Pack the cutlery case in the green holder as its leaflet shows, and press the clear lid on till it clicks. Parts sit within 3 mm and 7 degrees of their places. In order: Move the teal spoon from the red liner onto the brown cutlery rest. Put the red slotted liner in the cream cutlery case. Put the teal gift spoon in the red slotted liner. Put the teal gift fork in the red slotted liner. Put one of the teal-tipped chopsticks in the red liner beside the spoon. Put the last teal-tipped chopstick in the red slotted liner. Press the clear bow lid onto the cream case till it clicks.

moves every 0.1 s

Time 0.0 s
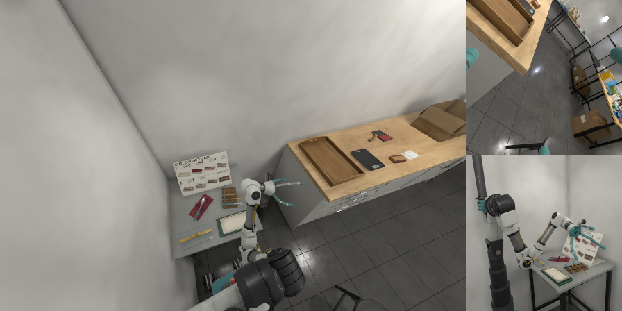C549 R589714363595529511520467408175t500404700i583548700m417548700e518750283

R499499498
R498495498501501499500t500506500i495497500m505497500
R497490497503502498500t500512500i490494500m510494500
R494479494508504496500t500512500i490494500m510494500
R490467492513507493500t500511500i491495500m509495500
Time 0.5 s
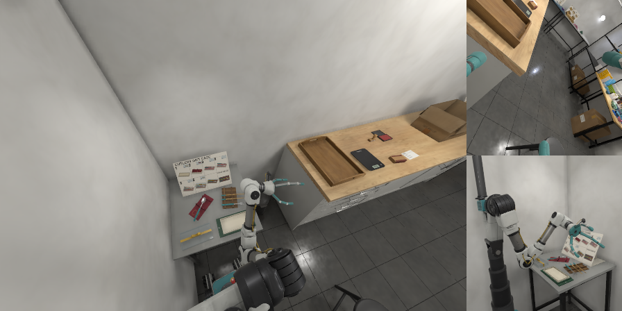C549 R588712363596527510518470406156t500415700i573542700m427542700e518750284

R485453488519509490500t500511500i490495500m510495500
R480440485524512487500t500511500i491495500m509495500e497493521
R477433481527513485500t500511500i491495500m509495500e499491525
R474431478529514484500t500511500i491494500m509494500e499490528
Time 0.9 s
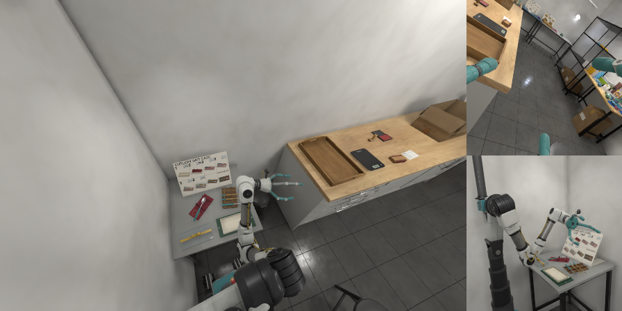C549 R584697360599516505507487401133t500428700i563537700m437537700e516748289

R471434474529514484500t500511500i491494500m509494500e498489528
R469438471529514485500t500511500i490494500m510494500e485487524
R467442469528514485500t500511500i490495500m510495500e480485520
R466446468527513485500t500511500i490495500m510495500e483485520
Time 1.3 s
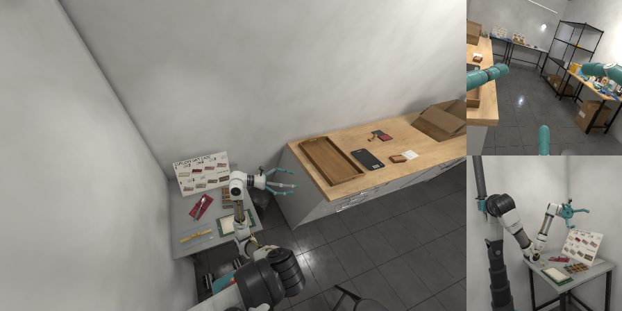C549 R575675351600500492492519402104t500443700i551529700m449529700e512744297

R466450467526513485500t500512500i490494500m510494500
R466455467525513486500t500512500i490494500m510494500
R467461467524513488500t500512500i490494500m510494500
R466467467524513490500t500512500i489494500m511494500e485483519
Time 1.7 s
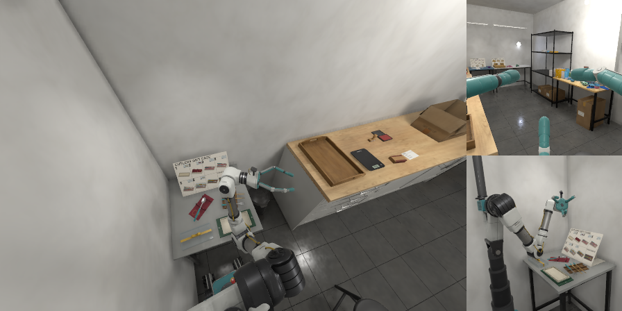C549 R563658339596489475484551415070t500460700i537521700m463521700e510739304

R466472467523514490500t500512500i489494500m511494500e481483516
R466475467522515490500t500513500i489494500m511494500
R466477467521515489500t500506500i489494500m511494500
R467478467520514488500t500506500i495497500m505497500
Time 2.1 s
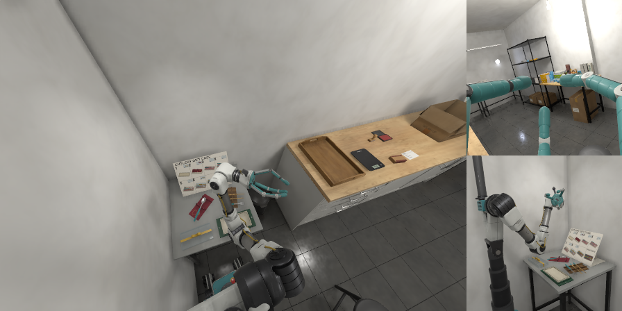C549 R552649328590487458479572434039t500475700i523514700m477514700e505734309

R467480466520514488500i495497500m505497500
R466483466519514487500t500509498i492495497m508495497
R465486466520515488500t500501500i498499500m502499500
R465490466521515489500i501500500
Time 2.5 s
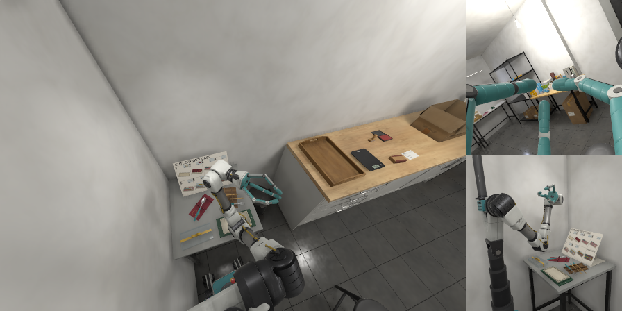C549 R541644316580486442482587454023t500482699i515509698m485509698e505730314

R465493466522515490500
R464497466522516490500t500499500e507485520
R464499466521517490500e508486520
R465500466520518489500e510488518
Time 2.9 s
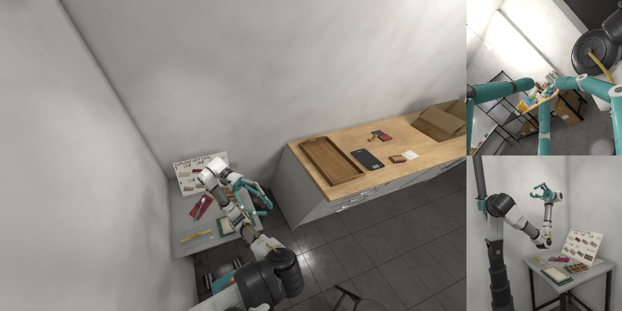C549 R529643305568493427487597478029t500479700i519510699m482511700e507726320

R465502466518518488500e510490516
R464503465517519487500e517491517
R462507465517519487500e522492518
R461511465518519486500
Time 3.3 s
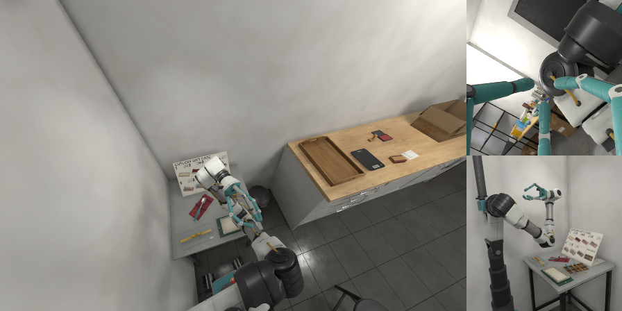C549 R517644293552500415498600499030t500479700i519510699m482511700e511723325

R460516466520520486500
R458521465521520486500
R456526465522521486500e519491514
R456529465521522485500e534485522
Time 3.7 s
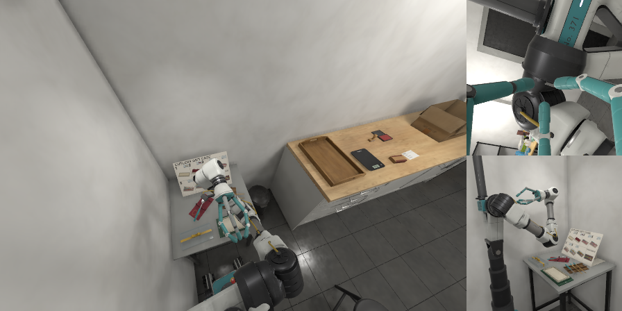C549 R504650284537511408513598517030t500479700i519510699m482511700e516720329

R455532466521524485500e550477530
R455537468521525485500e553475530
R455544471521526485500e552470528
R454551473521526485500e544473522
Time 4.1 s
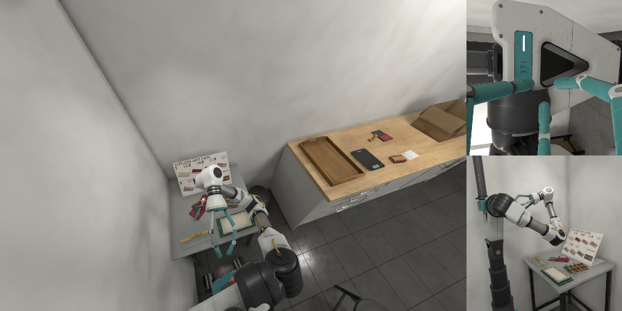C549 R488662273517529406536587533030t500479700i519510699m482511700e529713338

R453557477522527485500
R453562480522527486500
R454566485523528487500
R456568490522528488500
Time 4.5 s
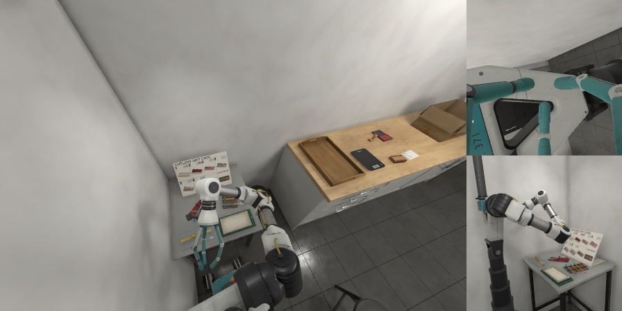C549 R470685266496552415562568538030t500479700i519510699m482511700e537707342

R459570497522529488500
R462572503522528489500
R465573510521528491500
R468574516521527492500
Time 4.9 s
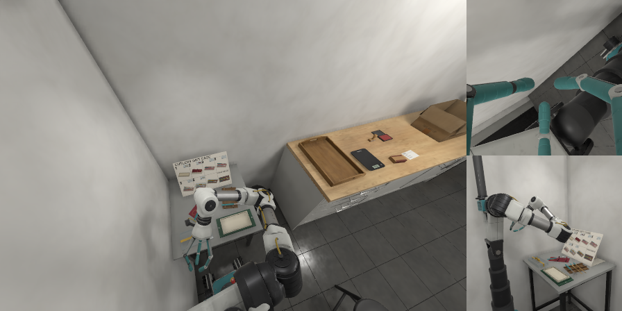C549 R457709268480572433581550530030t500479700i519510699m482511700e540706343

R476559515517522495500
R486536510511514497500
R493516504
hold
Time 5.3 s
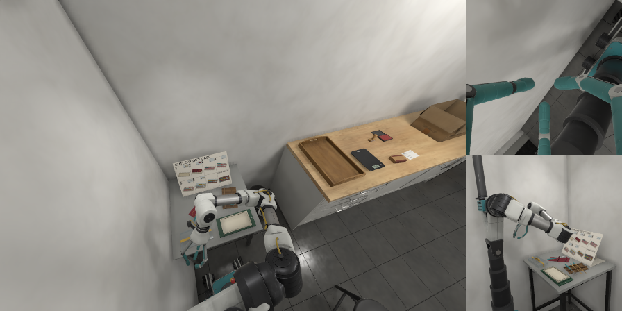C549 R450725273473581448588542521030t500479700i519510699m482511700e542706343

hold
hold
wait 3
R499499497
hold
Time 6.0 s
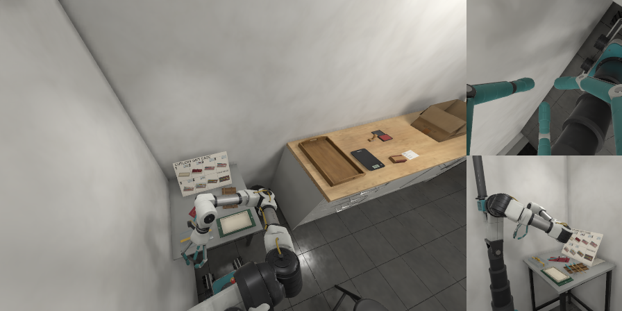C549 R450725273472582449588542520030t500479700i519510699m482511700e542706343

hold
R499499498
hold
hold
R493522510507508499500
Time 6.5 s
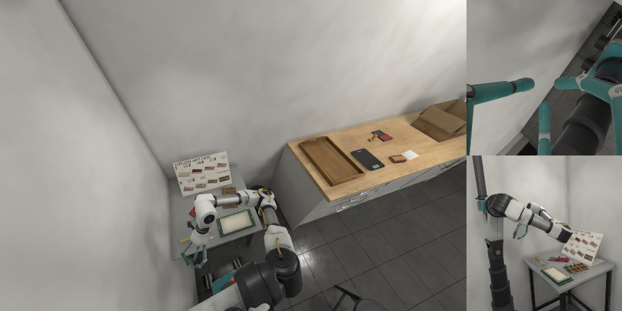C549 R450725273472582450588542520030t500479700i519510699m482511700e541706343

R487544522513516498500
R483561534518522497500
R483565541520524498500
R486564547520525500500
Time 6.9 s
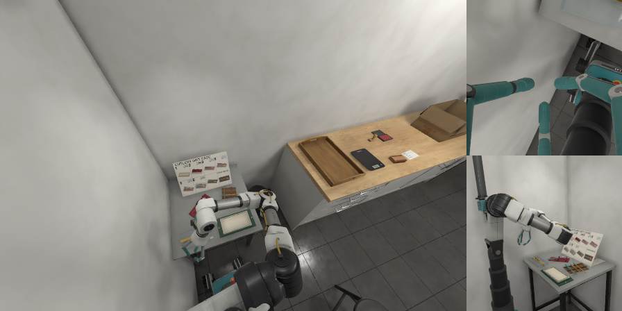C549 R445742284467589469592538509030t500479700i519510699m482511700e544708342

R488561552520525501500
R492557557521524503500
R494553561521523505500
R497548565521522507500
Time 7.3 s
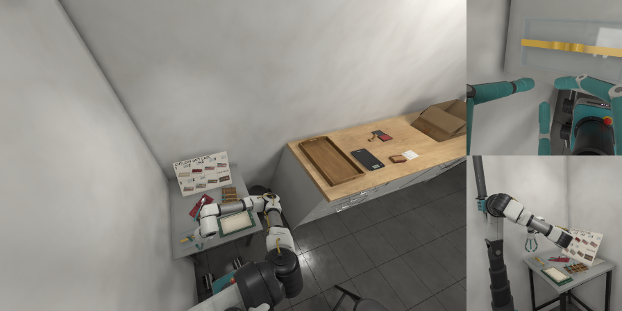C549 R441763306460591502591540491030t500479700i519510699m482511700e550711339

R500543569521521509500
R503538571521520511500
R504533571521518512500
R505526565519515512500
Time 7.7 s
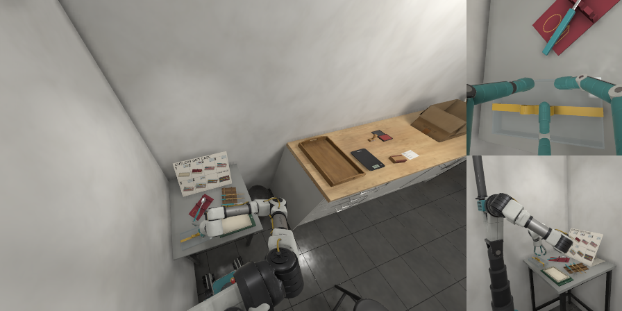C549 R441775331453583531583553482030t500479700i519510699m482511700e560715335

R504519554516512511500e523503490
R498511536511508509500e504479514
R498506523508505507500e486449537
R502504518505503504500e479436544
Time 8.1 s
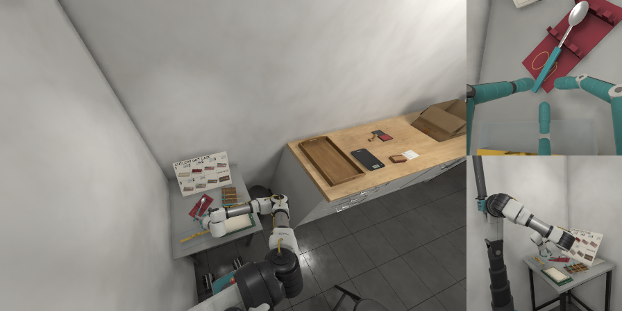C549 R441779344449573545575564482030t500479700i519510699m482511700e562711337

R505503513503502501500e485450532
Re493471516
R503500502500501499500
hold
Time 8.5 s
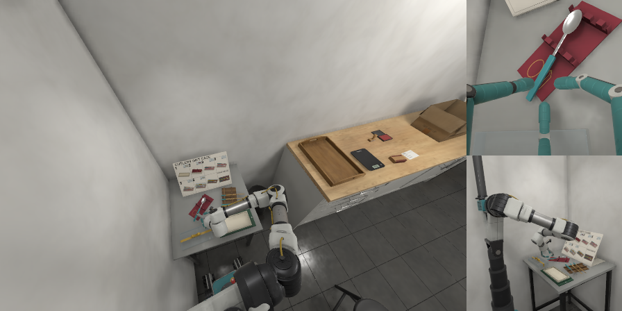C549 R442780347449572547575564482030t500479700i519510699m482511700e558699345

hold
hold
R497500502498500496500
R493502505495501491500
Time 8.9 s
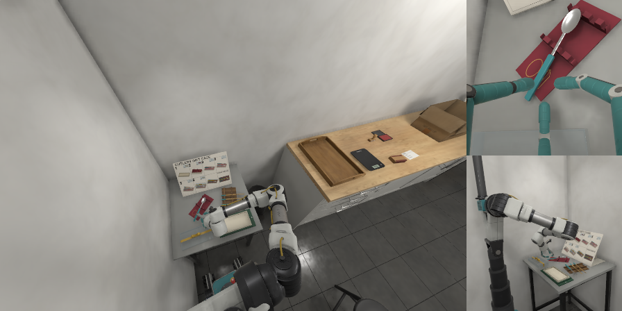C549 R442780347451574546576562481030t500479700i519510699m482511700e557698345

R485506512490501483500
R478509518485502475500
R473511523480503469500
R470512524478503466500
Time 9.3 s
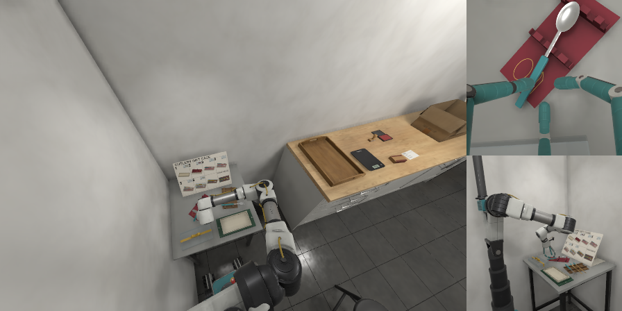C549 R438785353475590534589536471030t500479700i519510699m482511700e542693349

R471513521479502468500
R474514516482502473500
R483514510487501481500
R490515505492501489500
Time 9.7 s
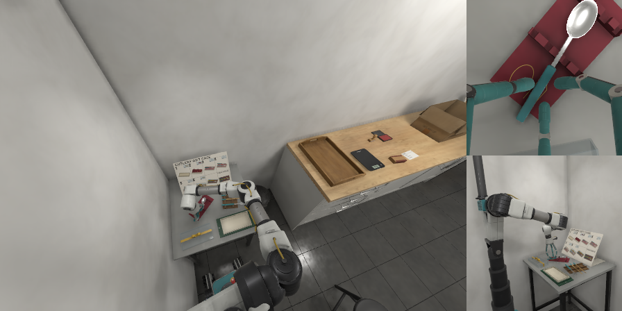C549 R433791357503599516594503466030t500479700i519510699m482511700e518692347

R497513502
R499510501
hold
hold
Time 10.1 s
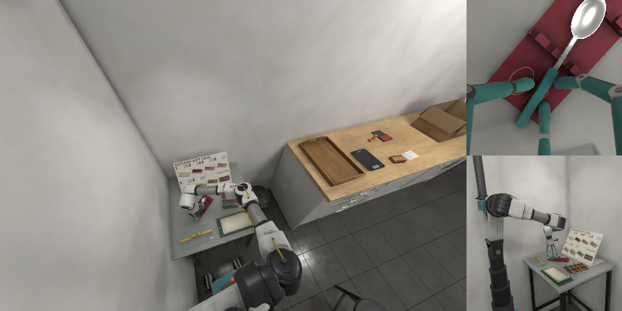C549 R433794358505599514594500465030t500479700i519510699m482511700e514694345

hold
hold
Rt500503500i498499500m503498500
Rt500505500i496498500m505497500
Rt500505500
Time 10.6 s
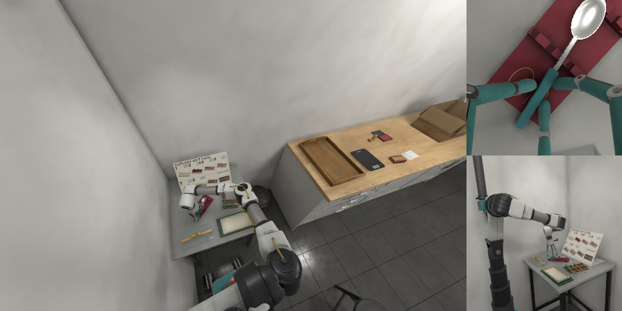C549 R433794358505599514594500465022t500483700i516509699m485509700e514694345

Rt500505500i496498500m505497500
Rt500505500i496498500m505497500
Rt500500499m501499500
Rt500500499i496497500
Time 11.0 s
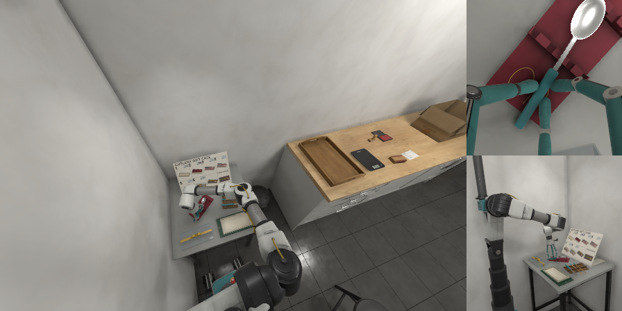C549 R433794358505599514594500465018t500484700i513508700m488508700e514694345

Ri496497500
Rt500500501i496497500
Ri495496499
Ri495496500
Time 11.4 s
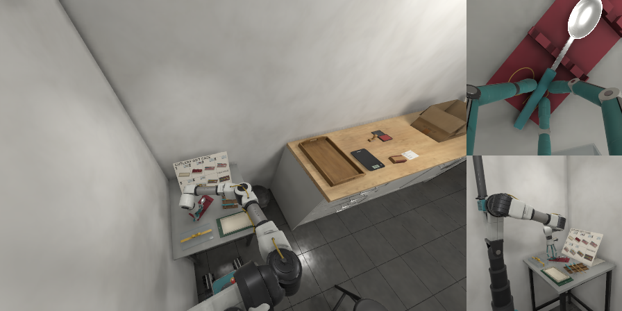C549 R433794358505599514594500465016t500482701i509506700m487507700e514694345

Rt500505499i497498499m504498499
Rt500509497i494496497m509495497
hold
Rt500509497i494493497m505495498
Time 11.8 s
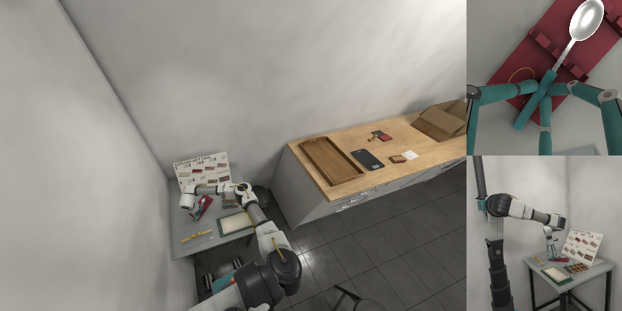C549 R433794358505599514594500465010t500485700i507507699m492506699e514694345

Rt500507498m503495499
Ri496492498m502495499
hold
hold
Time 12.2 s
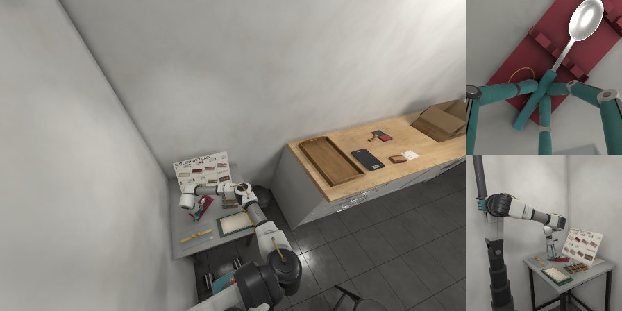C549 R433794358505599514594500465010t500484700i506506699m492506699e514694345

R500497499
R500494499
R502487500500501500500
R505480502500502500500t500508498i497492498m502495499
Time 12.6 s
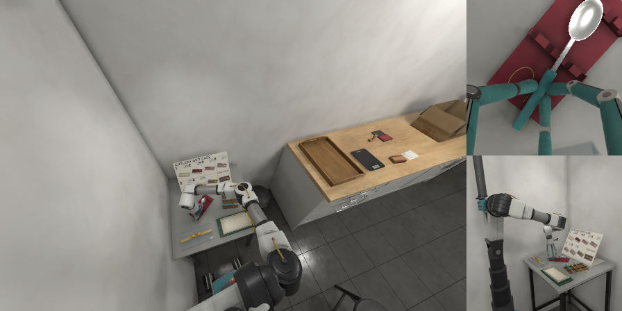C549 R433792358505599514594500465010t500484700i506506699m492506699e514693345

R514474508500506501500
R525471516499510501500
R538473525498517503500
R550477533498524504500i494495497m505496497
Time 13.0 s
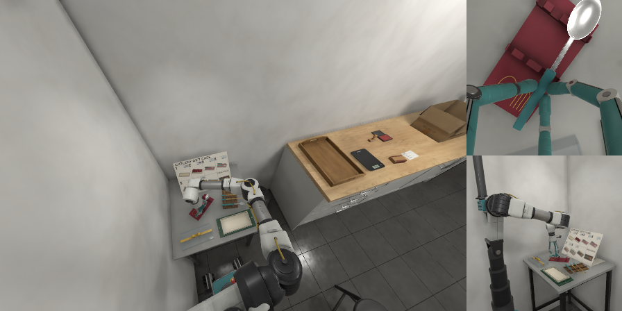C549 R441784364504599512588502453010t500484700i507505700m492506699e522689349

R558484538497530505500
R563491541497534505500
R565495543496538505500
R566498544496539504500m503496499
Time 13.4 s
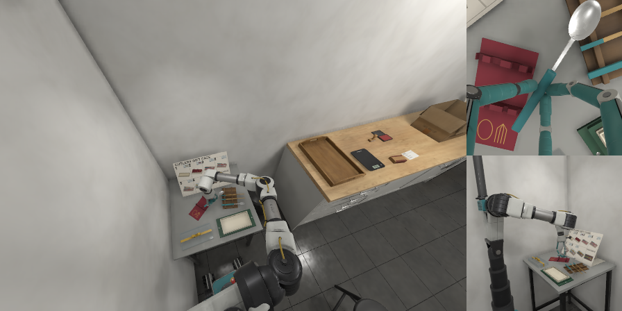C549 R461781377502600507565504424009t500484700i506506699m494506698e541687351

R566498544496540504500
R564501542496538503500
R560506539496535502500
R554512536497529502500i496493498
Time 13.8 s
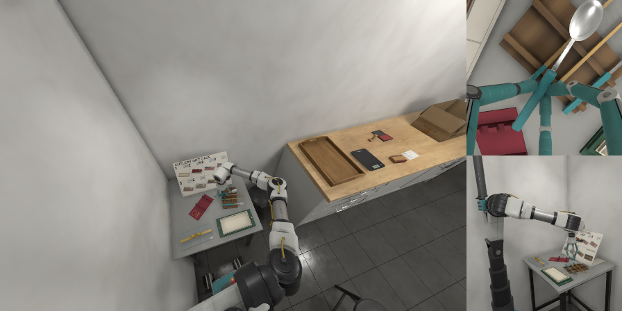C549 R480782390501600502528502404009t500484700i506506699m493506698e556688349

R544519528498522501500
R533523520499515501500
R520520512
R511515506500505500500
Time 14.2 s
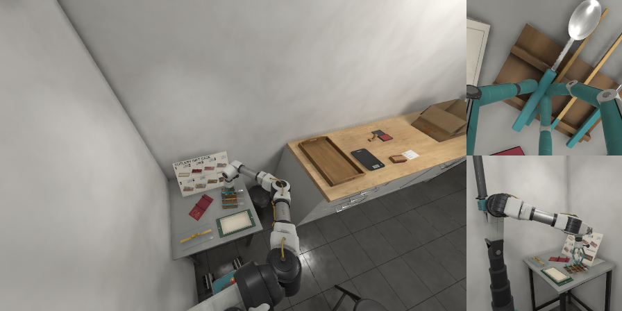C549 R490789396500600500512500401009t500484700i506506699m493506698e561690347

R504508502
hold
R500501499
Rt500508497i496493498m502495499
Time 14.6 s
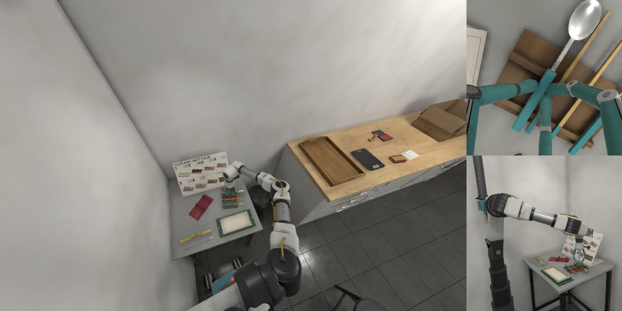C549 R491791397500600500510500401009t500484700i506506699m493506698e560691346

hold
hold
R499503498500500497500
R498507498500500495500
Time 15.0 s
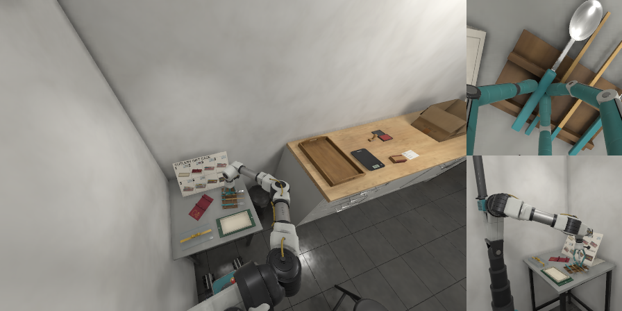C549 R491792397501600500510500401009t500484700i506506699m493506699e560691346

R497509499
R498507499
R500501499
R501497499i498492498
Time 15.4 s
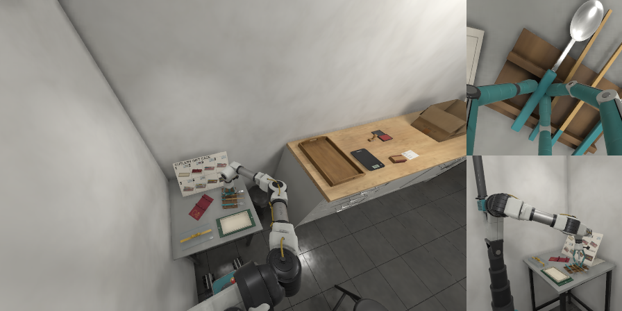C549 R491793397504600500510500401009t500484699i505506699m493505699e557692347

R500496499
hold
hold
hold
hold
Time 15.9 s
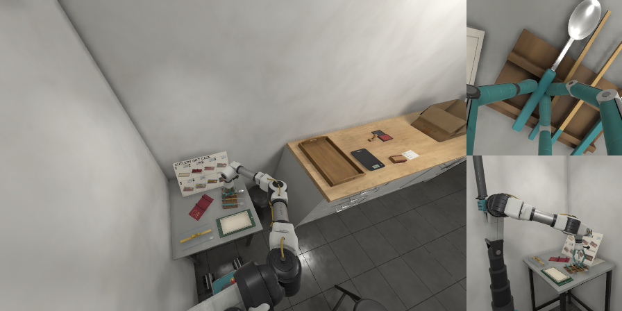C549 R491793397504600500510499401009t500484700i506505699m493505699e557692347

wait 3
R500498499
hold
hold
Rt500498499i502501499m498501499
hold
hold
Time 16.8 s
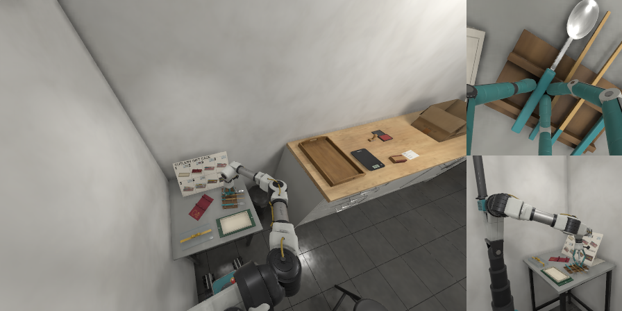C549 R491792397504600500510499401013t500481699i507506698m492506698e557692347

Rt500497500i502501500m498501500
Rt500496500i503502500m497502500
Rt500496501i503502501m497502501
Ri504501501m496502501
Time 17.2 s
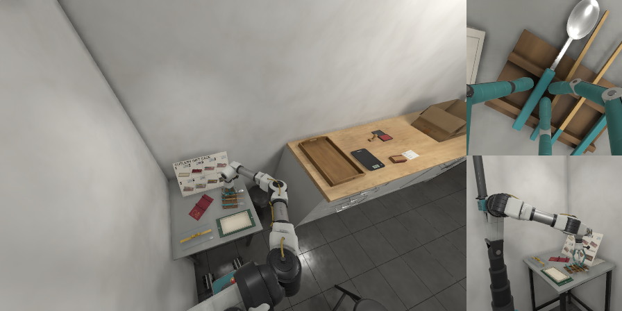C549 R491792397504600500510499401020t500477699i509508698m489508698e557692347

Ri505501501m496501501
Ri506500502
Rt500501500
Ri506500502
Ri505500501
hold
Ri505501501
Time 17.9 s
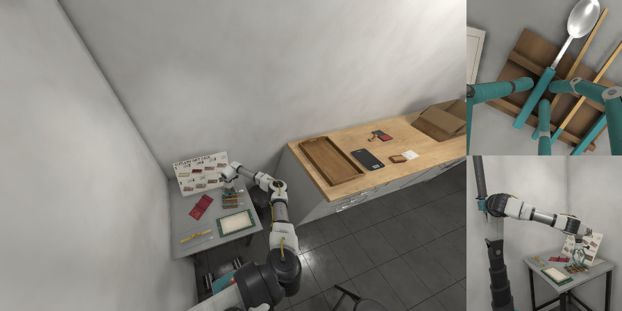C549 R491792397504600500510499401022t500478700i511507699m486509699e557691347

hold
R500498499i510504502
R500495499i513506502
R500491499i514508502
R500485498i509506502
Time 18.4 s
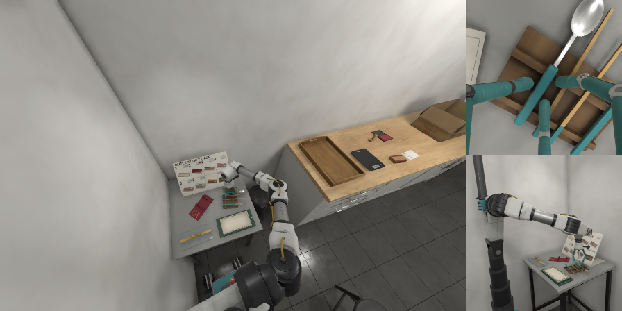C549 R492791397504600500510499401031t500478700i523513700m486509699e558691347

R497480497501501501500i496499500
R493478494503502502500i491495499
R485480487506506505500
R474484477509510510500i495497499m499500501
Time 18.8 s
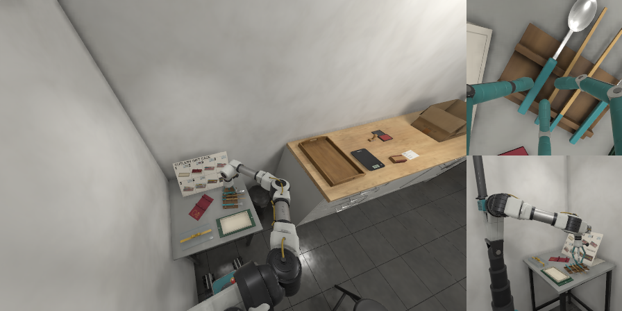C549 R490786396502600503508502400027t500478700i517510700m486509699e561689347

R462489467512515515500e523500494
R452493458514518519500
R446496453515520523500
R442497450515521526500
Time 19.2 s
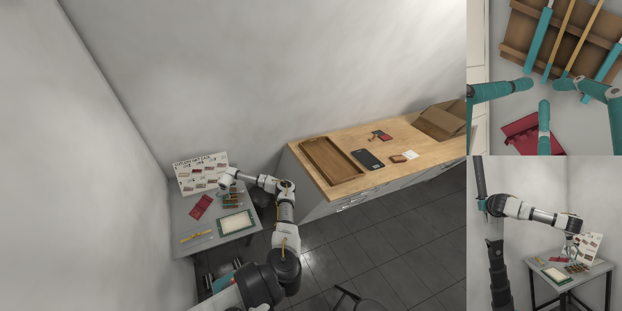C549 R475783386486597519488517402026t500478700i515509700m484509700e567689345

R441498450514521528500
R441498450513521529500
R442498452512519530500
R445498454510518529500e491544480
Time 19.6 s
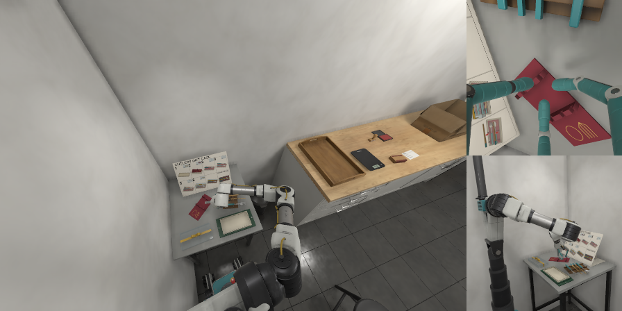C549 R455782372465585539461524411026t500478700i515509700m484509700e567699341

R453498461508514526500e490541480
R463498470506511520500e485517495
R477498481504507513500e484494508
Re488485512
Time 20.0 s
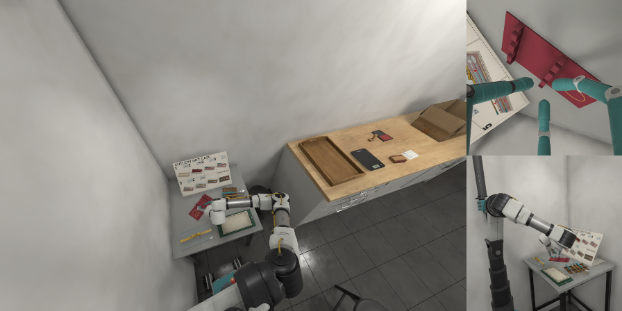C549 R441781363452572550444519419026t500478700i515509700m484509700e562707339

R495499496
hold
R500499499500500501500
hold
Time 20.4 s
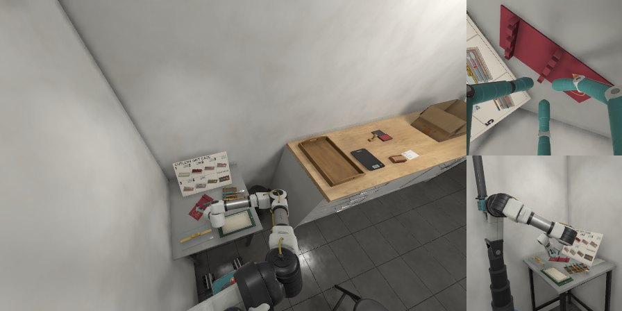C549 R440781362451570551442518420026t500478700i515509700m484509700e561705341

R500499499
hold
R498500500498500498500t500502500i502501500m498501500
R496500503495500494500
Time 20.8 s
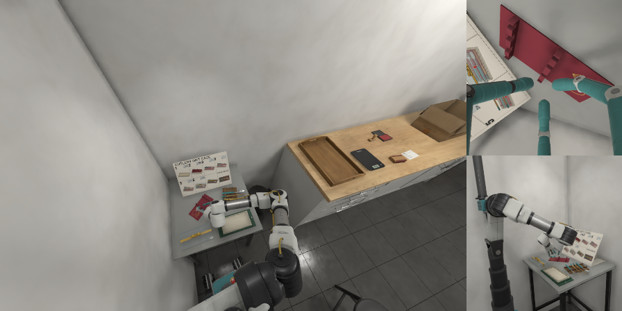C549 R440781363450570551442517420026t500478700i516509700m484509700e561705341

R492502507488500487500
R487505512479500479500e456474521
R483507517473500473500
R480507519469500470500
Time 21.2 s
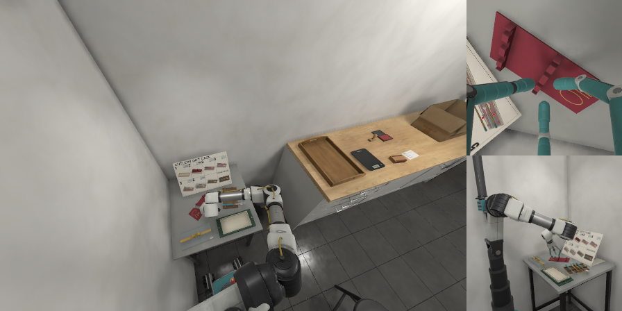C549 R438785366466586537445514418028t500480700i517510700m483510700e549699346

R480507517468500471500
R481508514471500474500
R485511509476500480500
R491514504485500487500
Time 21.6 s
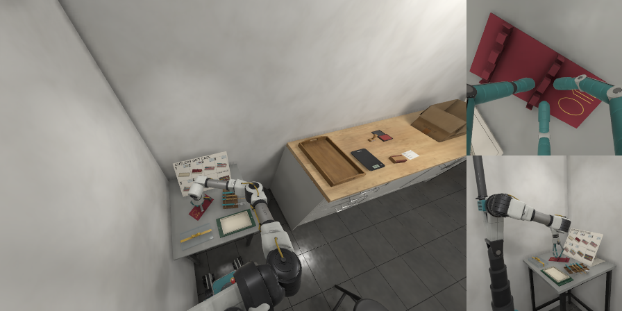C549 R435789369494600507447503415028t500480700i517510700m482510700e524695346

R496515501
R499513499
R500510499
hold
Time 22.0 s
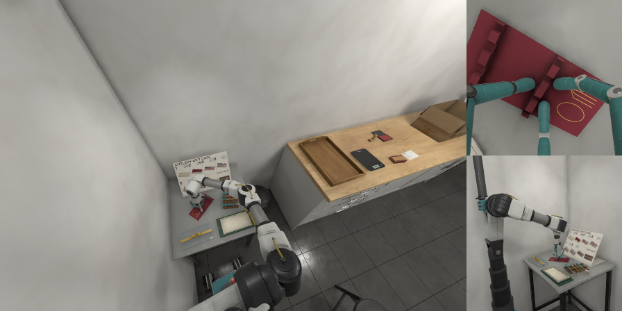C549 R435794369500600500448500415028t500480700i517510700m483510700e518697344

R500502500500500500500
hold
hold
hold
Rt500503500i498498500m503499500
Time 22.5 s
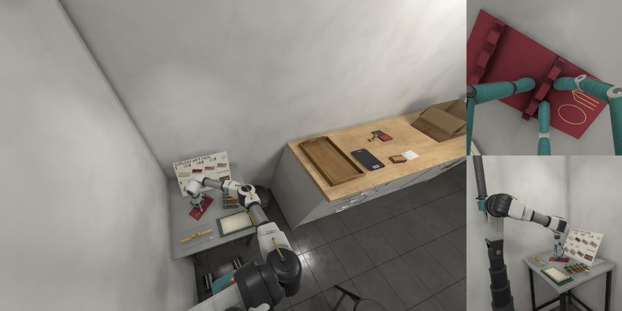C549 R435794369500600500447500415028t500480700i517510700m483510700e517697344

Rt500505500i495497500m505497500
Rt500505500m505497500
Rt500505500i495497500m505497500
Rt500505500i495497500m505497500
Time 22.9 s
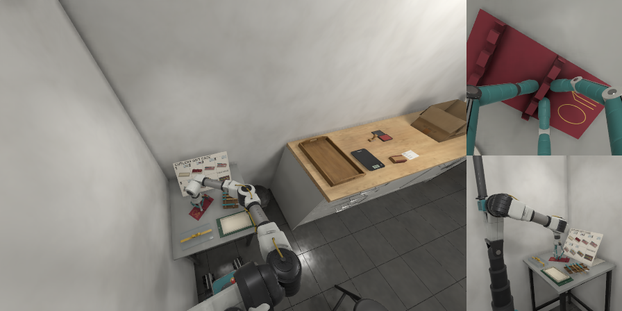C549 R435794369500600500448500415016t500485700i512507700m488507700e517697344

Rt500501500i495497500m505497500
Ri495497499m501499499
Ri494496499
Ri495496499
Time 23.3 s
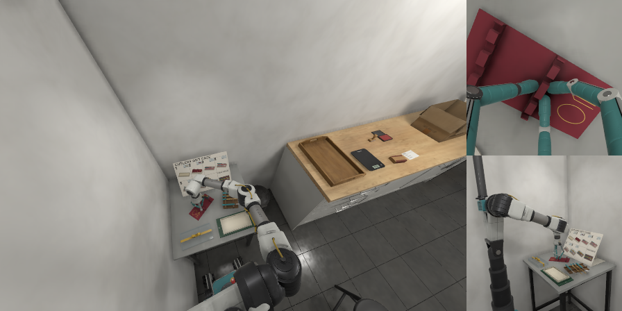C549 R435794369500600500448500415011t500485700i508505700m490506699e517697344

Ri495496499m499500500
Rt500504498i497497498m502498499
Rt500508497i492494496m508495497
Rt500512496i488491494m513493495
Rt500513496i487490494m512493495
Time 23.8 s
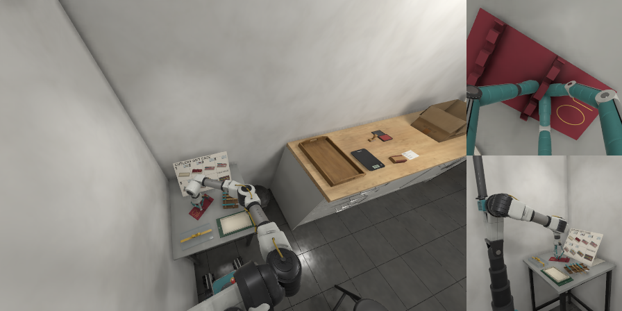C549 R435794369500600500448500415006t500486699i504505699m494505698e517697344

Ri488490494m509493496
Rm508493496
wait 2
R500497498
R500494498i489489494m508492496
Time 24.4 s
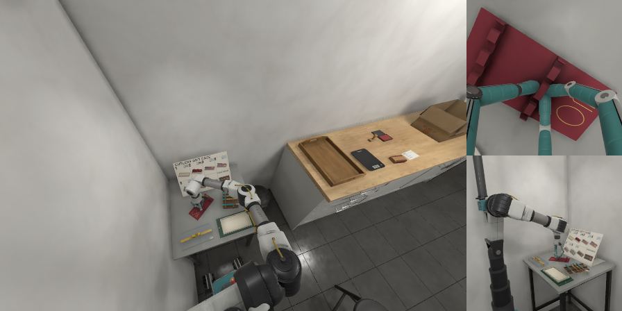C549 R435794369500600500448500415005t500487699i504505699m494505698e517697344

R502486498500499500500
R505479497500496500500
R514472494500489500500
R525468489500482500500i490489494
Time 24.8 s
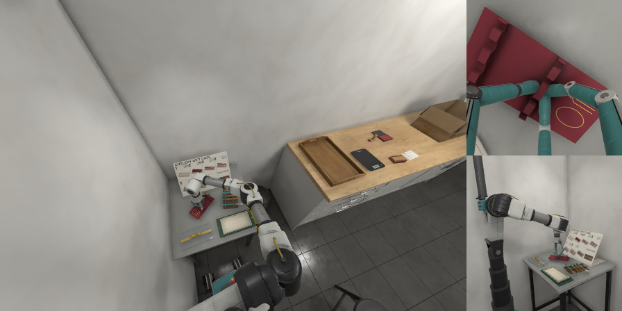C549 R437788368500600500453500412005t500486699i503504699m494504698e521695346

R536469485501472500500
R544473482501465500500i491488495
R546481481501460499500
R545488481500458499500
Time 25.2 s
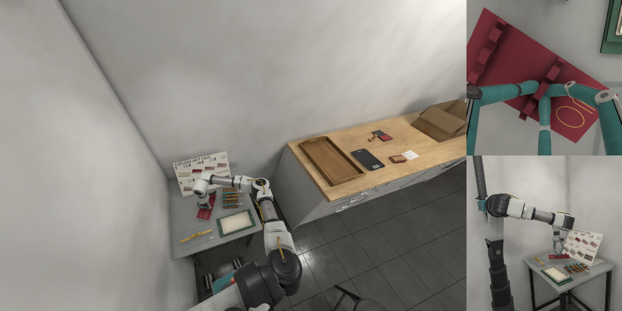C549 R450780363499600502489502401005t500486699i504504699m494504698e536690350

R542493482500457498500
R540496483500457498500m507493497
R539498483501457498500
R539499483501457499500
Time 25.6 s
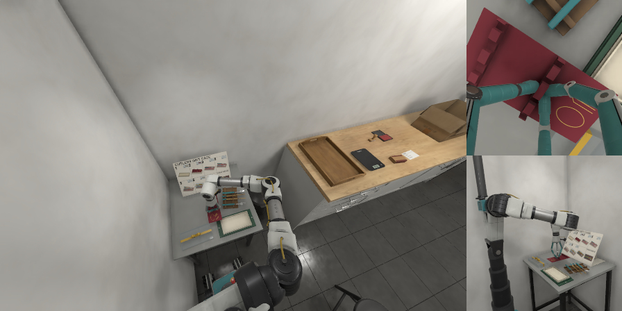C549 R463779358500600503536502407005t500486699i504504699m494504698e548687350

R539499484501456499500
R539499484500456499500
R538498484500456498500
R538498483500457498500e535486495
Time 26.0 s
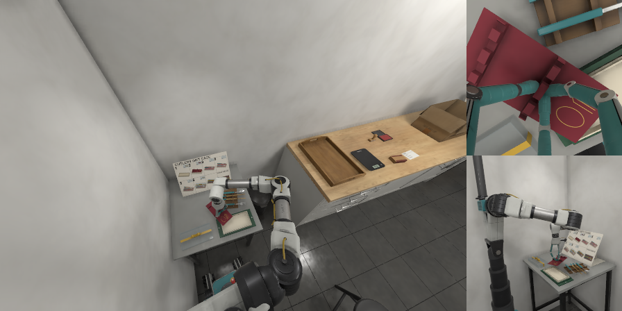C549 R476779354500600503576502435005t500486699i504504699m494504698e560684349

R538498483501457498500
R539499483501457498500i492487495m506493497
R539499484501456498500
R539499484500456498500
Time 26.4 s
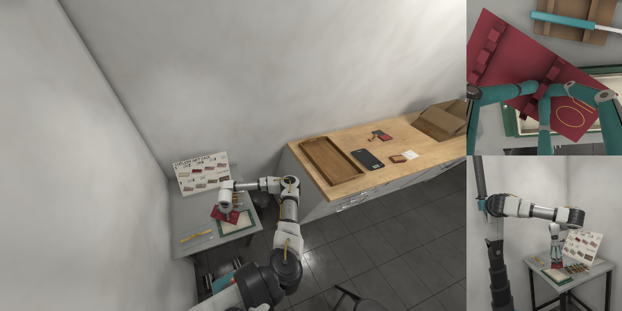C549 R487779349500600505596501471005t500486699i504504699m494504698e571680347

R540500483500458498500
R541502482500460498500
R539506483500466498500
R533509486500472498500
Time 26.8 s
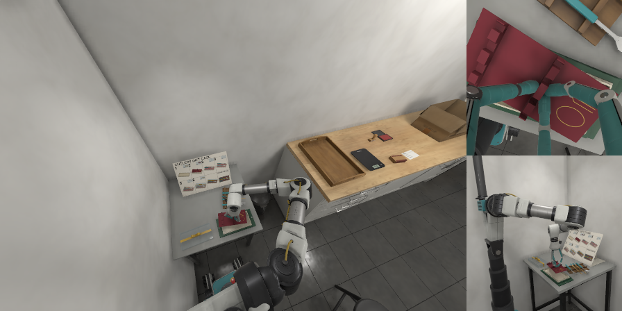C549 R501781344500600505598499519005t500486699i504504699m494504698e583677342

R523510489500482499500m505493498
R514509493500489499500
R506506496
hold
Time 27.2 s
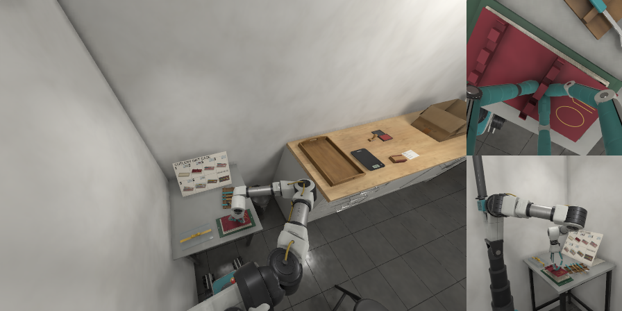C549 R505784342500600505595498532005t500486699i504504699m494504698e587677340

hold
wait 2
R500502499501499500500
R499505500501499499500
R499507500e499501501
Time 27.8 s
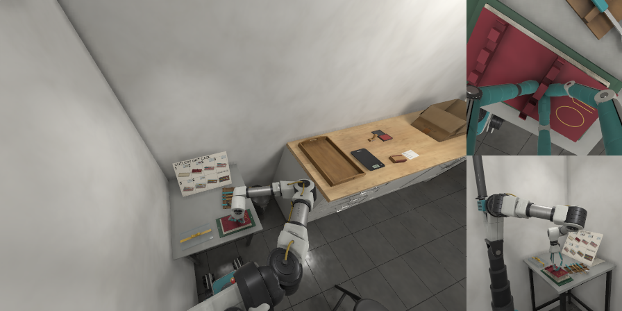C549 R505785342500600505594498533005t500486699i504504699m494504698e587677340

R499506500500499499500e498501501
R499505499e499499501
R499503498
R499502497
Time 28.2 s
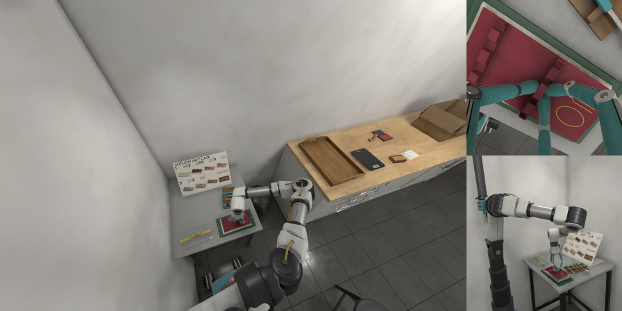C549 R505787342501600505594497534005t500486699i504504699m494504698e585678341

R499502497499500500500t501514495m504493497
R498502497496500499500
R498503499494500498500
R497504500
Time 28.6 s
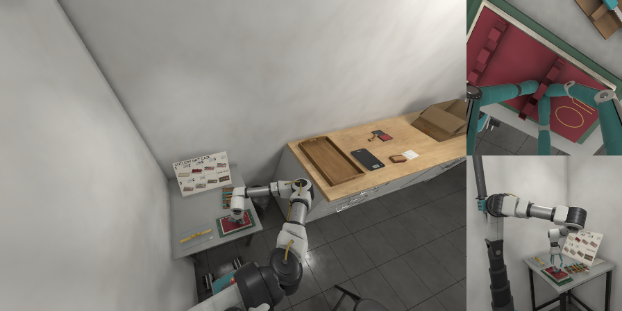C549 R505788342502600502594497534005t500486699i503504699m493504698e584678341

R498506500496501500500
R499507500497501502500
R501507500498500504500
R502507500499500505500
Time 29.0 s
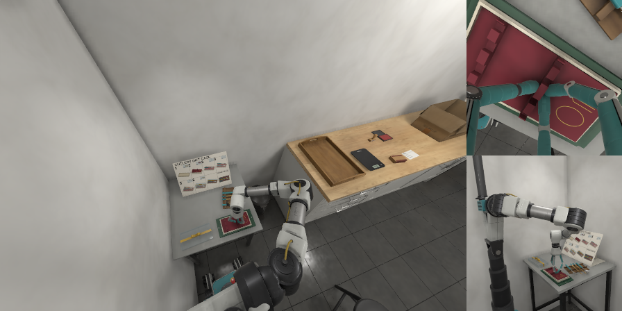C549 R505790342501600498594500533005t500486699i504504699m493504698e584679341

R502506500499500505500
R502504500
hold
R500500500500500501500
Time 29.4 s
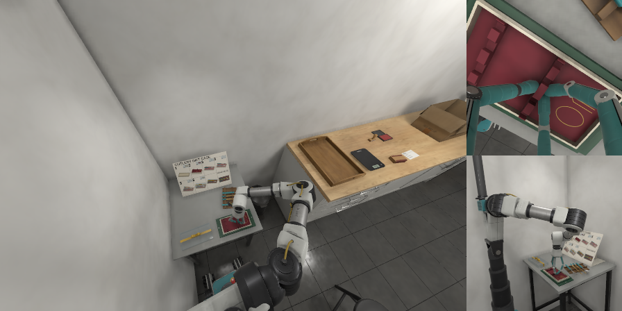C549 R505792342497600497594504533005t500486699i504504699m493504698e587680339

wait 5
R499500498
hold
hold
Rt500496499i503502499m497502499
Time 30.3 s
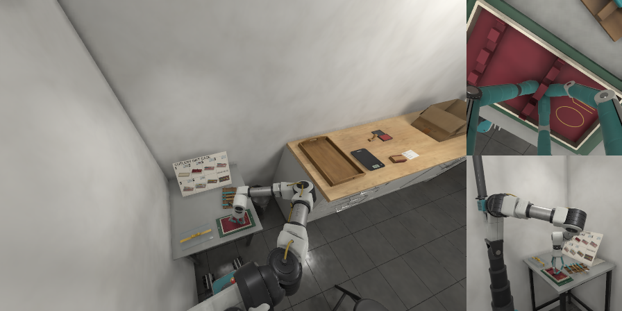C549 R505792342496600497594505533005t500486699i503504699m493504698e587680339

Rt500497499
Rt500497499
Rt500496500i503501499m496502500
Rt500498501i504502500m495503501
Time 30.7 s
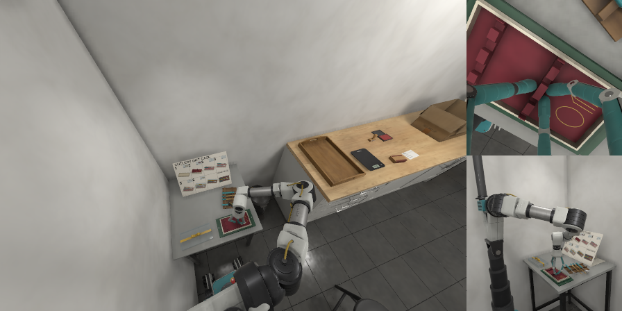C549 R505793342496600497594505533013t500482698i506506697m490506697e587680339

Ri506502501m494504501
Ri507503502m495503502
Ri507503502
Ri507503501
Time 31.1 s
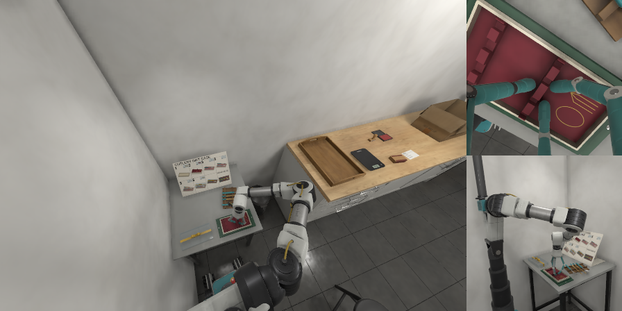C549 R505793342496600497594505533023t500481699i513508699m484510699e587680339

Ri508503502m498501501
Ri508503502
Rm499500500
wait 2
R500497499i503502501
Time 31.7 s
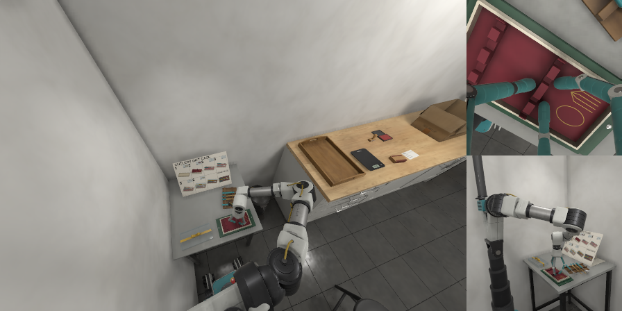C549 R505792342496600497594505533028t500481699i519510699m482510699e587680339

R500494499i501502501
R499488499i499501501
R499483499i497499500
R498478503502497501500
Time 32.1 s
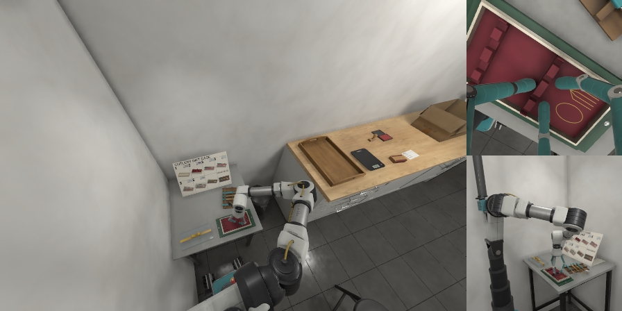C549 R505790342496600497594505533028t500481699i519512700m482510699e588679339

R498477508504493501500i499499499
R495477517509486502500
R493480527514479502500t500499500
R491484535519472502500
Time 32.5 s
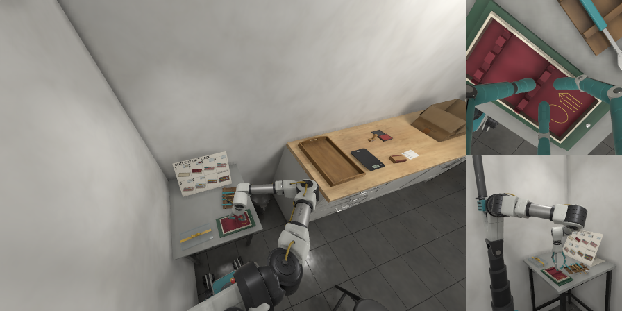C549 R504784346495600502591504542027t500481699i517510700m482510699e589675339

R490488541523467501500
R490492543526465499500e501491501
R490495543527464497500e499492502
R489497542528464495500
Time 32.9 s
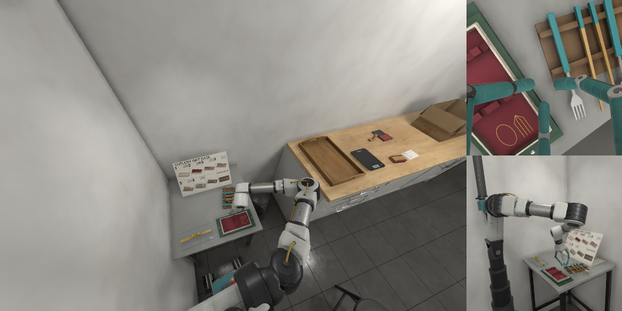C549 R501780363488596527567487574028t500480699i517510700m482510699e589673339

R489499542528465493500
R489500542529466491500
R489501542530468489500
R490501540529470487500
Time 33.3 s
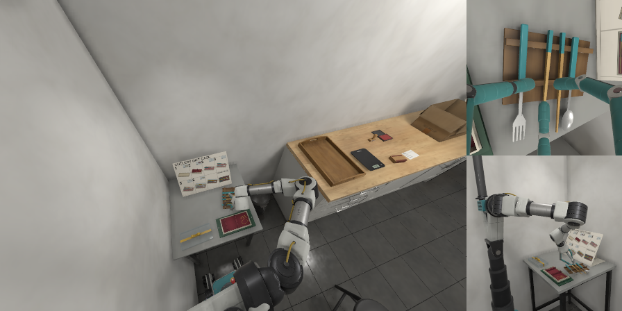C549 R497780378482585550533458584028t500480699i517510699m482510699e587673341

R491501536527474487500
R492500528522480489500
R495500520516486492500
R496499511510492495500
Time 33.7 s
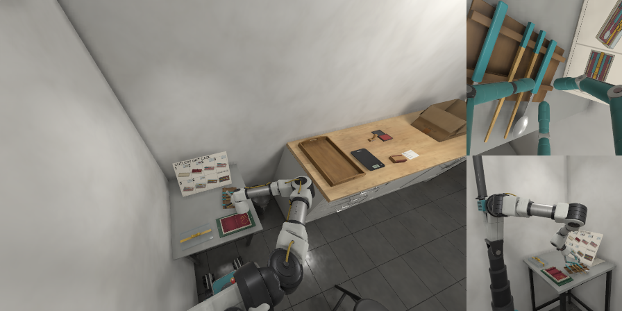C549 R494780390478573565506435575028t500480699i517510699m482510699e584674342

hold
hold
hold
hold
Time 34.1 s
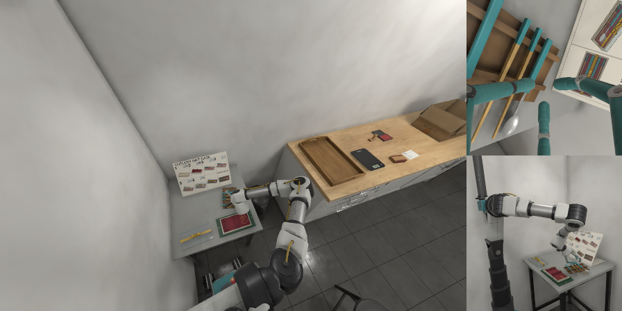C549 R494779391477570567502431573028t500480699i517510699m482510699e583675342

Rt500491500i490494500m510495500
Ri488493500m512493500
hold
Rt500499500
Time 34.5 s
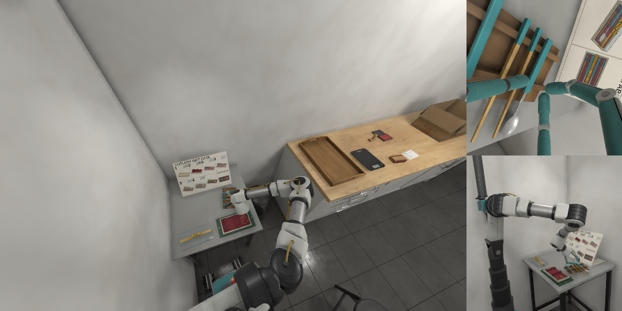C549 R494779391477570567502431573016t500471699i506504700m494503699e583675342

hold
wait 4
R499500502495500498500e496490504
R498501507489500496500
R496503513480500492500
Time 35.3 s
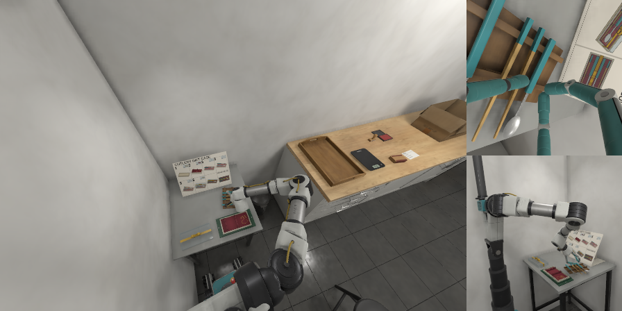C549 R494780392479575562500436577015t500471699i506504700m494503699e582673344

R494504519472500490500e477481513
R491504524466500488500e474495512
R489504528462500488500e464510513
R487506527461500489500
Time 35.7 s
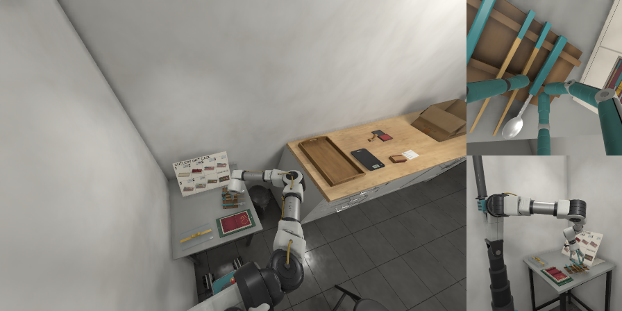C549 R494785398493595531494468595015t500471699i506504700m494503699e573670348

R487509523464500491500
R489512516471499494500
R492514509482499497500
R496515503
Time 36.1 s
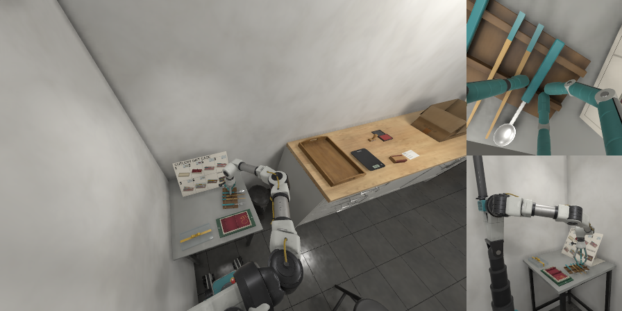C549 R492789401499600501492498600015t500471699i506504700m494503699e557677351

R499513500497500499500
R500509499
hold
R500501499500500500500
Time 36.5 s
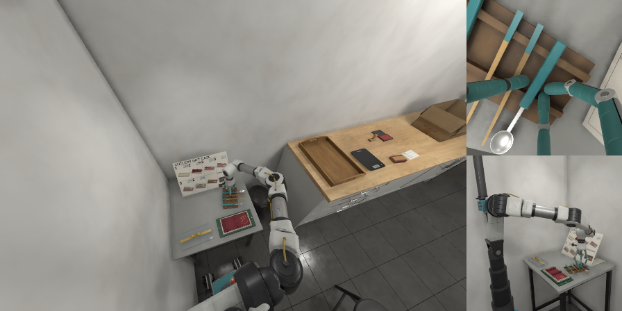C549 R492792402500600500492500600015t500471699i506504700m494503699e554680351

hold
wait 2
Rt500502500i498499500m502499500
Rt500505500i496498500m504498500
hold
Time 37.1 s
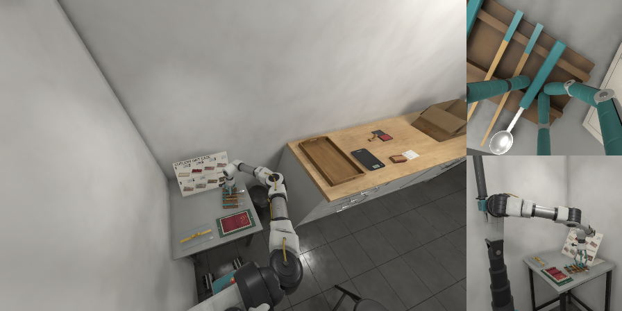C549 R491793402500600500492500600013t500474699i505503700m494502700e554680351

Rt500504500
Rt500504500
Rt500504500i497499499
Rt500501500
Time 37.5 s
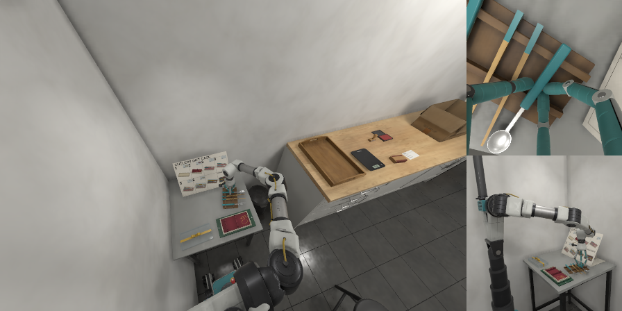C549 R491793402500600500492500600009t500478700i505502700m495502700e554680351

Rt500504498i491495496m509496496
Rt500508497i486492494m514493494
Rt500510497i484491493m516492493
R499498498i484492493m516492493
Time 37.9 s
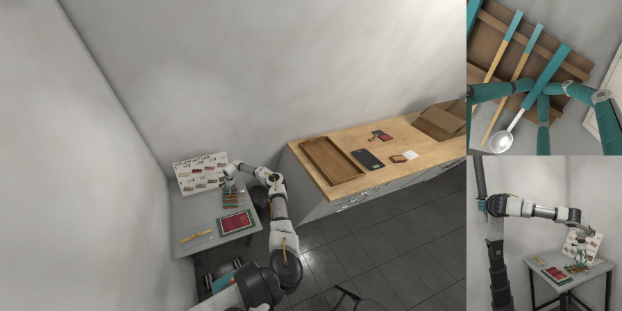C549 R491792402500600500492500600007t500479698i504501700m496501700e554680351

R499496498
R499492498
R500487498
R500481493
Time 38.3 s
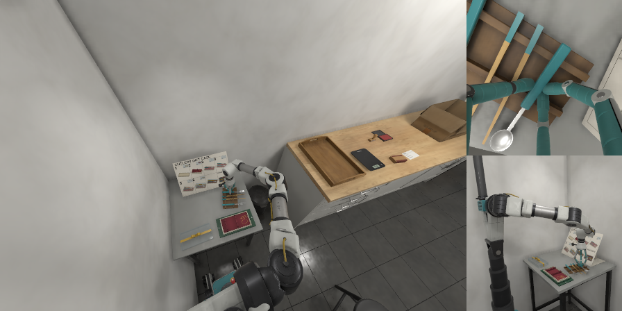C549 R491791402500600500492500600006t500479699i504501700m496501700e555679351

R501475485500499500500
R501472472500497500500
R502473458500495500500
R503478445500494500500
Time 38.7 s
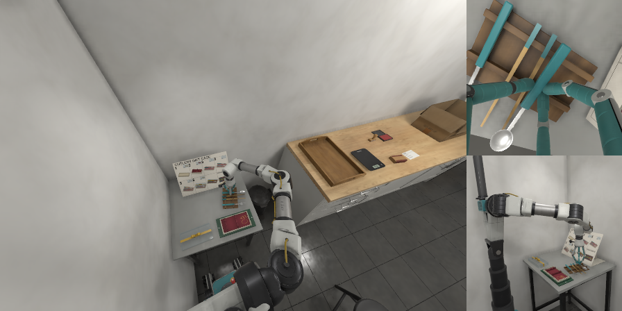C549 R492783395500600500489500599006t500479699i504501700m496501700e561674351

R503484435500493500500
R503490429499491500500e528487493
R503494425499490500500
R503497424499490500500
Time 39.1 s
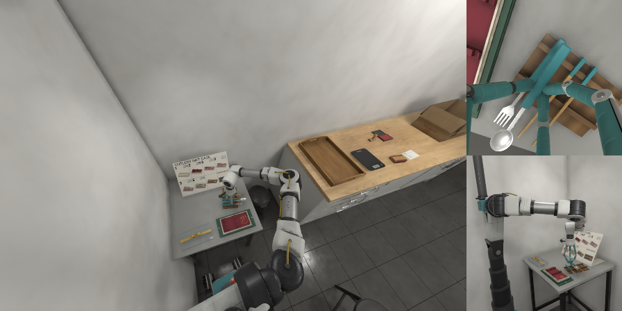C549 R492780377499600501482499598006t500479699i504501700m496501700e570669349

R503498423499490500500
R504501426499490500500
R503505430499491500500
R503511440499493500500
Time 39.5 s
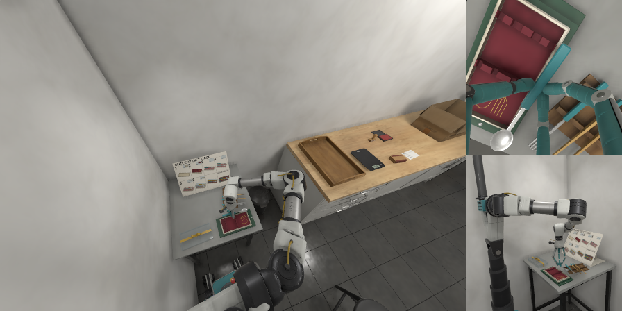C549 R493780351499600500470499595006t500479699i504501700m496501700e574669348

R502515452499495500500
R501516467499496500500
R501514480
R500509489
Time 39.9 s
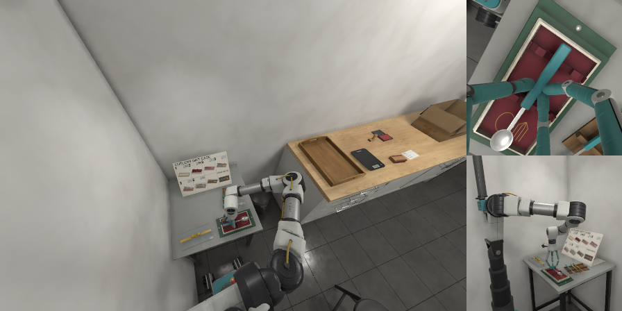C549 R494785339499600500465500594006t500479699i504501700m496501700e574672347

R500505495
hold
hold
hold
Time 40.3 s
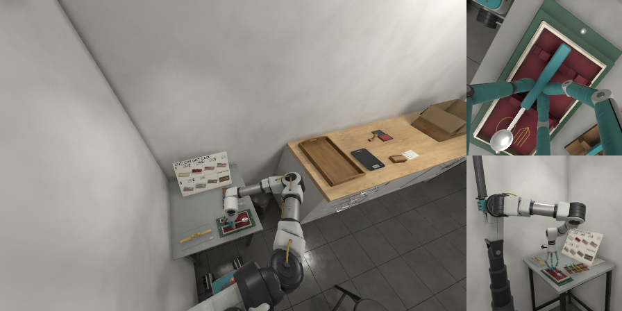C549 R494787337499600499465500594006t500479699i504501700m496501700e573673347

hold
R499502498501501498500
R499506498502501496500
R499507498502501496500e488501504
R499506499
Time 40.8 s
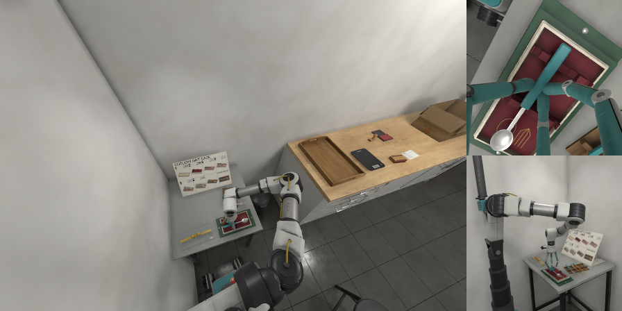C549 R494788337502600500466500594006t500479699i504501700m496501700e570674348

R500505499
R500505499
R500505499
R499505499
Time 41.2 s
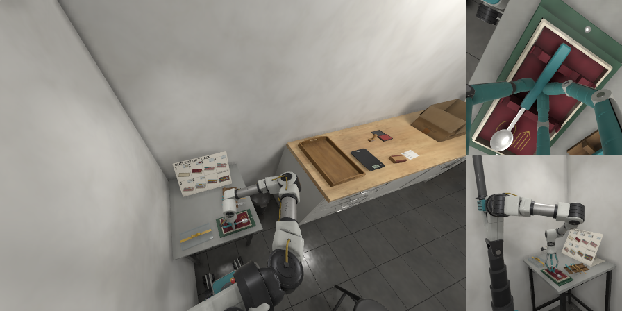C549 R494791337503600501466500594006t500479699i504501700m496501700e569675349

hold
hold
hold
hold
R500499498t500495500i502502500m497503500
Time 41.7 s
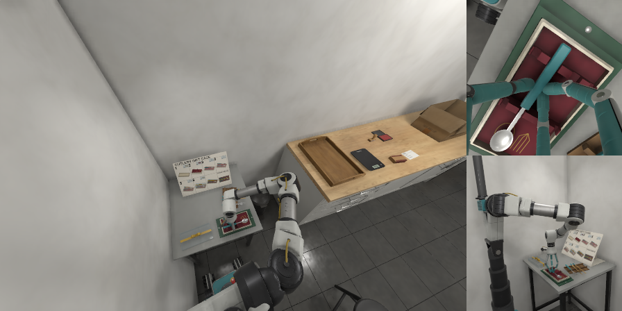C549 R494792337503600501466500594006t500479699i504501700m496501700e569675349

Rt500496500
Rt500496500i502502500
Rt500497500i502502500m499502500
hold
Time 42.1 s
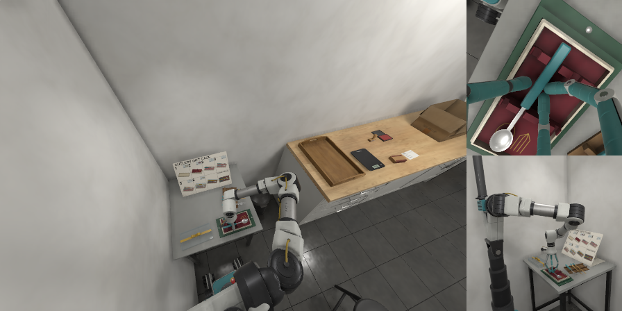C549 R494792337503600501466500594014t500475699i506503700m493504700e569675349

Rt500499501
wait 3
R499497499
R499494499
R499488499
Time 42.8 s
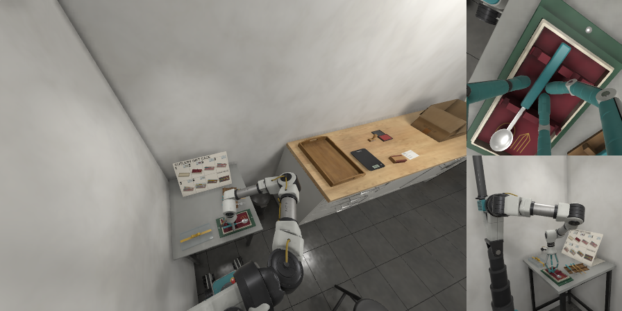C549 R494791337503600501466500594016t500473699i507505700m493504700e569675349

R500482500
R500477503503501501500
R500475508506503503500
R501476518513505507500
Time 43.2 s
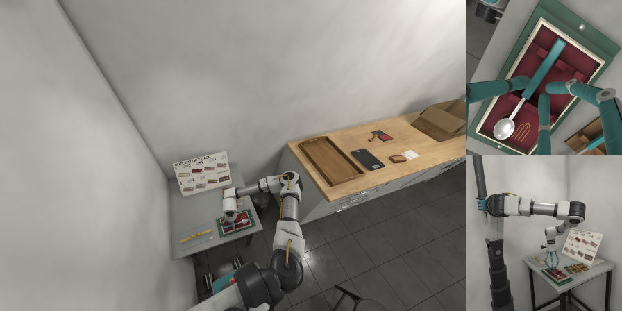C549 R495785339501600503467497594016t500473699i507505700m493504700e571672348

R502479529521508510500
R503485538528511515500
R502491543532513518500
R501495544532513521500
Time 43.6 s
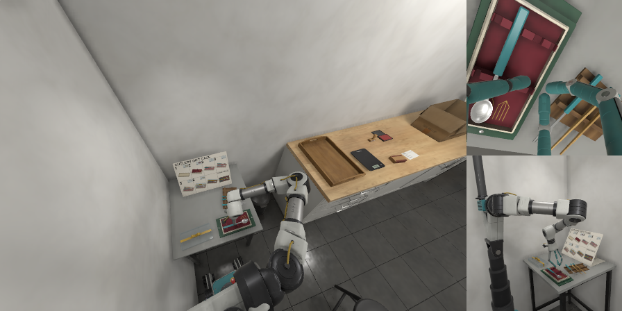C549 R495780352490595530479469593016t500473699i507505700m493504700e580670345

R500498541530511521500
R500499532524508517500
R499499522518506513500
R499499513
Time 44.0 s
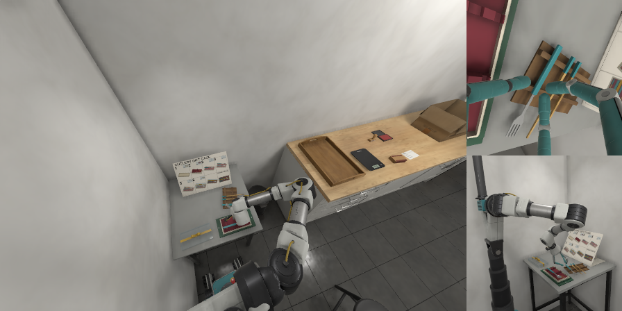C549 R494779365477580556497442581016t500473699i507505700m493504700e586676341

hold
hold
hold
hold
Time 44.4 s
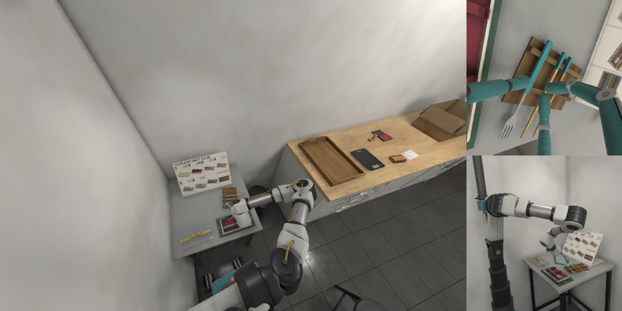C549 R494779367476576560501438579016t500473699i507505700m493504700e587677340

R499500501496500499500t500507500i510505500m490506500
R498502504491500496500
R496505511482500492500e488479511
R494509516473501489500e479475516
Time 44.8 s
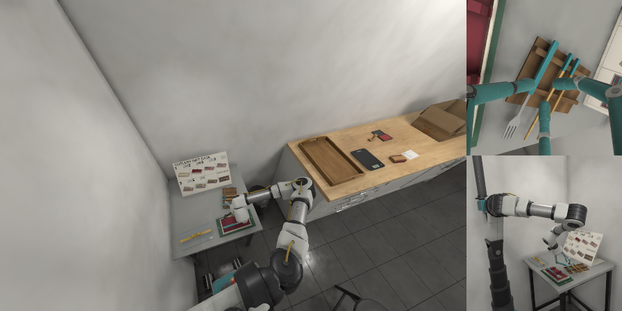C549 R494781369480584550497448585026t500480699i517509700m483510700e585675342

R492510521466501486500e470477519
R490511523463501486500
R489511522465501488500
R489512519470501490500
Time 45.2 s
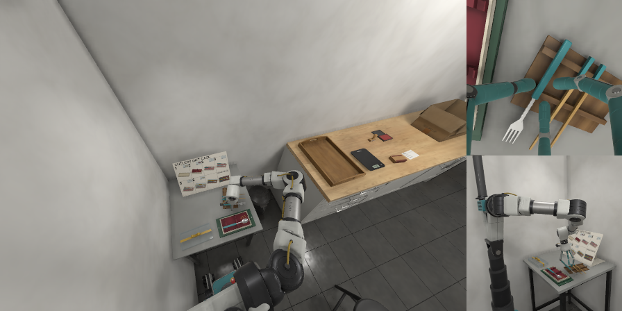C549 R493787373496599515493484599027t500480699i517510700m483510700e574670347

R491513512479501494500
R494514505487501497500
R497512500
R499509499
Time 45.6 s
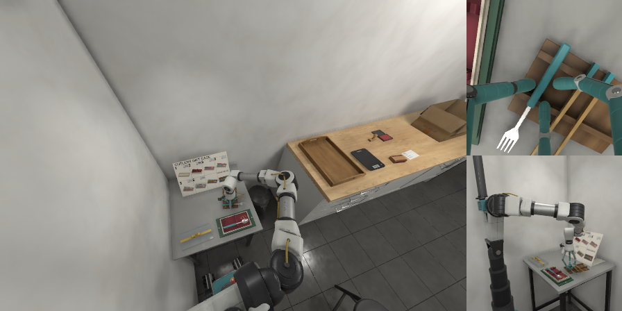C549 R492791374500600500494500600027t500480699i517510700m483510700e566673350

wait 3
Rm499500500
hold
hold
Rt500505500i494497499m503498500
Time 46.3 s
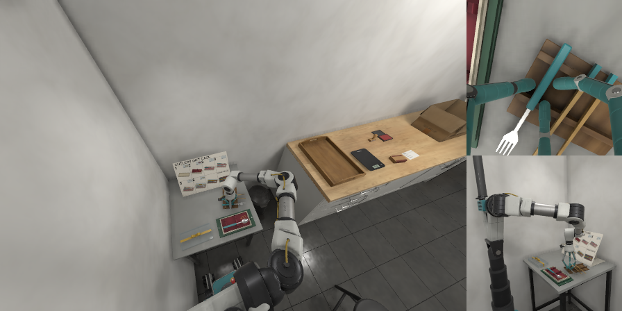C549 R492792375500600500494500600026t500480699i517510700m484510699e565674350

hold
Rt500505500
Rt500505500i496498500m503498500
Rt500501500i496498500m503498500
Ri501500500m503498500
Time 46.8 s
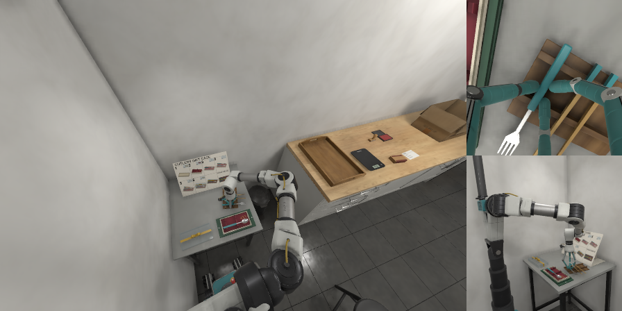C549 R492792375500600500494500600015t500486700i511507700m488508699e565674350

Rm504497500
Rm504497500
Rm504497500
Rm505496500
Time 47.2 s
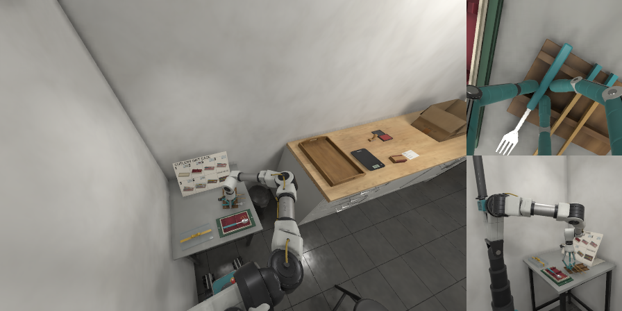C549 R492792375500600500494500600015t500485700i513507700m491506700e565674350

Rt500504498i496498498m504497498
Rt500508497i492496497m506495496
Ri493496498
Ri497497499
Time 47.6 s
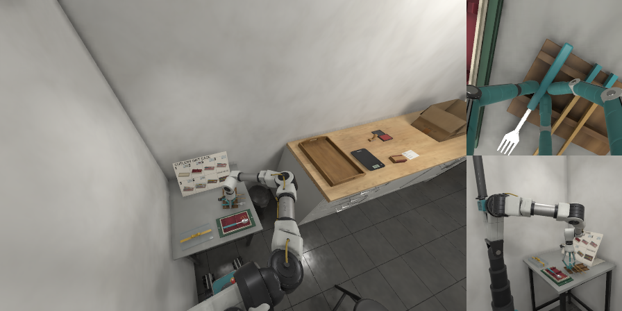C549 R492792375500600500494500600009t500486699i508506698m493506699e565674350

Rt500506499i500497500m504494498
hold
hold
Ri499496499m502494499
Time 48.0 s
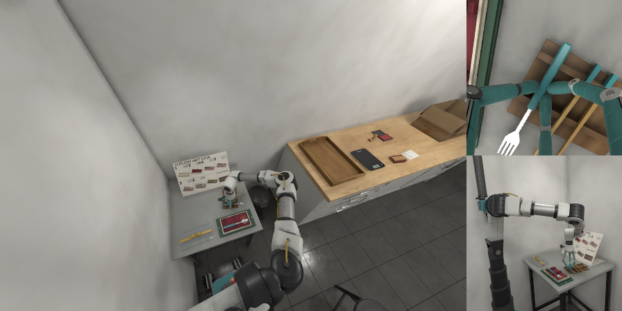C549 R492792375500600500494500600009t500486700i509506698m493506699e565674350

hold
R499498499
R499496499
R500491498i500497500m502493498
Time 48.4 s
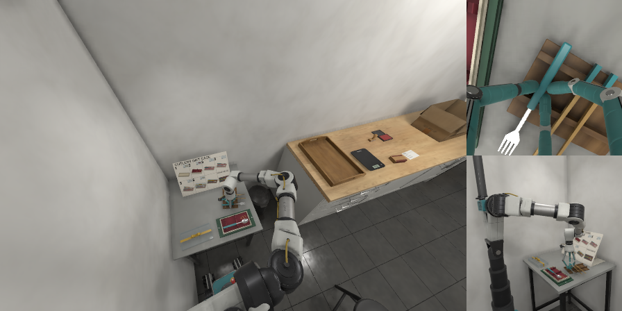C549 R492792375500600500494500600010t500486700i509506698m493506699e565674350

R500484497
R500477491500498500500
R501471481500496500500i496497499m505496498
R501470467500494500500
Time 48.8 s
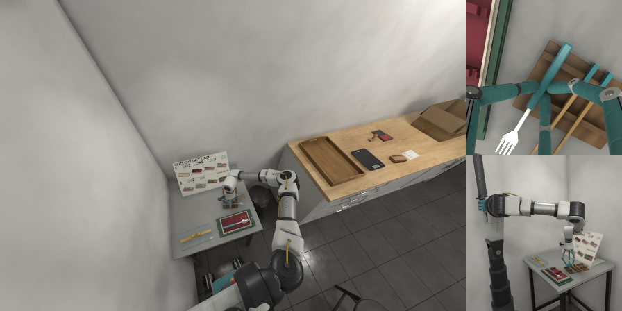C549 R492786372499600500492500600009t500485700i508506699m493505699e568671349

R502474452500491501500
R503484441499488501500
R503495437499487501500e514497495
R502506442499488501500e507502497
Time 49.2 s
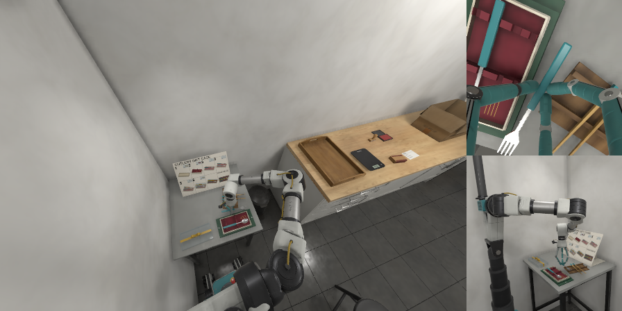C549 R493780357498600500481500598009t500486700i508506699m494506699e573668348

R501514453499491501500e502504499
R501517467499494501500i498497498m503494498e500508499
R501515480
R500510489500498500500
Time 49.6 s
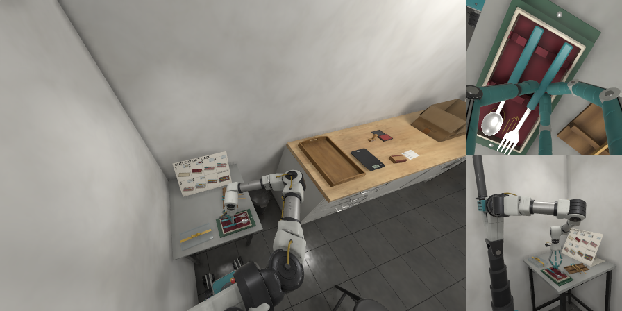C549 R493785344497600499473500596009t500486700i507506698m494506699e573670348

R500505495m504496498
hold
hold
hold
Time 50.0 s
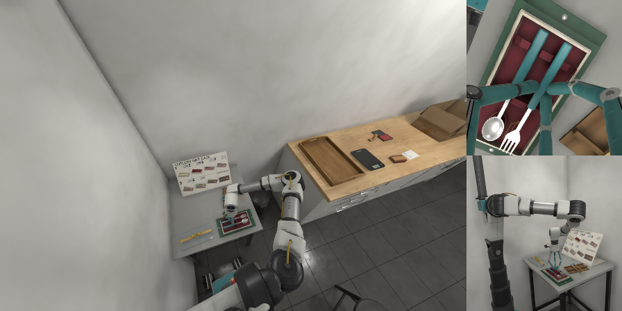C549 R493787343497600499472500596009t500486700i508506698m494506699e572671348

R499502499501501497500
R499504499502501495500
R498505499
R499505499
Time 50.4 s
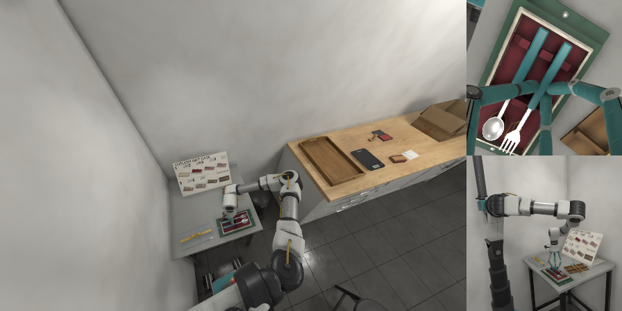C549 R493788344501600501473500596009t500486700i508506698m494506699e569671349

R499505498
R500505498
R500505498
R499505499
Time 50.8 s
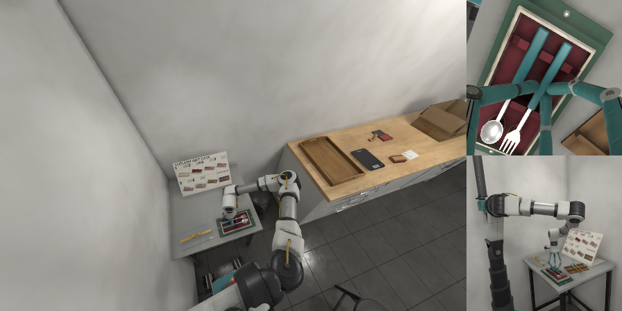C549 R493790343502600501473500596009t500486700i508506698m494506699e568672349

hold
Ri497497499m503494498
hold
hold
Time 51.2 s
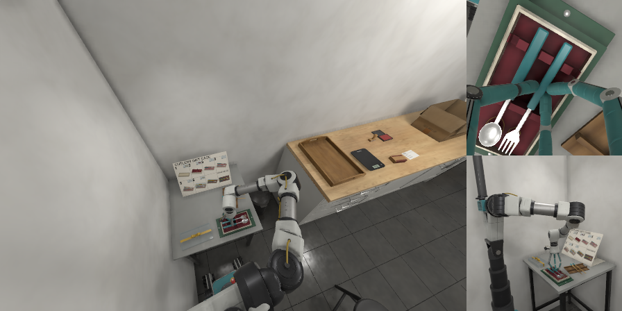C549 R493791343502600501473500596008t500486700i507506698m494506699e568673349

Rt500498499i502501499m498501499
hold
Rm499502499
Rt500497500i503501500m498502500
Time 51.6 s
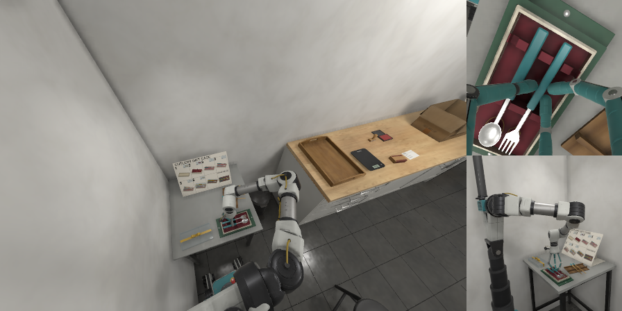C549 R493791344502600501473499596013t500484699i509507697m492507698e568673349

Rt500496501i504502501m497502501
Ri504502501m496501501
R500499499i503501501m495501501
Ri502500501m495501501
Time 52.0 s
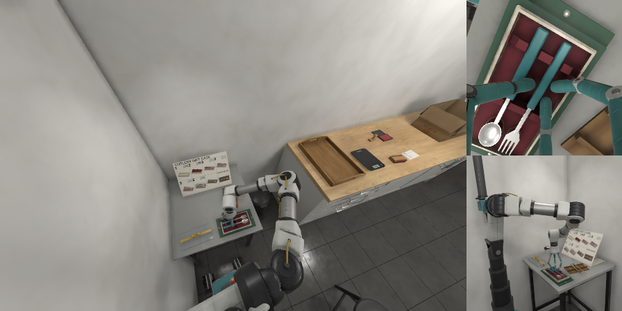C549 R493791344501600501473499596021t500480700i513509698m488509699e568673349

Rt500499500i501500501
hold
hold
R500497498
R500493498
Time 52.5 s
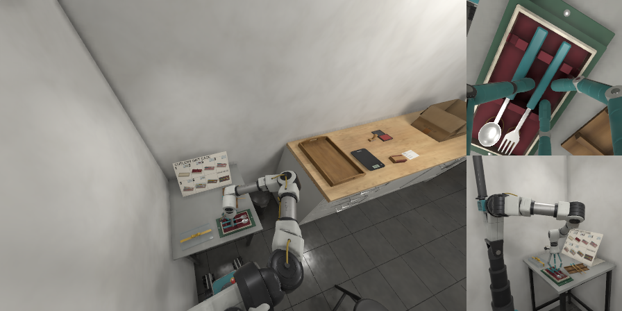C549 R493791344502600501473499596024t500480700i514509699m485510699e568673349

R499487499
R499482500i501500500
R500479505503501501500t500501500m500499500
R500478511507502503500i501500501
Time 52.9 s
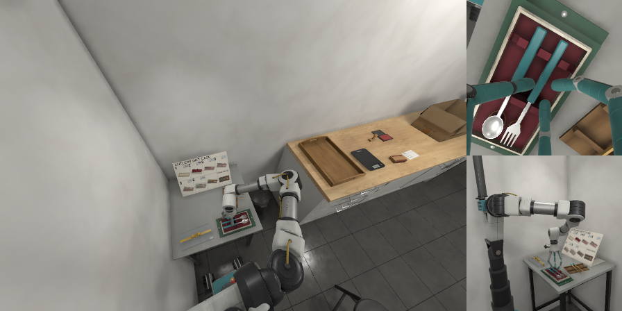C549 R493786344501600502473499596024t500479700i515509699m485509699e570670349

R501481526516503506500
R502486540524505510500
R503491554531506513500
R502494561535507516500
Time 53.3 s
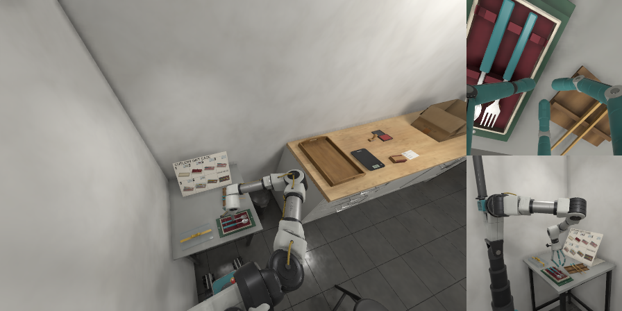C549 R494782357493597523479476595024t500480700i515509700m485509699e576668347

R501495563536507518500
R501496560534506518500
R500496548528505515500
R500497534520503511500
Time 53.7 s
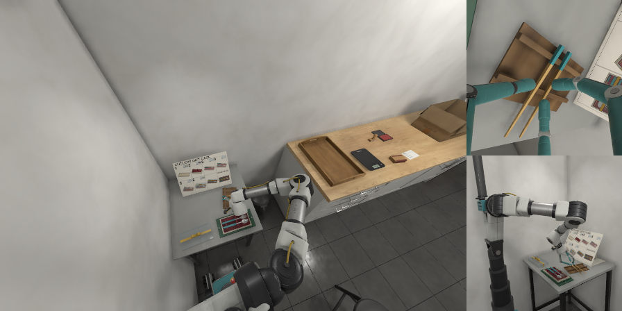C549 R493780377481582554491444582024t500480700i515509700m485509699e582672343

R499498519512502506500
R500499509507501503500
hold
hold
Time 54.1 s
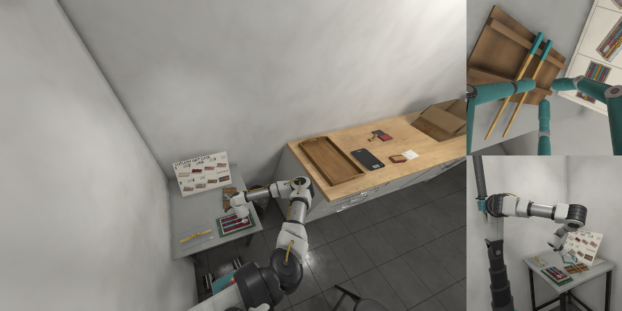C549 R493779384476572565498433574024t500480700i515509700m485509699e584675342

hold
hold
R498500501495500498500t500503500i499500500
R497502504490500496500t500504499i494497498m504497499e493487506
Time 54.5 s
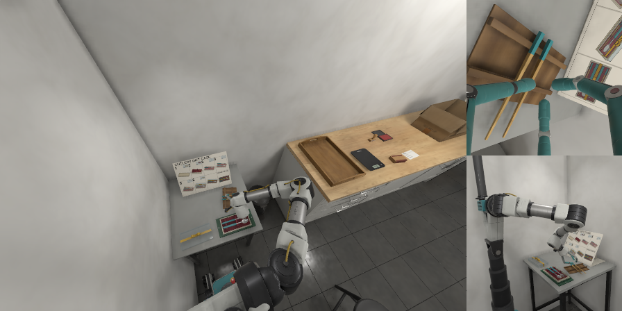C549 R493779384477572565498433574023t500481700i515509700m485509699e583675342

R496505511480500492500t500502500i499500500m501500500e483477512
R494507516472500490500e477478514
R491507522466500488500m498501501e474491513
R489508524462500488500e468508512
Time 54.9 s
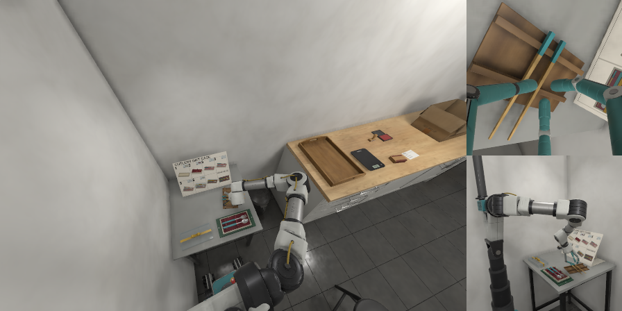C549 R493784388486589544492455589020t500483700i514508700m486508699e577670346

R487509523462500489500e460519512
R487511519465500491500
R489513513474499494500
R493514506483499497500
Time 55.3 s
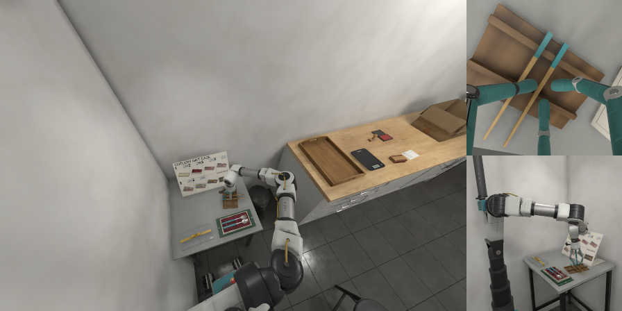C549 R491788392498600508489492599021t500483700i514508700m485508700e563676350

R496513501
R499510500
R500506499499500499500
hold
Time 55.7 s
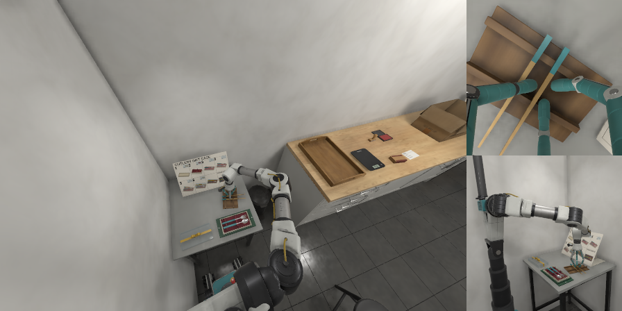C549 R490792393499600500488500599021t500483700i514508700m485508700e559679350

hold
hold
Rt500502500i498499500m502499500
Rt500505500i495497500m505497500
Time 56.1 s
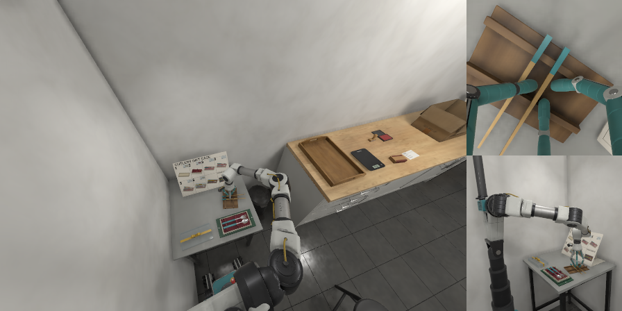C549 R490793393499600500488500599020t500483700i514508700m486508700e558679350

Rt500505500
Rt500505500i495497500m505497500
Rt500505500i495497500m505497500
Rt500501500i495497500m505497500
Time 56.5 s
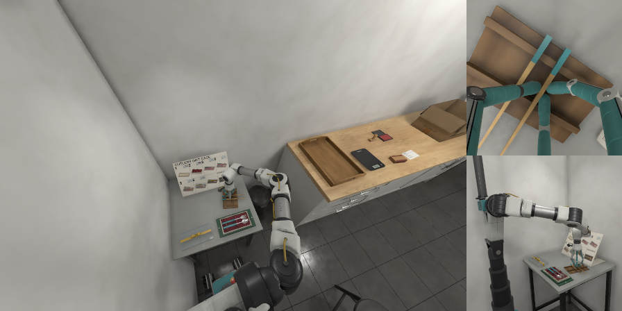C549 R490793393499600500488500599008t500489700i508505700m491505700e558679350

Ri495496499m500500499
Rt500505498i497497498m503497498
Rt500510497i495496497m507495497
Rt500509497i494495496m508495497
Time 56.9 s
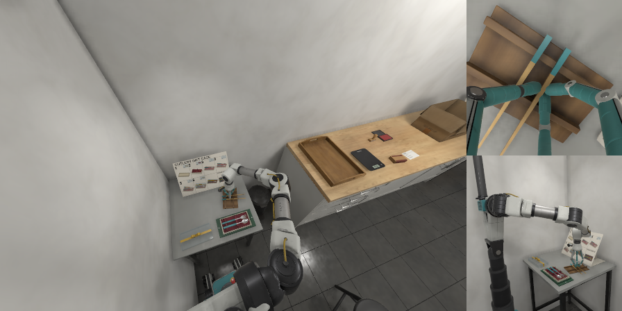C549 R490793393499600500488500599004t500489700i505505699m494504699e558679350

Rt500507498
Ri494495497
hold
hold
R500497499
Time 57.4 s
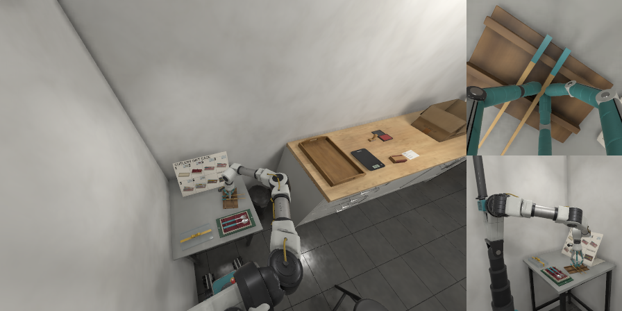C549 R490793393499600500488500599003t500490700i505505699m495504699e558679350

R500494498
R500486496
R500479492
R501472481500499500500
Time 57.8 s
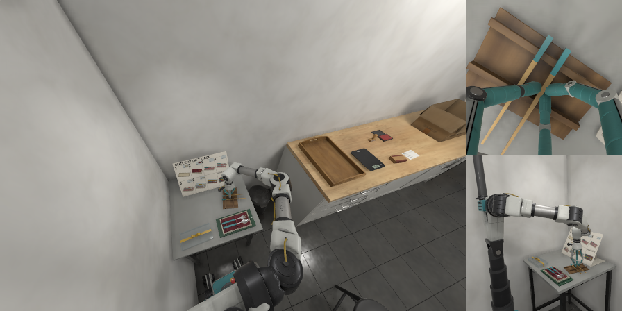C549 R490790392499600500488500599003t500490700i505505699m495504699e560678350

R503469468499498500500i495494498
R505472451498497499500
R506478438498495499500
R507486428497494498500e524488494
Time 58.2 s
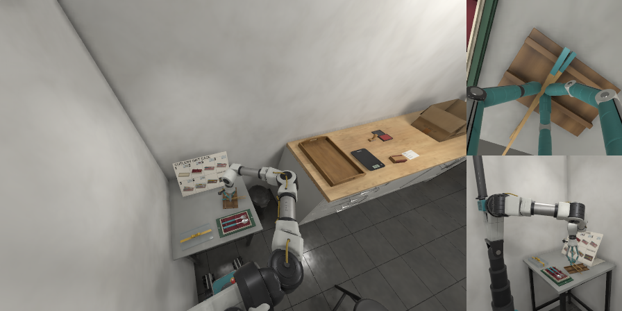C549 R492781379500600499485501599003t500490700i505504699m495504699e568672349

R507492422496493498500e521492494
R507496420496493498500e515496495
R507499419496493498500e514500495
R507503422496493498500e509504496
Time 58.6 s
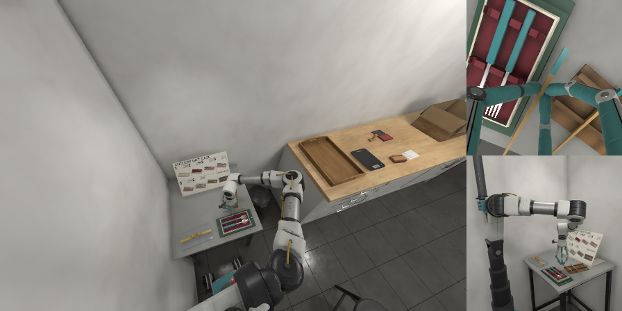C549 R494780354502600496478504597003t500490700i505504699m495504699e573670348

R507507427496494498500e506507497
R506513439497495499500e501510498
R505517453498496499500
R503517469
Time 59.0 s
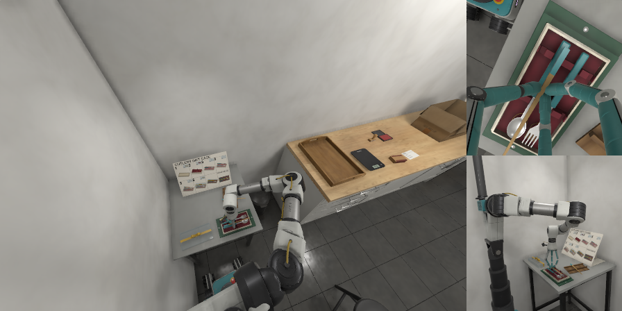C549 R496783334503600493472507596003t500490700i505504699m495504699e573673348

R501514481
R500508491499500500500
hold
Rt500507498i495495498m505494498
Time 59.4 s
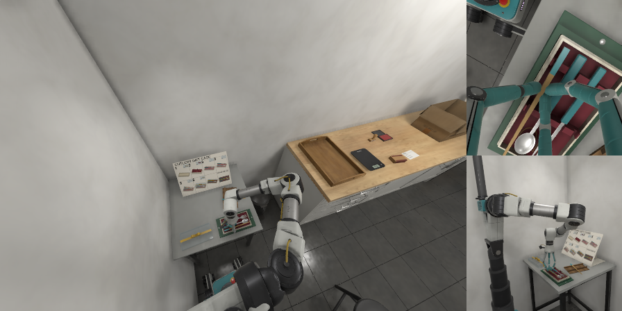C549 R497787330504600492471508595003t500490700i505504699m495504699e572675347

hold
hold
R500502499500500502500i494495497m506495497
R501504499499501504500
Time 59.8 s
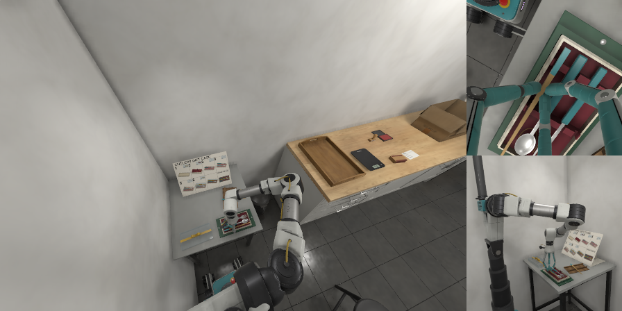C549 R497787330503600492471509595003t500489700i505504699m495504699e573675347

R501506499499501504500
R501505499
R500504499
R499504499
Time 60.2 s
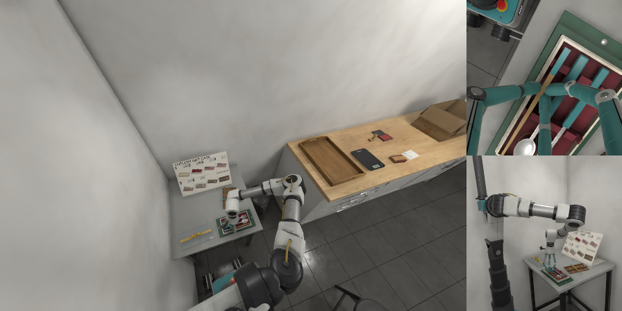C549 R497789330500600491472509595003t500489700i505504699m495504699e575676346

R499503499
R499503499
hold
hold
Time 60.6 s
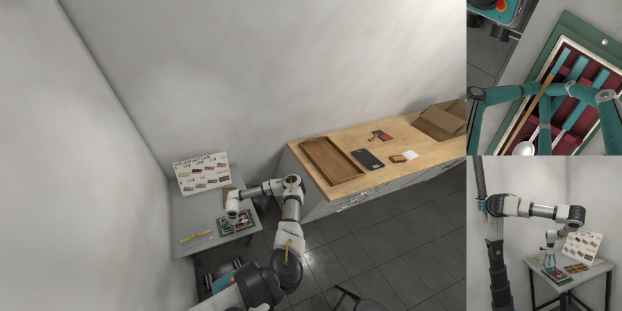C549 R497790330500600491472509595003t500489700i505504699m495504699e575677346

R500497499
R500494499
R500491499
R499489498
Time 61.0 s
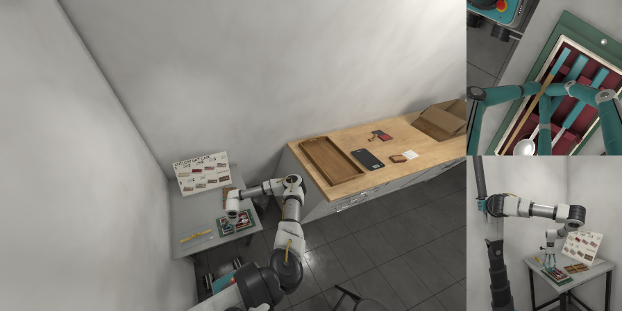C549 R497789330500600491472509595003t500489700i505504699m495504699e575676346

hold
hold
R500497499
R500498499
hold
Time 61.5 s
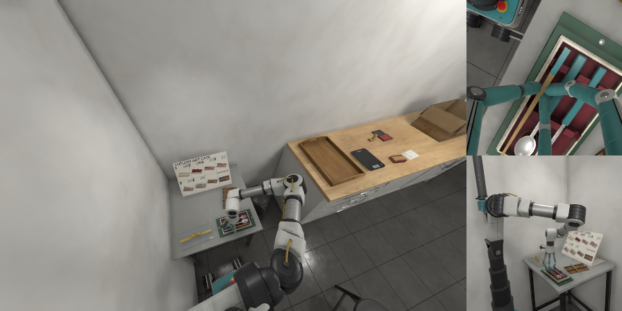C549 R497787330500600491472509596003t500489700i505504699m495504699e576675346

hold
R499502499
R499504499500499499500
R499505498
R499505498
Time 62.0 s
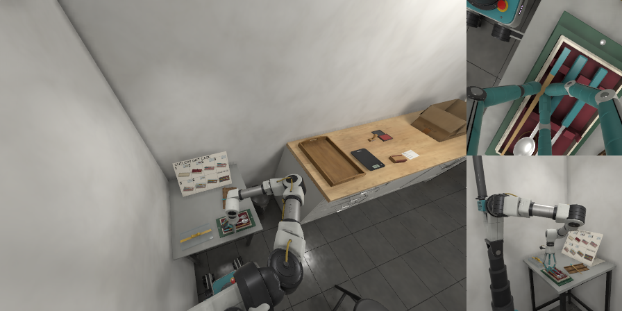C549 R497788330500600491471509595003t500489700i505504699m495504699e575676346

R500504499
R500504499
R500503499
R499503499
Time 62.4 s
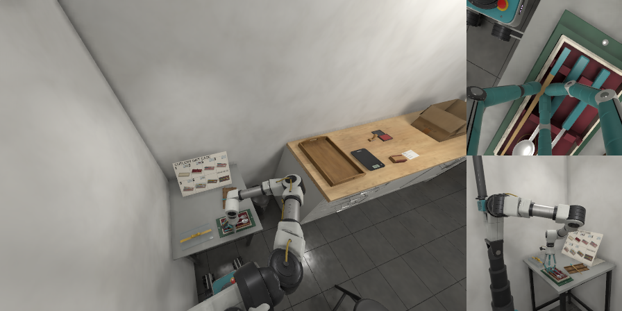C549 R497790330500600491471509595003t500489700i505504699m495504699e574677346

hold
hold
hold
R500497499
R500493499
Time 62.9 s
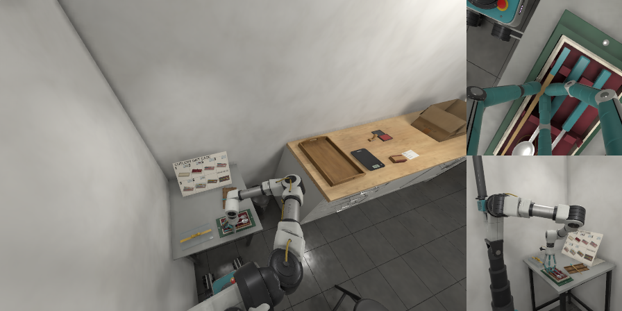C549 R497790330501600491471509595003t500489700i505504699m495504699e574677346

R500490499
R499489498
hold
hold
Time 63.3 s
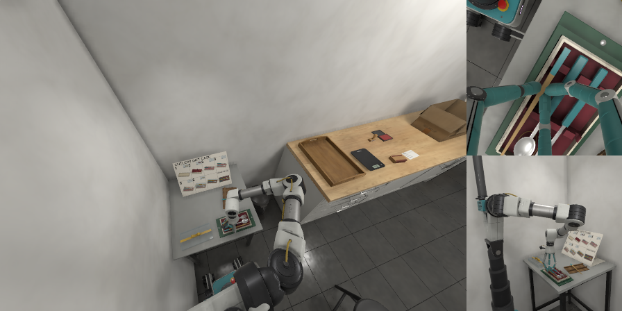C549 R497788330500600491471509595003t500489700i505504699m495504699e575676346

hold
R500498499
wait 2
R499502499500499500500
R499504499
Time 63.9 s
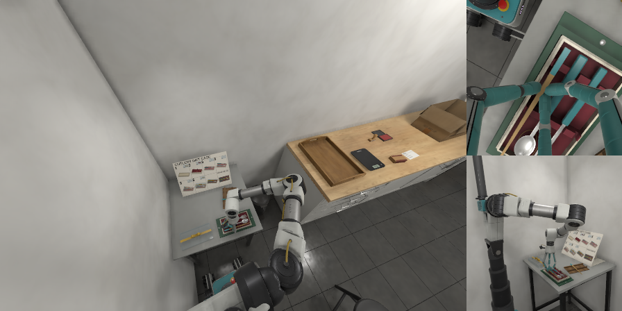C549 R497787330500600491471509595003t500489700i505504699m495504699e575676346

R499506499
R500505499
R500504499
R500503499
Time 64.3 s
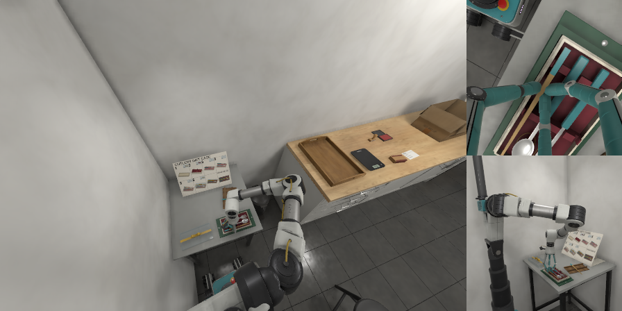C549 R497789330500600491470509595003t500489700i505504699m495504699e575677346

R500503499
R499503499501500501500
hold
hold
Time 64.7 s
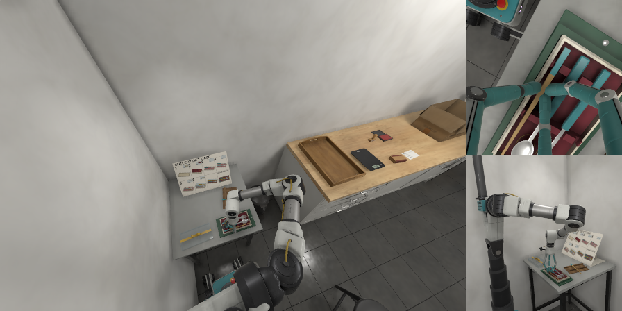C549 R497790330500600491470509595003t500489700i505504699m495504699e575677346

R499501499500500500500
hold
hold
hold
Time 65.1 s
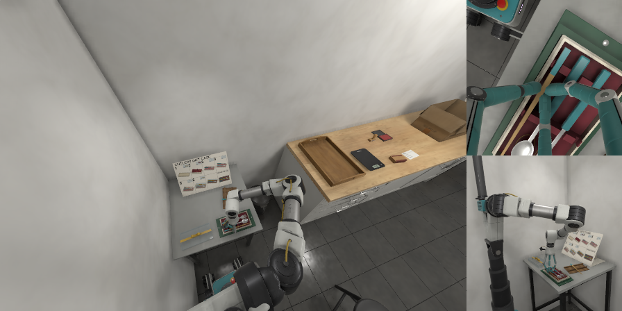C549 R497790330500600491470509595003t500490700i505504699m495504699e574677346

Rt500498499i502501499m498501499
hold
hold
Rt500497500i502501500m498501500
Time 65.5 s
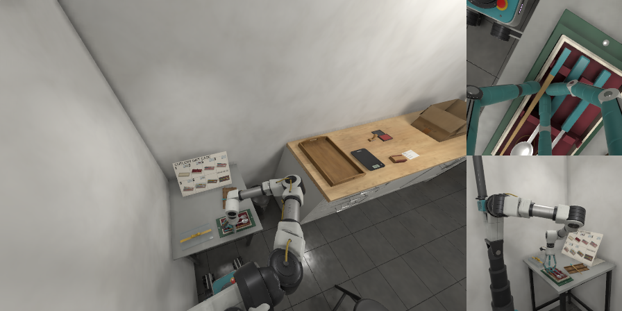C549 R497791330500600491470509595007t500487699i506505698m493505698e574677346

Rt500496500i503501500m497501500
Rt500496501i503502501m497502501
Rt500497501i503502501m497502501
Rt500499501i504502501m497502501
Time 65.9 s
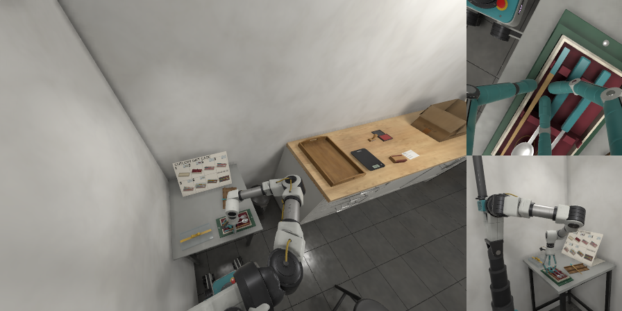C549 R497791330500600491470509595015t500483700i510507699m490507699e574677346

Rm497502500
Rm497502500
Rm497502500
Rm497502501
Rm497502501
Rm498502501
R500498499m499503501
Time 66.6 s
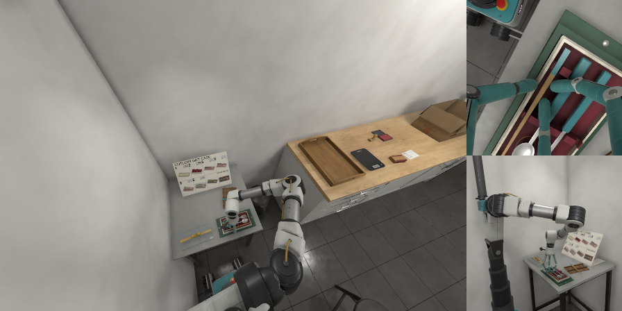C549 R497791330500600491470509595019t500483700i513508699m486508699e574677346

R500497499m500503501
R500494499m501503501
R499489499m502503501
R499483500m502502500
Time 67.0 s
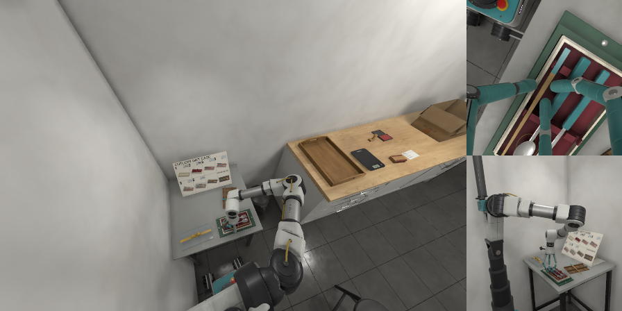C549 R497789330500600491470508595019t500483700i513508699m488510700e575677346

R499480503502501501500m502501499
R500479508505502501500t500501500m500498499e508485499
R499481520512504504500m499498500
R498485533519505506500m498498500
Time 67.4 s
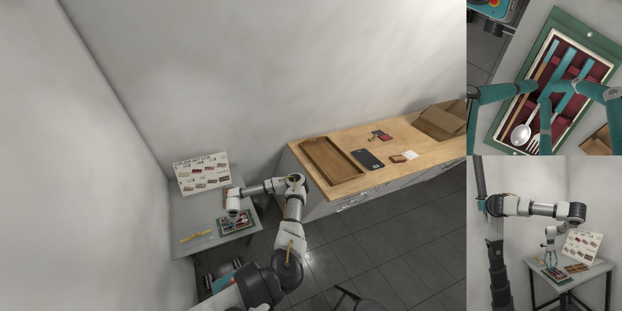C549 R496783334497600499472500596018t500484700i513508699m488509699e577673346

R498489546525508509500t500501499i501499500
R498493556530509511500
R498495562533510514500
R497496564533510515500
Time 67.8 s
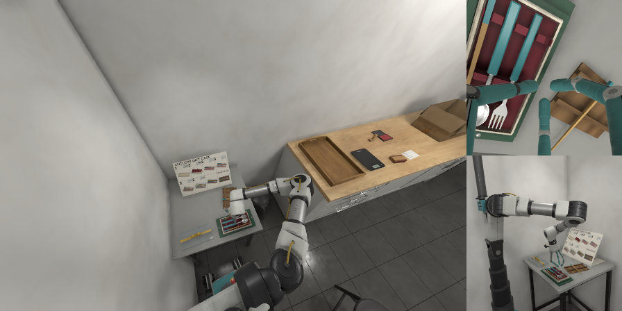C549 R495781355487594531484467593018t500485699i513507699m487508699e582671344

R496496561532509516500
R496497556529508515500
R497498544524506512500
R498498531517505509500
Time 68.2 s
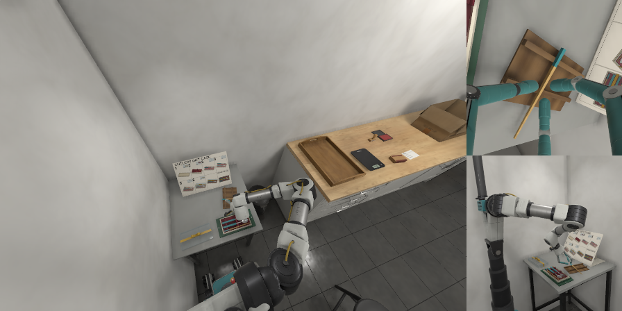C549 R494779374477578558498440580018t500485699i514507699m487508699e586676341

R499498518511503505500
hold
R499499502
hold
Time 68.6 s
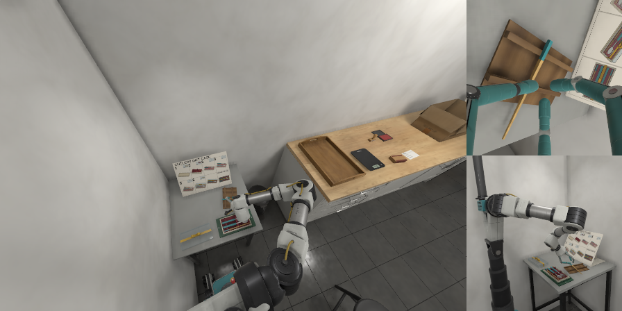C549 R494779378476573564502435576018t500485699i514507699m487508699e587678340

hold
hold
R499500501496500499500t500499500i501501500m499500500
R498502505490500496500e495487506
R496506511480500492500
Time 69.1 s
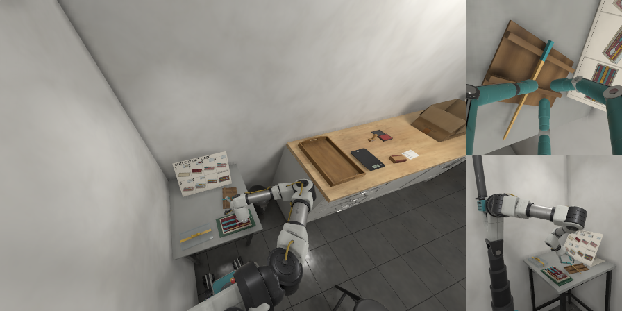C549 R493779378477576561501438578019t500484699i514508700m486508699e586677341

R493509517471500489500
R491510522464501487500e472489516
R488509525461501487500e462500517
R487510523463501489500
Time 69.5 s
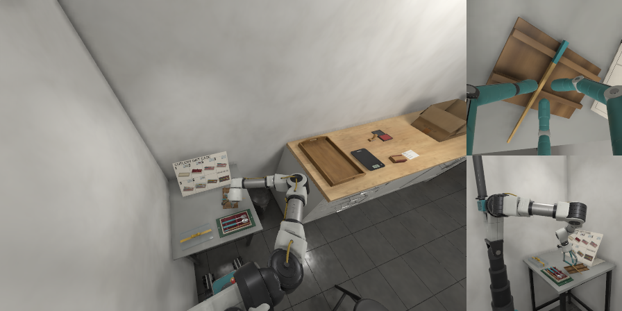C549 R493785383491594532495468595020t500484699i514508700m486508699e577673346

R487512518467500491500
R490513511477500495500
R494514505486500497500
R497512501
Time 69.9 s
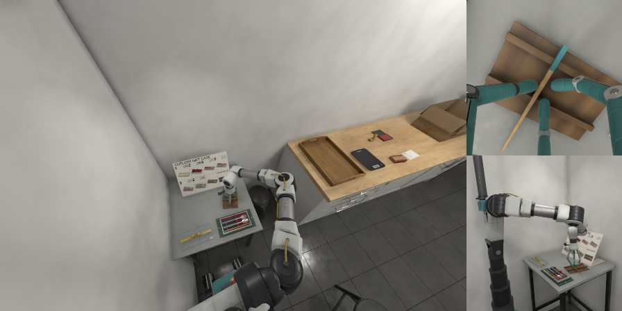C549 R491790386499600502494498600020t500484699i514508700m486508699e564677349

R499509499
R499505499
R499502499
hold
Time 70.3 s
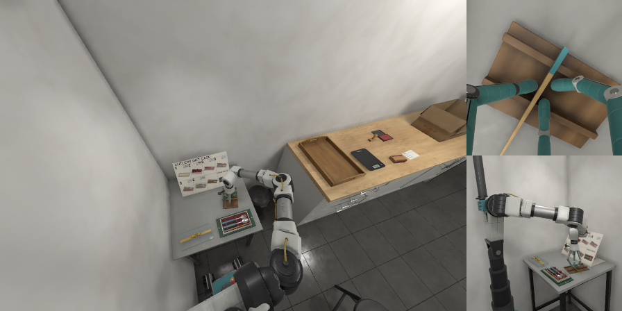C549 R491793386499600500494500600020t500484699i514508700m486508699e562679349

hold
hold
Rt500502500i497499500m502499500
Rt500504500i496497500m504498500
Ri496497500
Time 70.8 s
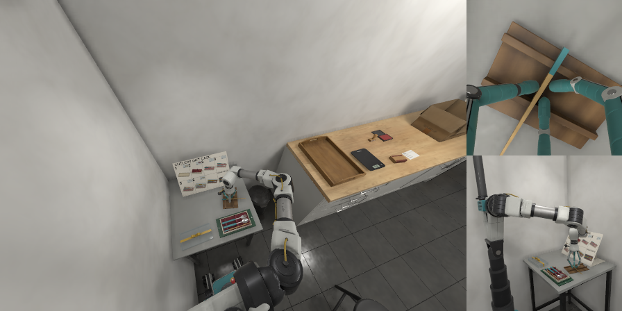C549 R491793386499600500494500600014t500486699i511506700m489507699e562679349

Rt500504500i496497500m504498500
Rt500504500i495498500m504498500
Rt500504500i495498500m504498500
Rt500499500i499500500m504497500
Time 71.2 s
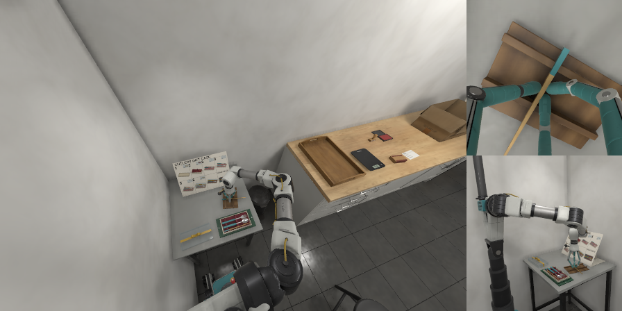C549 R491793386499600500494500600006t500489700i507505700m492505700e562679349

Ri501500500m504497500
Rm505496500
Rt500504499i496497498m502498498
Rt500508498i491494497m505496497
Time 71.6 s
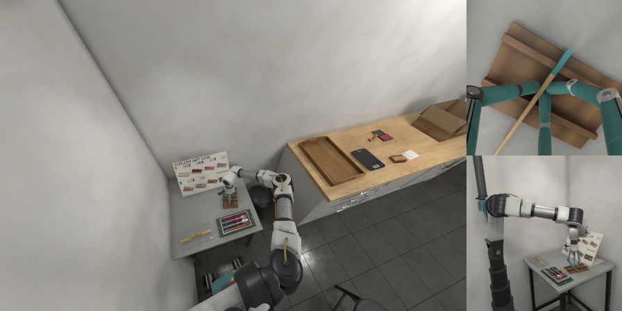C549 R491793386499600500494500600004t500488699i507504699m496504699e562679349

hold
Ri494495498
Rt500505498
hold
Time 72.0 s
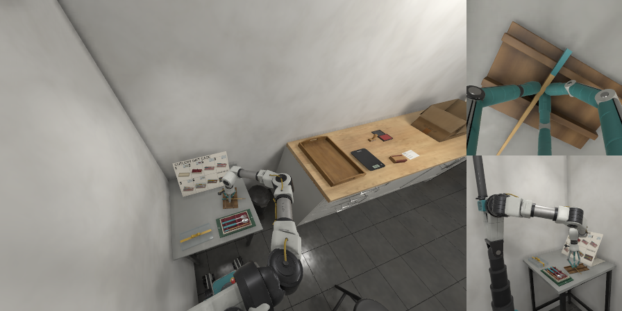C549 R491793386499600500494500600003t500489699i505504699m495504699e562679349

hold
R500496499
R500493498
R500485496
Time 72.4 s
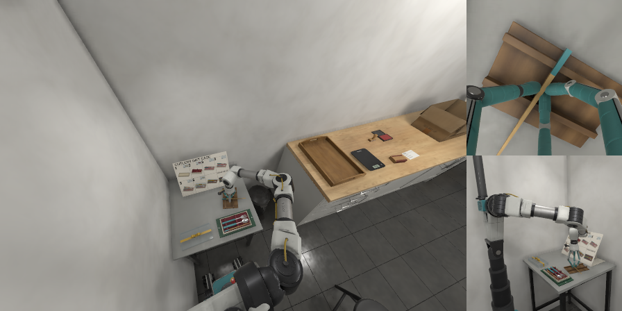C549 R491792386499600500494500600003t500489699i505504699m495503699e563679349

R500477492500499500500
R500470482501497501500
R500468468502494501500
R500472450504489501500
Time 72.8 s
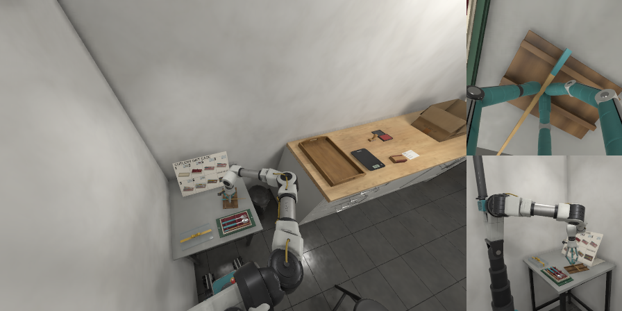C549 R491783380498600502490498599003t500489699i505504699m495503699e567675349

R500480436506486501500i495494497m504495498
R501491428506484501500
R501501427506484501500e514496495
R501510437505486501500
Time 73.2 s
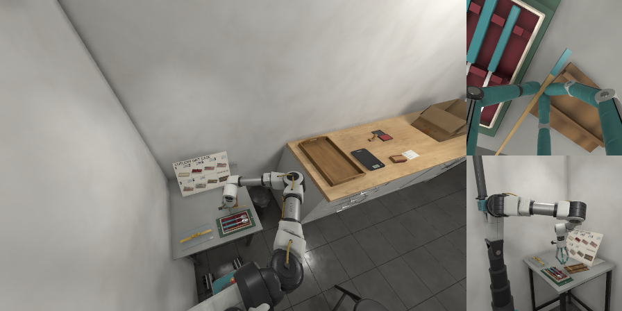C549 R491781359496600509473490596003t500488699i505503699m495503699e574671347

R500516451504490501500
R500517468
R499515482501497500500
R499509492500498500500
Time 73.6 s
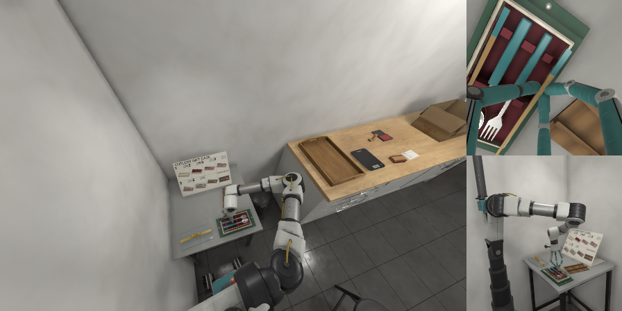C549 R491786349495599511467488594003t500488699i505503699m495503699e574674347

R499504496
Ri496495498
hold
hold
R500502499
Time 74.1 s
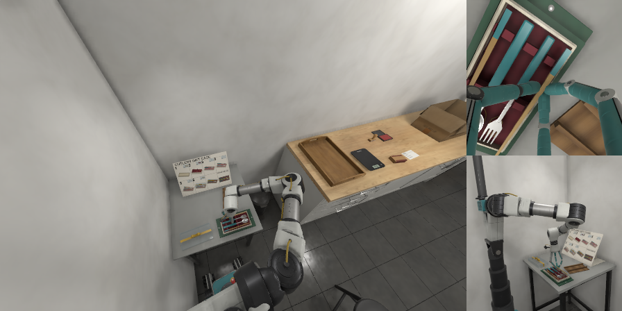C549 R491787349494599511466488593003t500488699i505503699m495503699e573674347

R500504500501499499500
R499506500
R499505499
R499505499
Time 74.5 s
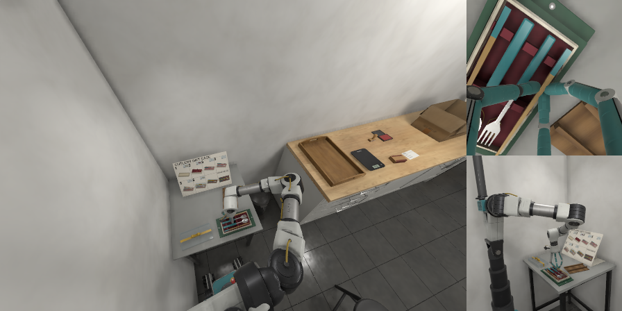C549 R491789349495599512465487593003t500488699i505503699m495503699e572675347

R500505499
R500504499i497494498m504496498
R500503499
hold
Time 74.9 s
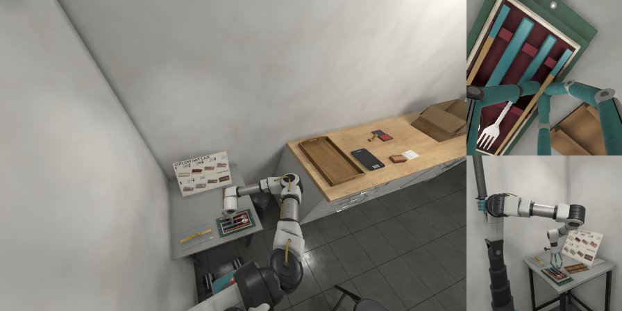C549 R491790349495599512465487593003t500488699i505503699m495502699e572676347

hold
R499498498
R499494498
R499491498
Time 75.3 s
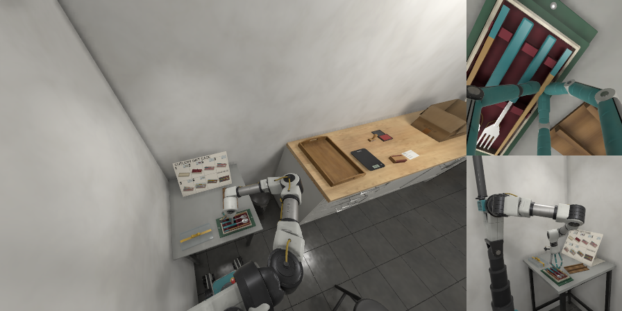C549 R491790349495599512465487593003t500488699i506503699m495502699e572676347

R499489499
R500492499
hold
hold
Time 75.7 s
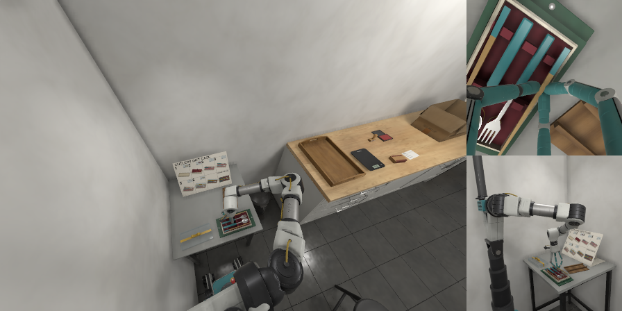C549 R491788349495599512465487593003t500488699i506503699m495502699e573675347

hold
R500500500499503500500
R500502501499504501500
R500504501499504501500
R500504499
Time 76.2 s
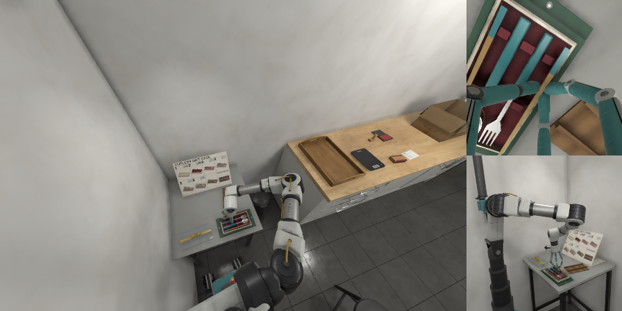C549 R491789349495599511468488594003t500488699i506503699m495502699e573675347

R500504499
R499504499
R499504499
R499503499
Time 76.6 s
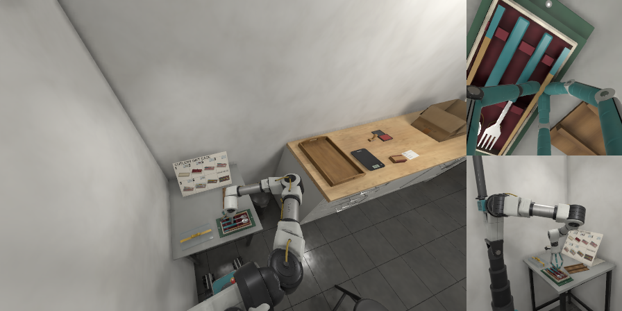C549 R491790349495599511469488594003t500488699i506503699m495502699e573676347

hold
hold
Rt500505498i497497498m502498499
Rt500502500i499499500m501499500
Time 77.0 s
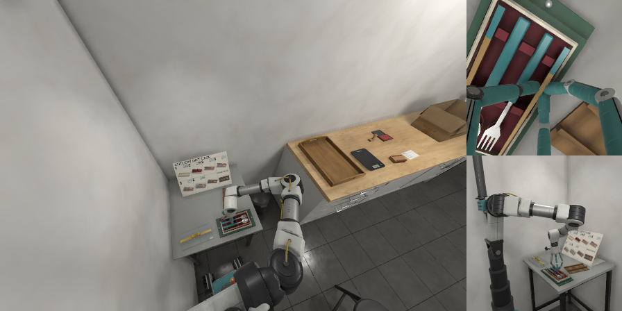C549 R491790350495599511469488594003t500487699i506503699m495502699e573676347

Rt500499500i501500500m499500500
Rt500499500i501501500m499501500
Rt500498499i502501500m498501500
Ri503502500m497502500
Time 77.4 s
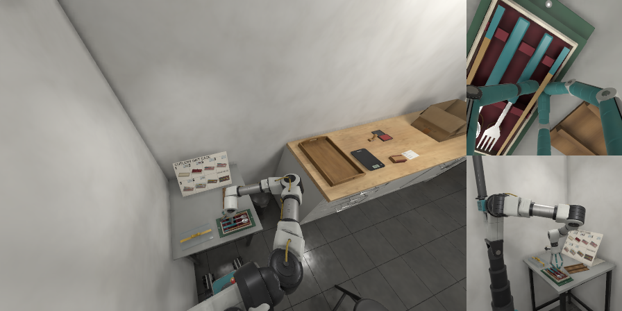C549 R491791350495599511469488594005t500485699i506503698m495503698e573676347

Rt500497500i504502501m495503501
R500500498i504502501
R500499498t500497501i504502501m495503501
R500497498t500496501i504502501
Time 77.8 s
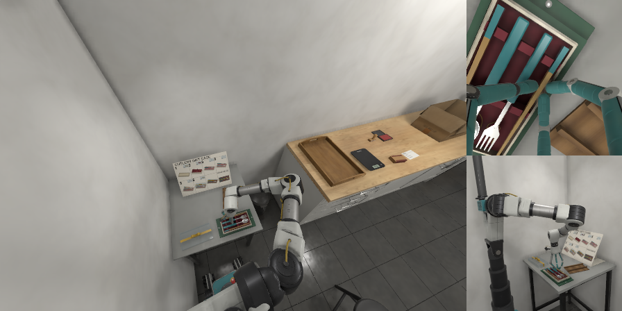C549 R491791349495599511469488594010t500484699i509504699m492504698e573676347

R500492498i504502501
R500485499m498501501
R499479498t500497500i499500500m501499500
R499479499t500501500i501501500m499501500
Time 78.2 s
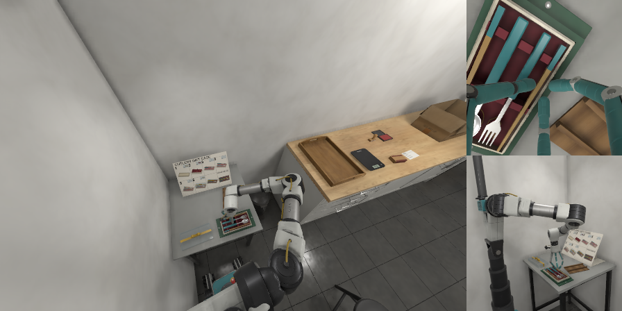C549 R491787349494599511469488594018t500480700i512506699m489506699e574675347

R499483499t500504500m498501500
R500489499
hold
Rt500501500
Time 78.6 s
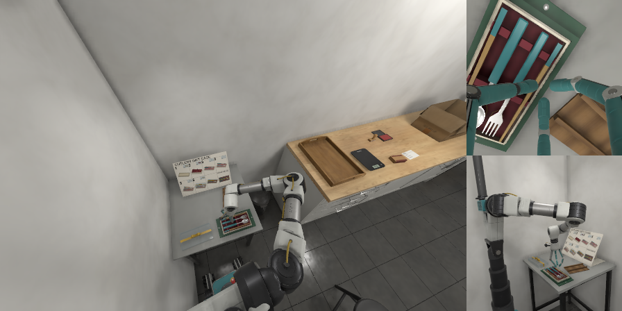C549 R491783349495599511469488594017t500484700i513507699m487507699e575673347

Rm500501500
R499498499
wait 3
R496498497501500501500t500494500i505503500m495503500
R492497494t500489500i510506500m490505500
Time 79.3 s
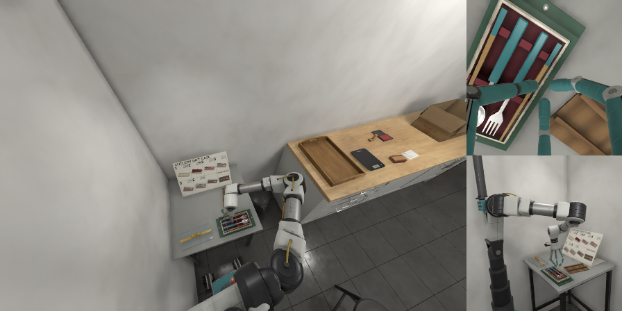C549 R491783349494599511469488594020t500483700i514508699m486508699e575673347

R485494490502500503500t500485500i513508500m486508500
R478491486502500504500t500484500i515509500m485508500
R472489483502499505500t500483500i515509500m485509500e487499505
R469488480502499506500t500483500i515509500m485509500
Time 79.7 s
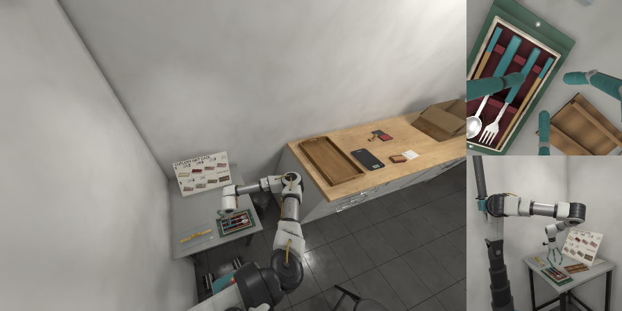C549 R484781346491599513470485594061t500462700i532518700m468518699e571673348

R467488480503499506500t500483500i515509500m485509500
R466490479503499507500t500483500i515509500m485509500
R465493478503499507500t500484500i515509500m485508500
R464495478503499508500t500484500i515509500m485508500
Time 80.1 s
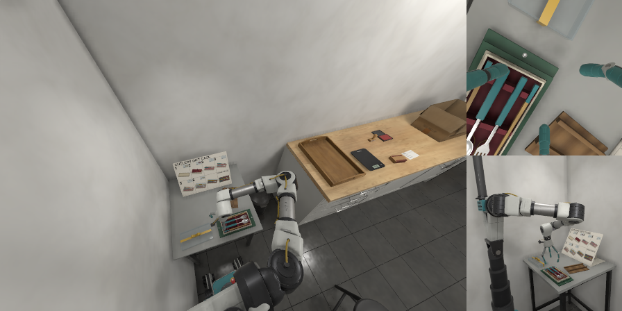C549 R473778340483597516470480593107t500440700i551530700m449530700e565674350

R464497478504499508500t500484500i515509500m485508500
R465499478504499508500t500483500i515508500m485509500
R465499478504499508500t500483500i515508500m485509500
R464499478503499508500t500483500i515508500m485509500
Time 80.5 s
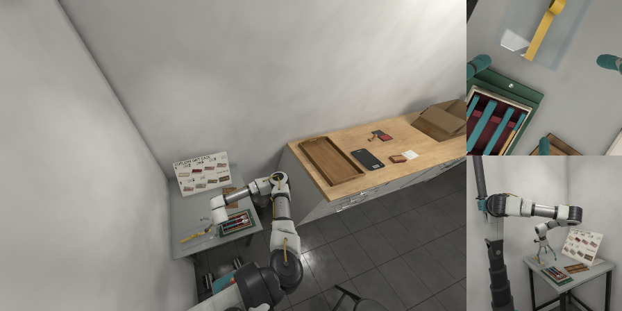C549 R462777334475595519471474592152t500417700i571541700m429541700e557678351

R464500478503499508500
R464500478503499508500
R465500478504499509500
R465500478504499508500e475514499
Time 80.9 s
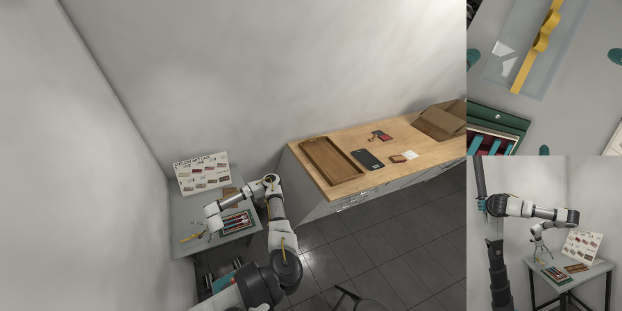C549 R450777328467592522472468591175t500406700i581547700m419547700e548683351

R466499479504499508500e475513498
R468499480503499507500
R474499483503499506500
R482499488
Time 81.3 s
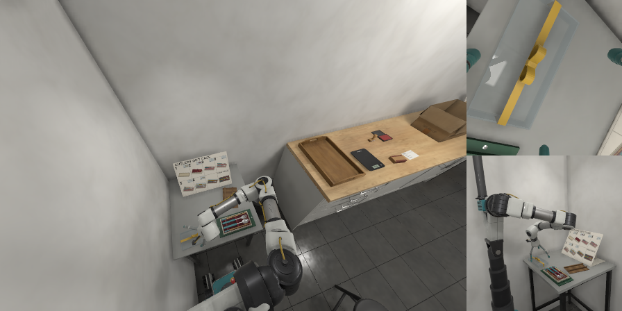C549 R440777322459588525474463589175t500406700i581547700m419547700e540688351

R490500492501500503500
hold
R498499498
hold
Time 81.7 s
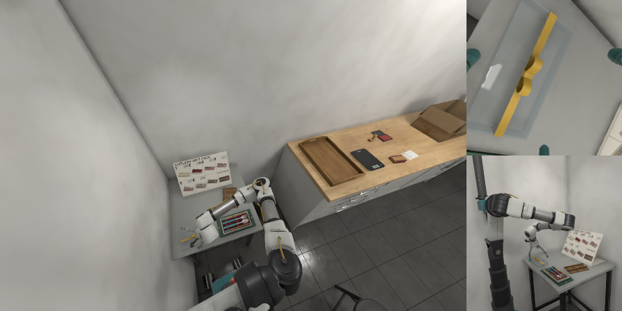C549 R437777321457587526475461589175t500406700i581547700m419547700e538689350

hold
R499499499
R499500499500500499500
R497501500498500496500
R495502502496500492500
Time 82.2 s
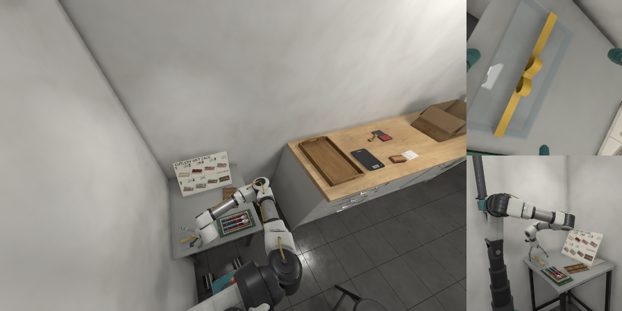C549 R437778321459588525474463589175t500406700i581547700m419547700e538689351

R491504505491500484500
R487507507486500476500
R483510508483500472500
R482512507483500472500
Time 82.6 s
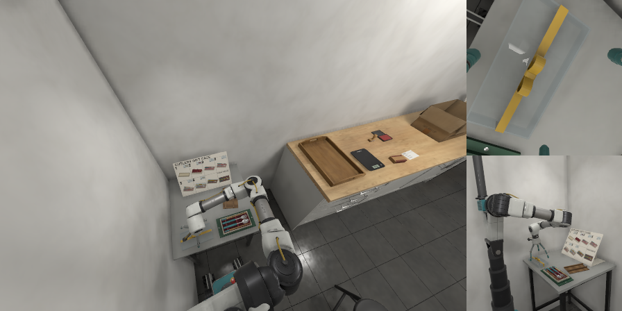C549 R435781323483598512468483593175t500406700i581547700m419547700e527686351

R486516504486500478500
R490520502490500485500
R495524500494500492500
R499525500
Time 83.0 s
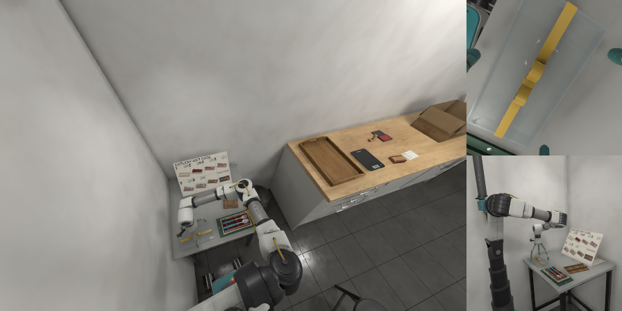C549 R433788323499600500466499594175t500406700i581547700m419547700e516688348

R500521499
R500516499
hold
hold
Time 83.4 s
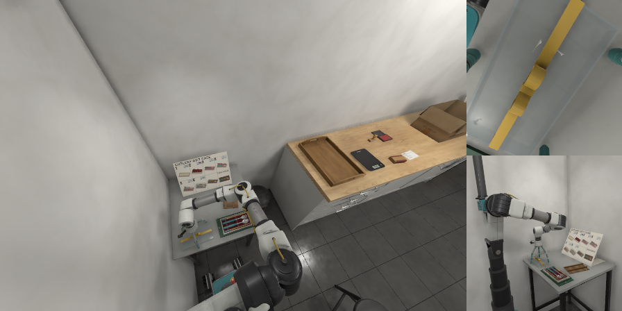C549 R433793323500600500466500594175t500406700i581547700m419547700e515692346

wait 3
Rt500504500i496498500m504498500
hold
Rt500504499
Rt500503499i497499499m503498499
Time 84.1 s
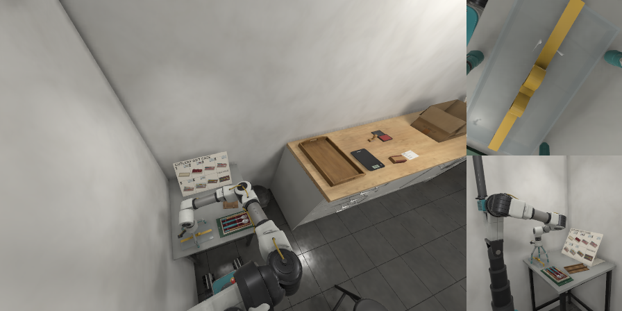C549 R433794323500600500466500594165t500411700i577544700m423545700e514692346

Rt500504500i497498500m503498500
Rt500506500i497498500m504498500
Rt500506500i496498500m504497500
Rt500505500
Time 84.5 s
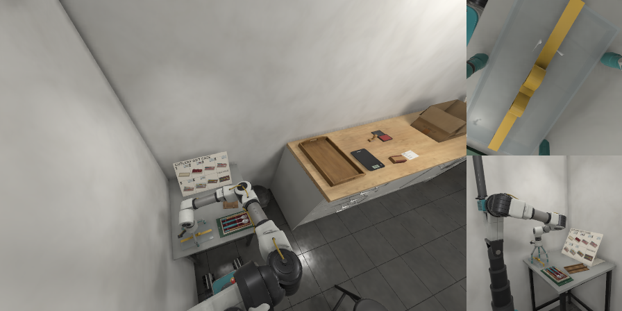C549 R433794323500600500466500594152t500418699i572542700m428541700e514692346

Rt500505500i497498500m504498500
Rt500505500i496498500m504498500
Rt500505500m504498500
Rt500499500i496498500m504497500
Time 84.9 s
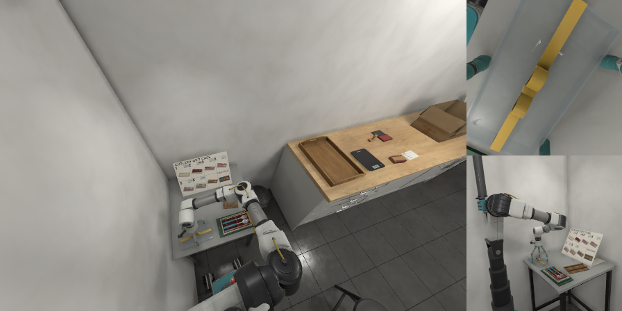C549 R433794323500600500466500594146t500422699i569540700m431541699e514692346

Ri501500500m505497500
Rm505496500
Rm505496501
Rm505496501
hold
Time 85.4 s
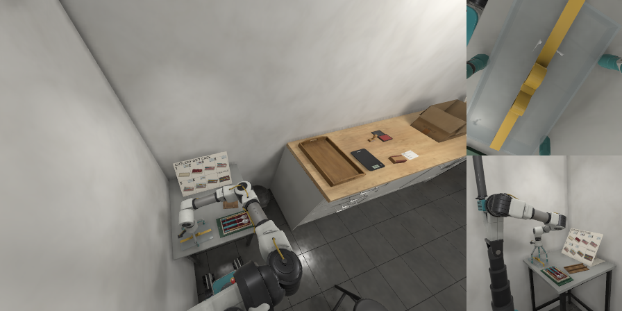C549 R433794323500600500466500594145t500419699i569540700m435539699e514692346

hold
Rm504496500
hold
hold
Rm505496501
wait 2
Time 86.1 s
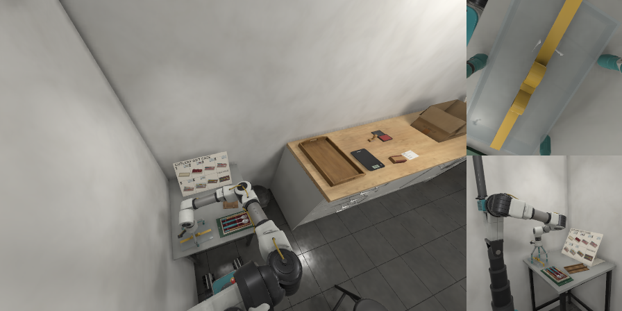C549 R433794323500600500466500594144t500418699i569540700m437538699e514692346

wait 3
Rt500504501i499499500m502497500
Rt500520502i478487502m522485501
Rt500538502i456474500m544473497
Rt500550499i444468494m558463491
Rt500550499i458470495m548461492
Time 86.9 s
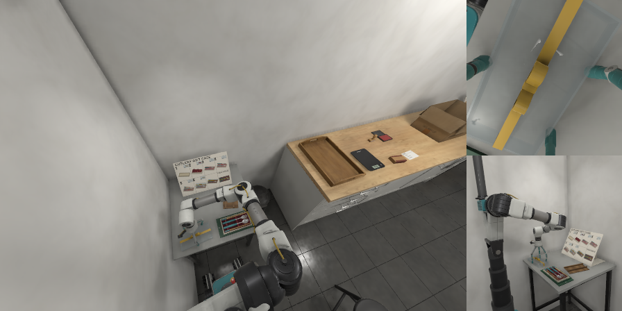C549 R433793323500600500466500594116t500422699i546535702m456539700e514692346

Rt500557496i466465492m537458490
Rt500553497i474461492m527457491
Ri476460492m526456491
Rt500554497i478461493m524456491
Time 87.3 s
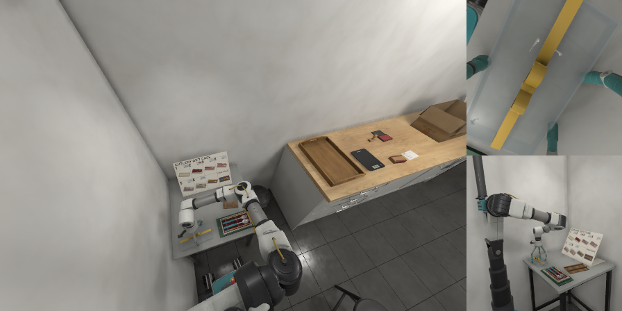C549 R433793323500600500466500594110t500421699i541534701m462536700e514692346

Ri480462493m523457491
Ri481462493m521457492
Ri482462494m520457493
Rt500558498i484462494m518457493
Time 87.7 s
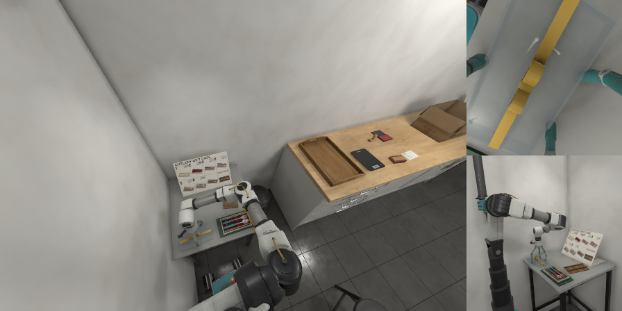C549 R433793323500600500466500594110t500418698i542531701m462533700e514692346

R499497499i485462494m517457493
R500491499i487462494m515457493
R502484500
R510476503m513457493
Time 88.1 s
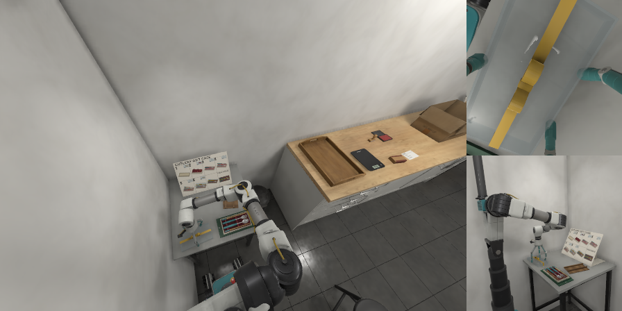C549 R434791323500600500466500594110t500417697i543529701m462532700e515691346

R521471506
R535470511
R549474516500501499500
R560480520500502499500
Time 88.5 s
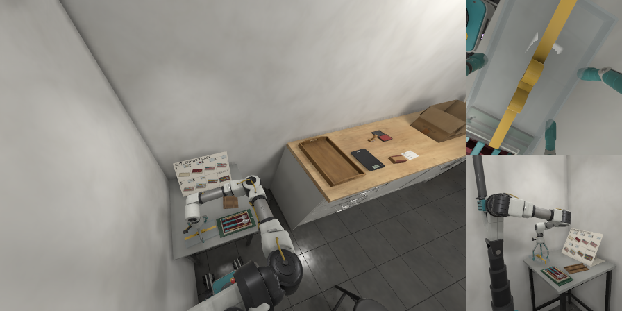C549 R445782327499600501466499594110t500417697i543529701m462532700e525685351

R567487522500503500500
R571493524500503500500
R573496524500503500500
R574498524
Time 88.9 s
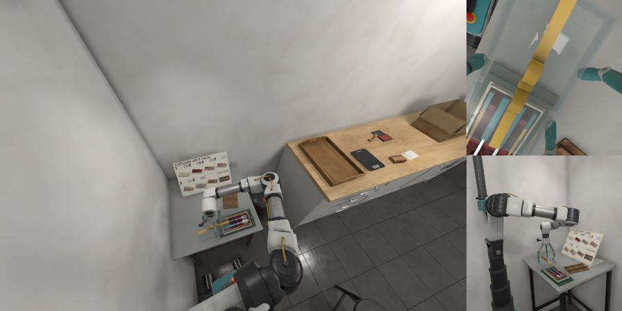C549 R468780335499600501469499595110t500417697i543529701m462532700e548680352

R574498524500503499500
R572500524
R569502523500503500500t500561499i484463494m512457493
R560505520
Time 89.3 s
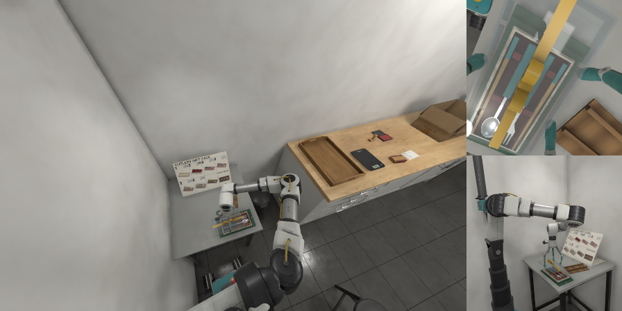C549 R490781343499600501472499596110t500417697i543529701m462532700e571677348

R549509515
R534511510500501499500
R520511506
R509508502
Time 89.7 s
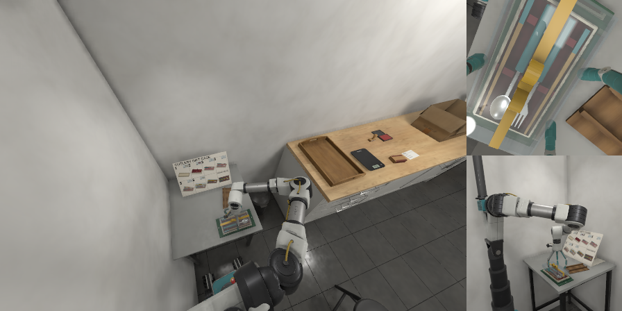C549 R500784347499600501473499596110t500417697i543529701m462532700e582676343

R504504500
R501501499
hold
hold
R500503499501501500500
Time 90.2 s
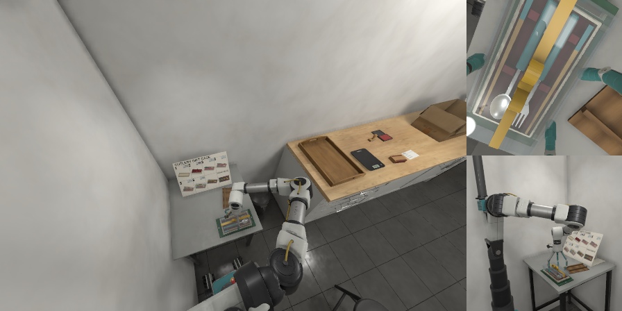C549 R501785347499600501473499596110t500417697i543529701m462532700e583676342

R501507500
R501508500
R500507500
R499506499t501562498i483463493m512458493
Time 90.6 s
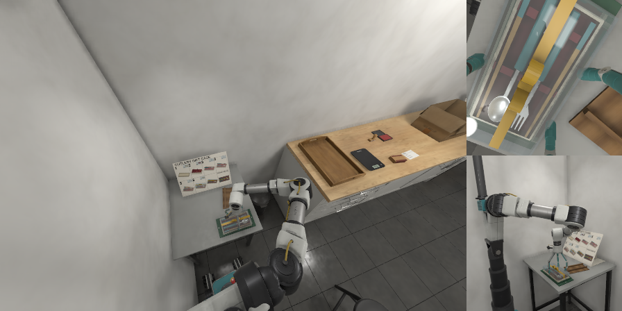C549 R502787347499600501474499597110t500417697i543529701m462532700e583677342

R499505499
R500506499
R500507499
R500508498e500502500
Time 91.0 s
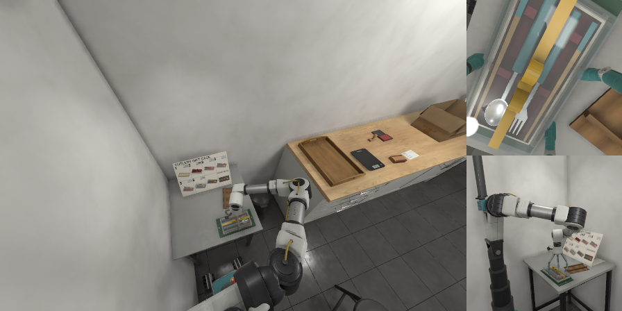C549 R502790348499600502474498597110t500416697i543529701m462532699e582678342

R500510498e500503500
R500513498500500500500e498504500
R500515498e498505500
R501515498t500560499i462475491m539469489
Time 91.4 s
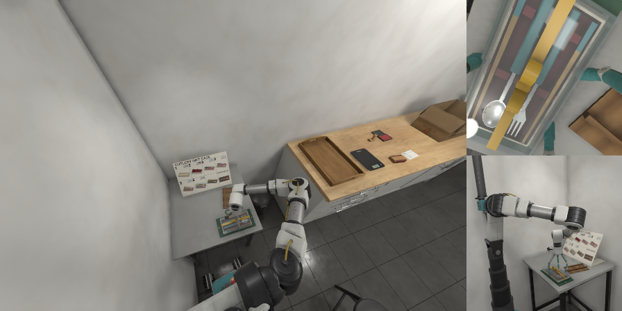C549 R501790349499600502474498597110t500415696i542528700m462531699e581678343

R501514497
R501509497
R501502500
R501496500
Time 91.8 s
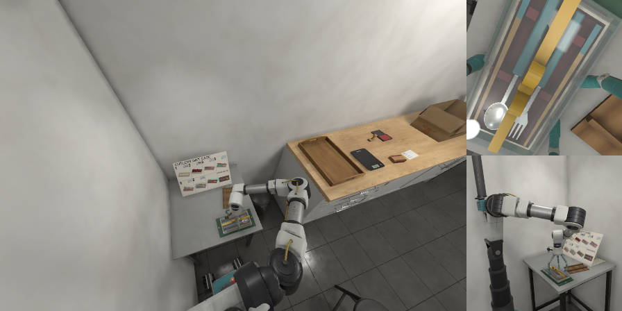C549 R501791348499600500473500596102t500419696i534532699m470534698e581678344

R501492500
R500492500
hold
hold
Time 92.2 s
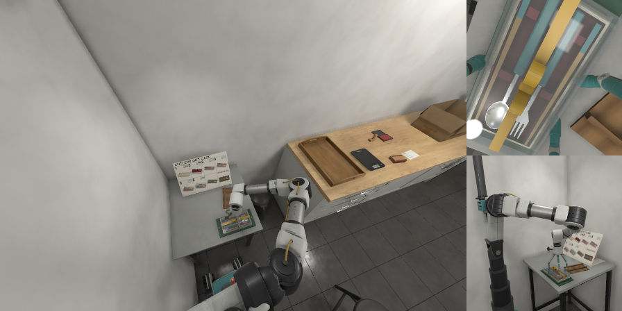C549 R502790347499600501474499597102t500419696i534532700m471535698e582677342

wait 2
Rm528465490
hold
R500500500
R500503500
hold
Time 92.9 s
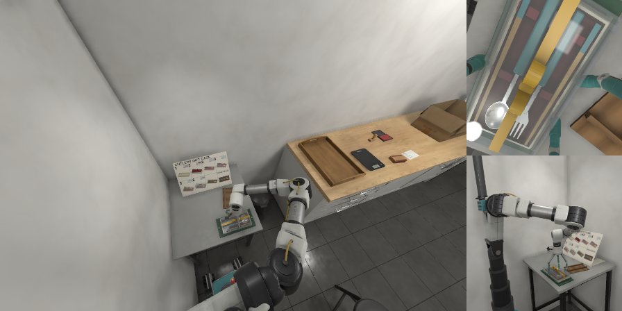C549 R502790347499600502474498597102t500419696i534532700m471534698e582678343

hold
hold
hold
Rt500528503i485485498m516484497
Rt500499500i500500501m500500501
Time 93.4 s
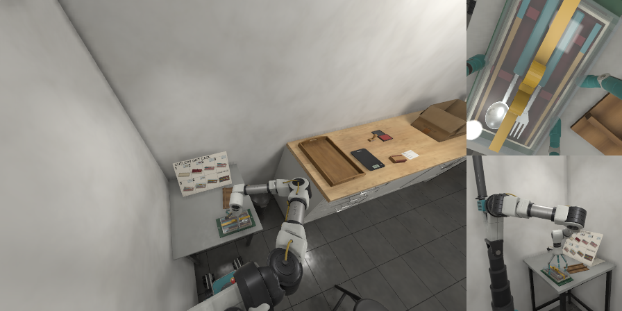C549 R502790347499600501474498597103t500419696i535533700m471535698e582678343

Ri501500500m499500500
Rt500499500i501500500m499500500
Rt500499500i501500499m498500499
Rt500499500i502501500m497501500
Rt500497502i513502500m485502501
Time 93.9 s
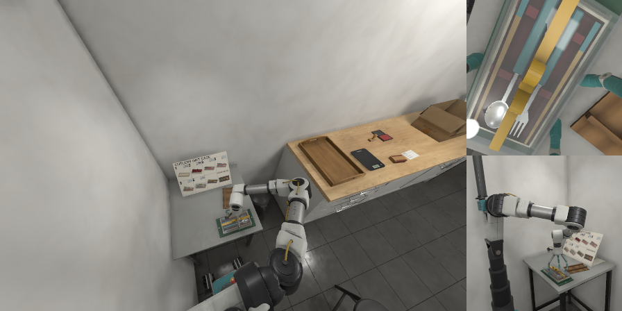C549 R502790347499600502474498597109t500415695i537534700m469536698e582678343

Rt500495503i523505500m472502501
Rt500492503i527507500m468505501
Rt500491502i523507499m473506500
Rt500494501i519507499m480507499
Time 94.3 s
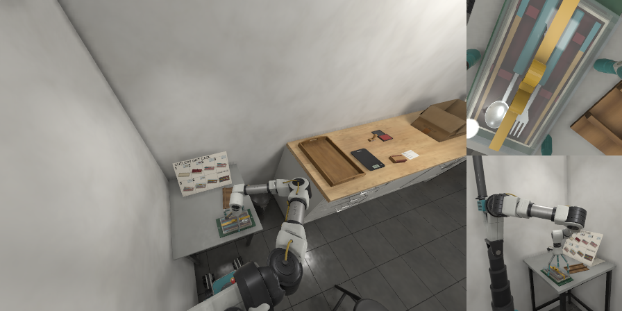C549 R502790347499600502474498597154t500405699i566541700m434541700e582678342

Ri513505499m487505499
Rm493502500
Rt500501500
R499497499
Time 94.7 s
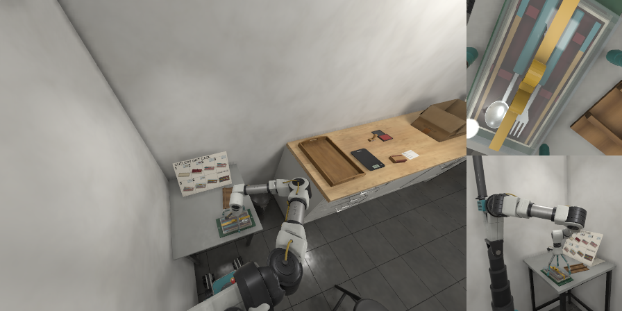C549 R502790347499600502474498597173t500404699i579546699m421546700e582678342

R499494499
R499486499
R499477499
R501468499501500500500t500502500
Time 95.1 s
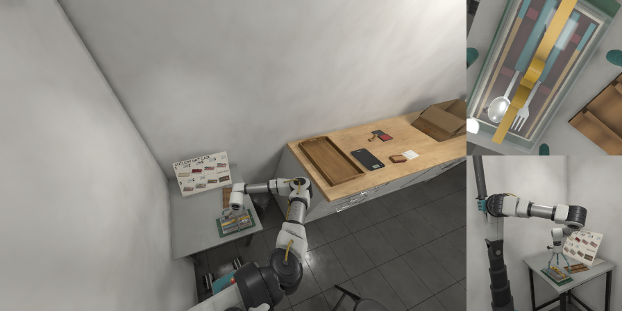C549 R502786347499600502474498597173t500404699i579546699m421546700e583676342

R505461498503500501500t500503500
R512455498507500501500t500504500
R521451498512500502500
R530448498517500502500
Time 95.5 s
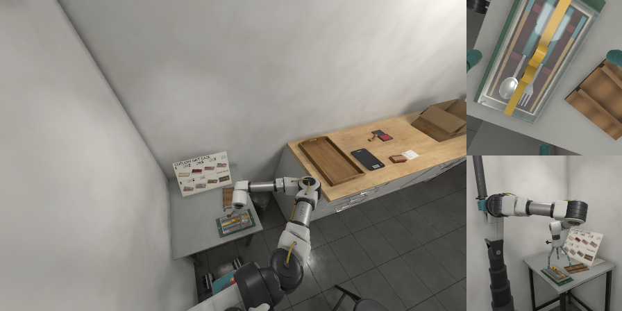C549 R506772348497599510474489596170t500409699i579546699m421546700e590670339

R536446498521501503500
R538447498522501503500
R537450498522501503500
R531458498519500502500
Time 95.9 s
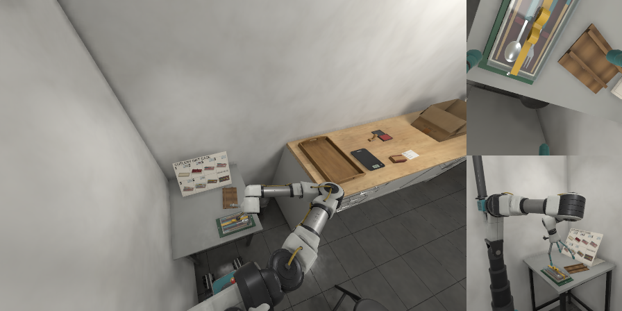C549 R518755350493594534476466591170t500409699i579546699m421546700e606664327

R523468498514500501500
R514479498509500500500
R507488499505500500500
hold
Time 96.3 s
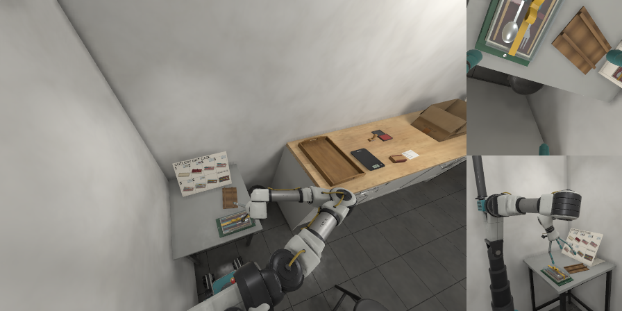C549 R522749350493590543476457587170t500409699i579546699m421546700e613662319

hold
hold
hold
hold
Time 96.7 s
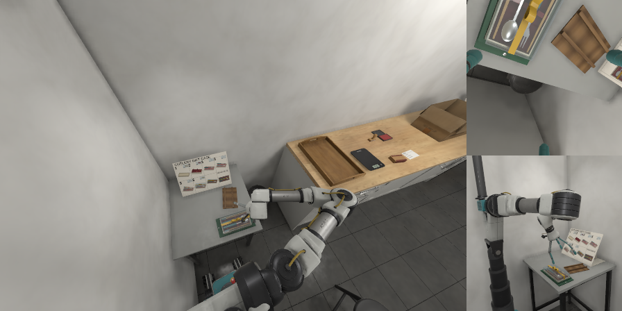C549 R522748350493590543476456587170t500409699i579546699m421546700e614662318

hold
hold
hold
hold
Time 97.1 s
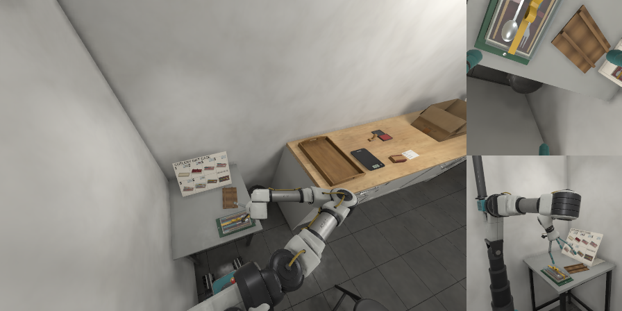C549 R523748350493590543476456587170t500409699i579546699m421546700e614662318

done
